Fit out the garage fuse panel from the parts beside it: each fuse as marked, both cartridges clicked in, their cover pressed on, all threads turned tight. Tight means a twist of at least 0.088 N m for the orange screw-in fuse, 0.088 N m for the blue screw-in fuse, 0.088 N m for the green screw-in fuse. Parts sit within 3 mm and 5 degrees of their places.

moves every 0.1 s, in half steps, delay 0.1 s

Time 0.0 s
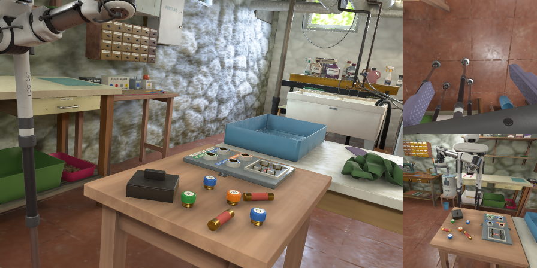C513 R387513409500600500466500406110e441474478

hold
B504500499
B514502496
B528503493
B542505489
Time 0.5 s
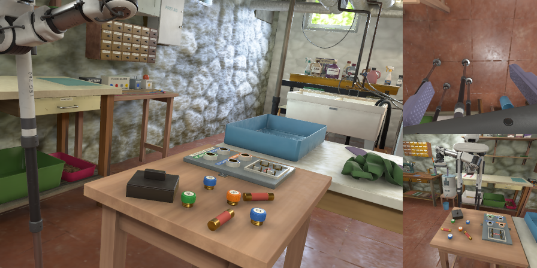C513 R391512407500600500465500406110e447473475

B552506486
B558506485
B560506484
B559506484
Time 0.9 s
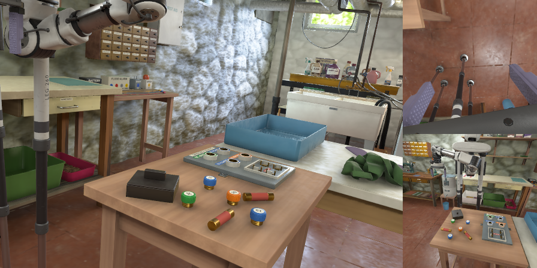C513 R408513398500600500461500408110e463473466

B554506486
B546505488
B535504490
B523503494
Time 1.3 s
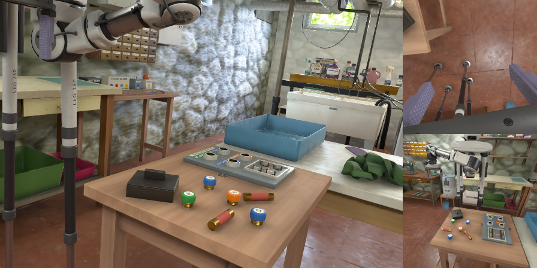C513 R425513388500600500458500409110e484474453

hold
hold
hold
hold
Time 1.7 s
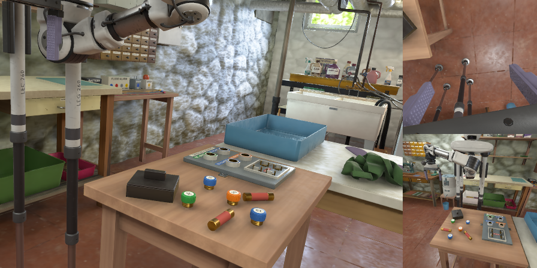C513 R427513387500600500457500410110e488474450

hold
hold
hold
R508504503500492500460
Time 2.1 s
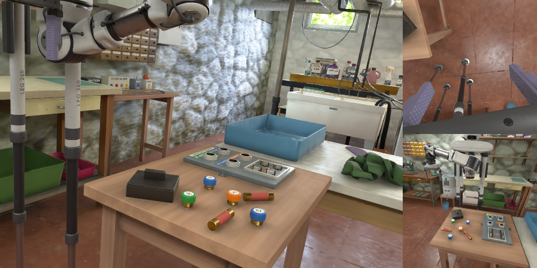C513 R428513387500600500457500410110e488474450

R520512506500480500460
R543524514500454500460
R567536523500428500500
R587546530500412500460
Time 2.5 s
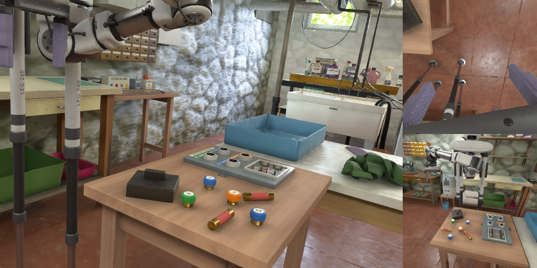C513 R435517389500600500481500402100e490474455

R595552533500404500460
R596552535500400500474
R595552533499398498500
R595552533499398498500
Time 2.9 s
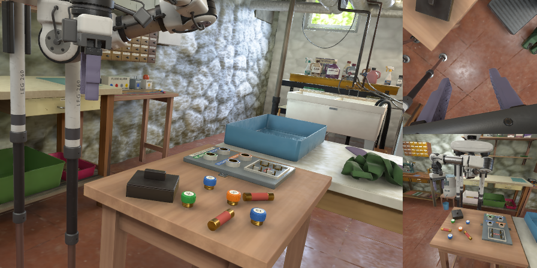C513 R455528396499600500552501415053e494474475

R598552534500400500500
R598552534500400500500
R595552533499398498500
R595552533499398498500
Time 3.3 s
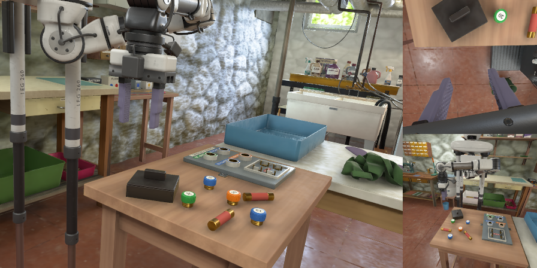C513 R476539404499600500597501475053e493475490

R595552533499400498500
R593552534499404498500
R585552531499410498500
R564548522499432498500
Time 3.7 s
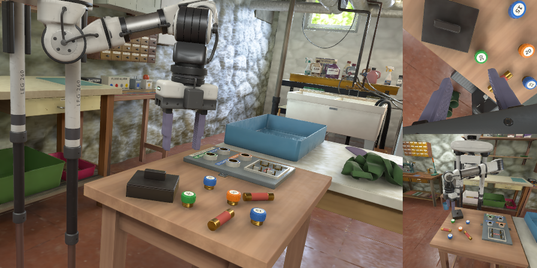C513 R498553411500600500584500555053e492476499

R539542514500458500500
R518528507500480500500
R505514502
hold
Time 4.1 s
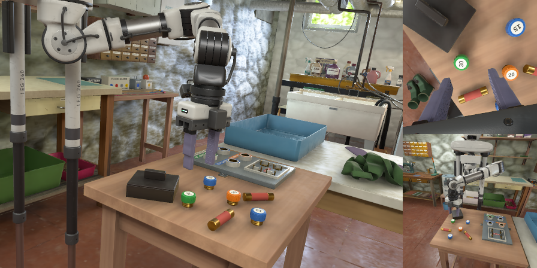C513 R504559413500600500571500571053e492479500

hold
R499500498
hold
hold
hold
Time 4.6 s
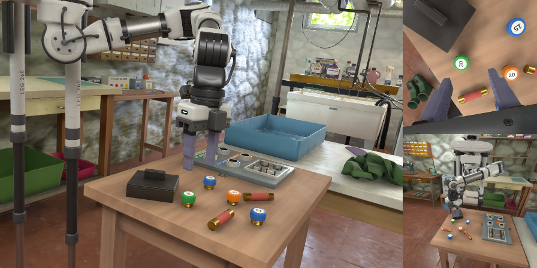C513 R504559413500600500571500570053e492479500

R488524497
R480550494
R479562492
R485564496
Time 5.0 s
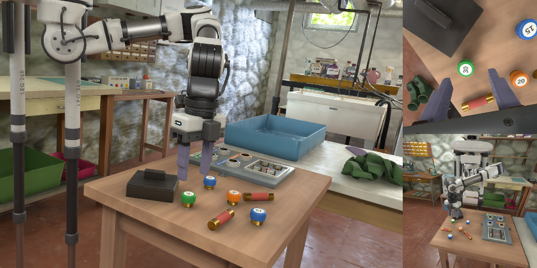C513 R501566412500600500571500570053e493481499

R492556497
R497542499
R500524500
R500512500
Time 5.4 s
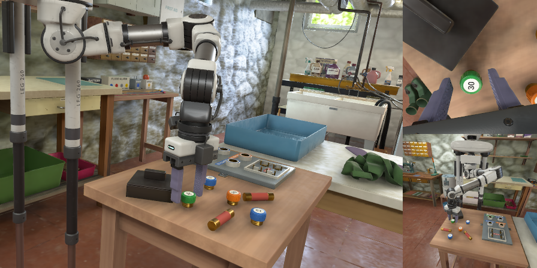C513 R499577412500600500571500570053e495487496

hold
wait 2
R503500501500500500473
hold
hold
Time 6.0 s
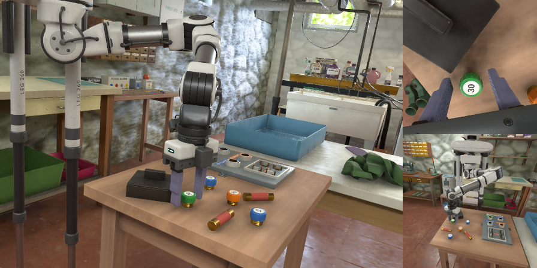C513 R500578412500600500571500570053e496488496

hold
hold
hold
hold
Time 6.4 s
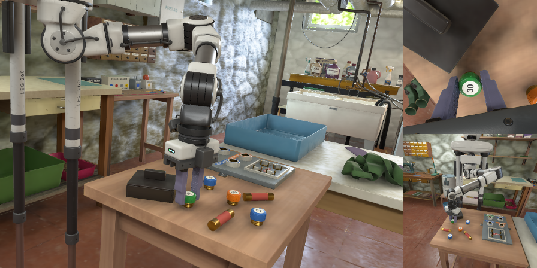C513 R500578412500600500571500570029e496488496

hold
hold
R500486500
R500468500
R500436500
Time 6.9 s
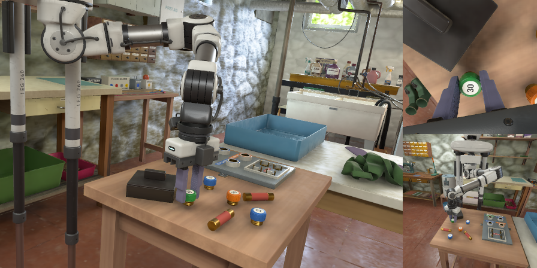C513 R500576412500600500571500570029e495488496

R500410500500498500500
R501412502
R500430504500496500500
R502460521500478500500e489486524
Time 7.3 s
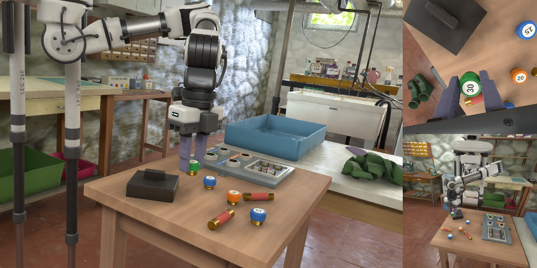C513 R500557412500600500570500572029e492477499

R508486543500458500500e491514545
R512500567500436500500e482510564
R515500585498418501500e467490575
R516500593498408501500e463500581
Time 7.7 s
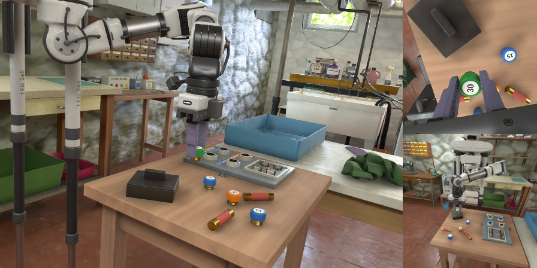C513 R502555423500600500539500592029e490478508

R515500596501406502500e462514584
R517502595501406502500e456504576
R517500595500406500500
R515500594500406500500e445486565
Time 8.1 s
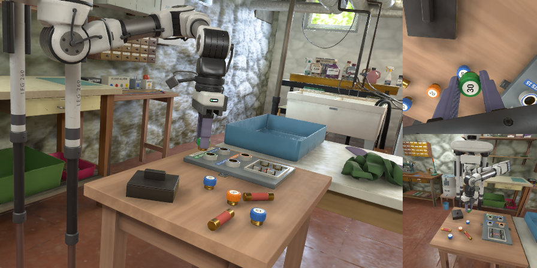C513 R506555446500600500460500592029e477477530

R515500594500406500500e447514569
R517500595500406500500e446514562
R517502595500406500500e443496551
R515506596502406499500e444486542
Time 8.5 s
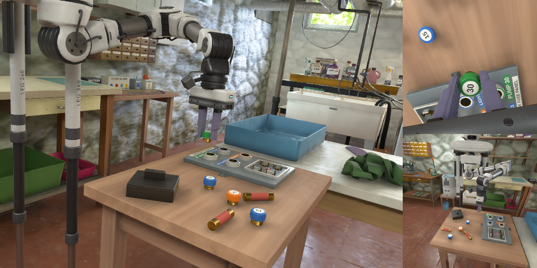C513 R509555464500600499414501551029e468479541

R515514594500408500500e446488536
R516526587500414500500e454496531
R514538577500424500500
R510532552500448500500
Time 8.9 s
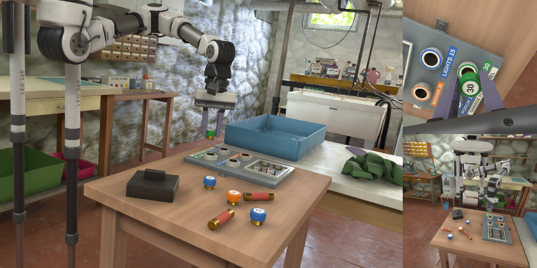C513 R512560484500600500401500486029e456477550

R506520528500472500500
R502508510
R499502503502498499500
hold
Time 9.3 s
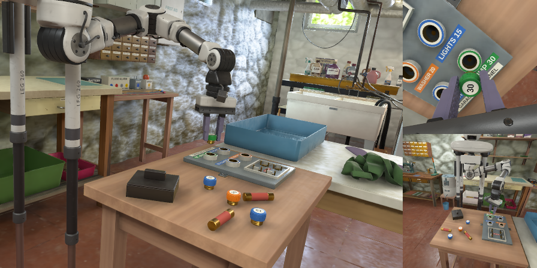C513 R513564489500600500405500467029e454478552

R500500500
hold
hold
R502500495
R503500492
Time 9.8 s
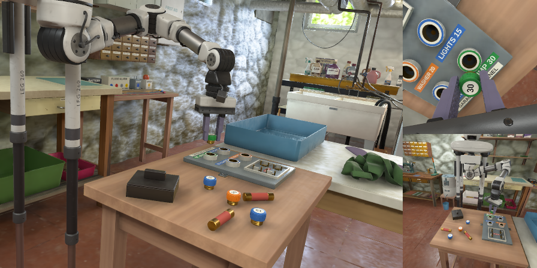C513 R513564489500600500405500467029e454478552

R503500488
R503500488
R502500488
R501500493
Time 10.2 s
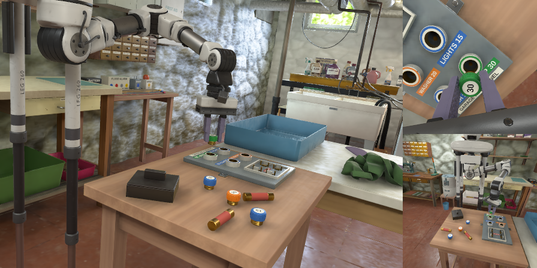C513 R514564487500600500405500467029e456478550

R502500495
hold
hold
hold
R498510501
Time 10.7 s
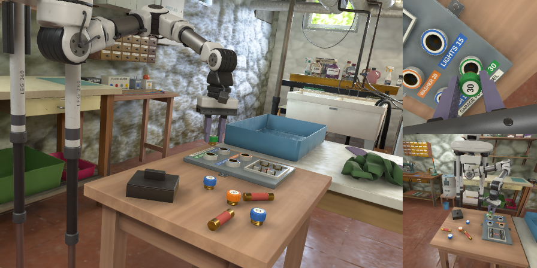C513 R514564486500600500405500467029e456478550

R497520499
R499526498
R499524498
R500520500
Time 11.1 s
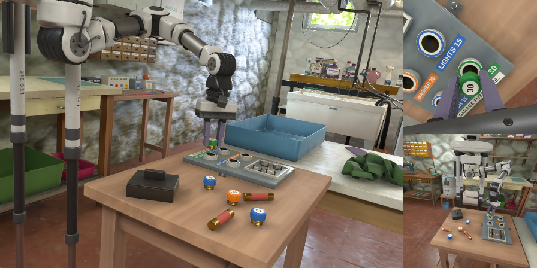C513 R514567486500600500405500468029e457480550

R500514500
R500512500
R500510500
hold
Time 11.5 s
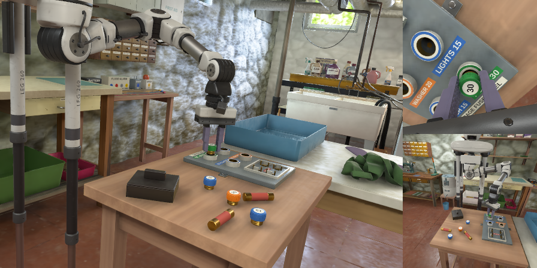C513 R514571486500600500405500467029e458482550

hold
hold
R500502500
R500504500500508500500
R498502501500544500500
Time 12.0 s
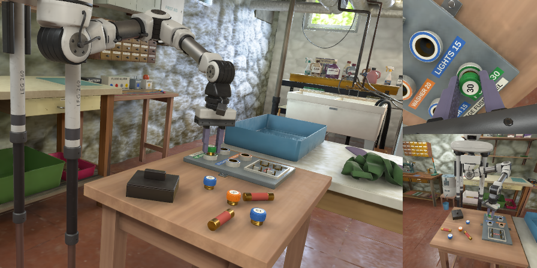C513 R514572486500600500405500467029e459482550

R498502501501584502500
R498504501501602502500
R498504501500606500500
R498504501501606502500e499520507
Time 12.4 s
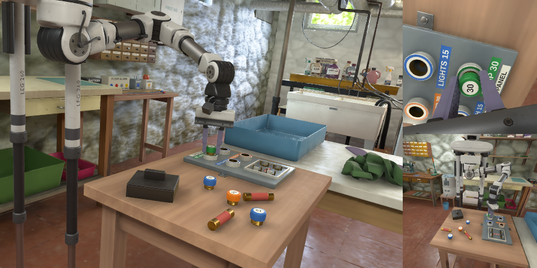C513 R513572486500600500402500519029e458484551

R499504503501606502500
R499504503501608502500
R499504503503608501500
R499504503503606501500
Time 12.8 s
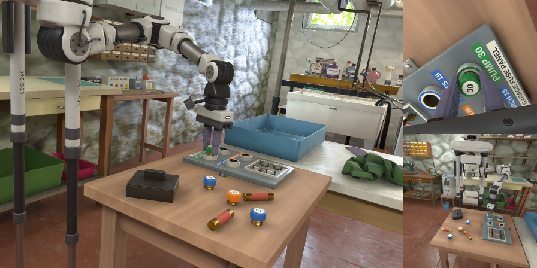C513 R513572486500600499455501589029e457487552

R501504502503606501500
R501504502503606501500
R501502502503606501500
R501502502503606501500e501514502
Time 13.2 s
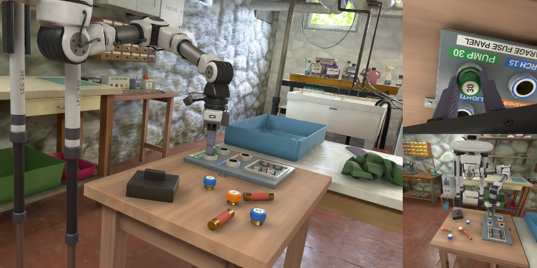C513 R513572487500600499523500597029e457488553

R501502502503606501500
R503502501503606501500
R503502501502608499500
R502502499500608500500
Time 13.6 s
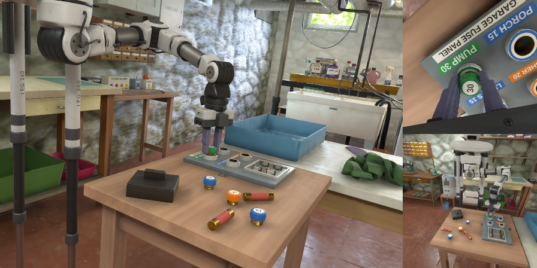C513 R513572487500600500586500551029e457490553

R502502499500606500500
R502502499500606500500
R501502497500606500500
R501502497501606502500
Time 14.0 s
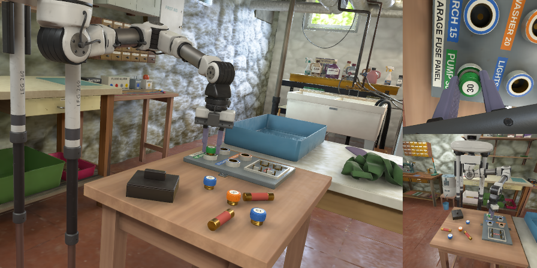C513 R514572487500600500596500473029e457491553

R501504497501606502500
R499502498500608500500
R499502498501608502500
R498502496503606501500
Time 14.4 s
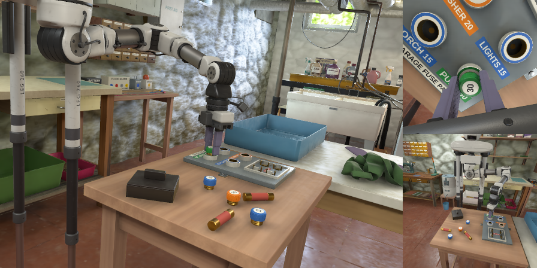C513 R514572487500600499537499407029e457493553

R498502496502606499500e501512502
R497502497503606501500
R497504499503602501510
R497502499503578501500
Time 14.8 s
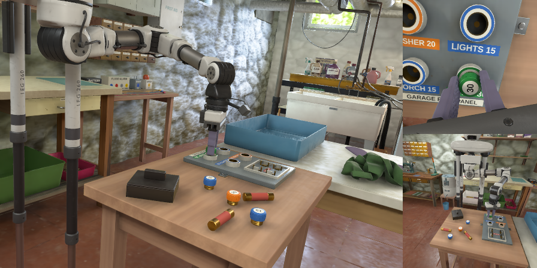C513 R514573486501600499469500405029e457494554

R497502499503550501500
R498502501503526501500
hold
R500500500
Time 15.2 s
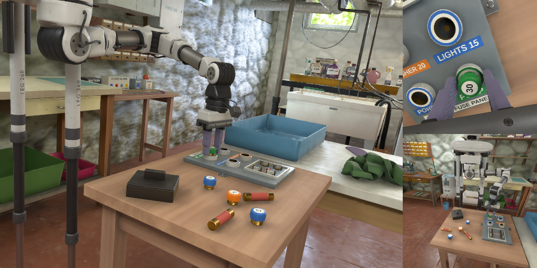C513 R514573486500600500432500426039e457494554

hold
hold
hold
R500500500500454500500
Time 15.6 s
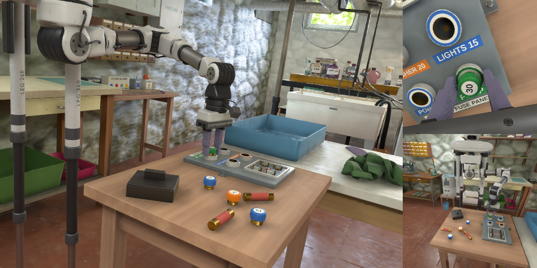C513 R514573486500600500432500426039e458494553

R500500500500408500500
R500500500499390498500
R500500500499390498500
R501500502497390499500
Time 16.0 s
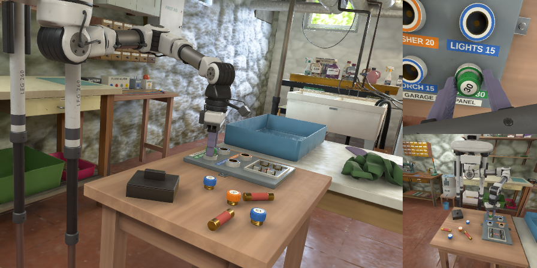C513 R514573486500600500501500400039e458493553

R500500500497390499500e498502501
R500500500500390500500
R500500500500390500500
R500500500500390500500
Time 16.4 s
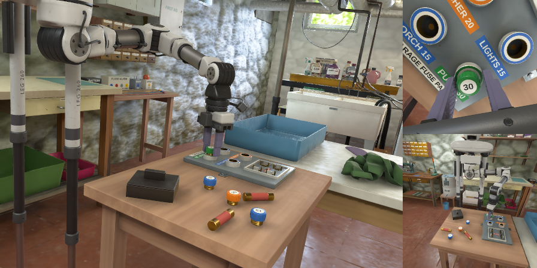C513 R514573486500600500567500426039e458493553

R500500500499390498500
R500500500499390498500
R500500500498390501500
R500498500498390501500
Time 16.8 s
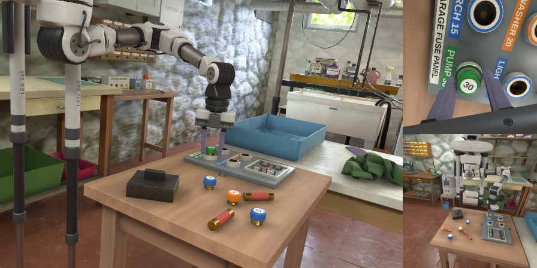C513 R514573486500600500600500500039e458491553

R500498500499390498500e498498501
R500500500499390498500
R500500500500390500500
R500500500500390500500
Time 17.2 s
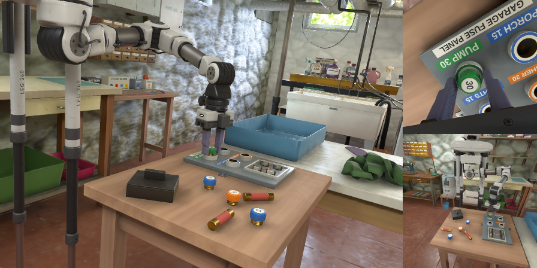C513 R514573486500600500567500574039e458490553

R502500499499390498500
R500500500499390498500
R500500500500390500500
R500500500500390500500
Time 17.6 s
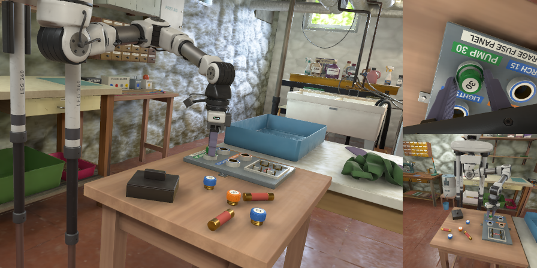C513 R514573486500600500480500598039e458488552

R500500500500390500500
R500500500499390498500e498496501
R501498502499390498500
R500498500500390500500
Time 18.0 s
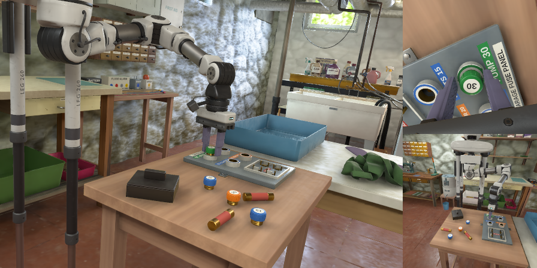C513 R514573486500600500420500560039e458486551

R500500500500390500488
R500500500499390498500
R500500500499396498500
R498500501500436500500
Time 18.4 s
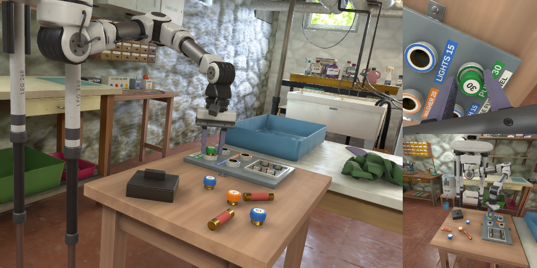C513 R514573486500600500402500482039e459484551

R500500500498484501500
R503500501500542500500
R503500501500586500500
R503500501500606500500
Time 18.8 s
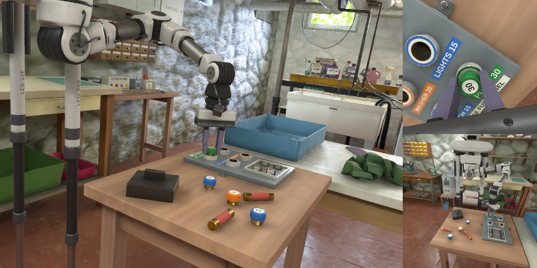C513 R514573486500600500400500495029e458484551

R503500501500610500500e500518504
R503500501502610499500
R504500500502610499500
R504500500500610500500
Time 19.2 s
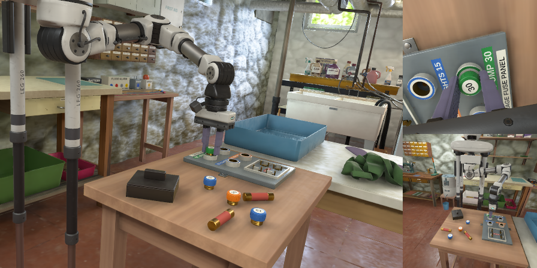C513 R513573486500600500428500569029e458486552

R504500500500610500500
R504500500502610499500
R504500500502610499500
R506500499500610500500e500516504
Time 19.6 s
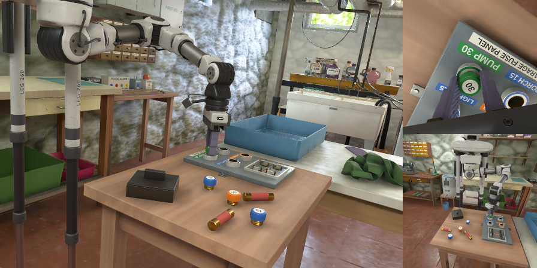C513 R513573486499600500490500600029e458488552

R506500499500610500500
R506500498499610498500
R506500498499610498500
R506500498499610498500
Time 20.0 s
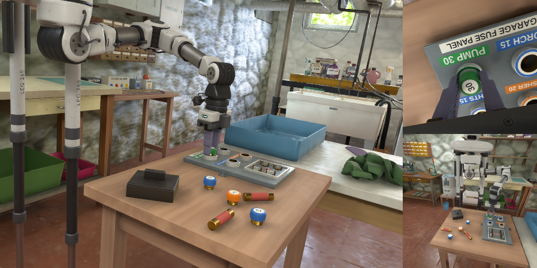C513 R513573487499600500565500576029e458490553

R506500498500610500500
R505500496500610500500
R503500497500610500500
R503500497498610501500e499512503
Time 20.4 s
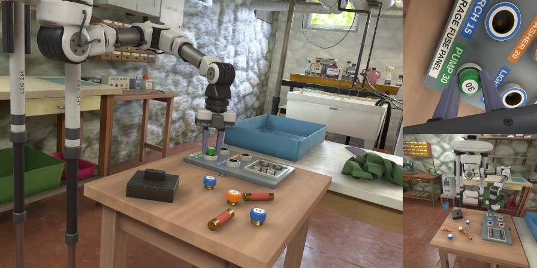C513 R514573487500600501600500505029e458491553

R503500497498610501500
R503500497500610500500
R503500497500610500500
R501500497500610500500
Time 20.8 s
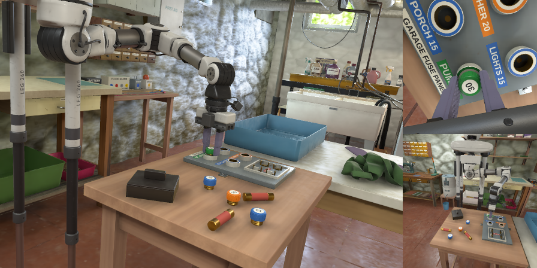C513 R514573487500600500565500424029e458492553

R501500497501610502500
R501500497501610502500e501512502
R501500497500610500500
R501500497500610500500
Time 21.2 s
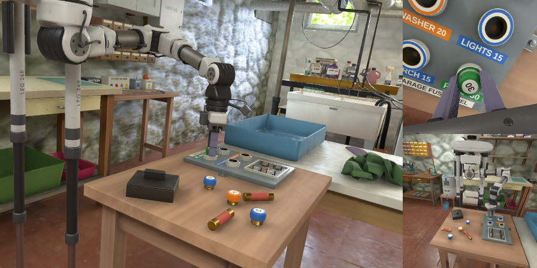C513 R514573486500600500488500401029e457494554

R499500498501604502509
R500500500500578500500
R500500500500550500500
R500500500500526500500
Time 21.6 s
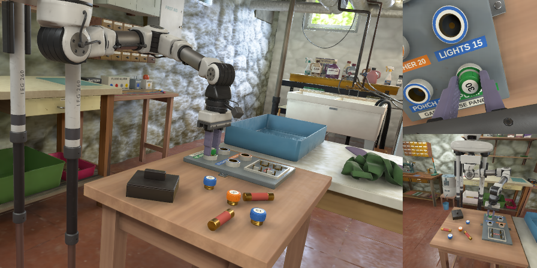C513 R514573486500600500437500422029e457494554

hold
hold
hold
hold
R500500500500454500500
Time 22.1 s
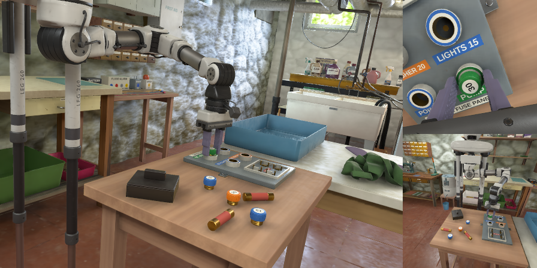C513 R514573486500600500431500427038e457494554

R500500500500406500500
R500500500500390500500
R500500500500390500500
R500500500499390498500e500504500
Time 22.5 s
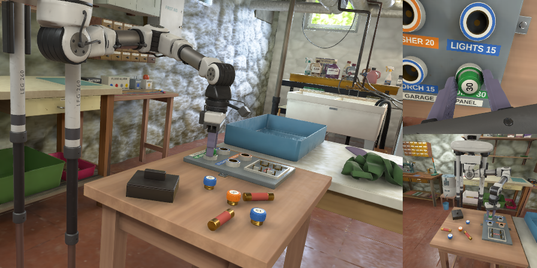C513 R514573486500600500500500400038e458493553

R500500500499390498500
R500500500500390500500
R500500500500388500500
R500500500499388498500
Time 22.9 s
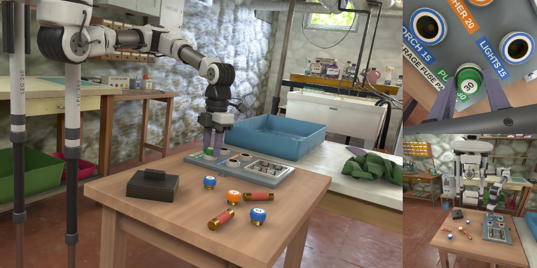C513 R514573486500600500575500433038e458493553

R500500500499390498500
R500500500498390501500
R500500500498390501500
R500498500499390498500
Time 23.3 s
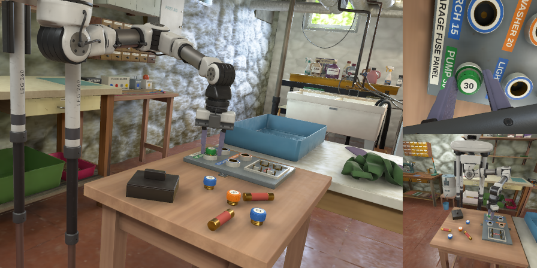C513 R514573486500600500599500510038e458492553

R500498500499390498500
R500500500500390500500
R500500500500390500500
R502500499499390498500
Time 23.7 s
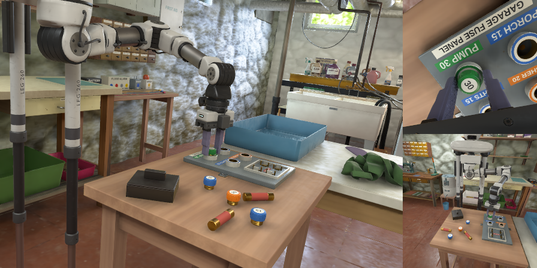C513 R514573486500600500567500574038e458490553

R500500500499390498500
R500500500500388500500
R500500500500388500500e500498500
R500500500499390498500
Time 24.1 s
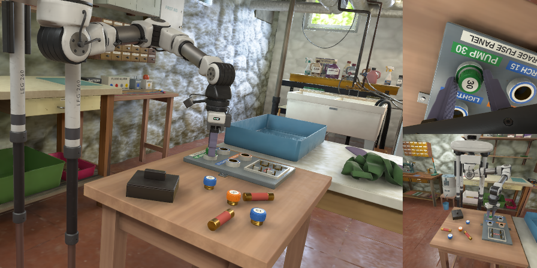C513 R514573486500600500490500599038e458488552

R500500500499390498500
R500498500500390500500
R500500500498390501500
R500500500499390498500
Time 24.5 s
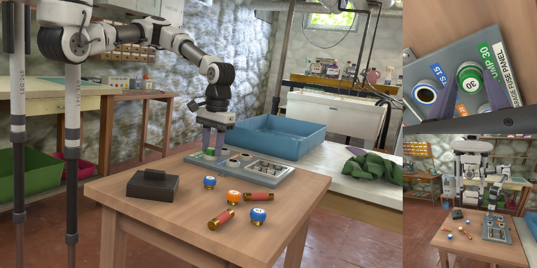C513 R514573486500600500420500559038e458487552

R500498500500390500488
R500498500500390500500
R500500500499396498500
R500500500499436498500
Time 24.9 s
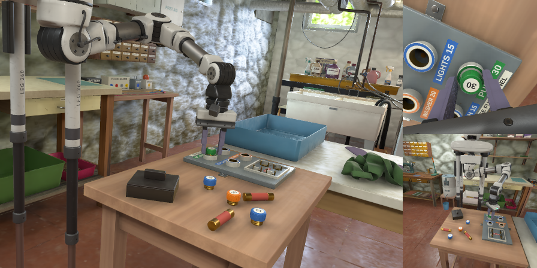C513 R514573486500600500402500481031e459484551

R503500501500484500500
R503502501500540500500
R503502501500586500500e500516504
R503502501500606500500
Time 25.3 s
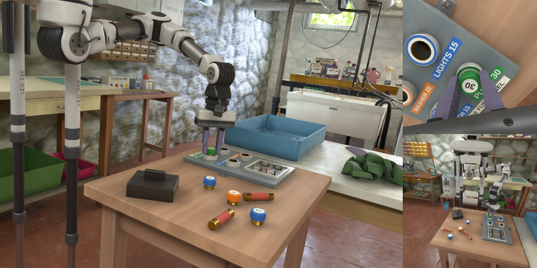C513 R514573486500600500401500484029e459484551

R503502501500608500500
R503502501500608500500
R504502500500610500500
R504502500502610499500
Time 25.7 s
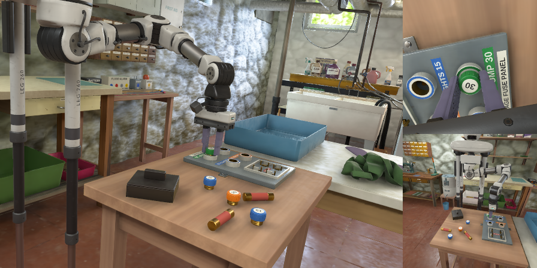C513 R513573486500600500420500559029e458486552

R504502500502610499500e500518504
R504502500501610502500
R504502500501608502500
R504502500502608499500
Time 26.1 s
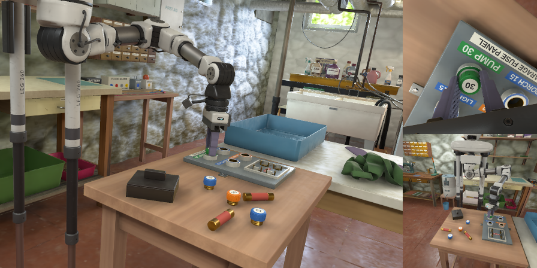C513 R513573486499600500487500599029e458489553

R506502499501610497500
R506502498502610499500
R506502498502610499500
R506502498499610498500
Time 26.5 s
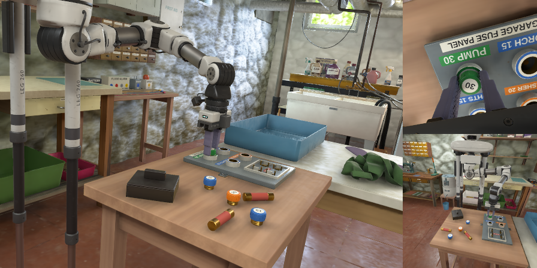C513 R513573487499600500563500578029e458490553

R506502498499610498500
R503502497500610500500e501512502
R503502497500610500500
R503502497500608500500
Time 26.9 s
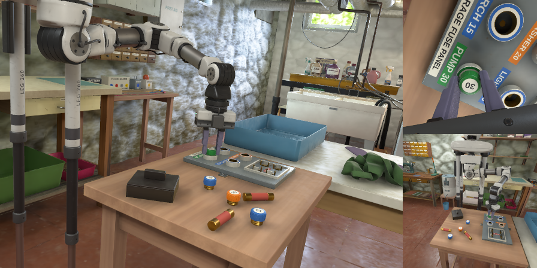C513 R514573487500600500600500498029e458492553

R503502497500608500500
R503502497498610501500
R503502497498610501500
R501502497500610500500
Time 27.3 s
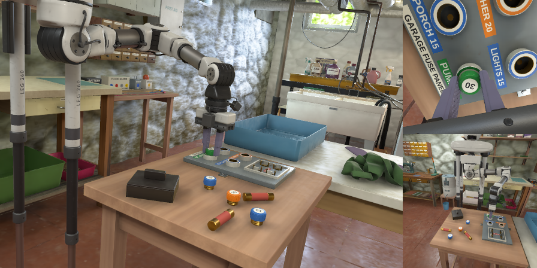C513 R514573487500600500575500434029e458492553

R501502497500610500500
R501502497501610502500e501510502
R501502497501606502500
R501502497500594500500
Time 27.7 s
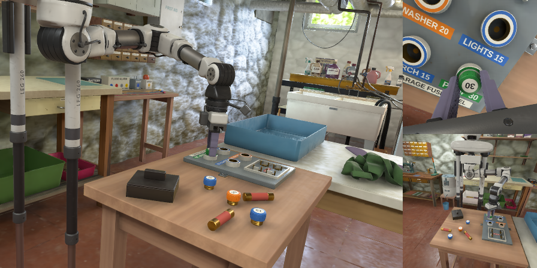C513 R514573486500600500496500400030e458494553

R499502498500580500500
R499502498500564500500
R500502500500548500500
R500502500500528500500
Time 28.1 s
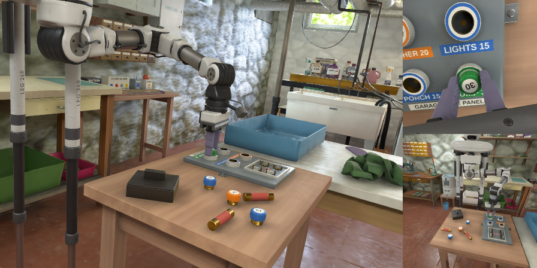C513 R514573486500600500451500413029e458494554

R500502500500512500500
hold
hold
R500502500500502500509
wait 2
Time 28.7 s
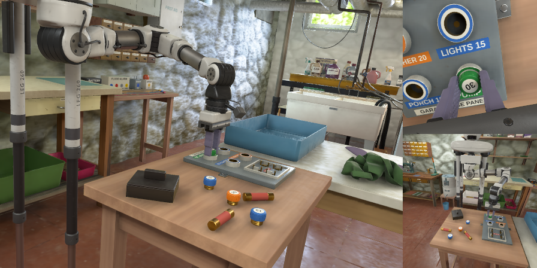C513 R514573486500600500447500415029e458494554

hold
hold
hold
hold
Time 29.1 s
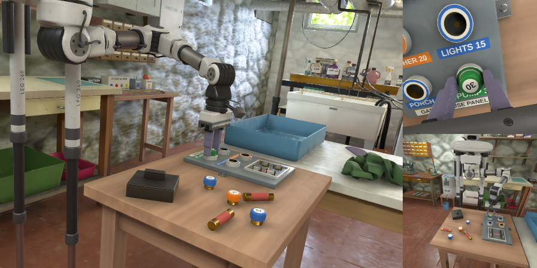C513 R514573486500600500446500416038e457494554

hold
R499488498
R499472498
R500452500
R499444498500494500514
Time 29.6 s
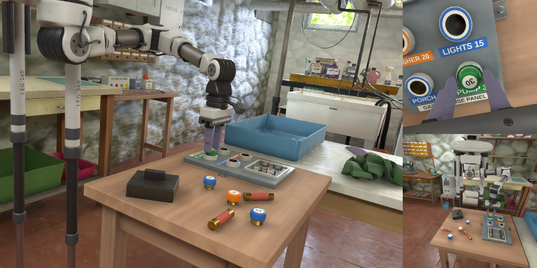C513 R514569486500600500446500416038e457492553

R501460487500478500500
R500484474500458500500
R500496459500432500500
R498500446500412500500
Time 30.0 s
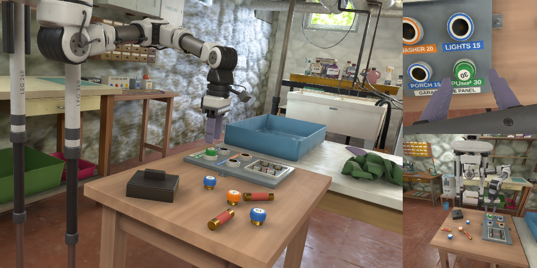C513 R514562481500600500476500403052e459487551

R496500441500404500500
R496500441499402498500
R498500440497402499500
R498500440498402501500
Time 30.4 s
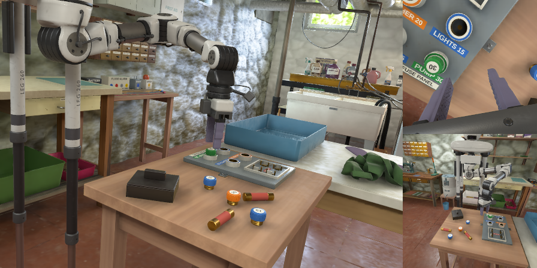C513 R513562470500600500538500408052e466484545

R498500440498400501500
R498500440499400498500
R497500442499402498500
R496500441498402501500
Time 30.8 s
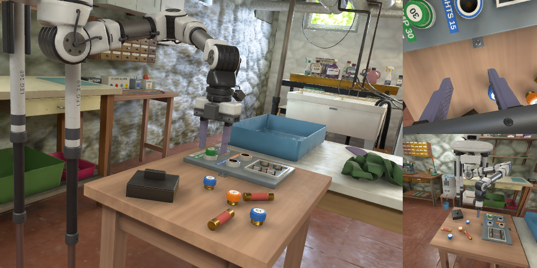C513 R512562455500600500594500467052e476480534

R498500440498402501500
R499502442500402500500
R498508444499408498500
R497514453499420498500
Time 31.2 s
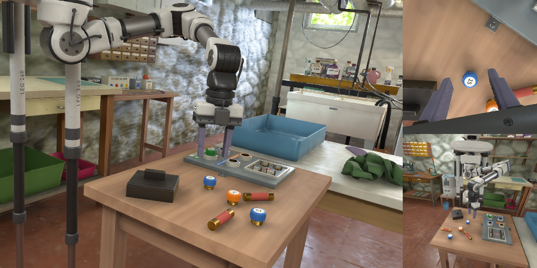C513 R512563444499600500595501530052e481478525

R499514468498446501500
R499512483498470501500
hold
R499502498500496500500
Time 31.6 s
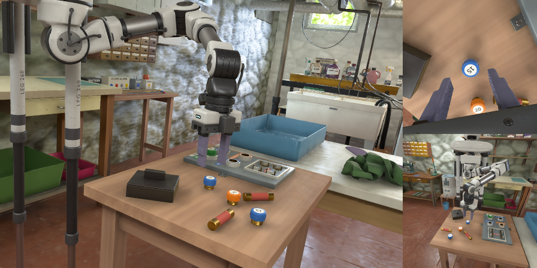C513 R512566438499600500579501561052e485477518

hold
hold
hold
R501514502
R501528502
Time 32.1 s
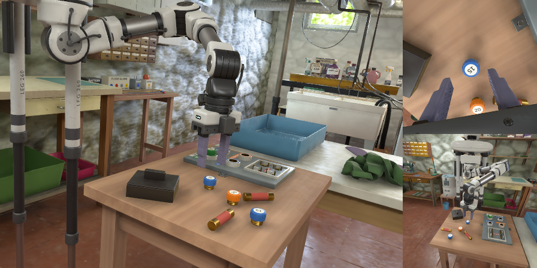C513 R512566437499600500579501562052e485478518

R500536500
R500536500
R500532500
R500524500
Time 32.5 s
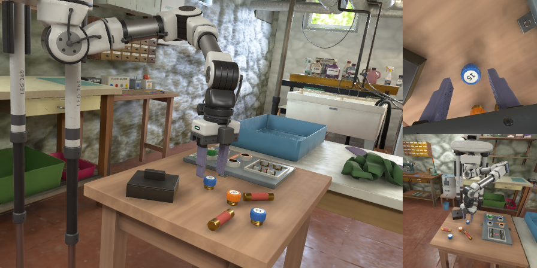C513 R512573438499600500579501562052e486481518

R502514499499502498500
R500508500
hold
hold
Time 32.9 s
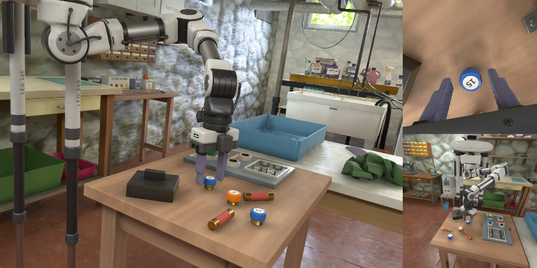C513 R512576437500600499579501561052e487483517

hold
R501500502500500500473
hold
R500500500
hold
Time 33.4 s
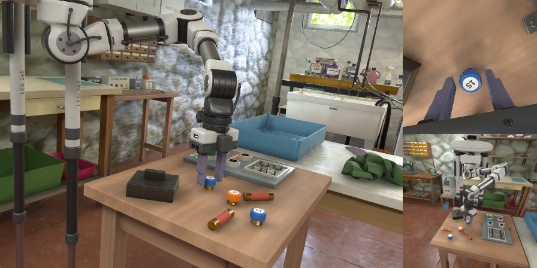C513 R512576438500600499579501561036e487483517

hold
hold
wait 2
R500486500
R500468500500498500500
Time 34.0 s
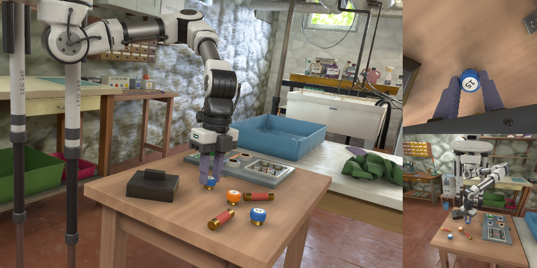C513 R512575438500600499579501561028e487482517

R501442502500496500500
R502426506500490500500e484480518
R506442515501468502500e487502525
R512472528501442502500e486500523
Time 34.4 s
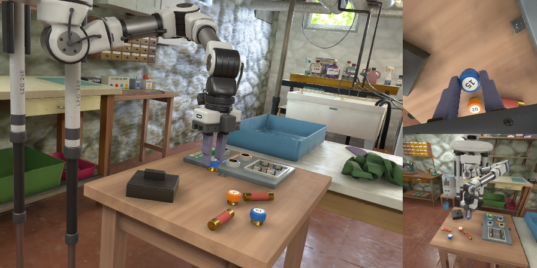C513 R512562439500600499571500570028e484479521

R519492538500422500500e483486521
R522498545500408500500e482502529
R521498548500402500500e483516536
R521500548500402500500e482506529
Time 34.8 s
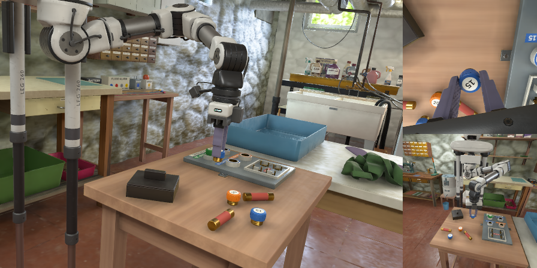C513 R516561447499600500522501598028e481478525

R523500547500402500500
R521500548500402500500
R521500548500402500500e483508525
R523500547502402499500e485516526
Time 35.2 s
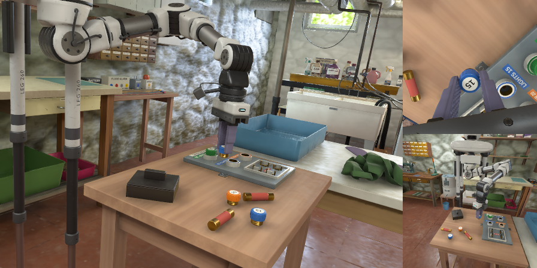C513 R521561457499600500450500587028e477477531

R523502547500400500500
R521500548500400500500
R521500548500402500500
R522500545501404497500
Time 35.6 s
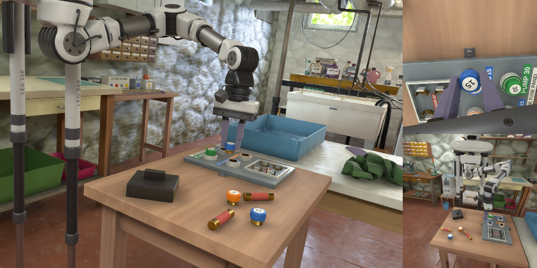C513 R525561468499600500404499529028e473478536

R517506540502416499500
R514510533500432500500
R509510520500458500500
R504508509500480500500
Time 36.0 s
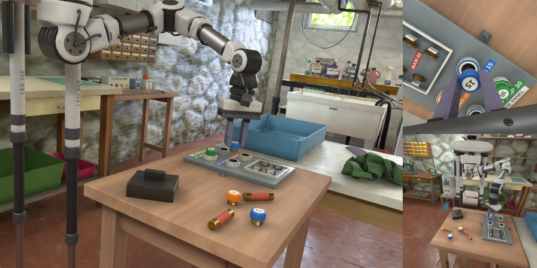C513 R529563476499600500405500470028e470475537

hold
hold
hold
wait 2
R500510500
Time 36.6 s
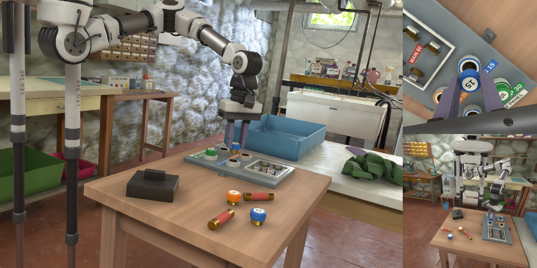C513 R529564476500600500406500467028e470475537

R500520500
R503522501
R503520501
R500518500
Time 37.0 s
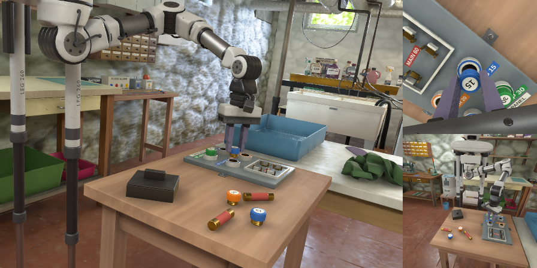C513 R530567476499600500406500467028e472477537

R498514501
R498510501
R500508500
hold
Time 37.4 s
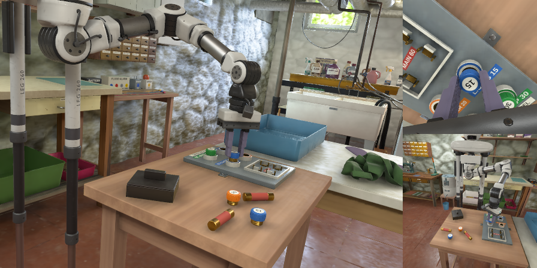C513 R530570476499600500406500467029e472478537

hold
R500504500500544500500
R500504500500588500500e498524512
R500504500500604500500
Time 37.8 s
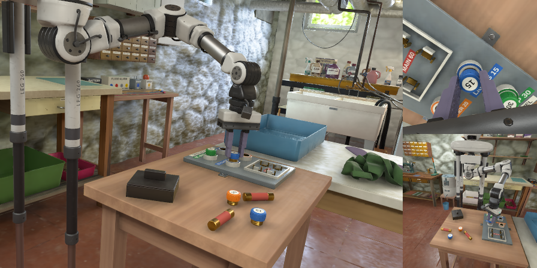C513 R530570476500600500402500480028e472479537

R500504500500606500500
R500504500500606500500
R500504500500606500500
R500504500500608500500
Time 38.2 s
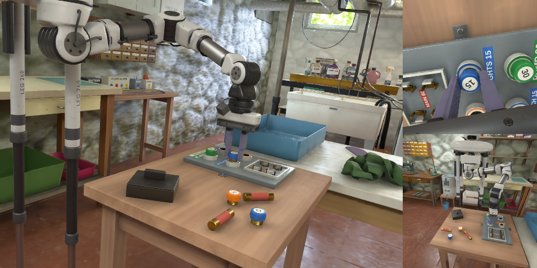C513 R530570476500600500422500563028e472484540

R500504500500608500500
R500504500503606501500
R500504500503606501500
R500504500500606500500
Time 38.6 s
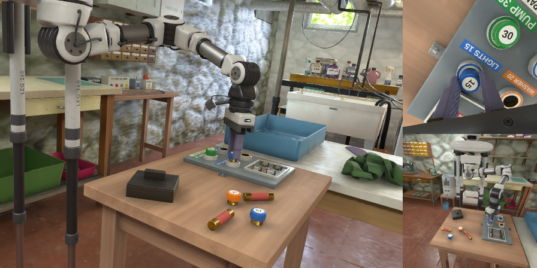C513 R529571477500600500490500600028e471487541

R500504500500608500500
R499504498503608501500
R499504498503606501500
R499504498500606500500e502522504
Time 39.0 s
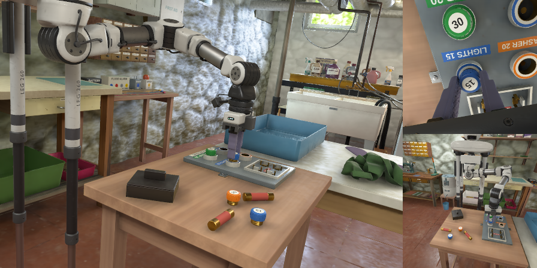C513 R530571477500600500565500576028e471490542

R499504498500608500500
R499504498500608500500
R499504498500606500500
R499504498500606500500
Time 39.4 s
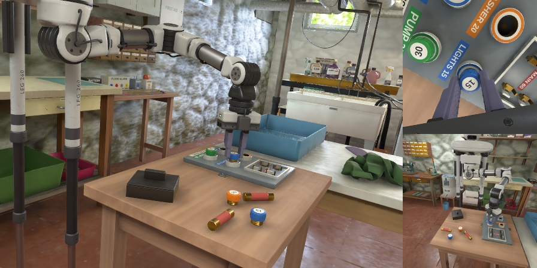C513 R530571477500600500599500517028e471492542

R498504496500608500500
R498504496503608501500
R498504496503606501500
R498504496501606502500
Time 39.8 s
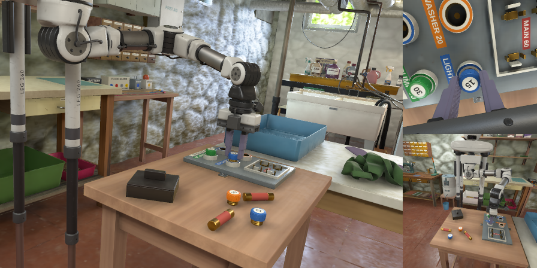C513 R530571477500600500575500434028e471494543

R497504497501608502500
R497504499501608502500
R497504499501606502500
R497504499501606502500
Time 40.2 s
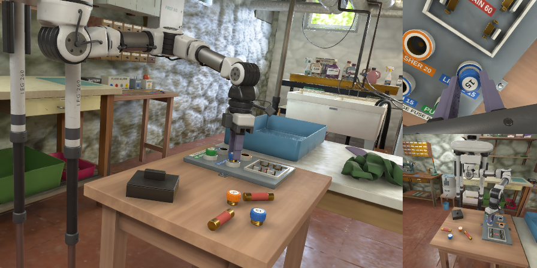C513 R530571477501600499505499400028e471495543

R497504499503602503510e504514498
R497504499503580501500
R497504499501552502500
R497504499501526502500
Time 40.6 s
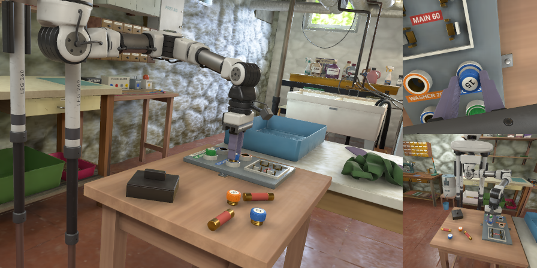C513 R530571477500600499447500415028e471497543

hold
hold
hold
hold
hold
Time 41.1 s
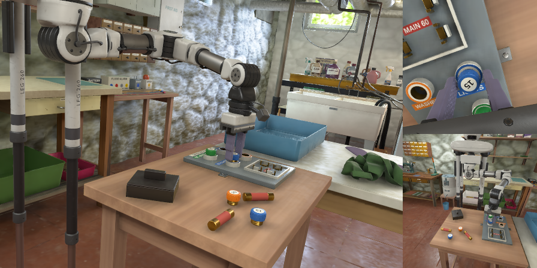C513 R530572476500600500437499422038e471498543

R500500500500456500500
R500500500500410500500
R500500500500392500500
R500500500499390498500
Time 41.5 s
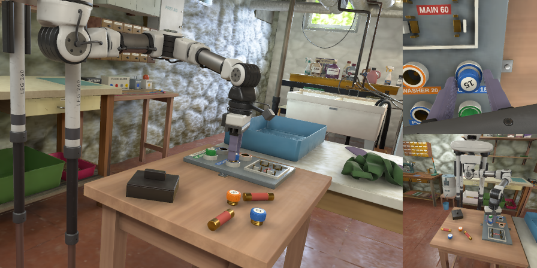C513 R529572476499600500486500401038e471497543

R500500500499390498500
R501500502500390500500
R501500502500390500500
R500500500500392500500
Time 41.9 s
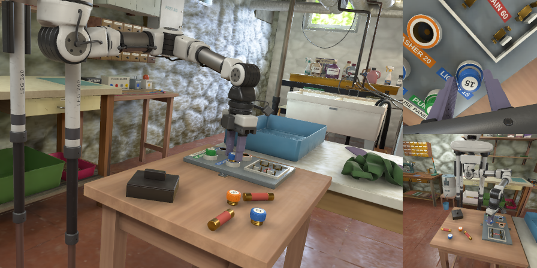C513 R530572477500600500564500423038e471495543

R499500498500392500500
R502500499499390498500
R502500499499390498500
R500500500500390500500
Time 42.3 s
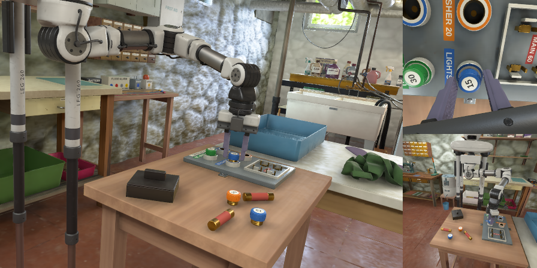C513 R530572476500600500599500484038e471493542

R500500500500390500500
R500500500499392498500
R500500500499392498500
R501500502499390498500
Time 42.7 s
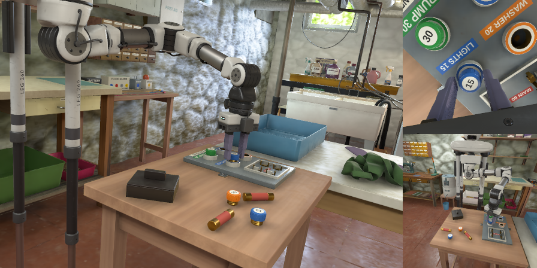C513 R530572476500600500579500562038e472491541

R500500500497390499500
R500500500498390501500
R501500502500390500500e501494497
R500500500500392500500
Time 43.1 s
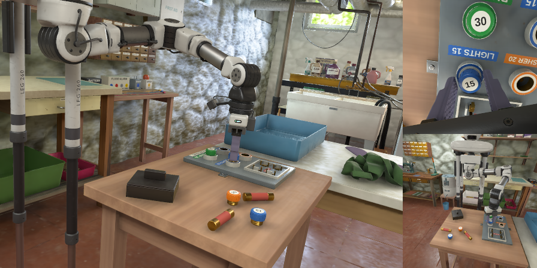C513 R530572477500600500507500600038e472489541

R500500500500392500500
R500498500500390500500
R500500500499390498500
R500500500499390498500
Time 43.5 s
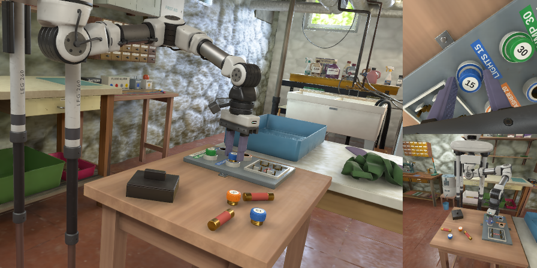C513 R530572476500600500431500573038e472486540

R500500500500390500500
R500500500500392500488
R502500499500392500500
R502500499499398498500
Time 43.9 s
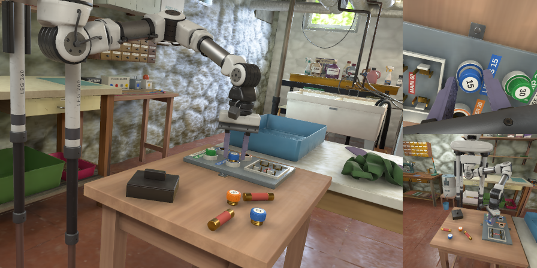C513 R530572477500600500400500499038e472482539

R500498500500436500500
R501500502500484500500
R503500501500542500500
R503500501500586500500
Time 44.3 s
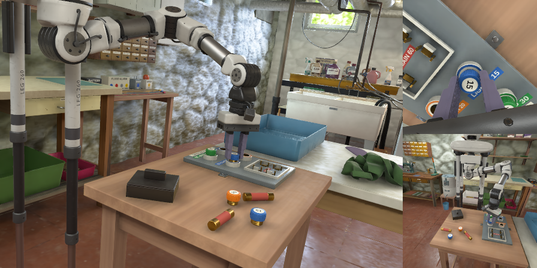C513 R530572476499600500406499467029e472480537

R503500501500606500500e497524512
R503500501500610500500
R503500501500610500500
R503500501500610500500
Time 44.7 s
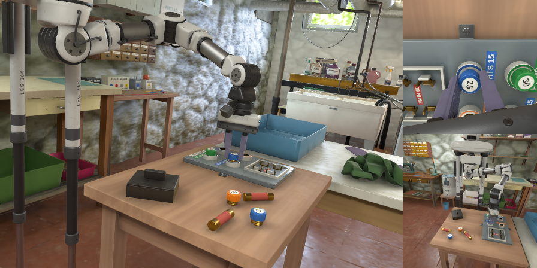C513 R530572476500600500414500551029e472485539

R503500501500610500500
R503500501502608499500
R503500501502608499500
R503500501500610500500
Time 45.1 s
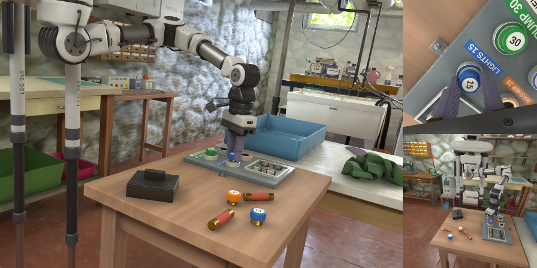C513 R529572477500600500477500597029e472487541

R503500501501610502500
R504500498502610499500
R504500498502610499500
R504500498500610500500
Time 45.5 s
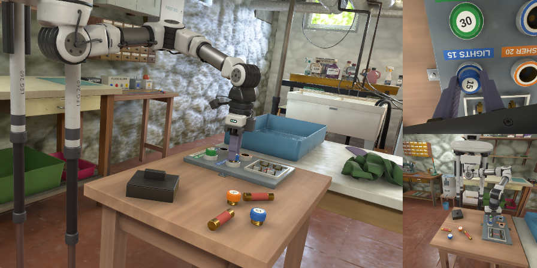C513 R530572477499600500547501588029e472489541

R502500499500610500500
R502500499499610498500e500520504
R502500499500610500500
R502500499500610500500
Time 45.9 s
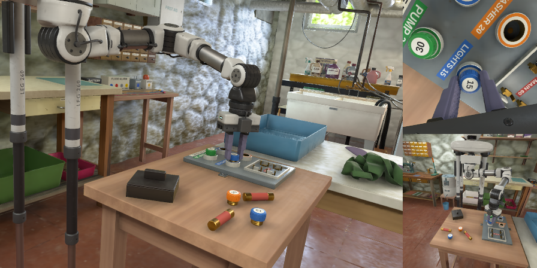C513 R530572477499600500599501517029e472493542

R501500497500608500500
R501500497500608500500
R501500497500610500500
R501500497500610500500
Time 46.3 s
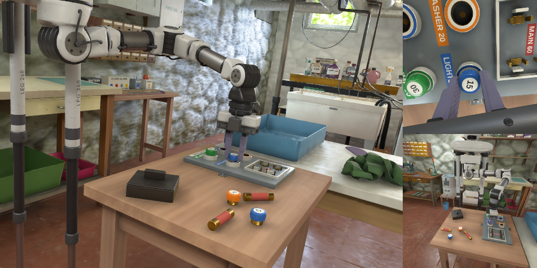C513 R530572477500600500586500449029e471494542

R501500497500610500500
R499500498501610502500
R500500500501608502500
R500500500501608502500
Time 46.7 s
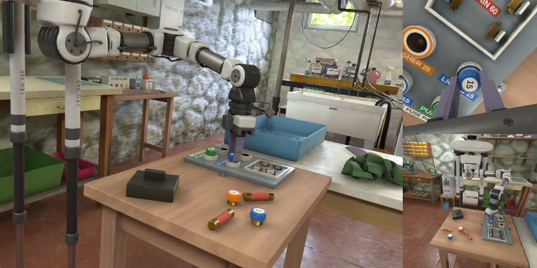C513 R530572477500600500521500402029e471495543

R500500500500608500500
R500500500500602500509
R500500500502578499500
R500500500502552499500
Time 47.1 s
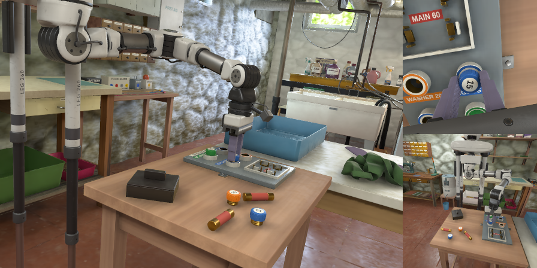C513 R530572476500600499442500418029e471497543

R500500500501526502500
hold
R500500500500500500500
hold
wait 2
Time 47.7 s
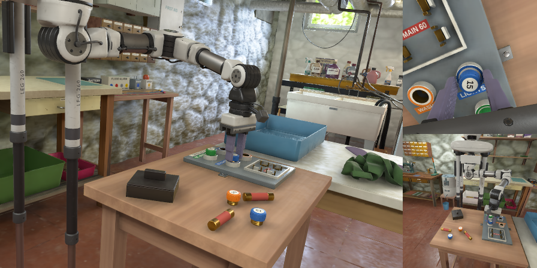C513 R530572476500600500433500426038e471497543

R500500500500454500500e502508499
R500500500500408500500
R500502500499390498500
R500502500499388498500
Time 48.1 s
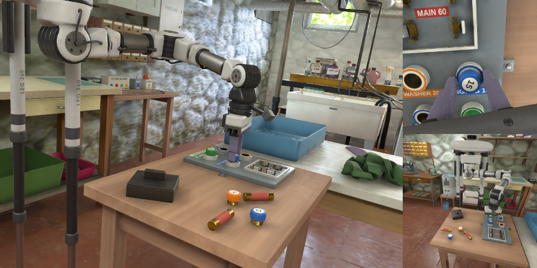C513 R530572477500600500482500402038e471497543

R500500500500390500500
R500498500500390500500
R500500500500390500500
R500500500500390500500
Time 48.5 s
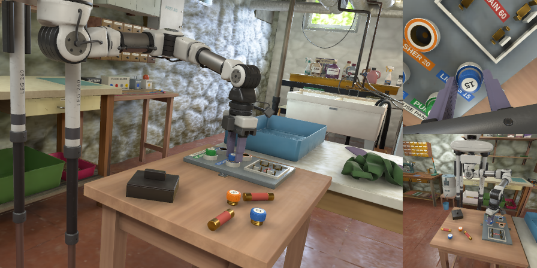C513 R530572477500600500552500415038e471496543

R500500500499390498500
R500500500499388498500
R500500500499388498500
R500500500500390500500
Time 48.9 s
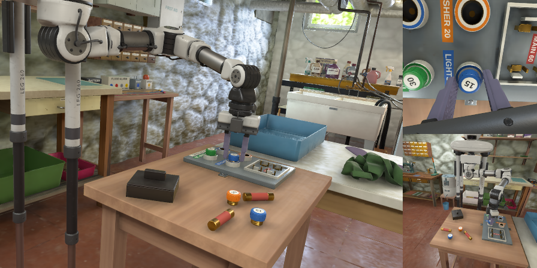C513 R530572477500600500598500482038e472494542

R500500500498390501500
R500500500499390498500
R500500500499390498500
R500498500499390498500
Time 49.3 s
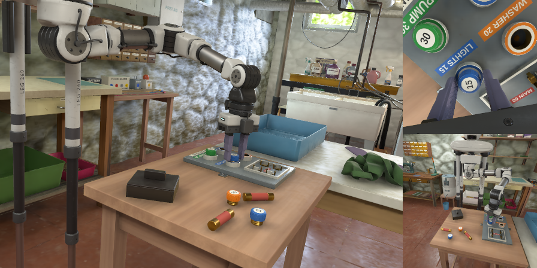C513 R530572477500600500580500561038e472492542

R500500500500390500500
R500500500500390500500
R500500500499388498500
R500500500499388498500
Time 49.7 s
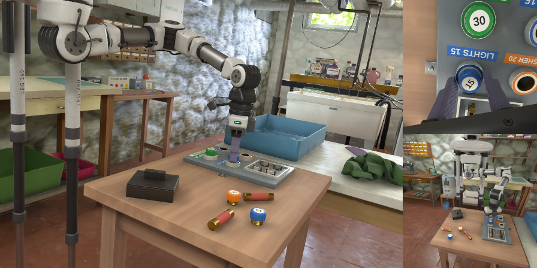C513 R530572477500600500509500600038e472490541

R500500500500390500500
R500500500500390500500
R500500500499390498500
R500498500499390498500
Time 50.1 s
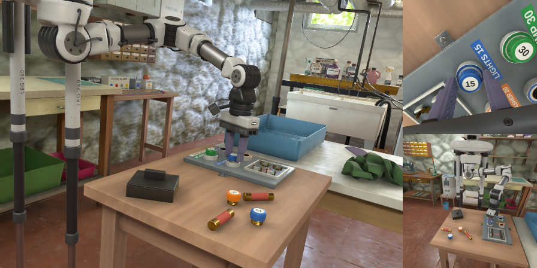C513 R530572477500600500424500565038e472486540

R500498500498390501500
R502500499498390501489
R500500500500390500500
R500500500499396498500e501488493
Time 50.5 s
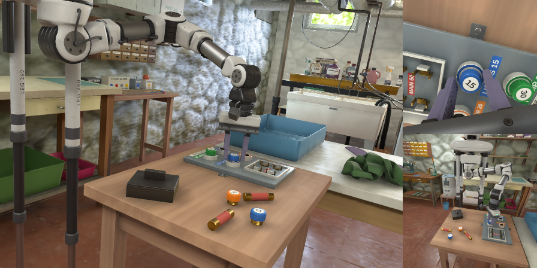C513 R530572477499600500400499499038e472483539

R500500500499436498500
R500500500500484500500
R503500501500542500500
R501500502500586500500
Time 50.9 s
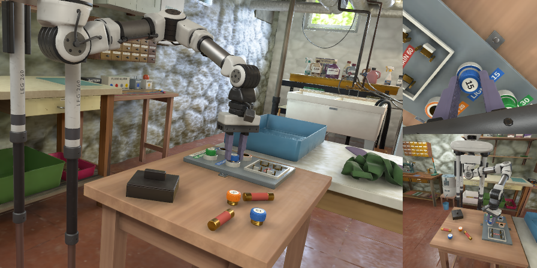C513 R530572476500600499404500473029e472482538

R501500502502606499500
R503500501503610501500
R503500501501610502500
R503500501500610500500
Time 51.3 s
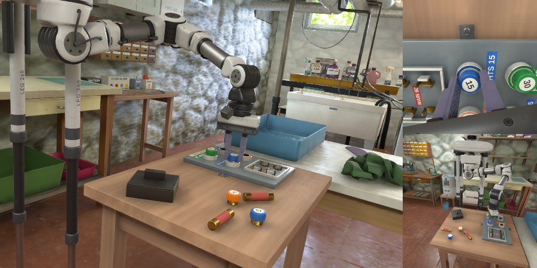C513 R530572476499600500409499541029e472484539

R503500501500610500500e499520507
R503500501500610500500
R503500501500608500500
R503500501502608499500
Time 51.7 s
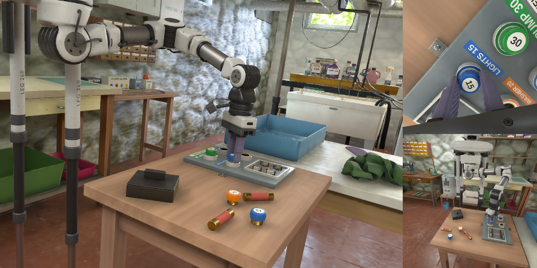C513 R529572476499600500468500595029e472488541

R504500500502610499500
R504500500500610500500
R504500498500610500500
R504500498500610500500
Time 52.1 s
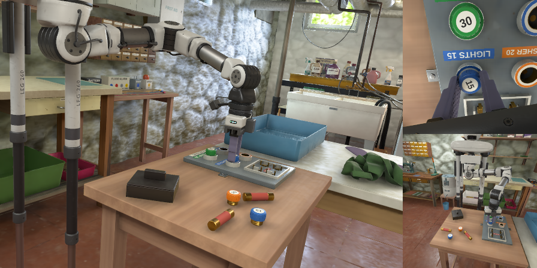C513 R529573477499600500547500588029e472490541

R504500498500610500500
R504500498499608498500
R502500499500608500500
R502500499500610500500e498516505
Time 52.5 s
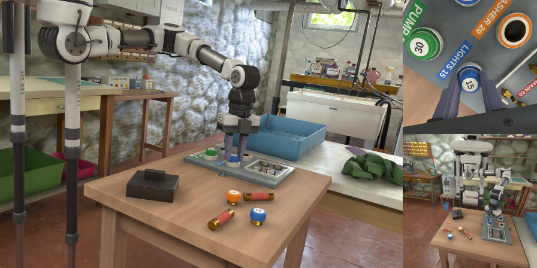C513 R530573477500600500596500527029e472492542

R501500497498610501500
R501500497498608501500
R501500497500608500500
R501500497500610500500
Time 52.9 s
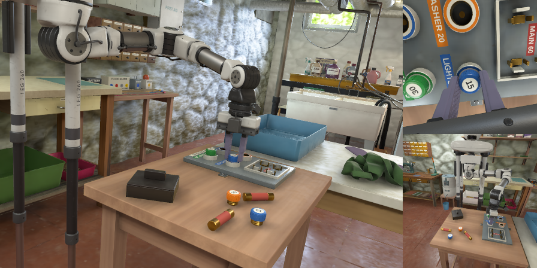C513 R530573477500600500580500440029e471495543

R501500497501608502500
R499500498501608502500
R499500498500608500500
R500502500500606500506
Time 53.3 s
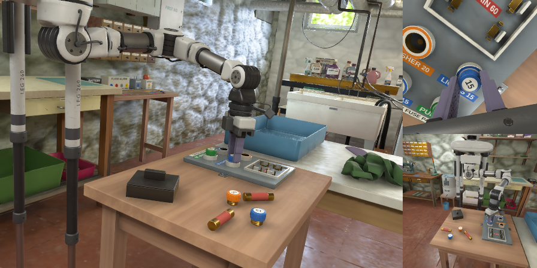C513 R530573477500600500511500401030e471496543

R500502500500594500500
R502502499501578502500
R500502500501562502500
R500502500500548500500
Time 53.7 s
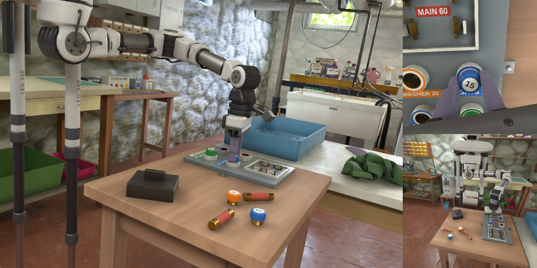C513 R530573476499600500454499411029e472497543

R500502500500528500500
hold
hold
hold
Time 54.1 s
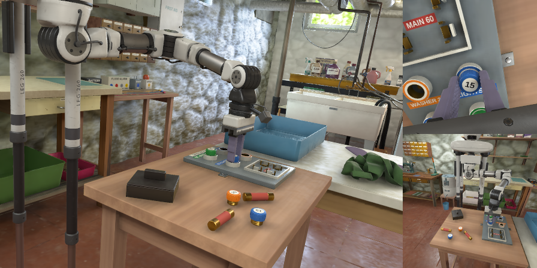C513 R530573476499600500445499417029e472497543

hold
R500502500500502500510
hold
hold
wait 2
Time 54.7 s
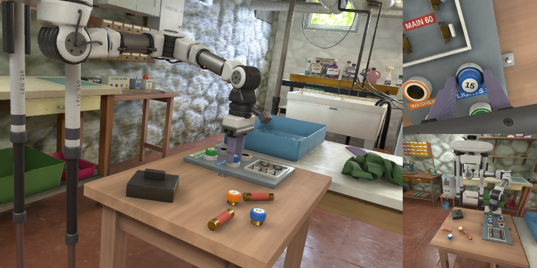C513 R530573476499600500444499417039e472497543

hold
R500486500
R500468500
R499452498500498500500
R499448494500490500514
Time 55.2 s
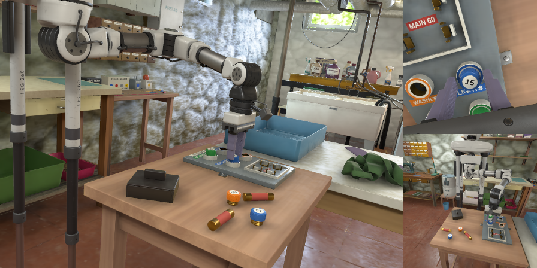C513 R530570476499600500444499417039e471495543

R499464483500466500500
R497486468500440500500e513492486
R496498456500418500500e521496478
R496500450500404500500
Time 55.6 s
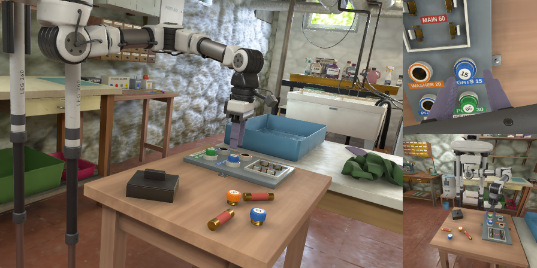C513 R530562473500600500466500406040e472491541

R494500446499400498500
R494500446499398498500
R494500446500396500500
R495500448498396501500
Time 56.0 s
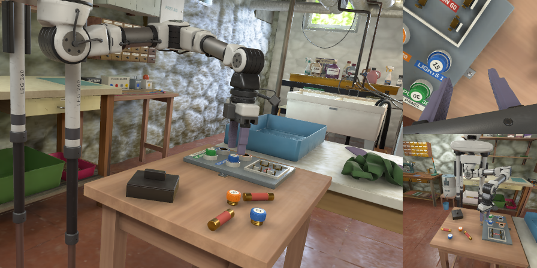C513 R528562460500600500548500412053e479488532

R495500448497396499500
R494498446499396498500
R494498446500398500500
R495500448498398501500
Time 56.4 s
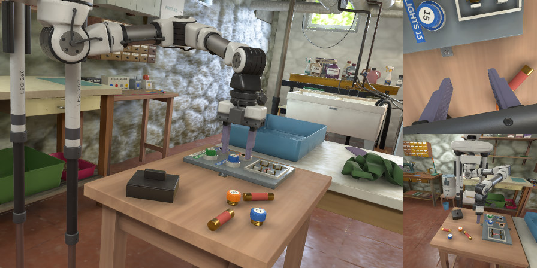C513 R527562450500600500593500462053e483486526

R495500448497396499500
R494500446499396498500
R494500446500398500500
R497500447498398501500
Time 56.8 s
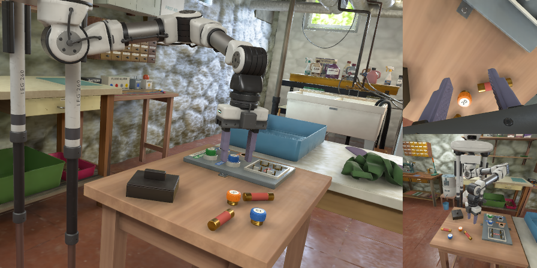C513 R526562436500600500588500547053e488482514

R497498447497396499500
R495500448499398498500
R494508450500404500500
R494516457498416501500
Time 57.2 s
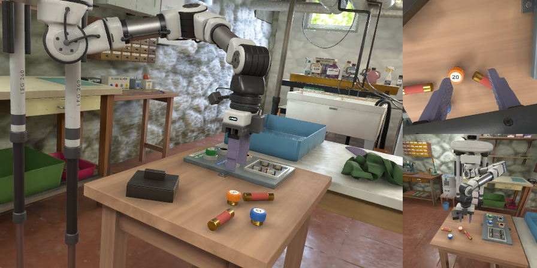C513 R525562425500600500531500595053e491479503

R498516470499442498500
R500510485499470498500
R499506494500488500500
hold
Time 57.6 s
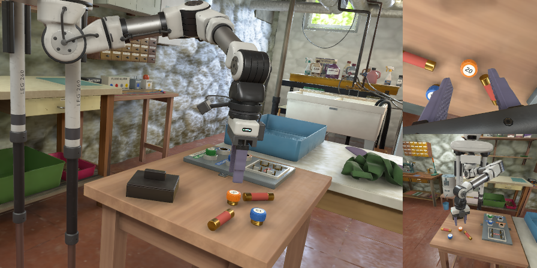C513 R524565419500600500495500600053e492478499

hold
hold
R500514500
R502528499
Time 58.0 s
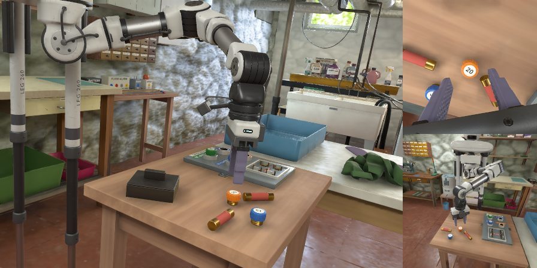C513 R524566419500600500494500600053e493479499

R502536499
R500538500
R500532500
R500526500
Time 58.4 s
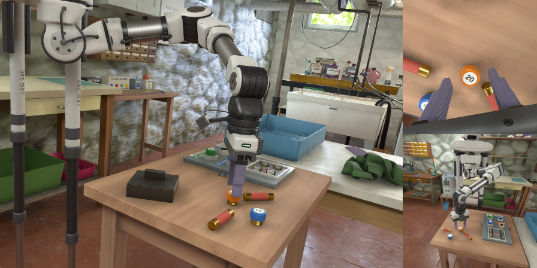C513 R524573419500600500494500600053e494482498

R500516500
R500508500
hold
hold
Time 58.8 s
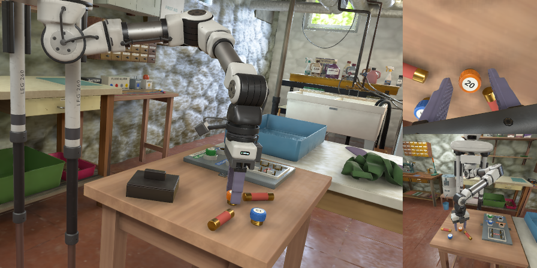C513 R524577419500600500494500600053e495484498

hold
R502500499500500500473
hold
R500500500
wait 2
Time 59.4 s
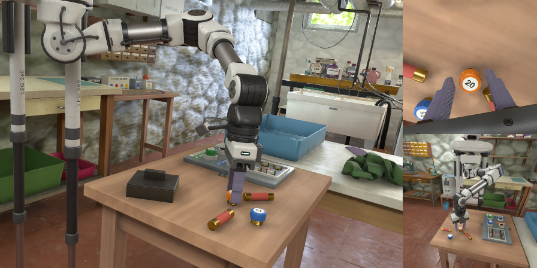C513 R524577419500600500494500600038e495485497

hold
hold
R500500500500500500496
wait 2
R500486500
R500466500
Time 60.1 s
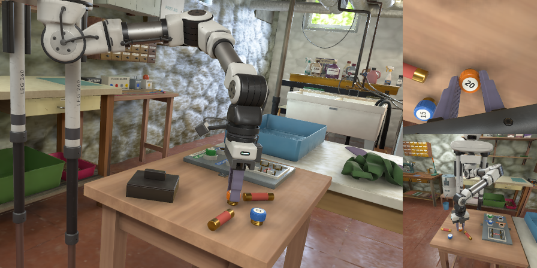C513 R524576419500600500494500600028e494484498

R501436502
R501416506500494500500
R504424524500478500500e482474534
R509448551500460500500e481490552
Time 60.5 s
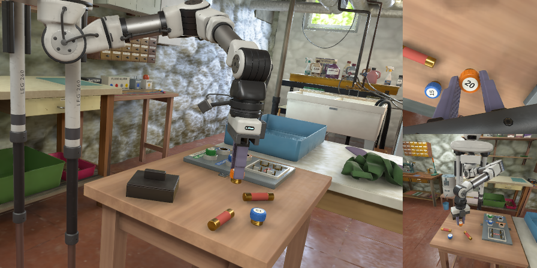C513 R525562420501600500490500600028e492478499

R517476580499438503500e478508570
R523492603499420503500e471508580
R525500613500412500500e464496577
R524500616500410500500e461502576
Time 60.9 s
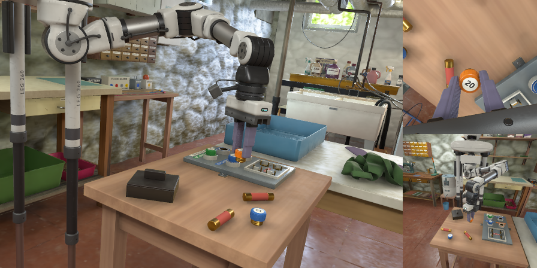C513 R529557439500600499443500582028e487478514

R523502614500408500500e460512574
R526502615500408500500e460504563
R526500615500408500500
R524500616500408500500
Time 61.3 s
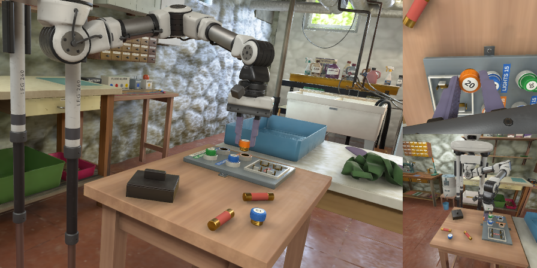C513 R535557467500600499402500518028e476477532

R525500613500410500500
R523500608500414500500
R518502588502430499500
R514506563502450499500
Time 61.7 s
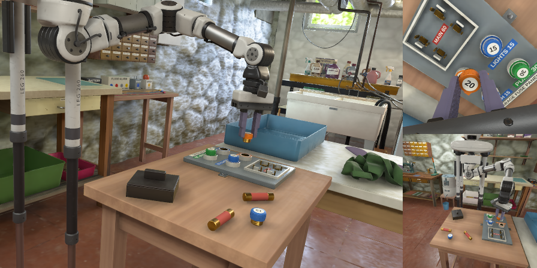C513 R539557488500600499408500461028e469475538

R508520534500472500500
R504532514
R499528503
R499516498
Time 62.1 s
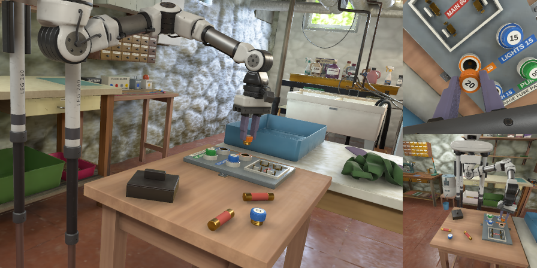C513 R541562495500600500416500445028e468476541

R499508498500500500500
hold
hold
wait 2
R500510500
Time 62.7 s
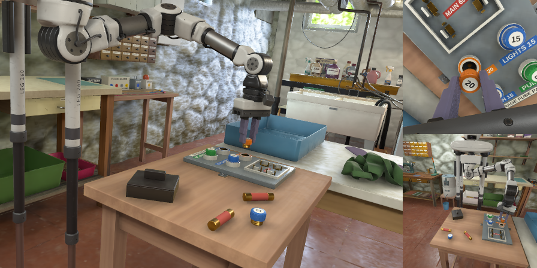C513 R541563494500600500416500445028e468477541

R502520499
R503522501
R503520501
R500518500
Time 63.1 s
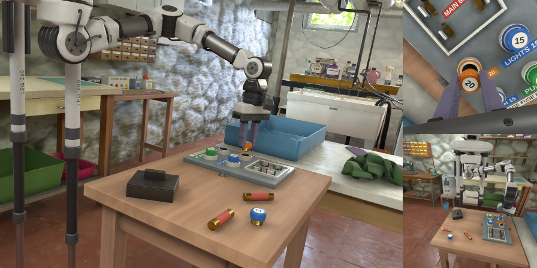C513 R541567495500600500416500445028e469480541

R499514498
R499510498
R500508500
hold
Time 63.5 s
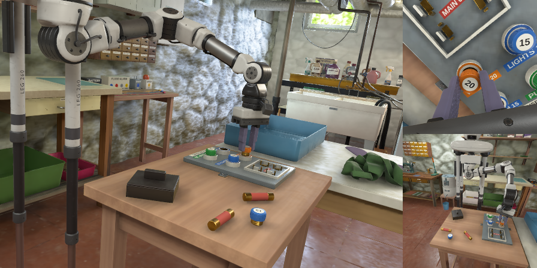C513 R541570494500600499416500445028e470481540

hold
R500502500500544500500
R500502500502588499500
R500502500502604499500e498524510
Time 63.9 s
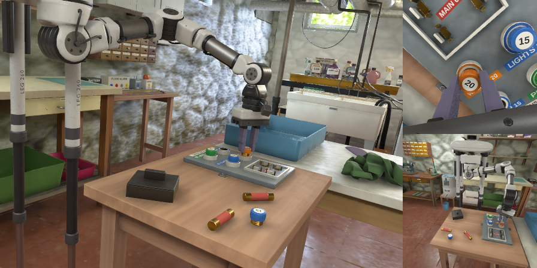C513 R541570494500600499406500465028e470483541

R500502500500606500500
R501502502500606500500
R501502502502606499500
R501502502502606499500
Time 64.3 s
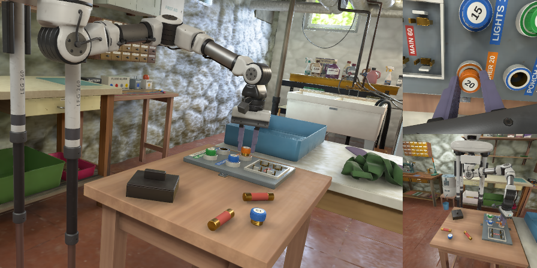C513 R541571494500600499406500534028e469486543

R501502502501606502500
R502502499501606502500
R502504499502606499500
R502504499502604499500
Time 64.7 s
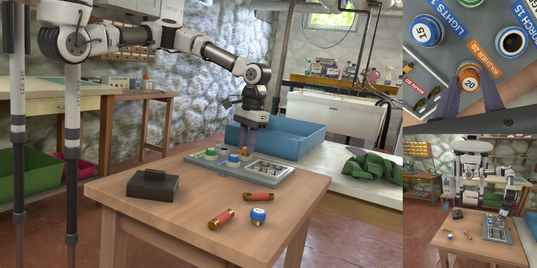C513 R541571494500600499468501595028e469490544

R502504499502604499500
R502504499503606501500
R502504499503606501500
R502504499502606499500
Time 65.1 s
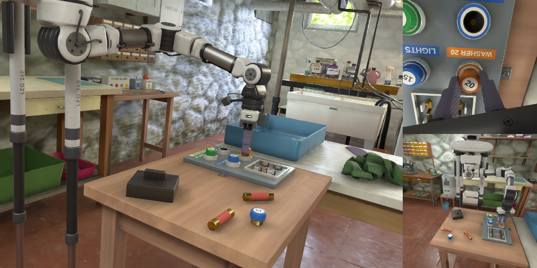C513 R541571495500600499536501593028e469492545

R501504497502606499500
R501504497502606499500
R501504497500606500500
R501504497500606500500
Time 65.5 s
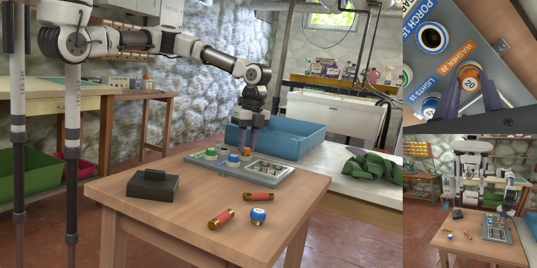C513 R541571495499600500595501530028e469494545

R501504497500606500500e501516502
R501504497500606500500
R498504496500606500500
R498504496500606500500
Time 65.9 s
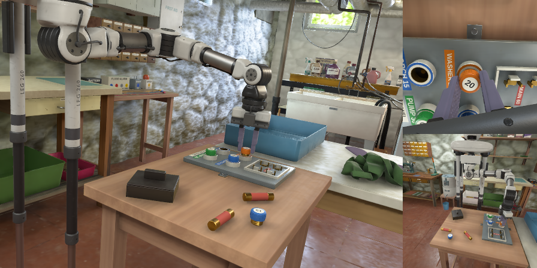C513 R541571495500600500592500461028e468496545

R498504496501606502500
R498504496501606502500
R498504496501606502500
R497504499501606502500
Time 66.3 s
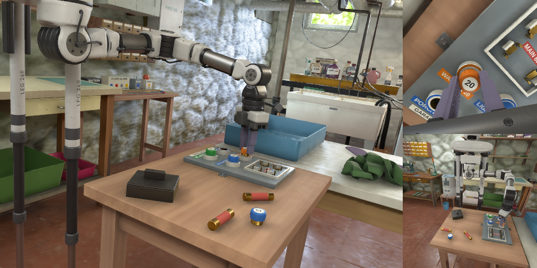C513 R541571495500600500537500407028e468498546

R497504499501600502510
R497504499501578502500
R497504499501550502500
R497504499501524502500
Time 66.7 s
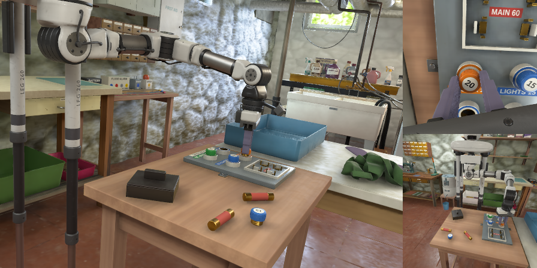C513 R541571495500600499467499406030e468499546

hold
hold
R500498500502500499500
hold
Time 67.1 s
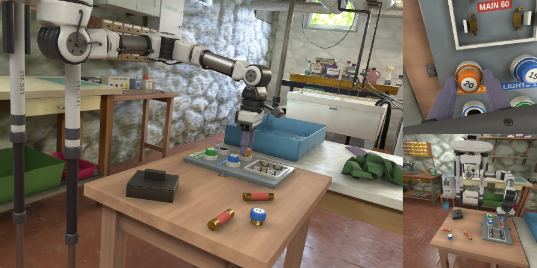C513 R541572494500600499457499410038e468499546

R500500500500500500500
hold
hold
R500500500500454500500
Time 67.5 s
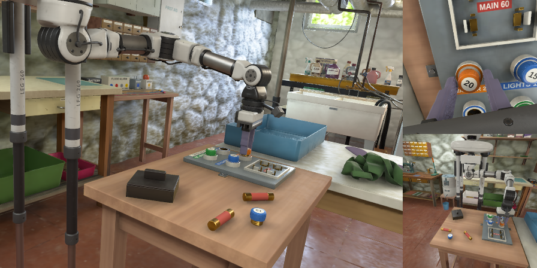C513 R541571494500600500457500410038e468499546

R500500500500408500500
R500500500499392498500
R500500500499392498500e502502499
R500500500500390500500
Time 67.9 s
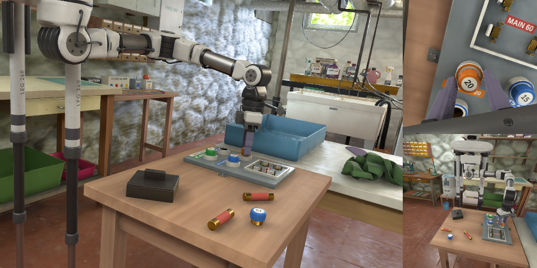C513 R541571494500600500520500402038e468498546

R500500500498390501500
R500500500499390498500
R501500502499390498500
R500500500500390500500
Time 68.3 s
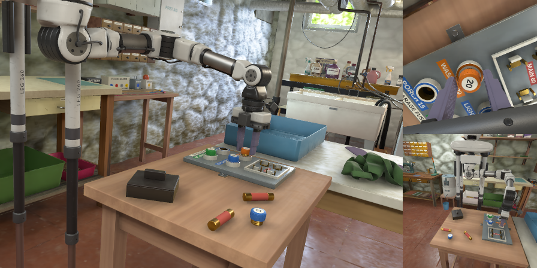C513 R541571494500600500580500440038e468497546

R500500500500390500500
R502500499499392498500
R500500500499392498500
R500500500498390501500
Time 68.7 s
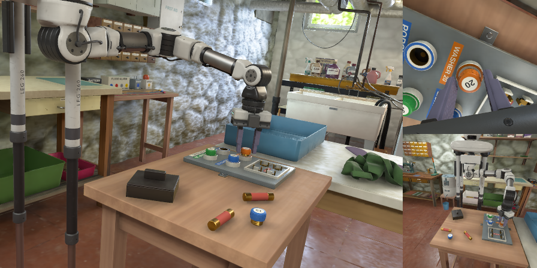C513 R541571494500600500598500518038e469495545

R500500500498390501500
R500500500500390500500
R500498500501392497500
R500500500499392498500
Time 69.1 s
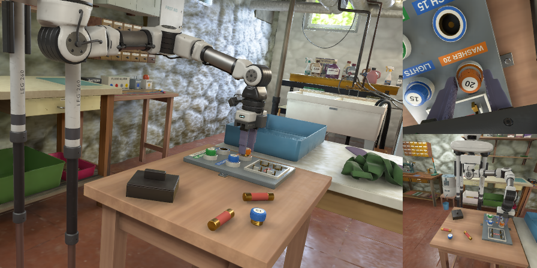C513 R541572495499600500553501585038e469493545

R500500500500390500500
R503500501500390500500
R502500499499390498500
R500500500499390498500
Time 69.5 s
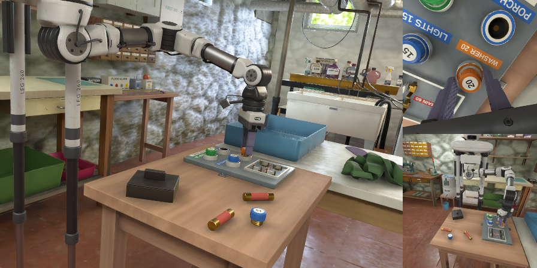C513 R541571495500600500464500593038e469490544

R500500500500392500500
R500500500500392500500
R500500500499390498500
R500498500497390499500
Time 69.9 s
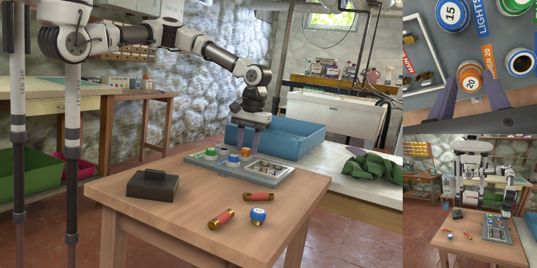C513 R541572494500600500407500537038e470486542

R500498500498390501489e500488496
R501500502500390500500
R500500500500398500500
R500500500500438500500
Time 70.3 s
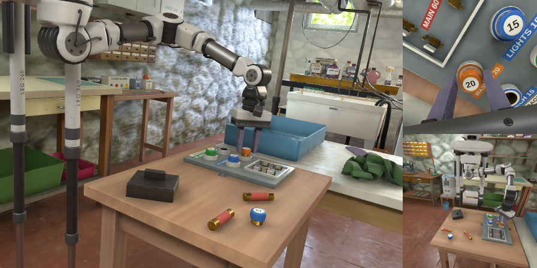C513 R541571495500600500410500456038e470483541

R500500500500486500500
R503502501500542500500
R503502501500586500500
R503502501500604500500
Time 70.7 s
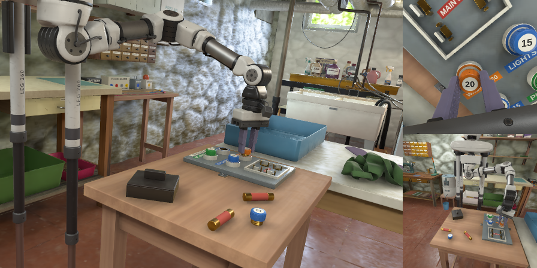C513 R541571494499600500412499452029e470483541

R503502501502608499500
R503502501502610499500
R503502501500610500500e496524511
R503502501500610500500
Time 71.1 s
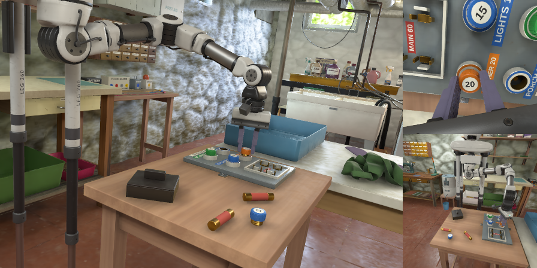C513 R541571494499600500408500538029e469488543

R503502501500610500500
R503502501500610500500
R503502501500610500500
R504502500500610500500
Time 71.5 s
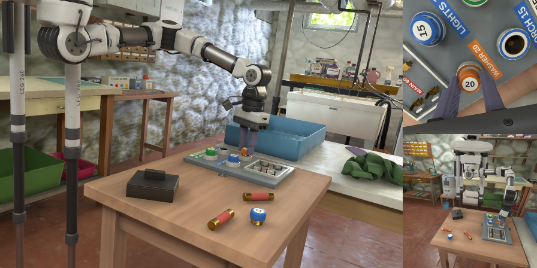C513 R541571494499600500455500589029e469490544

R504502500500610500500
R504502500502610499500
R504502500499610498500
R504502500499610498500
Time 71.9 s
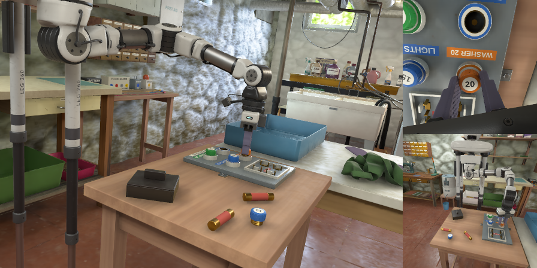C513 R541572495499600500534500594029e469492544

R504502498500610500500
R504502498500610500500
R502502499499610498500
R502502499499610498500
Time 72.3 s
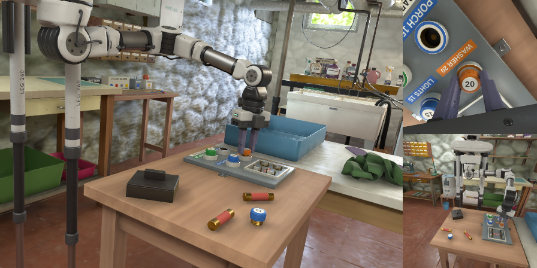C513 R541572495499600500595501530029e469495545

R502502499500610500500
R502502499500608500500
R502502499500608500500
R502502499500608500500e499516503
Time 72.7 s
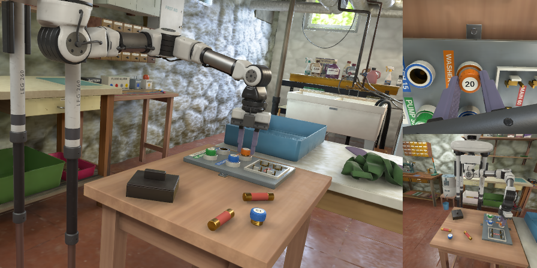C513 R541572495500600500587500451029e469497545

R502502499500608500500
R502502499500608500500
R502502499500610500500
R500502500500610500500
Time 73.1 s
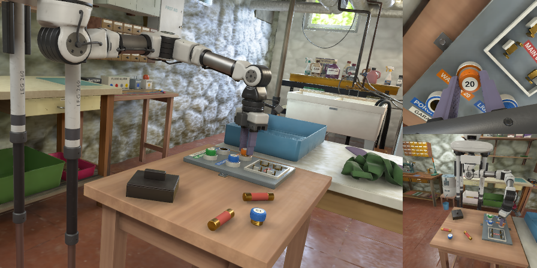C513 R541572495500600499525499403029e468499546

R500502500502604499509
R500502500502578499500
R500502500501550502500
R500502500501526502500
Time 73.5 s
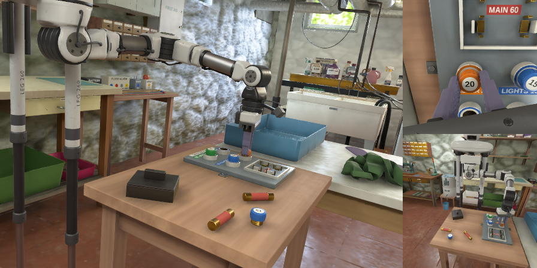C513 R541572495500600499459500409038e468500546

hold
hold
hold
hold
R501500502499456498500
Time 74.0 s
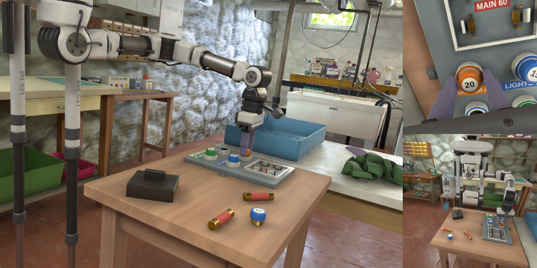C513 R541572495499600500453499412038e469500546

R500500500499414498500
R500500500500398500500
R502500499500398500500
R500500500500398500500
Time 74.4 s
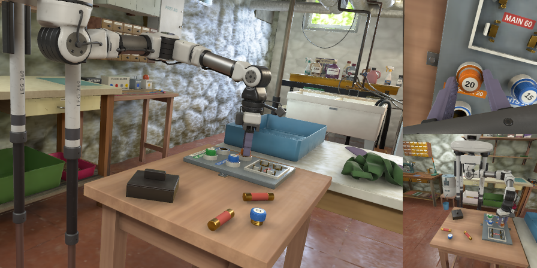C513 R541572495500600500502500400038e468499546

R500500500500396500500
R500500500499396498500
R500500500499398498500e500498500
R500498500500398500500
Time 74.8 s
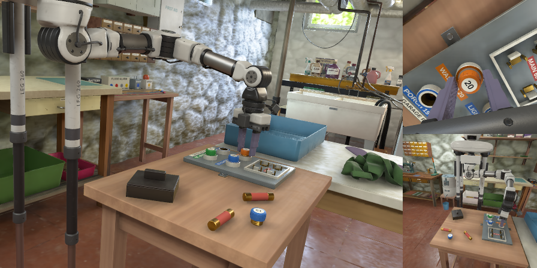C513 R541572495500600500572500430038e469497545

R500500500498396501500
R500500500499396498500
R500500500499398498500
R500500500500398500500
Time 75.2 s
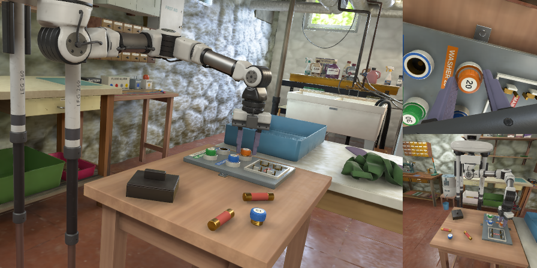C513 R541572495500600500599500510038e469496545

R500500500500398500500
R500500500499398498500
R500500500499396498500
R500500500500396500500
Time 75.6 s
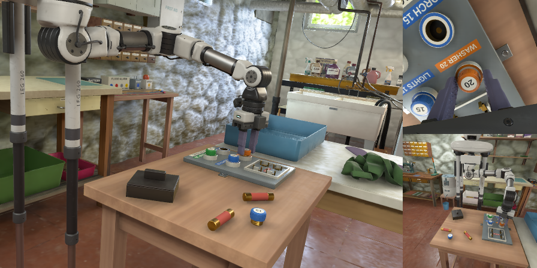C513 R541572495500600500564500577038e469493545

R500500500500398500500e500500500
R500500500499398498500
R500500500499398498500
R500500500500396500500
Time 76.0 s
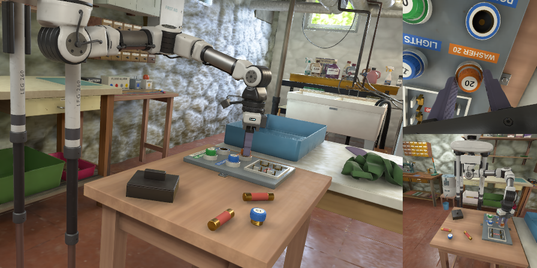C513 R541572495500600500501500600038e469493544

R500500500498396501500
R500498500499398498500
R500500500500398500500
R499500498500398500500
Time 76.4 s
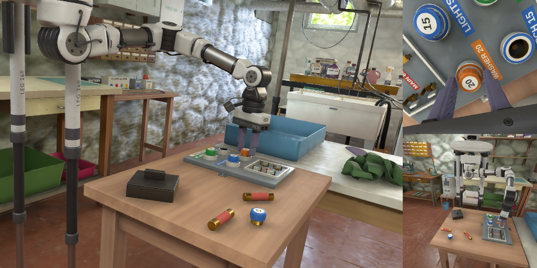C513 R541572495500600500424500565038e469490543

R500500500500396500489
R501498502499396498500
R501500502499404498500
R500500500500442500500
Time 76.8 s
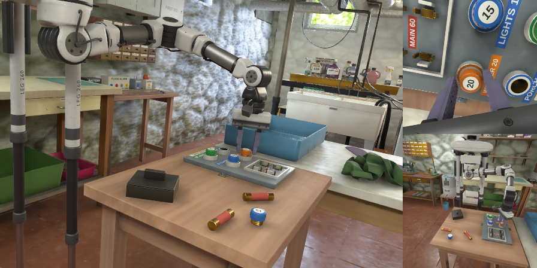C513 R541572495500600500400500493029e470486542

R502500499500486500500
R502500499500540500500
R502500499500582500500
R502500499500602500500
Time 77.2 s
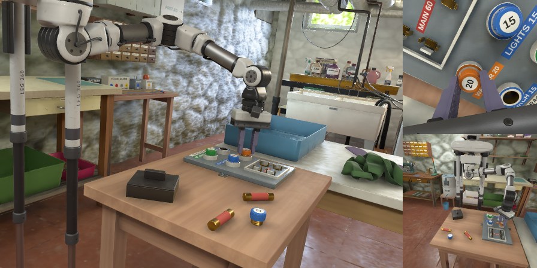C513 R541572495500600500401499488029e470486542

R502500499500606500500
R502500499500606500500
R502502499500606500500
R502502499500606500500
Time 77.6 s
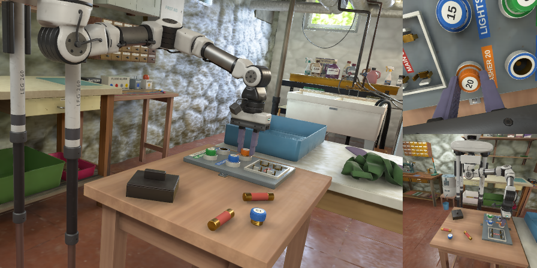C513 R541572495500600500426500567029e469490544

R502502499501604502500
R502502499501604502500
R502502499500606500500
R502502499502606499500
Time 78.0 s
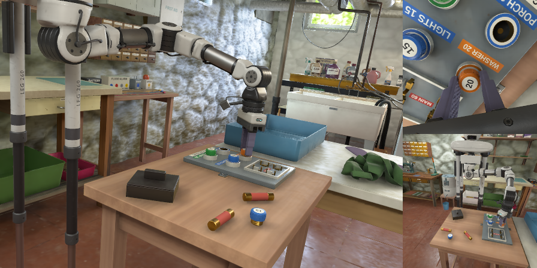C513 R541572495499600499485501599029e469492544

R502502499502604499500
R502502499500604500500
R502502499500604500500
R503502501500606500500e498520505
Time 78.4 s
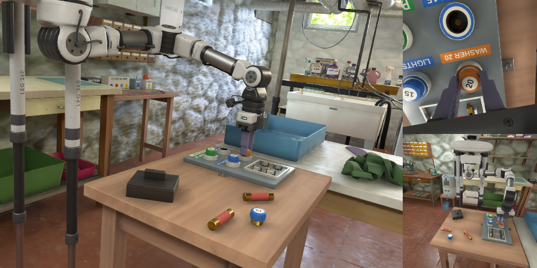C513 R541572494500600500559501581029e469494545

R503502501500606500500
R503502501500604500500
R503502501500604500500
R503502501500604500500
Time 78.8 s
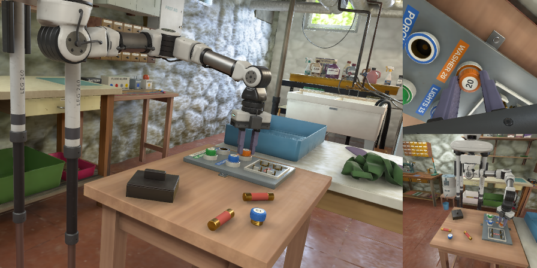C513 R541572494500600499600500507029e469497545

R503502501500604500500
R503502501500604500500
R503502501502606499500
R503502501502606499500
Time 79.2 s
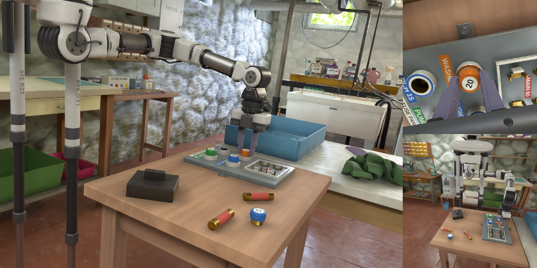C513 R541573494500600499582500443029e468498546

R503502501501602502500
R503502501501590502500
R503502501502576499500
R503502501502560499500
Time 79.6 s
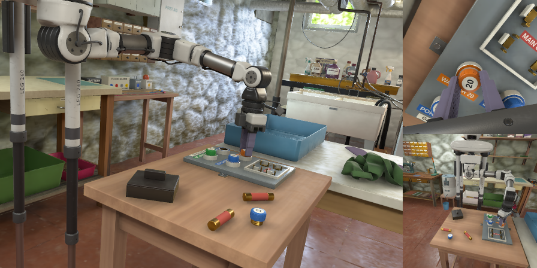C513 R541573495499600499516499401029e469499546

R503502501500546500500
R503502501500528500500
hold
R502502499502504499497
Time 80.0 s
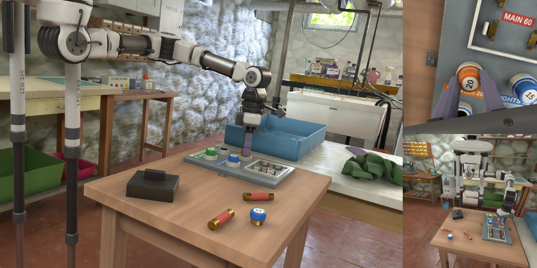C513 R541573495499600499488499401029e469499546

hold
hold
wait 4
R502502499499500498510
hold
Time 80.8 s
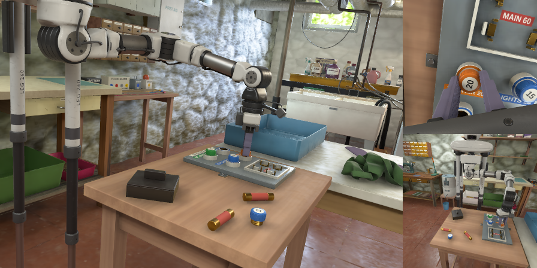C513 R541573495499600500488500401029e469499546

hold
hold
hold
hold
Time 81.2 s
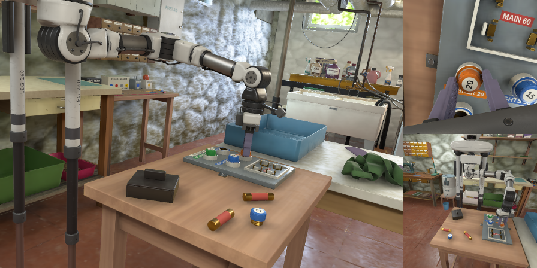C513 R541573494500600499488499401039e469499546

hold
hold
R500486500
R500470500
R500452500
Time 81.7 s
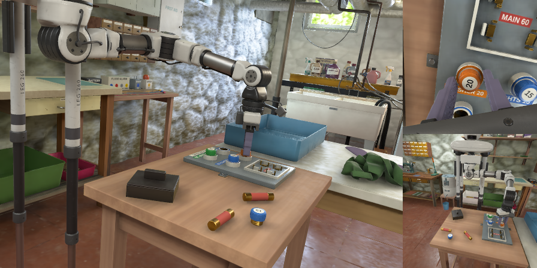C513 R541571494500600499488499401039e468499546

R499448492501496502514
R497464468500478500500
R496486441500456500500
R493498407500430500500
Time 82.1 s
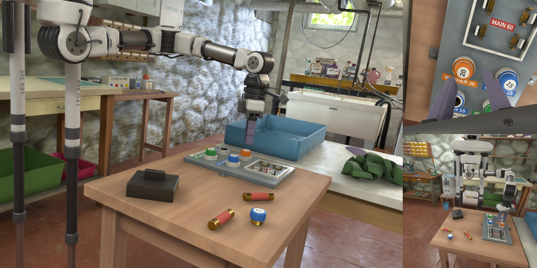C513 R541562488500600500505500400051e470493543

R492500381500410500500
R491500369500402500500
R490500367497398499500
R490500367497398499500
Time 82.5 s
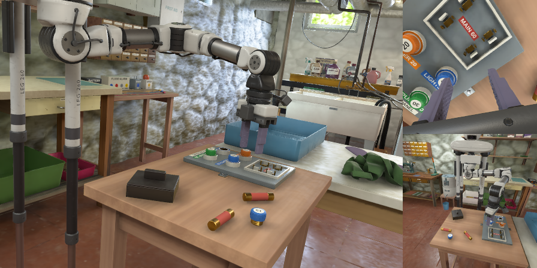C513 R539562464500600500562500421053e479491533

R488500368500398500500
R489500365500398500500
R489500365497398499500
R488500368497398499500
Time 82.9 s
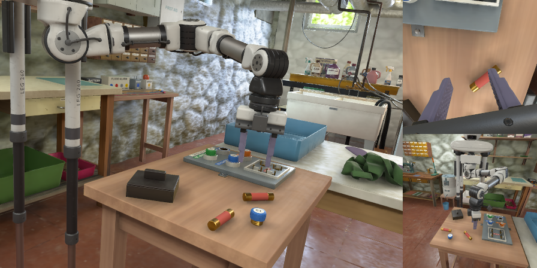C513 R536562431499600500600501496053e492489508

R489500370499398498500
R491506378499404498500
R492514392497418499500
R495516428497444499500
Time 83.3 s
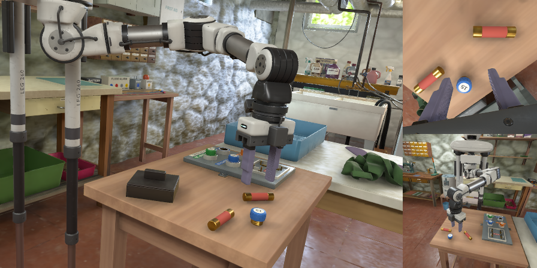C513 R534564405499600500579501561053e497489485

R497512464499470498500
R499506487499486498500
hold
R500500500
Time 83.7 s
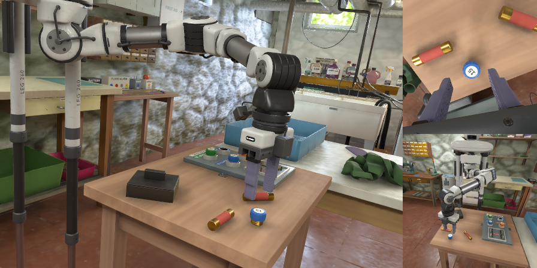C513 R534565400500600500569500572053e498490481

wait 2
R504514498
R506530499
R504538500
R503538501
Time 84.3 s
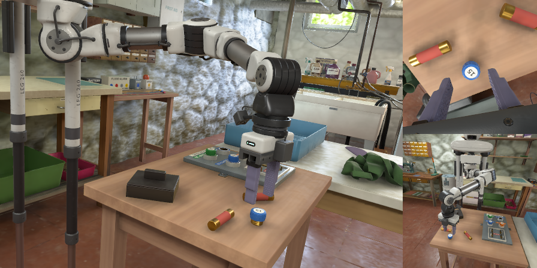C513 R534569400500600500569500572053e498492480

R502532499
R502524499
R500514500
R498508501
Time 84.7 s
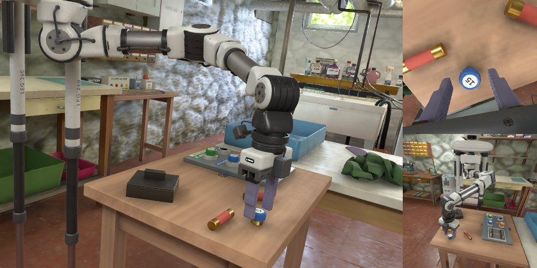C513 R535576400500600500569500572053e499496480

hold
hold
hold
R500500500501500502473
hold
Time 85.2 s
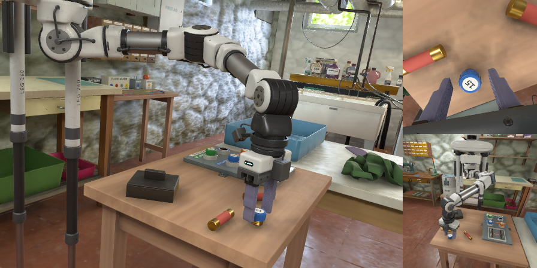C513 R535577400500600500569500572053e499496480

hold
hold
hold
hold
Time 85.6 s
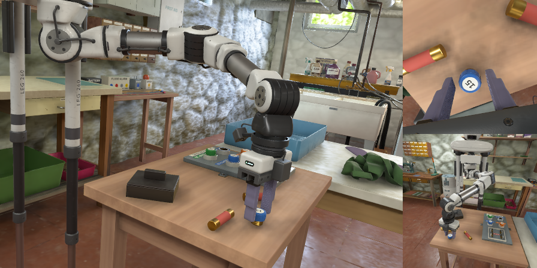C513 R535577400499600500569501572038e499496479

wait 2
R500500500500500500497
R500500500500500500497
R500500500500500500497
R500500500500500500497
R500500500500500500497
R500492500500500500497
R500480500500500500497
R500454500
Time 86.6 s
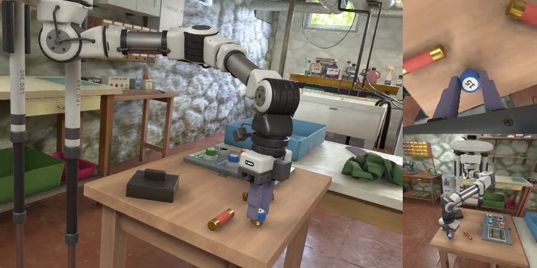C513 R535575400499600500569501572028e498495480

R500422500
R500414515500488500500
R498434540500468500500
R495462570500446500500
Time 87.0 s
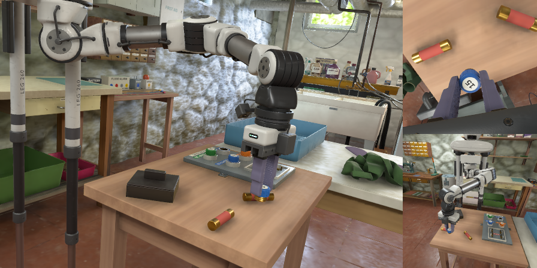C513 R535560402500600500564500577028e497486484

R492486597500426500500
R488498614498412501500
R488500618498406501500
R489500620501406502500
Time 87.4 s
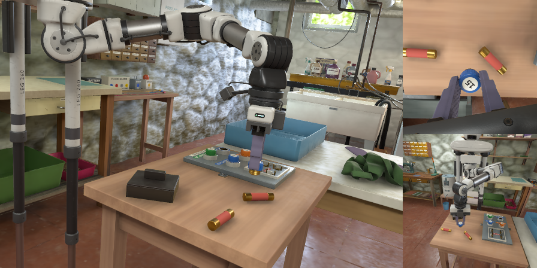C513 R533557420500600499520501598028e493480500

R489500620501406502500e458494594
R490500618500406500497e454504596
R489502620500404500500e448504592
R489500620500404500500e444506587
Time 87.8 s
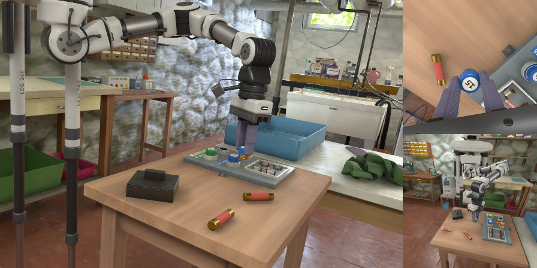C513 R530557450500600500443501582028e480477526

R489500620501406502500e438500579
R489500620501406502500e437500571
R488500618500406500500e433508571
R488500618500406500500e431502563
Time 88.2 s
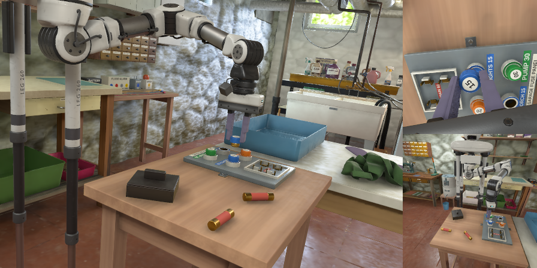C513 R528557473500600500406500533028e470477539

R488500618500408500500
R491502604500418500500
R494504581500436500500
R495514550501460502497
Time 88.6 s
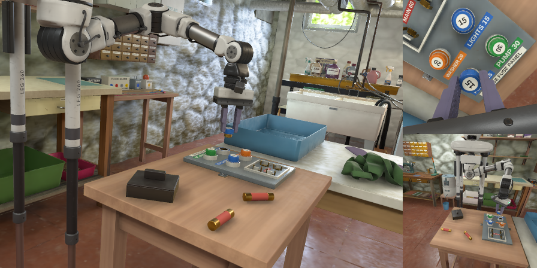C513 R525557498500600499406500466028e455476550

R497528523501482502497
R501530506502494499497
R500522500502500499497
R499512498500502500497
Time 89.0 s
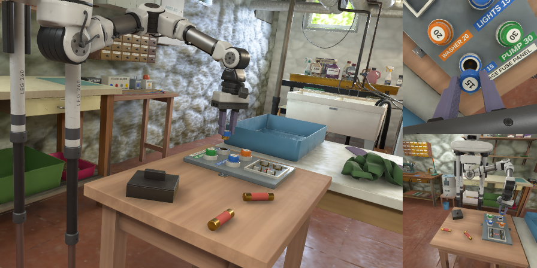C513 R525562505500600500414500448028e453478552

R500504500500502500497
R500500500500500500500
R500500500
hold
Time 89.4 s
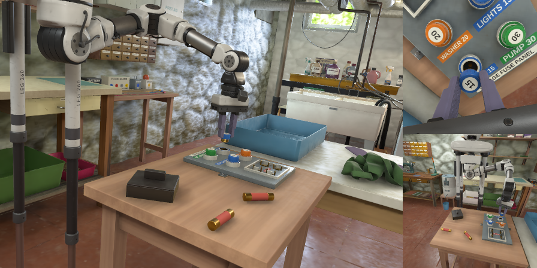C513 R525564505500600500414500449028e453478552

hold
R500508500
R499518498
R501522497
R501522497
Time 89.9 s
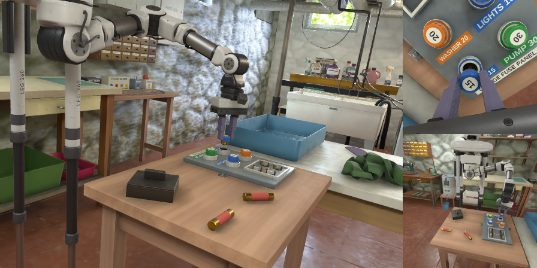C513 R525566504500600500414500449028e454479552

R500518500
R500514500500500500497
R500510500
R500508500
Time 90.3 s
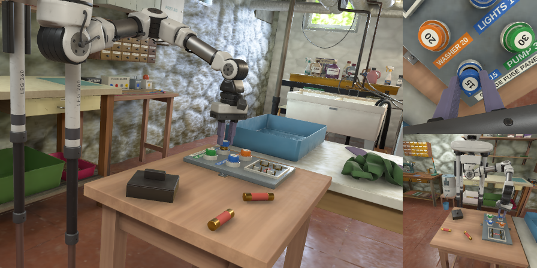C513 R525570504500600500414500449028e455481552

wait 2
R500502500500500500497
R500502500500500500497
R500502500500500500497
R500502500500500500497
R500502500500500500497
R500502500500524500497
R500502500500566500497
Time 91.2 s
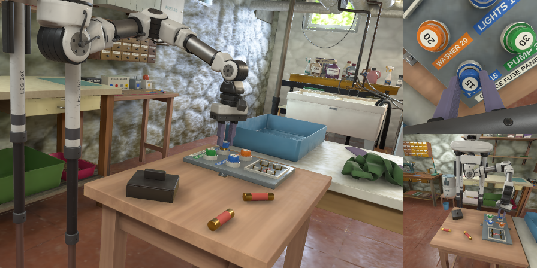C513 R525570504499600500413499451028e455482552

R500502500500596500497
R501504502500604500500
R501504502500606500500e497522508
R501504502500606500497
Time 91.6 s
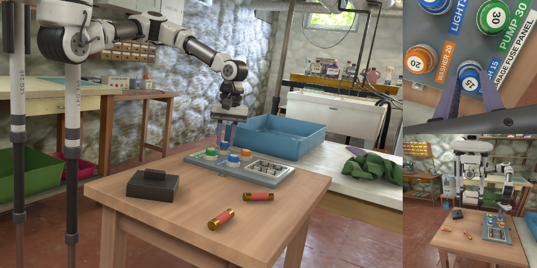C513 R525570504500600500400500508028e455484553

R503504501500606500500
R503504501500606500500
R503504501502606499500
R503504501502608499500
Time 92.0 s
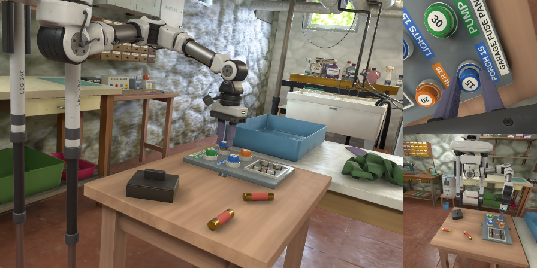C513 R525570504500600499436500577028e454487554

R503504501500608500500
R502504499501606502500e500520504
R504504498502606499500
R504504498500606500500
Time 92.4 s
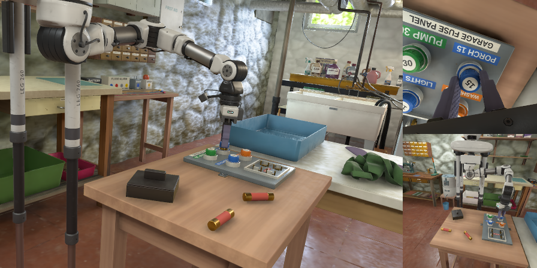C513 R525570505499600500520501598028e454491556

R504504498500606500500
R504504498500608500500
R503504497500608500500
R503504497500606500500
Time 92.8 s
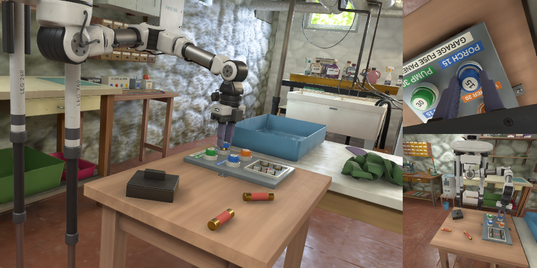C513 R525571505499600500584501554028e454493556

R501504497500606500500
R501504497500606500500
R500504496500608500500
R500504496498608501500
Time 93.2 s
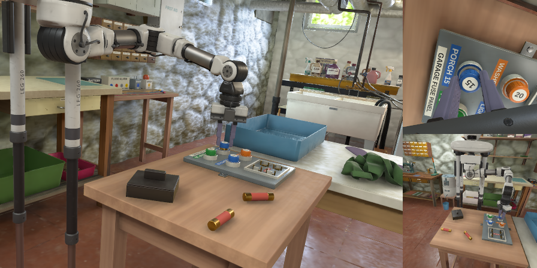C513 R525571505500600500598500478028e453494556

R500504496499606503500e501516502
R498504496501606502500
R498504496501608502500
R498504496501608502500
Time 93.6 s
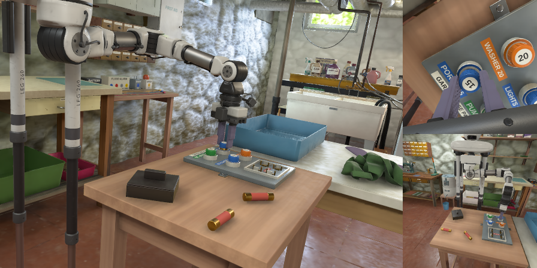C513 R525571505500600500552500415028e453496557

R498504496501606502500
R499504498501606502500
R497504499501592502510
R497504499501566502500
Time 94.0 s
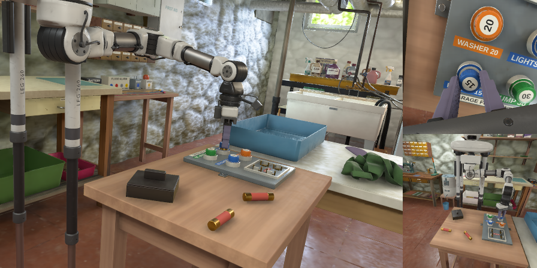C513 R525571504500600499477499403028e453497557

R497504499501538502500
R497504499501516502500
hold
hold
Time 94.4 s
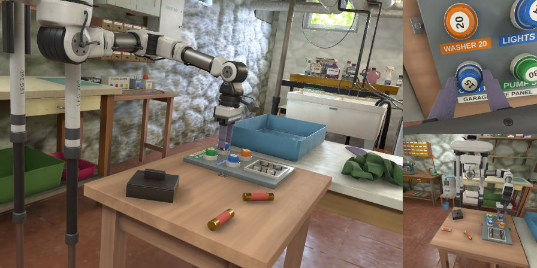C513 R525571504500600499454499411038e453497557

hold
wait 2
R502500499500456500500
R500500500502412499500e502504499
R500500500502396499500
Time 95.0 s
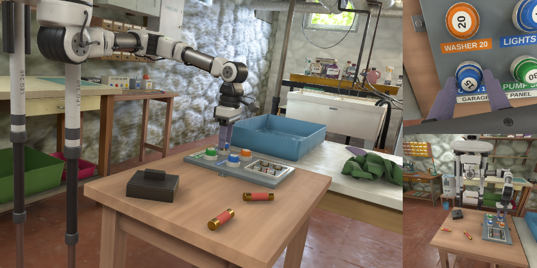C513 R525571504499600499466499406038e453497556

R500500500499396498500
R500500500499396498500
R500500500500394500500
R500500500500394500500
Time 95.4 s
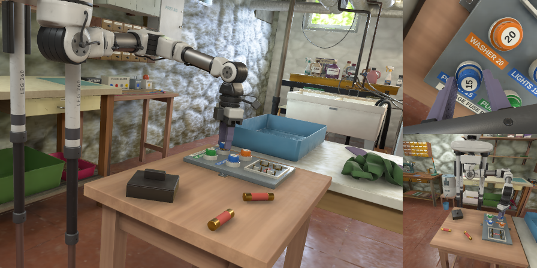C513 R525571504500600500543500410038e453497556

R500500500499396498500
R500500500499396498500
R501500502500394500500
R500500500500394500500
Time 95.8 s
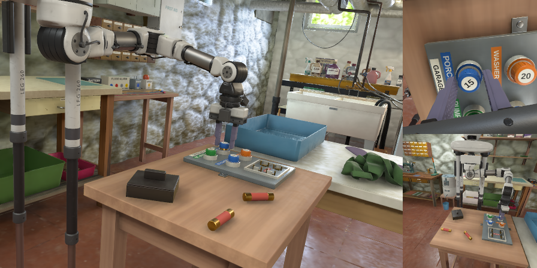C513 R525571504500600500597500477038e454495556

R500500500499396498500
R500500500499396498500
R500500500500394500500
R502500499500394500500
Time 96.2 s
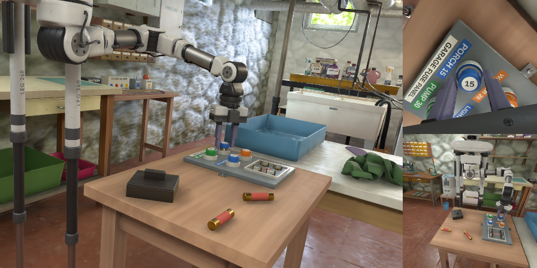C513 R525571504500600500585500553038e454493556

R500500500499396498500
R501500502499396498500
R501500502500394500500
R500500500500394500500
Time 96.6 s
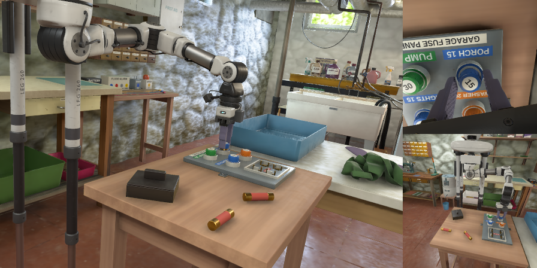C513 R525571504500600500531500595038e454491555

R500498500499396498500
R500498500499396498500
R500500500500396500500
R500500500500396500500e503494497
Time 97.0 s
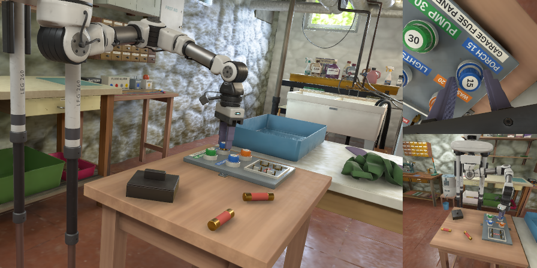C513 R525571504500600500445500584038e454488554

R500500500500394500500
R500500500500394500500
R500500500499396498488
R500500500499396498500
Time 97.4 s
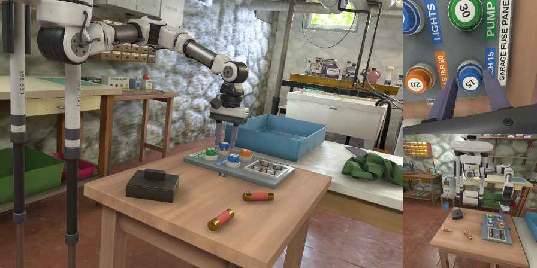C513 R525571504499600500404499529038e455487554

R500500500500402500500
R502500499500438500500
R503500501500486500500
R503500501500544500500
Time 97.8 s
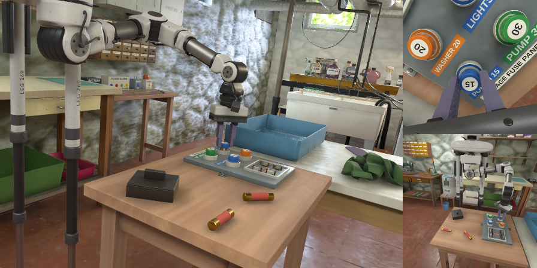C513 R525571504499600500406499465029e455484553

R503500501500588500500
R503500501500608500500
R503500501500614500500e497522508
R503500501500614500500
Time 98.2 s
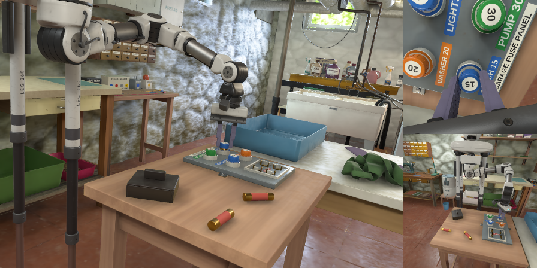C513 R525571504499600500404499526029e455487554

R503500501500614500500
R503500501500614500500
R503500501500612500500
R503500501500612500500
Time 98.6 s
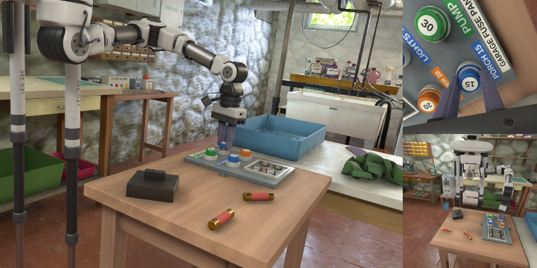C513 R525571504500600500446500584029e454489555

R503500501500614500500
R504500500500614500500
R504500500502612499500
R504500498502612499500e501514502
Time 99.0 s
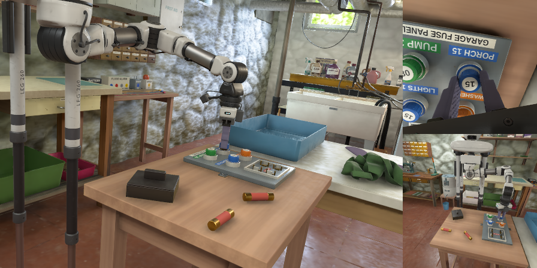C513 R525572504499600499527501596029e454491555

R502500499500614500500
R502500499500614500500
R502500499500614500500
R502500499500614500500
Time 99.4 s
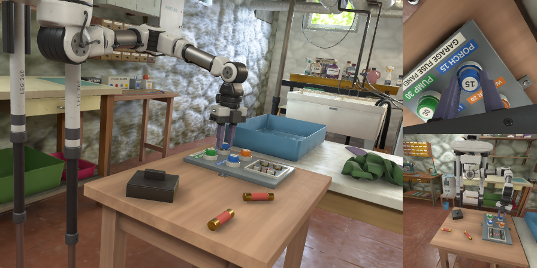C513 R525572505500600500589500545029e454493556

R502500499500614500500
R502500499500612500500
R502500499500612500500
R502500499501612502500e499514503
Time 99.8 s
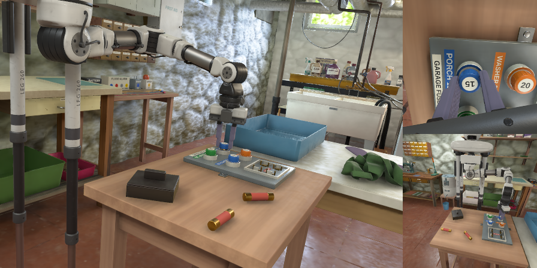C513 R525572505500600500593500464029e453495556

R502500499501612502500
R502500499501612502500
R502500499501610502500
R502500499500610500500
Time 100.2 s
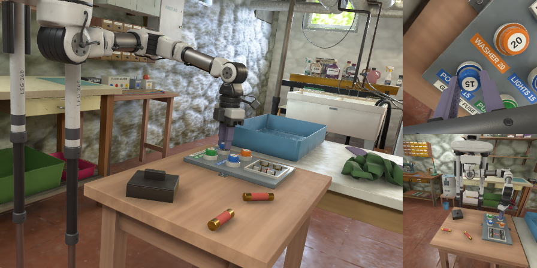C513 R525572504500600500535500406029e453497557

R502500499500606500510
R502500499500582500500
R502500499500552500500
R502500499500526500500
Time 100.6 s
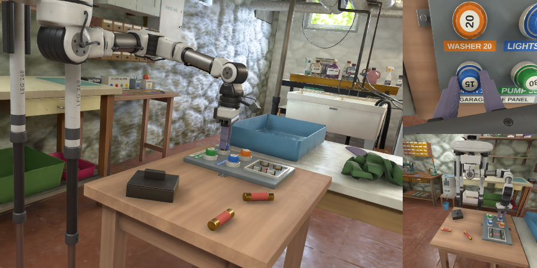C513 R525572504500600499462499407029e453498557

hold
hold
hold
hold
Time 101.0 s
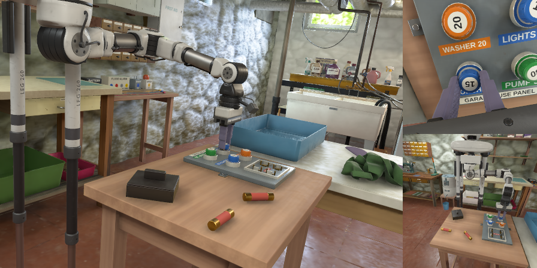C513 R525572504499600500452499412029e453498557

hold
hold
R500500500500456500500
R500500500500412500500
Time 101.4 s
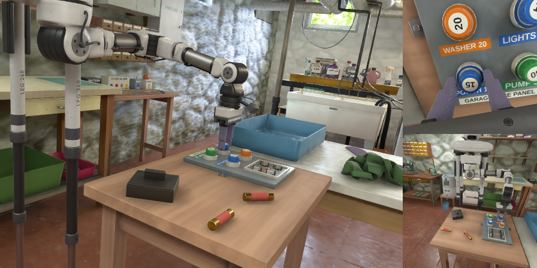C513 R525572504500600499456499410039e453498556

R500500500500398500500
R500500500500396500500e500500500
R500500500502396499500
R501500502502396499500
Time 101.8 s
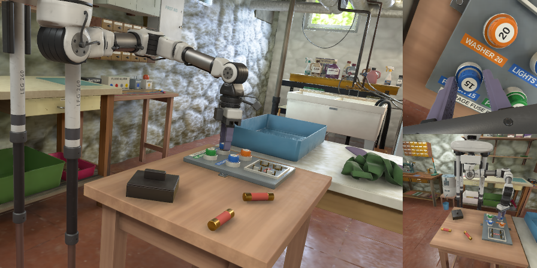C513 R525572504500600500540500408039e454497556

R500500500499396498500
R500500500499396498500
R498500501500396500500
R500500500500396500500
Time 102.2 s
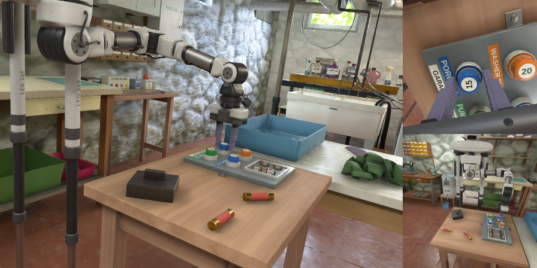C513 R525572504500600500589500455039e454496556

R500500500499396498500
R500500500499396498500
R500500500500396500500e500498500
R500500500500396500500
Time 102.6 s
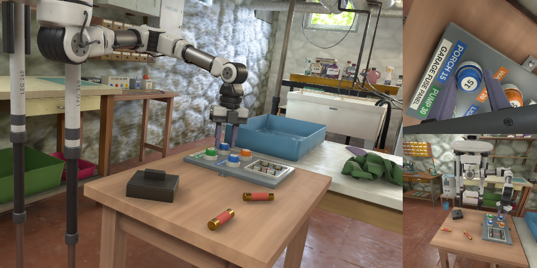C513 R525572504500600500592500540039e454494556

R500500500499396498500
R500500500499396498500
R500500500500396500500
R500500500500396500500
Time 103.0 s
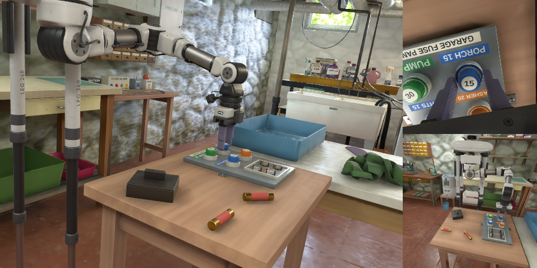C513 R525572504500600500545500589039e454493556

R500500500499396498500
R500500500499396498500
R500500500500396500500
R500500500500396500500e503494497
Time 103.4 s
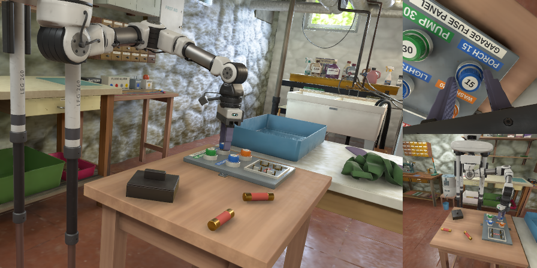C513 R525572504500600500468500595039e454490555

R500500500500396500500
R500498500499396498500
R501498502499396498500
R501500502500396500488
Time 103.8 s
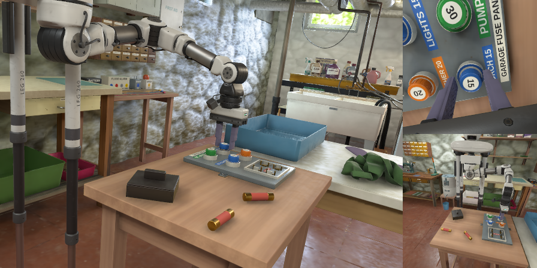C513 R525572504500600500411500545039e454488554

R500500500500396500500
R499500498500402500500
R500500500500440500500e502498499
R502500499500486500500
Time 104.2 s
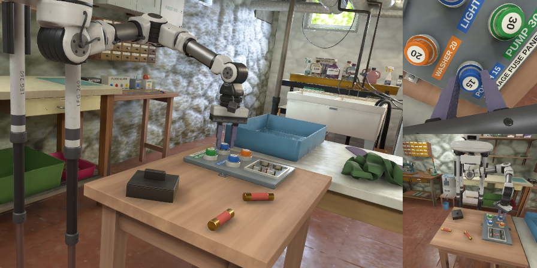C513 R525572504499600500404499472029e455485553

R503500501500540500500
R503500501500584500500
R503500501500602500500
R503500501500606500500
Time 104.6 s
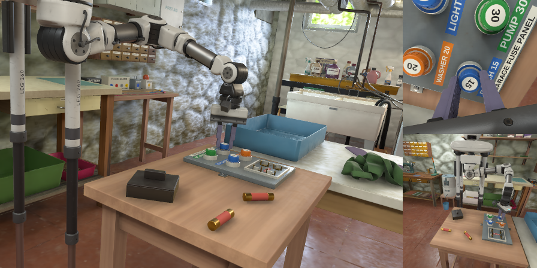C513 R525572504499600500401499511029e455486554

R503500501500608500500
R503500501500608500500
R503500501500606500500
R503500501500606500500e498520505
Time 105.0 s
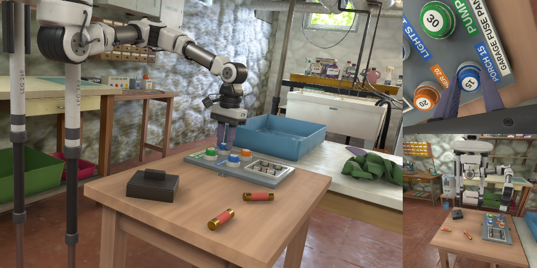C513 R525572504500600500445500584029e454489555

R503500501500606500500
R503500501500608500500
R503500501502608499500
R502502499502606499500
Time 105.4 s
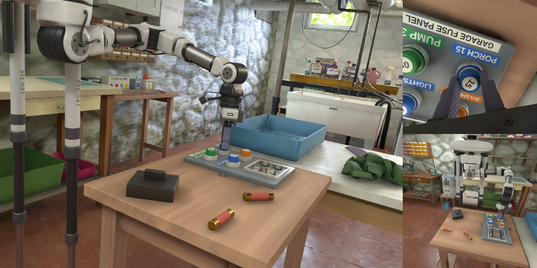C513 R525572504500600500521500598029e454492556

R502502499500606500500
R502502499500608500500
R502502499500606500500
R502502499500606500500
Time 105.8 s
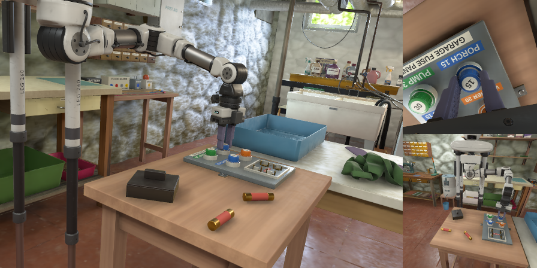C513 R525572504500600500579500562029e454493556

R502502499500606500500e499516503
R502502499500606500500
R502502499500606500500
R502502499500606500500
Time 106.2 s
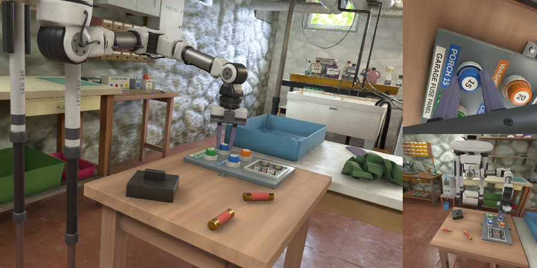C513 R525572504500600499598500478029e453496556

R502502499500606500500
R502502499500606500500
R502502499500606500500
R502502499502604499500
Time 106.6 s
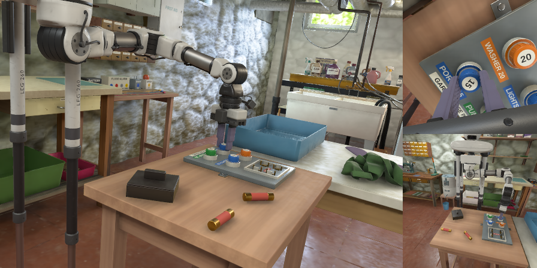C513 R525572504500600499561499421029e453496556

R502502499502590499500
R502502499501576502500
R502500499501562502500
R502500499500546500500
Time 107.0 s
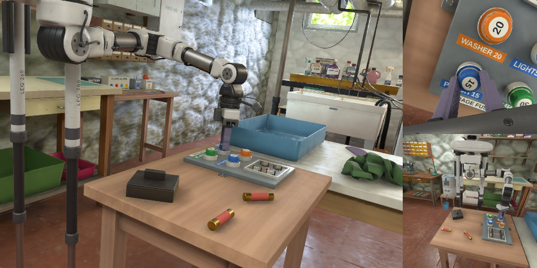C513 R525572504499600500498500400029e454497556

R502500499500526500497
hold
R500502500500504500500
hold
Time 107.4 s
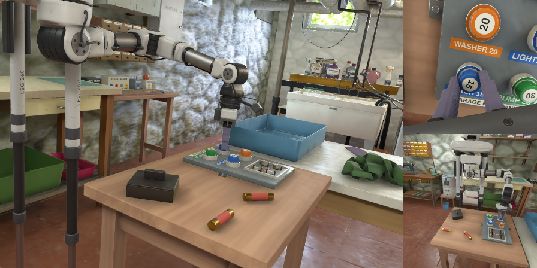C513 R525572504499600500488500401029e454497556

hold
hold
R500502500500502500510
Re500506500
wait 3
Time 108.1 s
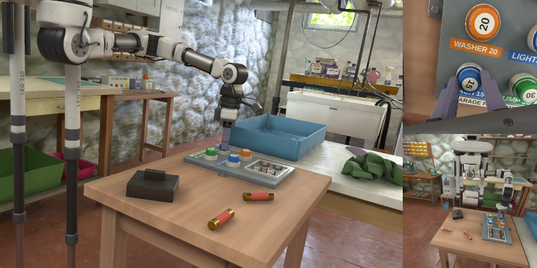C513 R525573504499600500487500401038e454498556

hold
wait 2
R500484500
R500468500
R499454498
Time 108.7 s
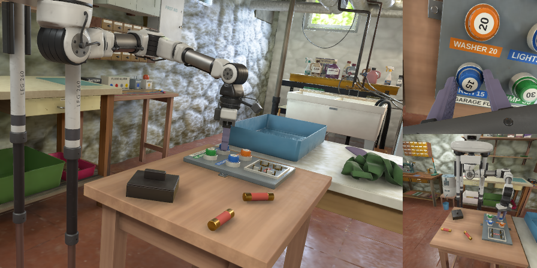C513 R525572504499600500487499401039e453497556

R501450493500500500506
R507466471500496500500
R512486442500490500500
R518498410500486500500
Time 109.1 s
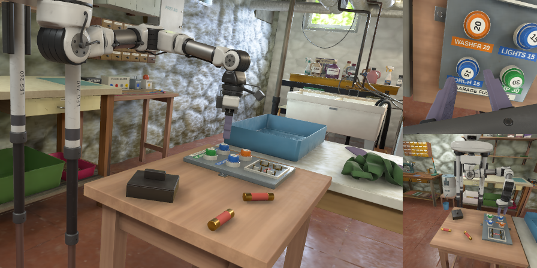C513 R526562502500600500488500401045e454492555

R521500386500482500500
R525500376500480500500
R526500373500480500500
R523502372499480498500
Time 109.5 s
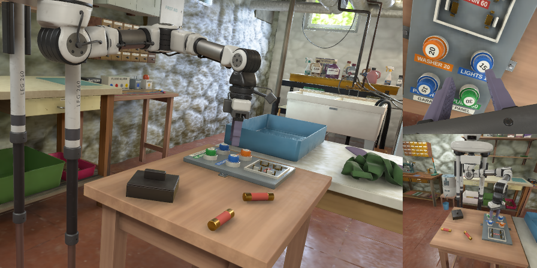C513 R531562475499600500503500400045e474492540

R523502372499480498500
R523500372499482498500
R523502372499482498500
R521512382498482501500
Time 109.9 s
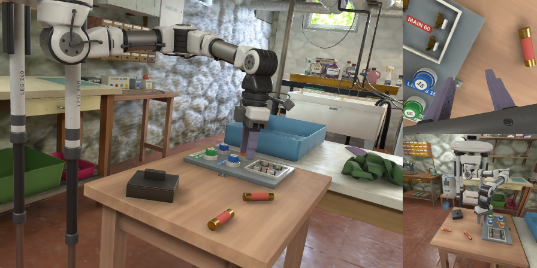C513 R536562447500600500517500401045e488493519

R519522398498484501500
R514522431499488498500
R506514465
R503506486499498498500
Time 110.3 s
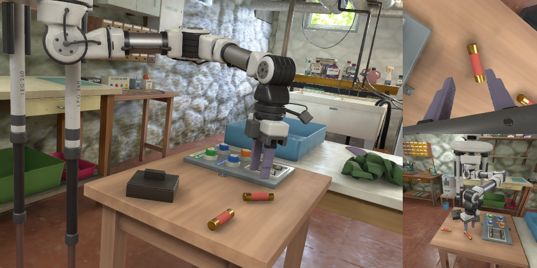C513 R539566429499600500527500404045e494495506

hold
hold
hold
R501516502
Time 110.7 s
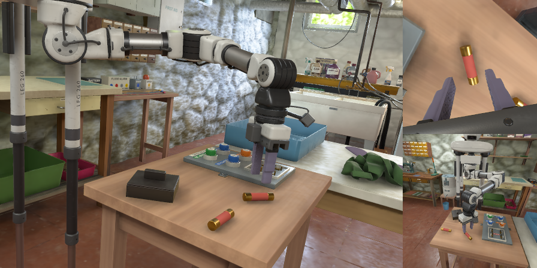C513 R540567427500600500528500404045e495496505

R503532501
R503542501500502500500
R503544501
R500538500
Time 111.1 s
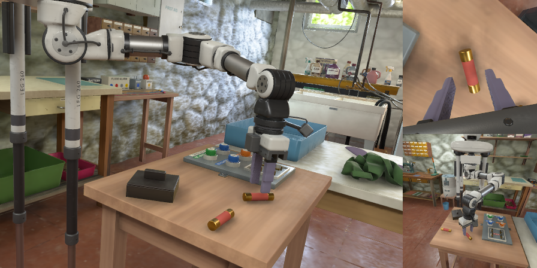C513 R540574428500600500527500404045e495499504

R500528500
R501516502
R500508500
hold
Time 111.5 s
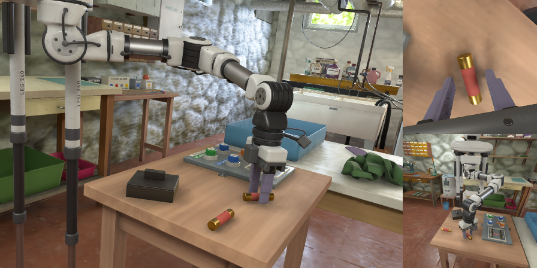C513 R540579428500600500527500404045e495502504

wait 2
R500500500500500500460
R500500500500500500460
R500500500500500500460
hold
R500500500500500500470
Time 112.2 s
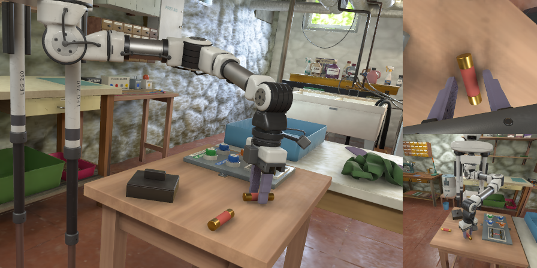C513 R540579428500600500527500404030e495502504

hold
hold
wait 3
R500486500
R501468502
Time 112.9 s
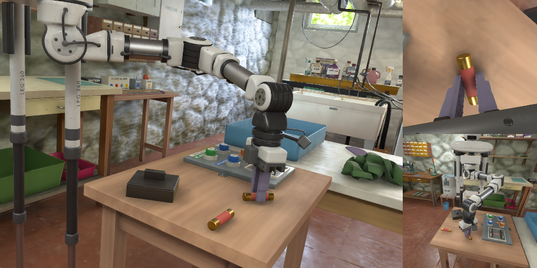C513 R540579428500600500527500404018e495502504

R502438506500498500500
R506420513501494502500
R517432539500480500500
R528460571500466500500
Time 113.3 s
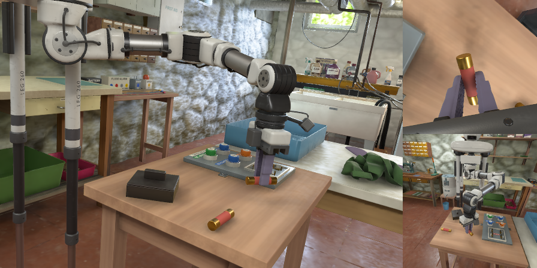C513 R541565430500600500531500405018e494494507

R541484600498452501500
R548496616500444500500
R550500620500442500500
R547500615500444500500
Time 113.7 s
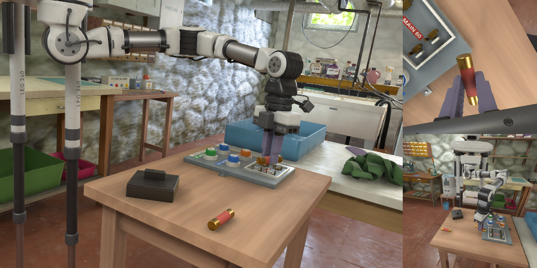C513 R549562449500600499559500420018e490493516

R539504594500454500500
R528508569500468500500
R516518537502482499500
R506528513
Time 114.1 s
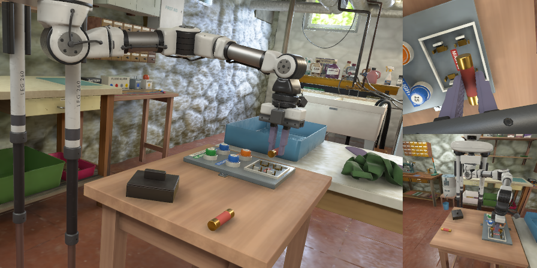C513 R558563469500600499583500444018e486494523

R501526502
R500518500500500500500
hold
hold
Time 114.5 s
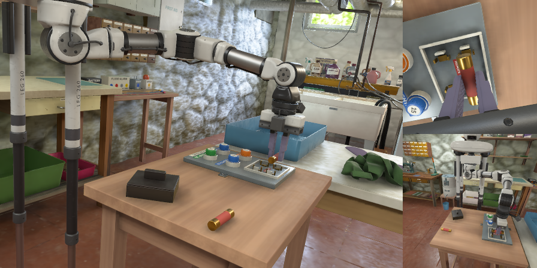C513 R558568471500600500585500447018e486496524

hold
hold
R500500500
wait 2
R500508500
R502516499
R502520499
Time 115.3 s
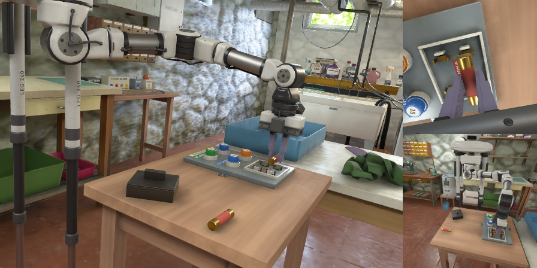C513 R558569471500600500585500447018e487497523

R502518499
R500514500
R500510500
R500506500
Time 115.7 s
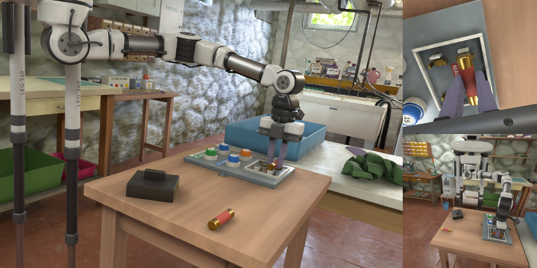C513 R559573471500600500585500447018e487499523

hold
hold
hold
R500506500
R500514500
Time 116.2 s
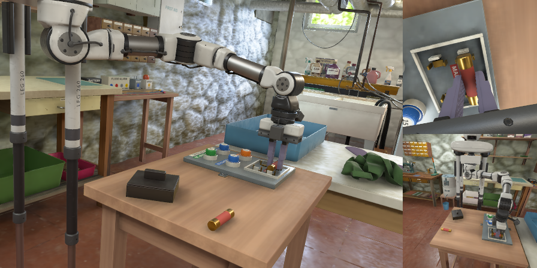C513 R559574471500600500585500447018e487499523

R500518500
R500520500
R500526500
R500534500
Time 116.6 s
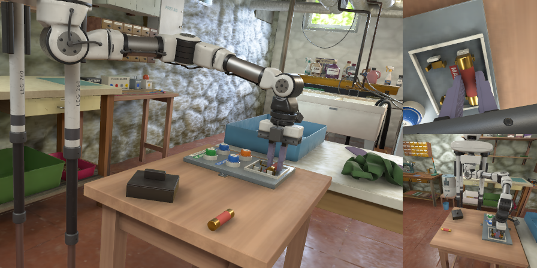C513 R559575471500600499585500447018e487500523

hold
hold
R500520500
R500508500
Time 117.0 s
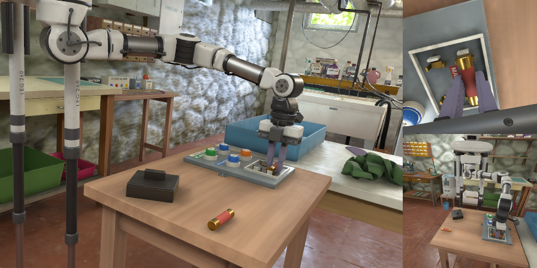C513 R559575471500600499585500447018e487500523

R500500500
R500496500
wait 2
R500498500
R500500500500500500510
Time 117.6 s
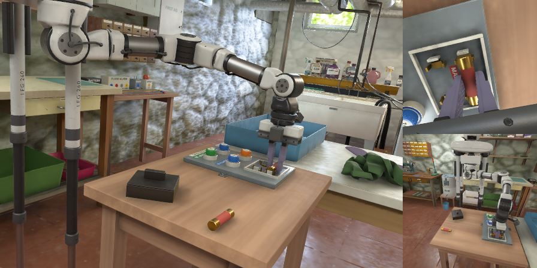C513 R559575471500600499585500447018e487500523

R500500500500500500507
hold
hold
hold
hold
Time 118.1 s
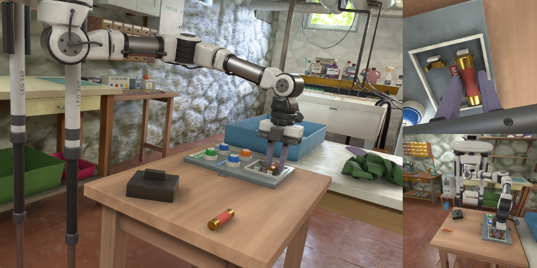C513 R559575471500600500585500447025e487500523

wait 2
R500486500
R500470500
R497454499
R496446495500500500519
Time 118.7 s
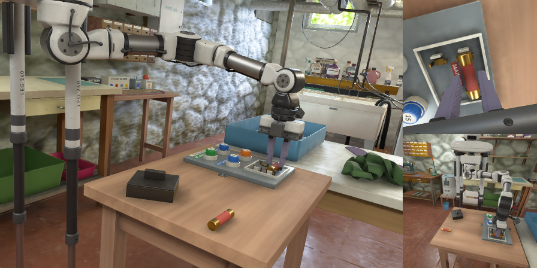C513 R559570471500600500585500447025e487498523

R488462477
R475486452
R458498424
R448500405500502500500
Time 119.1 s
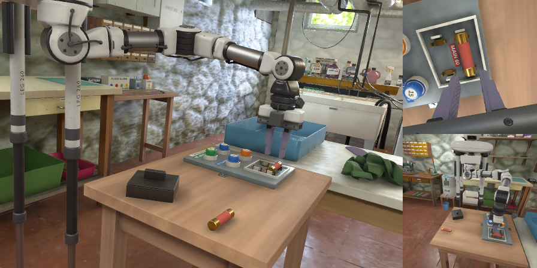C513 R554564464500600500585500447036e486493523

R442500396
R441500395
R441500395
R441500395498502501500
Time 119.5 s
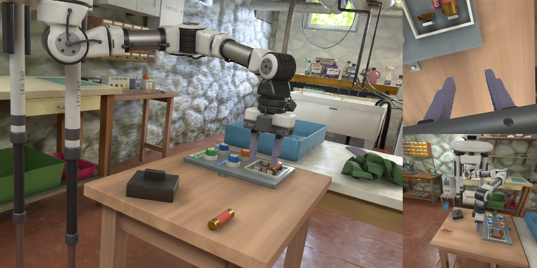C513 R542564441500600500585500447044e490492515

R441500395
R441500395
R440500393500502500500
R441502395
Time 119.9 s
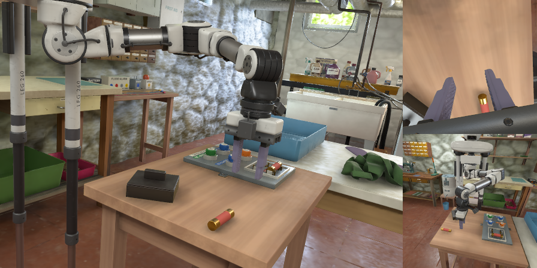C513 R529563418500600500584500446044e494491503

R445508404
R453516416
R468516442498502501500
R484510468
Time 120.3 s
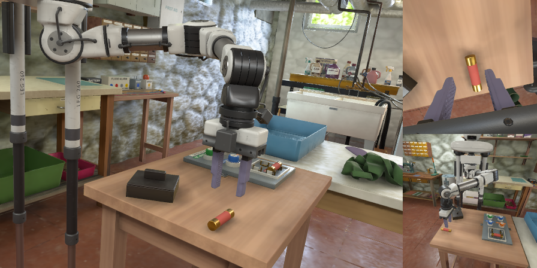C513 R517566397500600500583500445044e498492484

R493504490
hold
R500500500
hold
R500500500
hold
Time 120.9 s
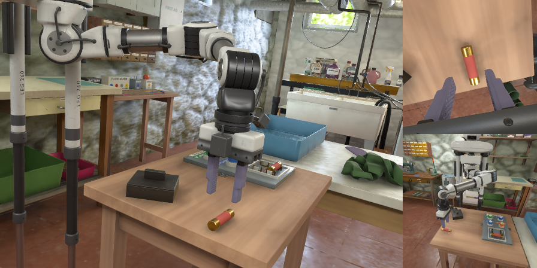C513 R516567396500600499583500444044e498493483

R500504500
R502516499
R502532499
R502542499
R503544501
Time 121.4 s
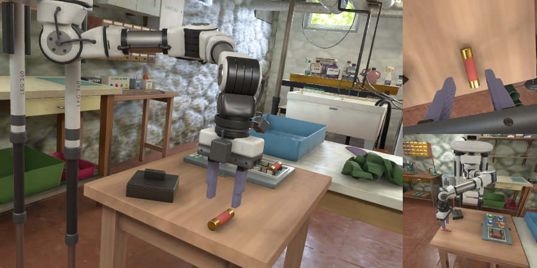C513 R516570396500600499583500444044e498494483

R500536500
R500526500
R500516500
R500510500
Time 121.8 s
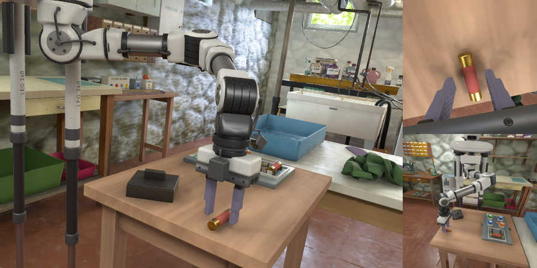C513 R517578396500600499583500444044e499499482

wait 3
R500500500500500500460
R500500500500500500460
R500500500500500500460
hold
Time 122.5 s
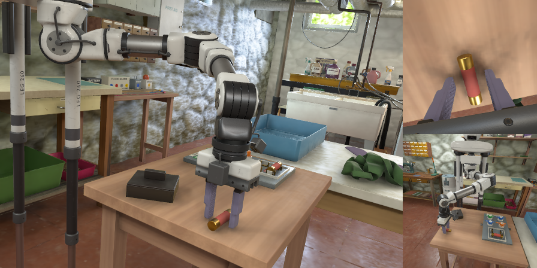C513 R517579396500600499583500444044e499499482

R500500500500500500460
R500500500500500500472
hold
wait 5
R500486500
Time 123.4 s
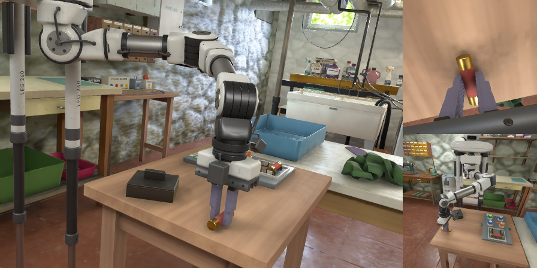C513 R517579396500600499583500444018e499499482

R500468500
R502438504e498474510
R506418513e495464519
R517432539
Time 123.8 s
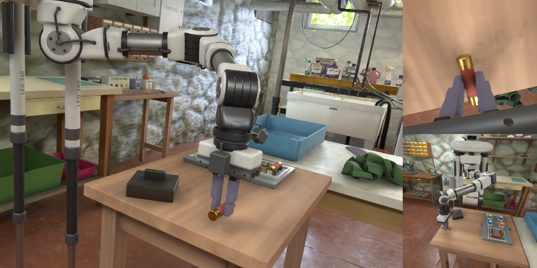C513 R517570396500600499583500444018e498494484

R528462569
R539484594501498502500
R546494611
R549500618502498499500
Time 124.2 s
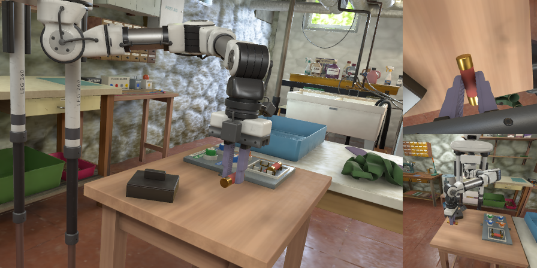C513 R524562413500600499584500445018e495490500

R550502620
R549502618
R546500617500498500500
R546500617
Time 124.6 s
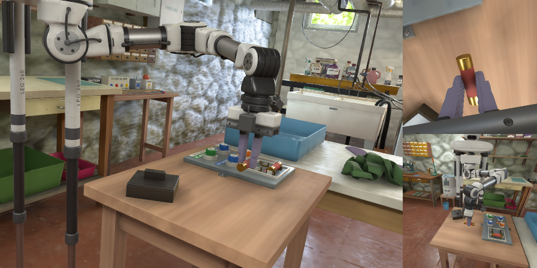C513 R533562436500600500584500446018e490490514

R549500618
R548500616503498501500
R546500611
R537502591
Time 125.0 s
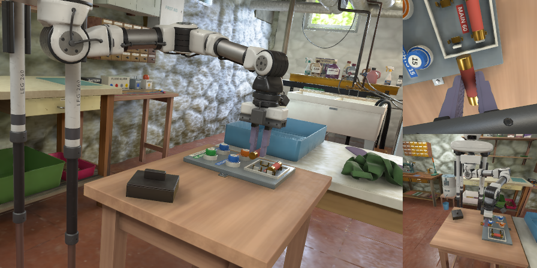C513 R545562464500600500585500447018e482491529

R526506565
R515518535
R506530513
R501528502
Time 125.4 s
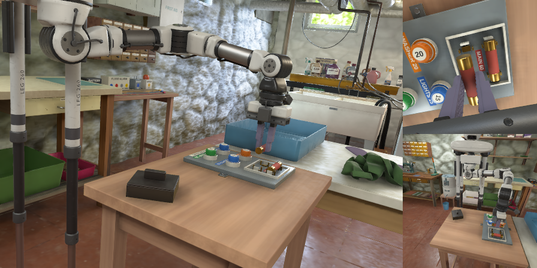C513 R550565476500600500585500447018e480494532

R499516498
R499506498
hold
hold
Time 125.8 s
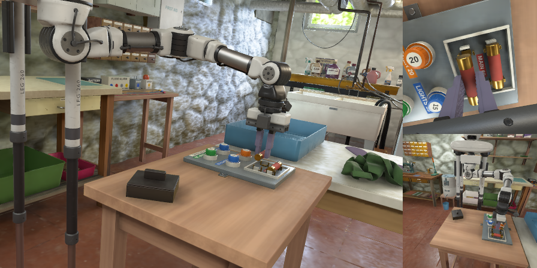C513 R550568476500600500585500447018e481495532

R500500500
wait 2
R502508499
R503516501
R503520501
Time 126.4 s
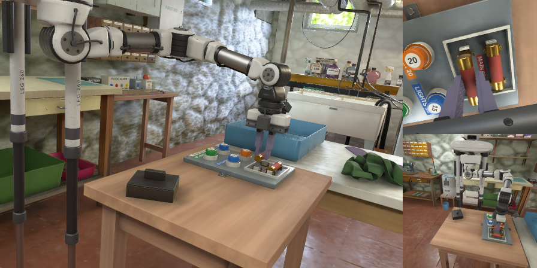C513 R550570476500600500585500447018e481496532

R500518500
R500514500
R500512500
hold
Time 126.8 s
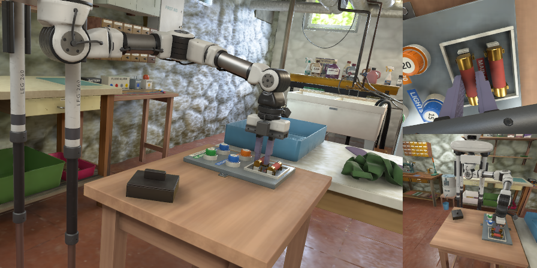C513 R550573476500600500585500447018e481497532

hold
hold
hold
R500506500
R500514500
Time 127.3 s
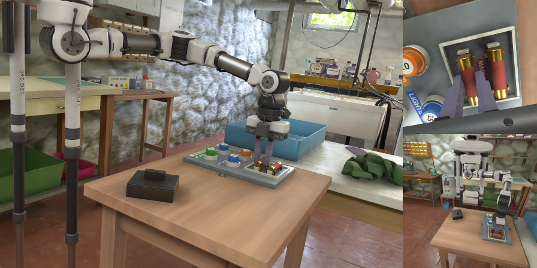C513 R550574476500600500585500447018e481498532

R500518500
R500520500
R500528500
R500534500
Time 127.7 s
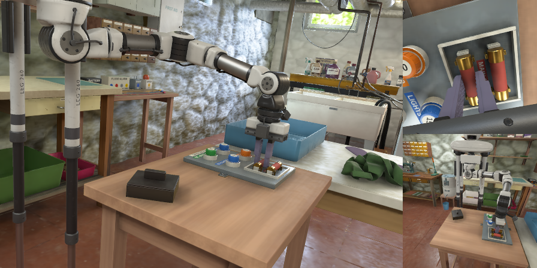C513 R550575476500600500585500447018e482498531

hold
hold
R500520500
R500506500
R500500500
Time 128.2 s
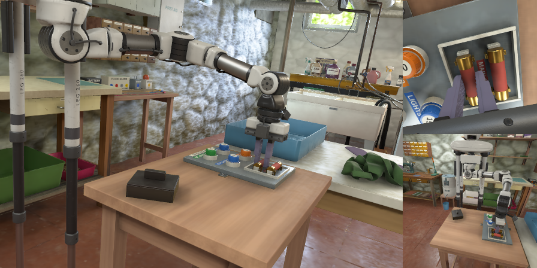C513 R550575476500600500585500447018e482498531

R500496500
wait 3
R500498500500500500510
R500498500500500500507
hold
hold
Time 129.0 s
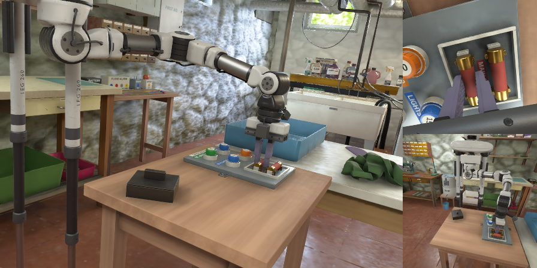C513 R550575476500600500585500447018e481498531

hold
hold
hold
hold
R500488500
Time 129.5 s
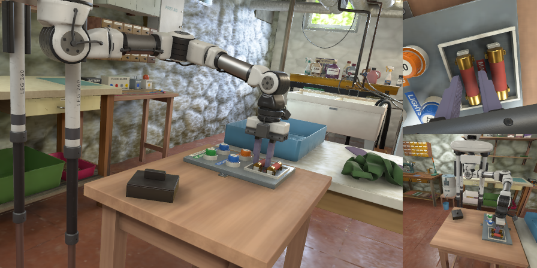C513 R550574476500600500585500447025e481498531

R500470500
R497440499
R494420496500502500519
R478434484500510500500
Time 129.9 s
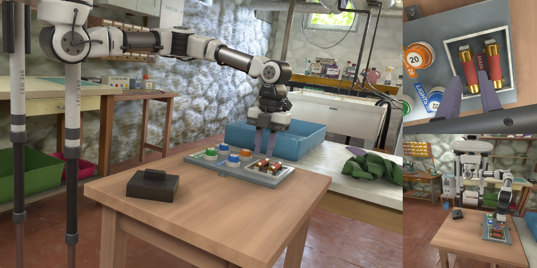C513 R550565476500600500585500447025e481494532

R458464468500518500500
R434486448500530500500
R413498435498540501500
R404500428499544503500
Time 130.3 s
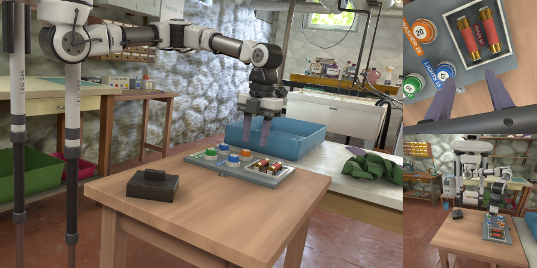C513 R539558468500600500574500433044e478488533

R403500427501544502500
R402502425500544500500
R402502425498544501500
R402500425499544503500
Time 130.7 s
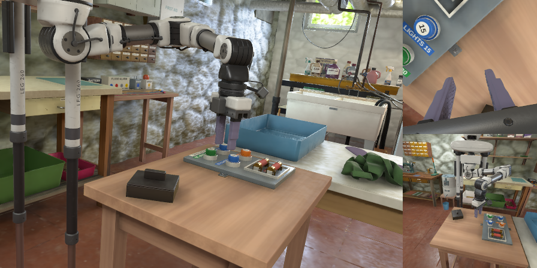C513 R517558452501600500548500412044e478486533

R403500427501544502500
R402500425500544500500
R403500427500542500500e532508453
R410500432500540500500e533508446
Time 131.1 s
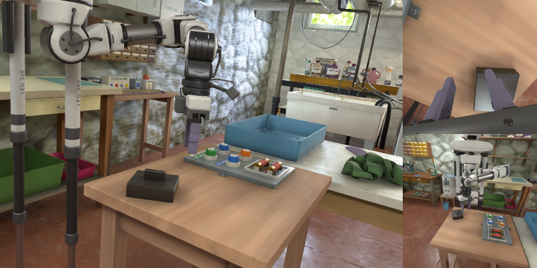C513 R493558434501600500512500401044e485486523

R420502441499536503500e529502446
R445500458499524503500
R471500478500512500500
R490500491500504500500
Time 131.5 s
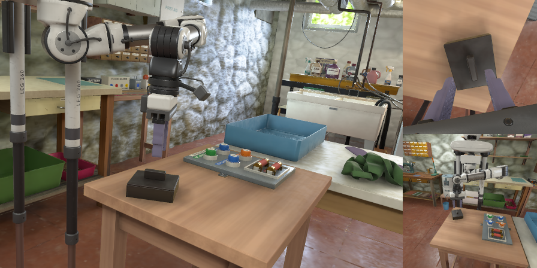C513 R480558425500600500493500400044e490486513

hold
hold
R503518501
R503536501
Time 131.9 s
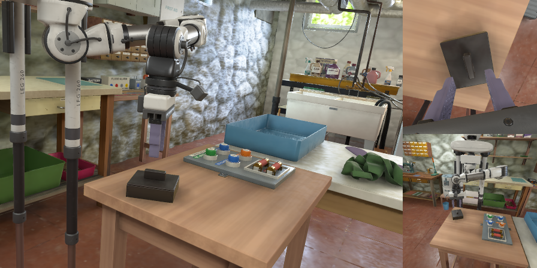C513 R480559424500600500493500400044e490487513

R503546501500502500500
R501548502
R501542502
R500532500
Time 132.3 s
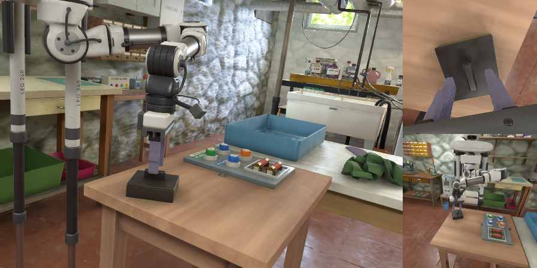C513 R481569425500600500492500400044e491491512

R500518500
R500508500
R500504500
hold
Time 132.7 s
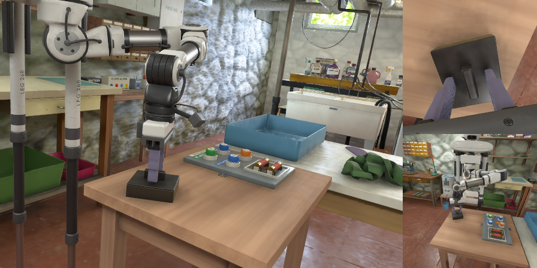C513 R481572425500600500492500400044e492493512

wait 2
R500500500500500500460
R500500500500500500460
R500500500500500500460
hold
R500500500500500500462
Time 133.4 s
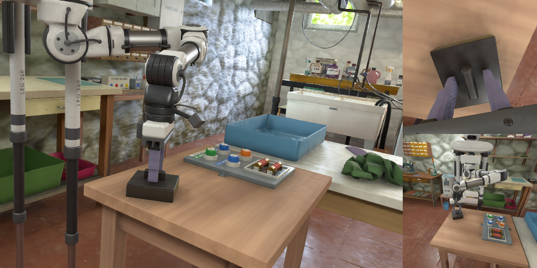C513 R481572425500600500492500400031e492493512

hold
hold
hold
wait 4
R500486500
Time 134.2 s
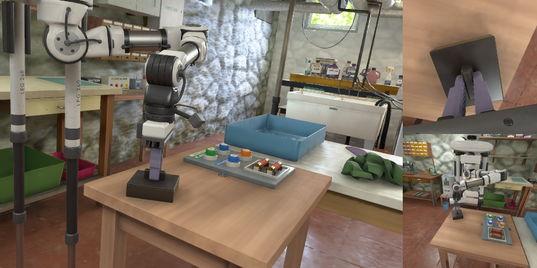C513 R481572425500600500492500400012e492493512

R500468500
R501436502
R506414504500498500500
R522424515500490500500
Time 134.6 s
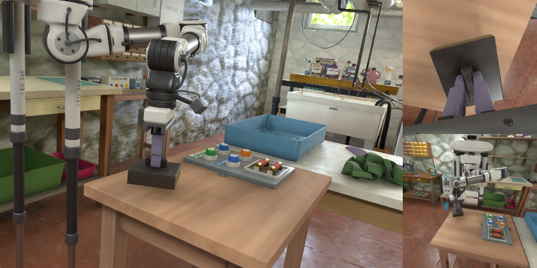C513 R481559425500600500492500400012e490486514

R543448529498480501500
R570474546500470500500
R589492560500462500500
R598502566500458500500
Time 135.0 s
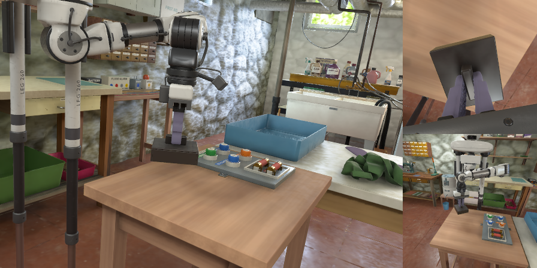C513 R492552432500600500510500400012e486483520

R599502568500458500500
R599500568502458499500
R599500568502458499500
R598500566500458500500
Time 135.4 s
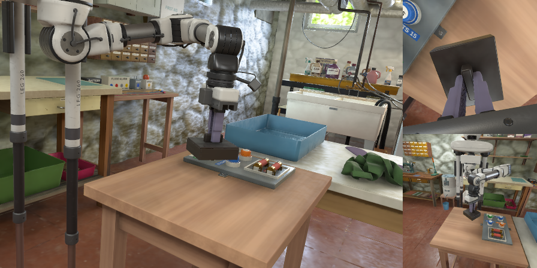C513 R514552447499600500541500409012e480484529

R598500566499458498500
R598500566501458497500
R598498566502458499500
R595500563500458500500
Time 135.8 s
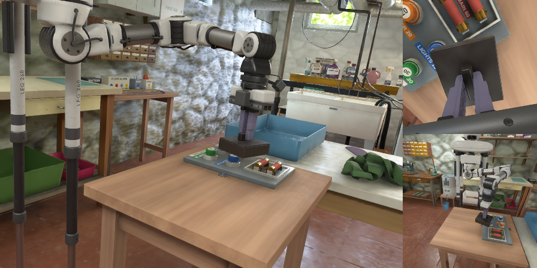C513 R539552464499600500570500429012e480486531

R587502560499462498500
R565510544501472497500
R542520526502482499500
R520534511
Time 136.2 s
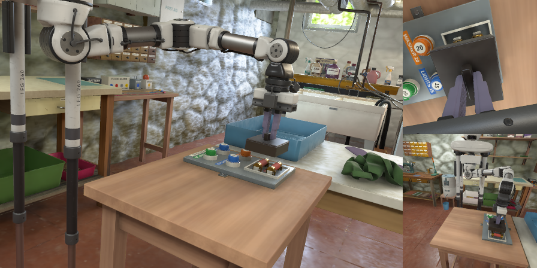C513 R553555474499600500585500447012e482489528

R507544501
R500536500
R499520498
R499508498
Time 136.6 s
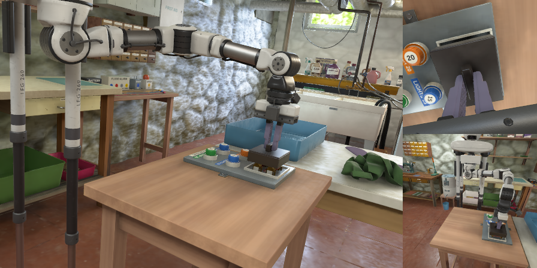C513 R554562474500600500585500447012e483492528

hold
hold
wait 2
R501506502
R502514504
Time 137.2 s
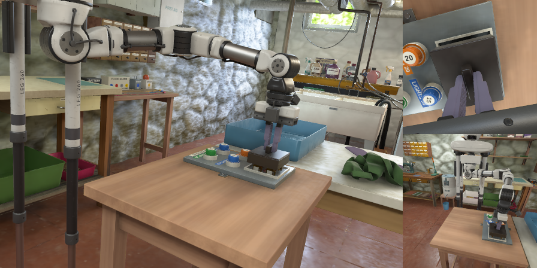C513 R554563474500600500585500447012e483493528

R502518504
R503518501
R503514501
R500510500
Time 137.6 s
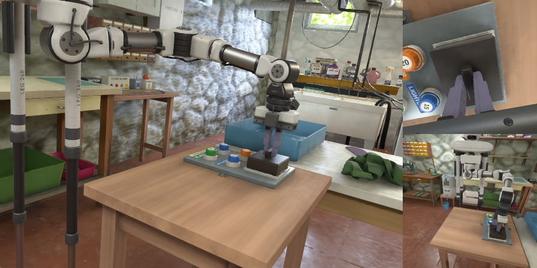C513 R555567474499600500585500447012e484495528

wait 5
R499500503
hold
hold
R499506503
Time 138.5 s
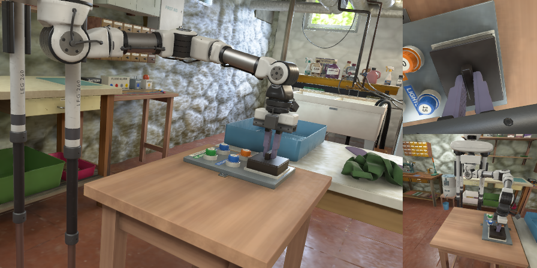C513 R555567474500600499585500447012e483496528

R499512503
R499516503
R499522503
R499528503
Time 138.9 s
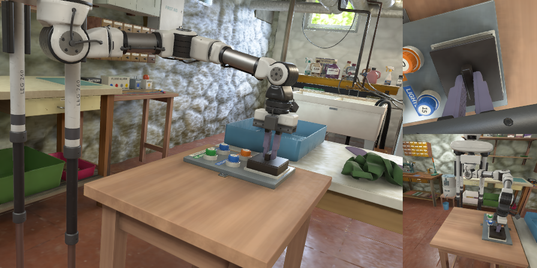C513 R555568474500600499585500447012e484496528

R499534503
R497534503
hold
hold
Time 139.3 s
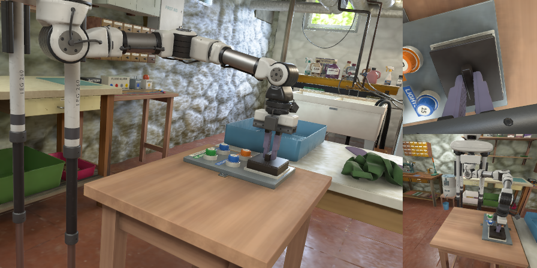C513 R555568474500600500585500447012e484496528

R497518503
R497506503
R497500503
R497496503
R497494503
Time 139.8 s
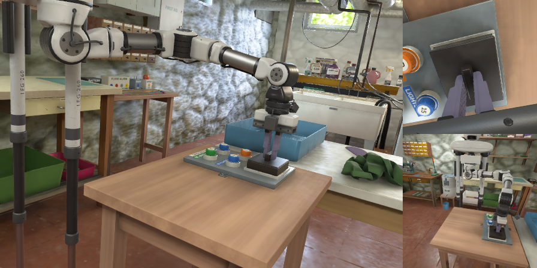C513 R555568474500600500585500447012e483496528

hold
hold
R497496503
R497498503500500500516
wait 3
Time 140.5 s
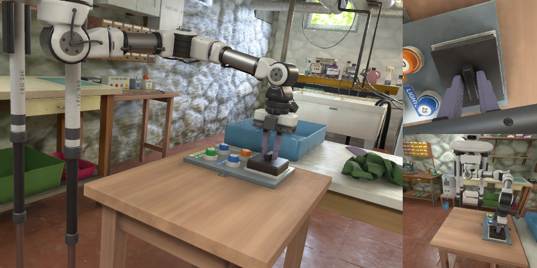C513 R554568475500600500585500447028e483496529

hold
hold
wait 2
R502502499
hold
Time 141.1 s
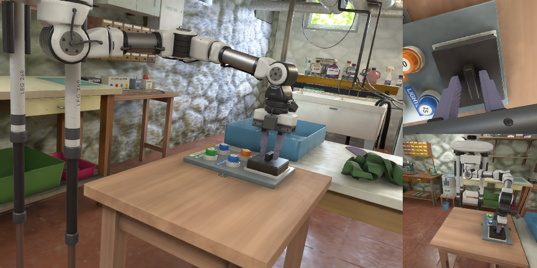C513 R554568474500600500585500447028e483496528

hold
hold
R500482500500500500532
R499462498
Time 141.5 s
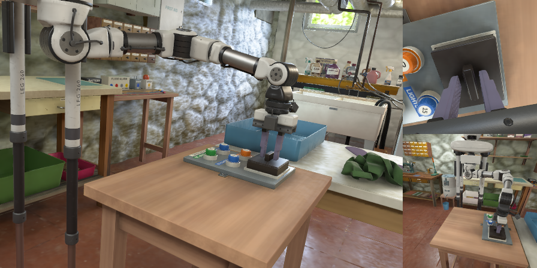C513 R555567474500600500585500447028e483495528

R496442500
R487430501
R470426502
R457432501
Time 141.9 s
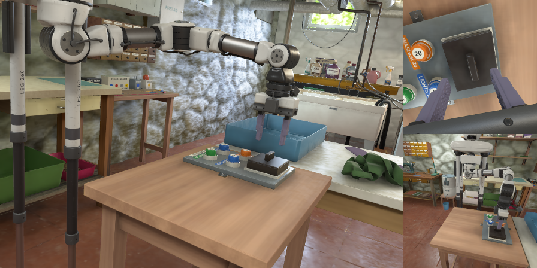C513 R552554474500600500585500447060e482490529

R448446501
R448460501
R461478500
R476490500
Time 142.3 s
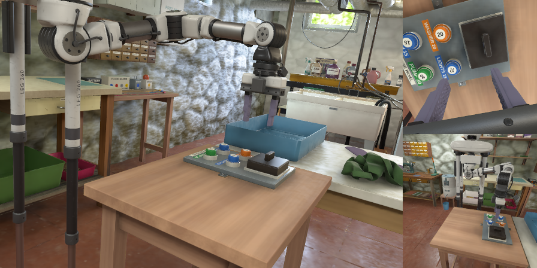C513 R541543475501600500585499447060e474481536

R489498500
hold
hold
hold
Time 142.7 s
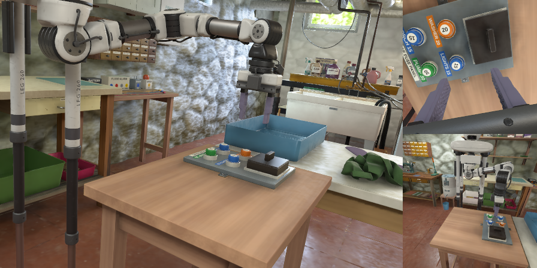C513 R539543475500600500585500447060e474481536

hold
hold
hold
hold
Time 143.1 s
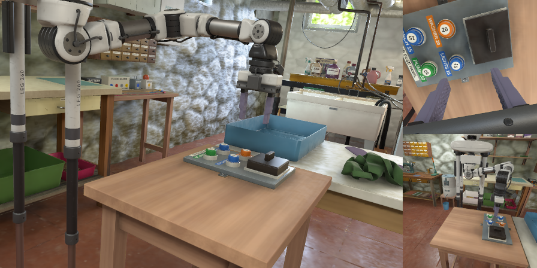C513 R539543475500600500585500447060e474481536

hold
hold
hold
hold
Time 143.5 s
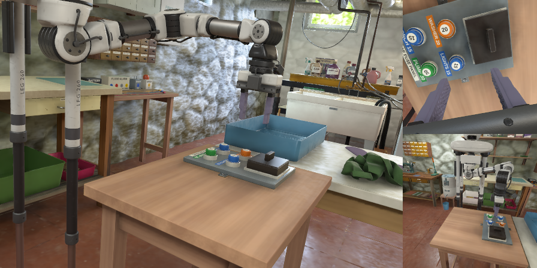C513 R539543475500600500585500447060e474481536

done
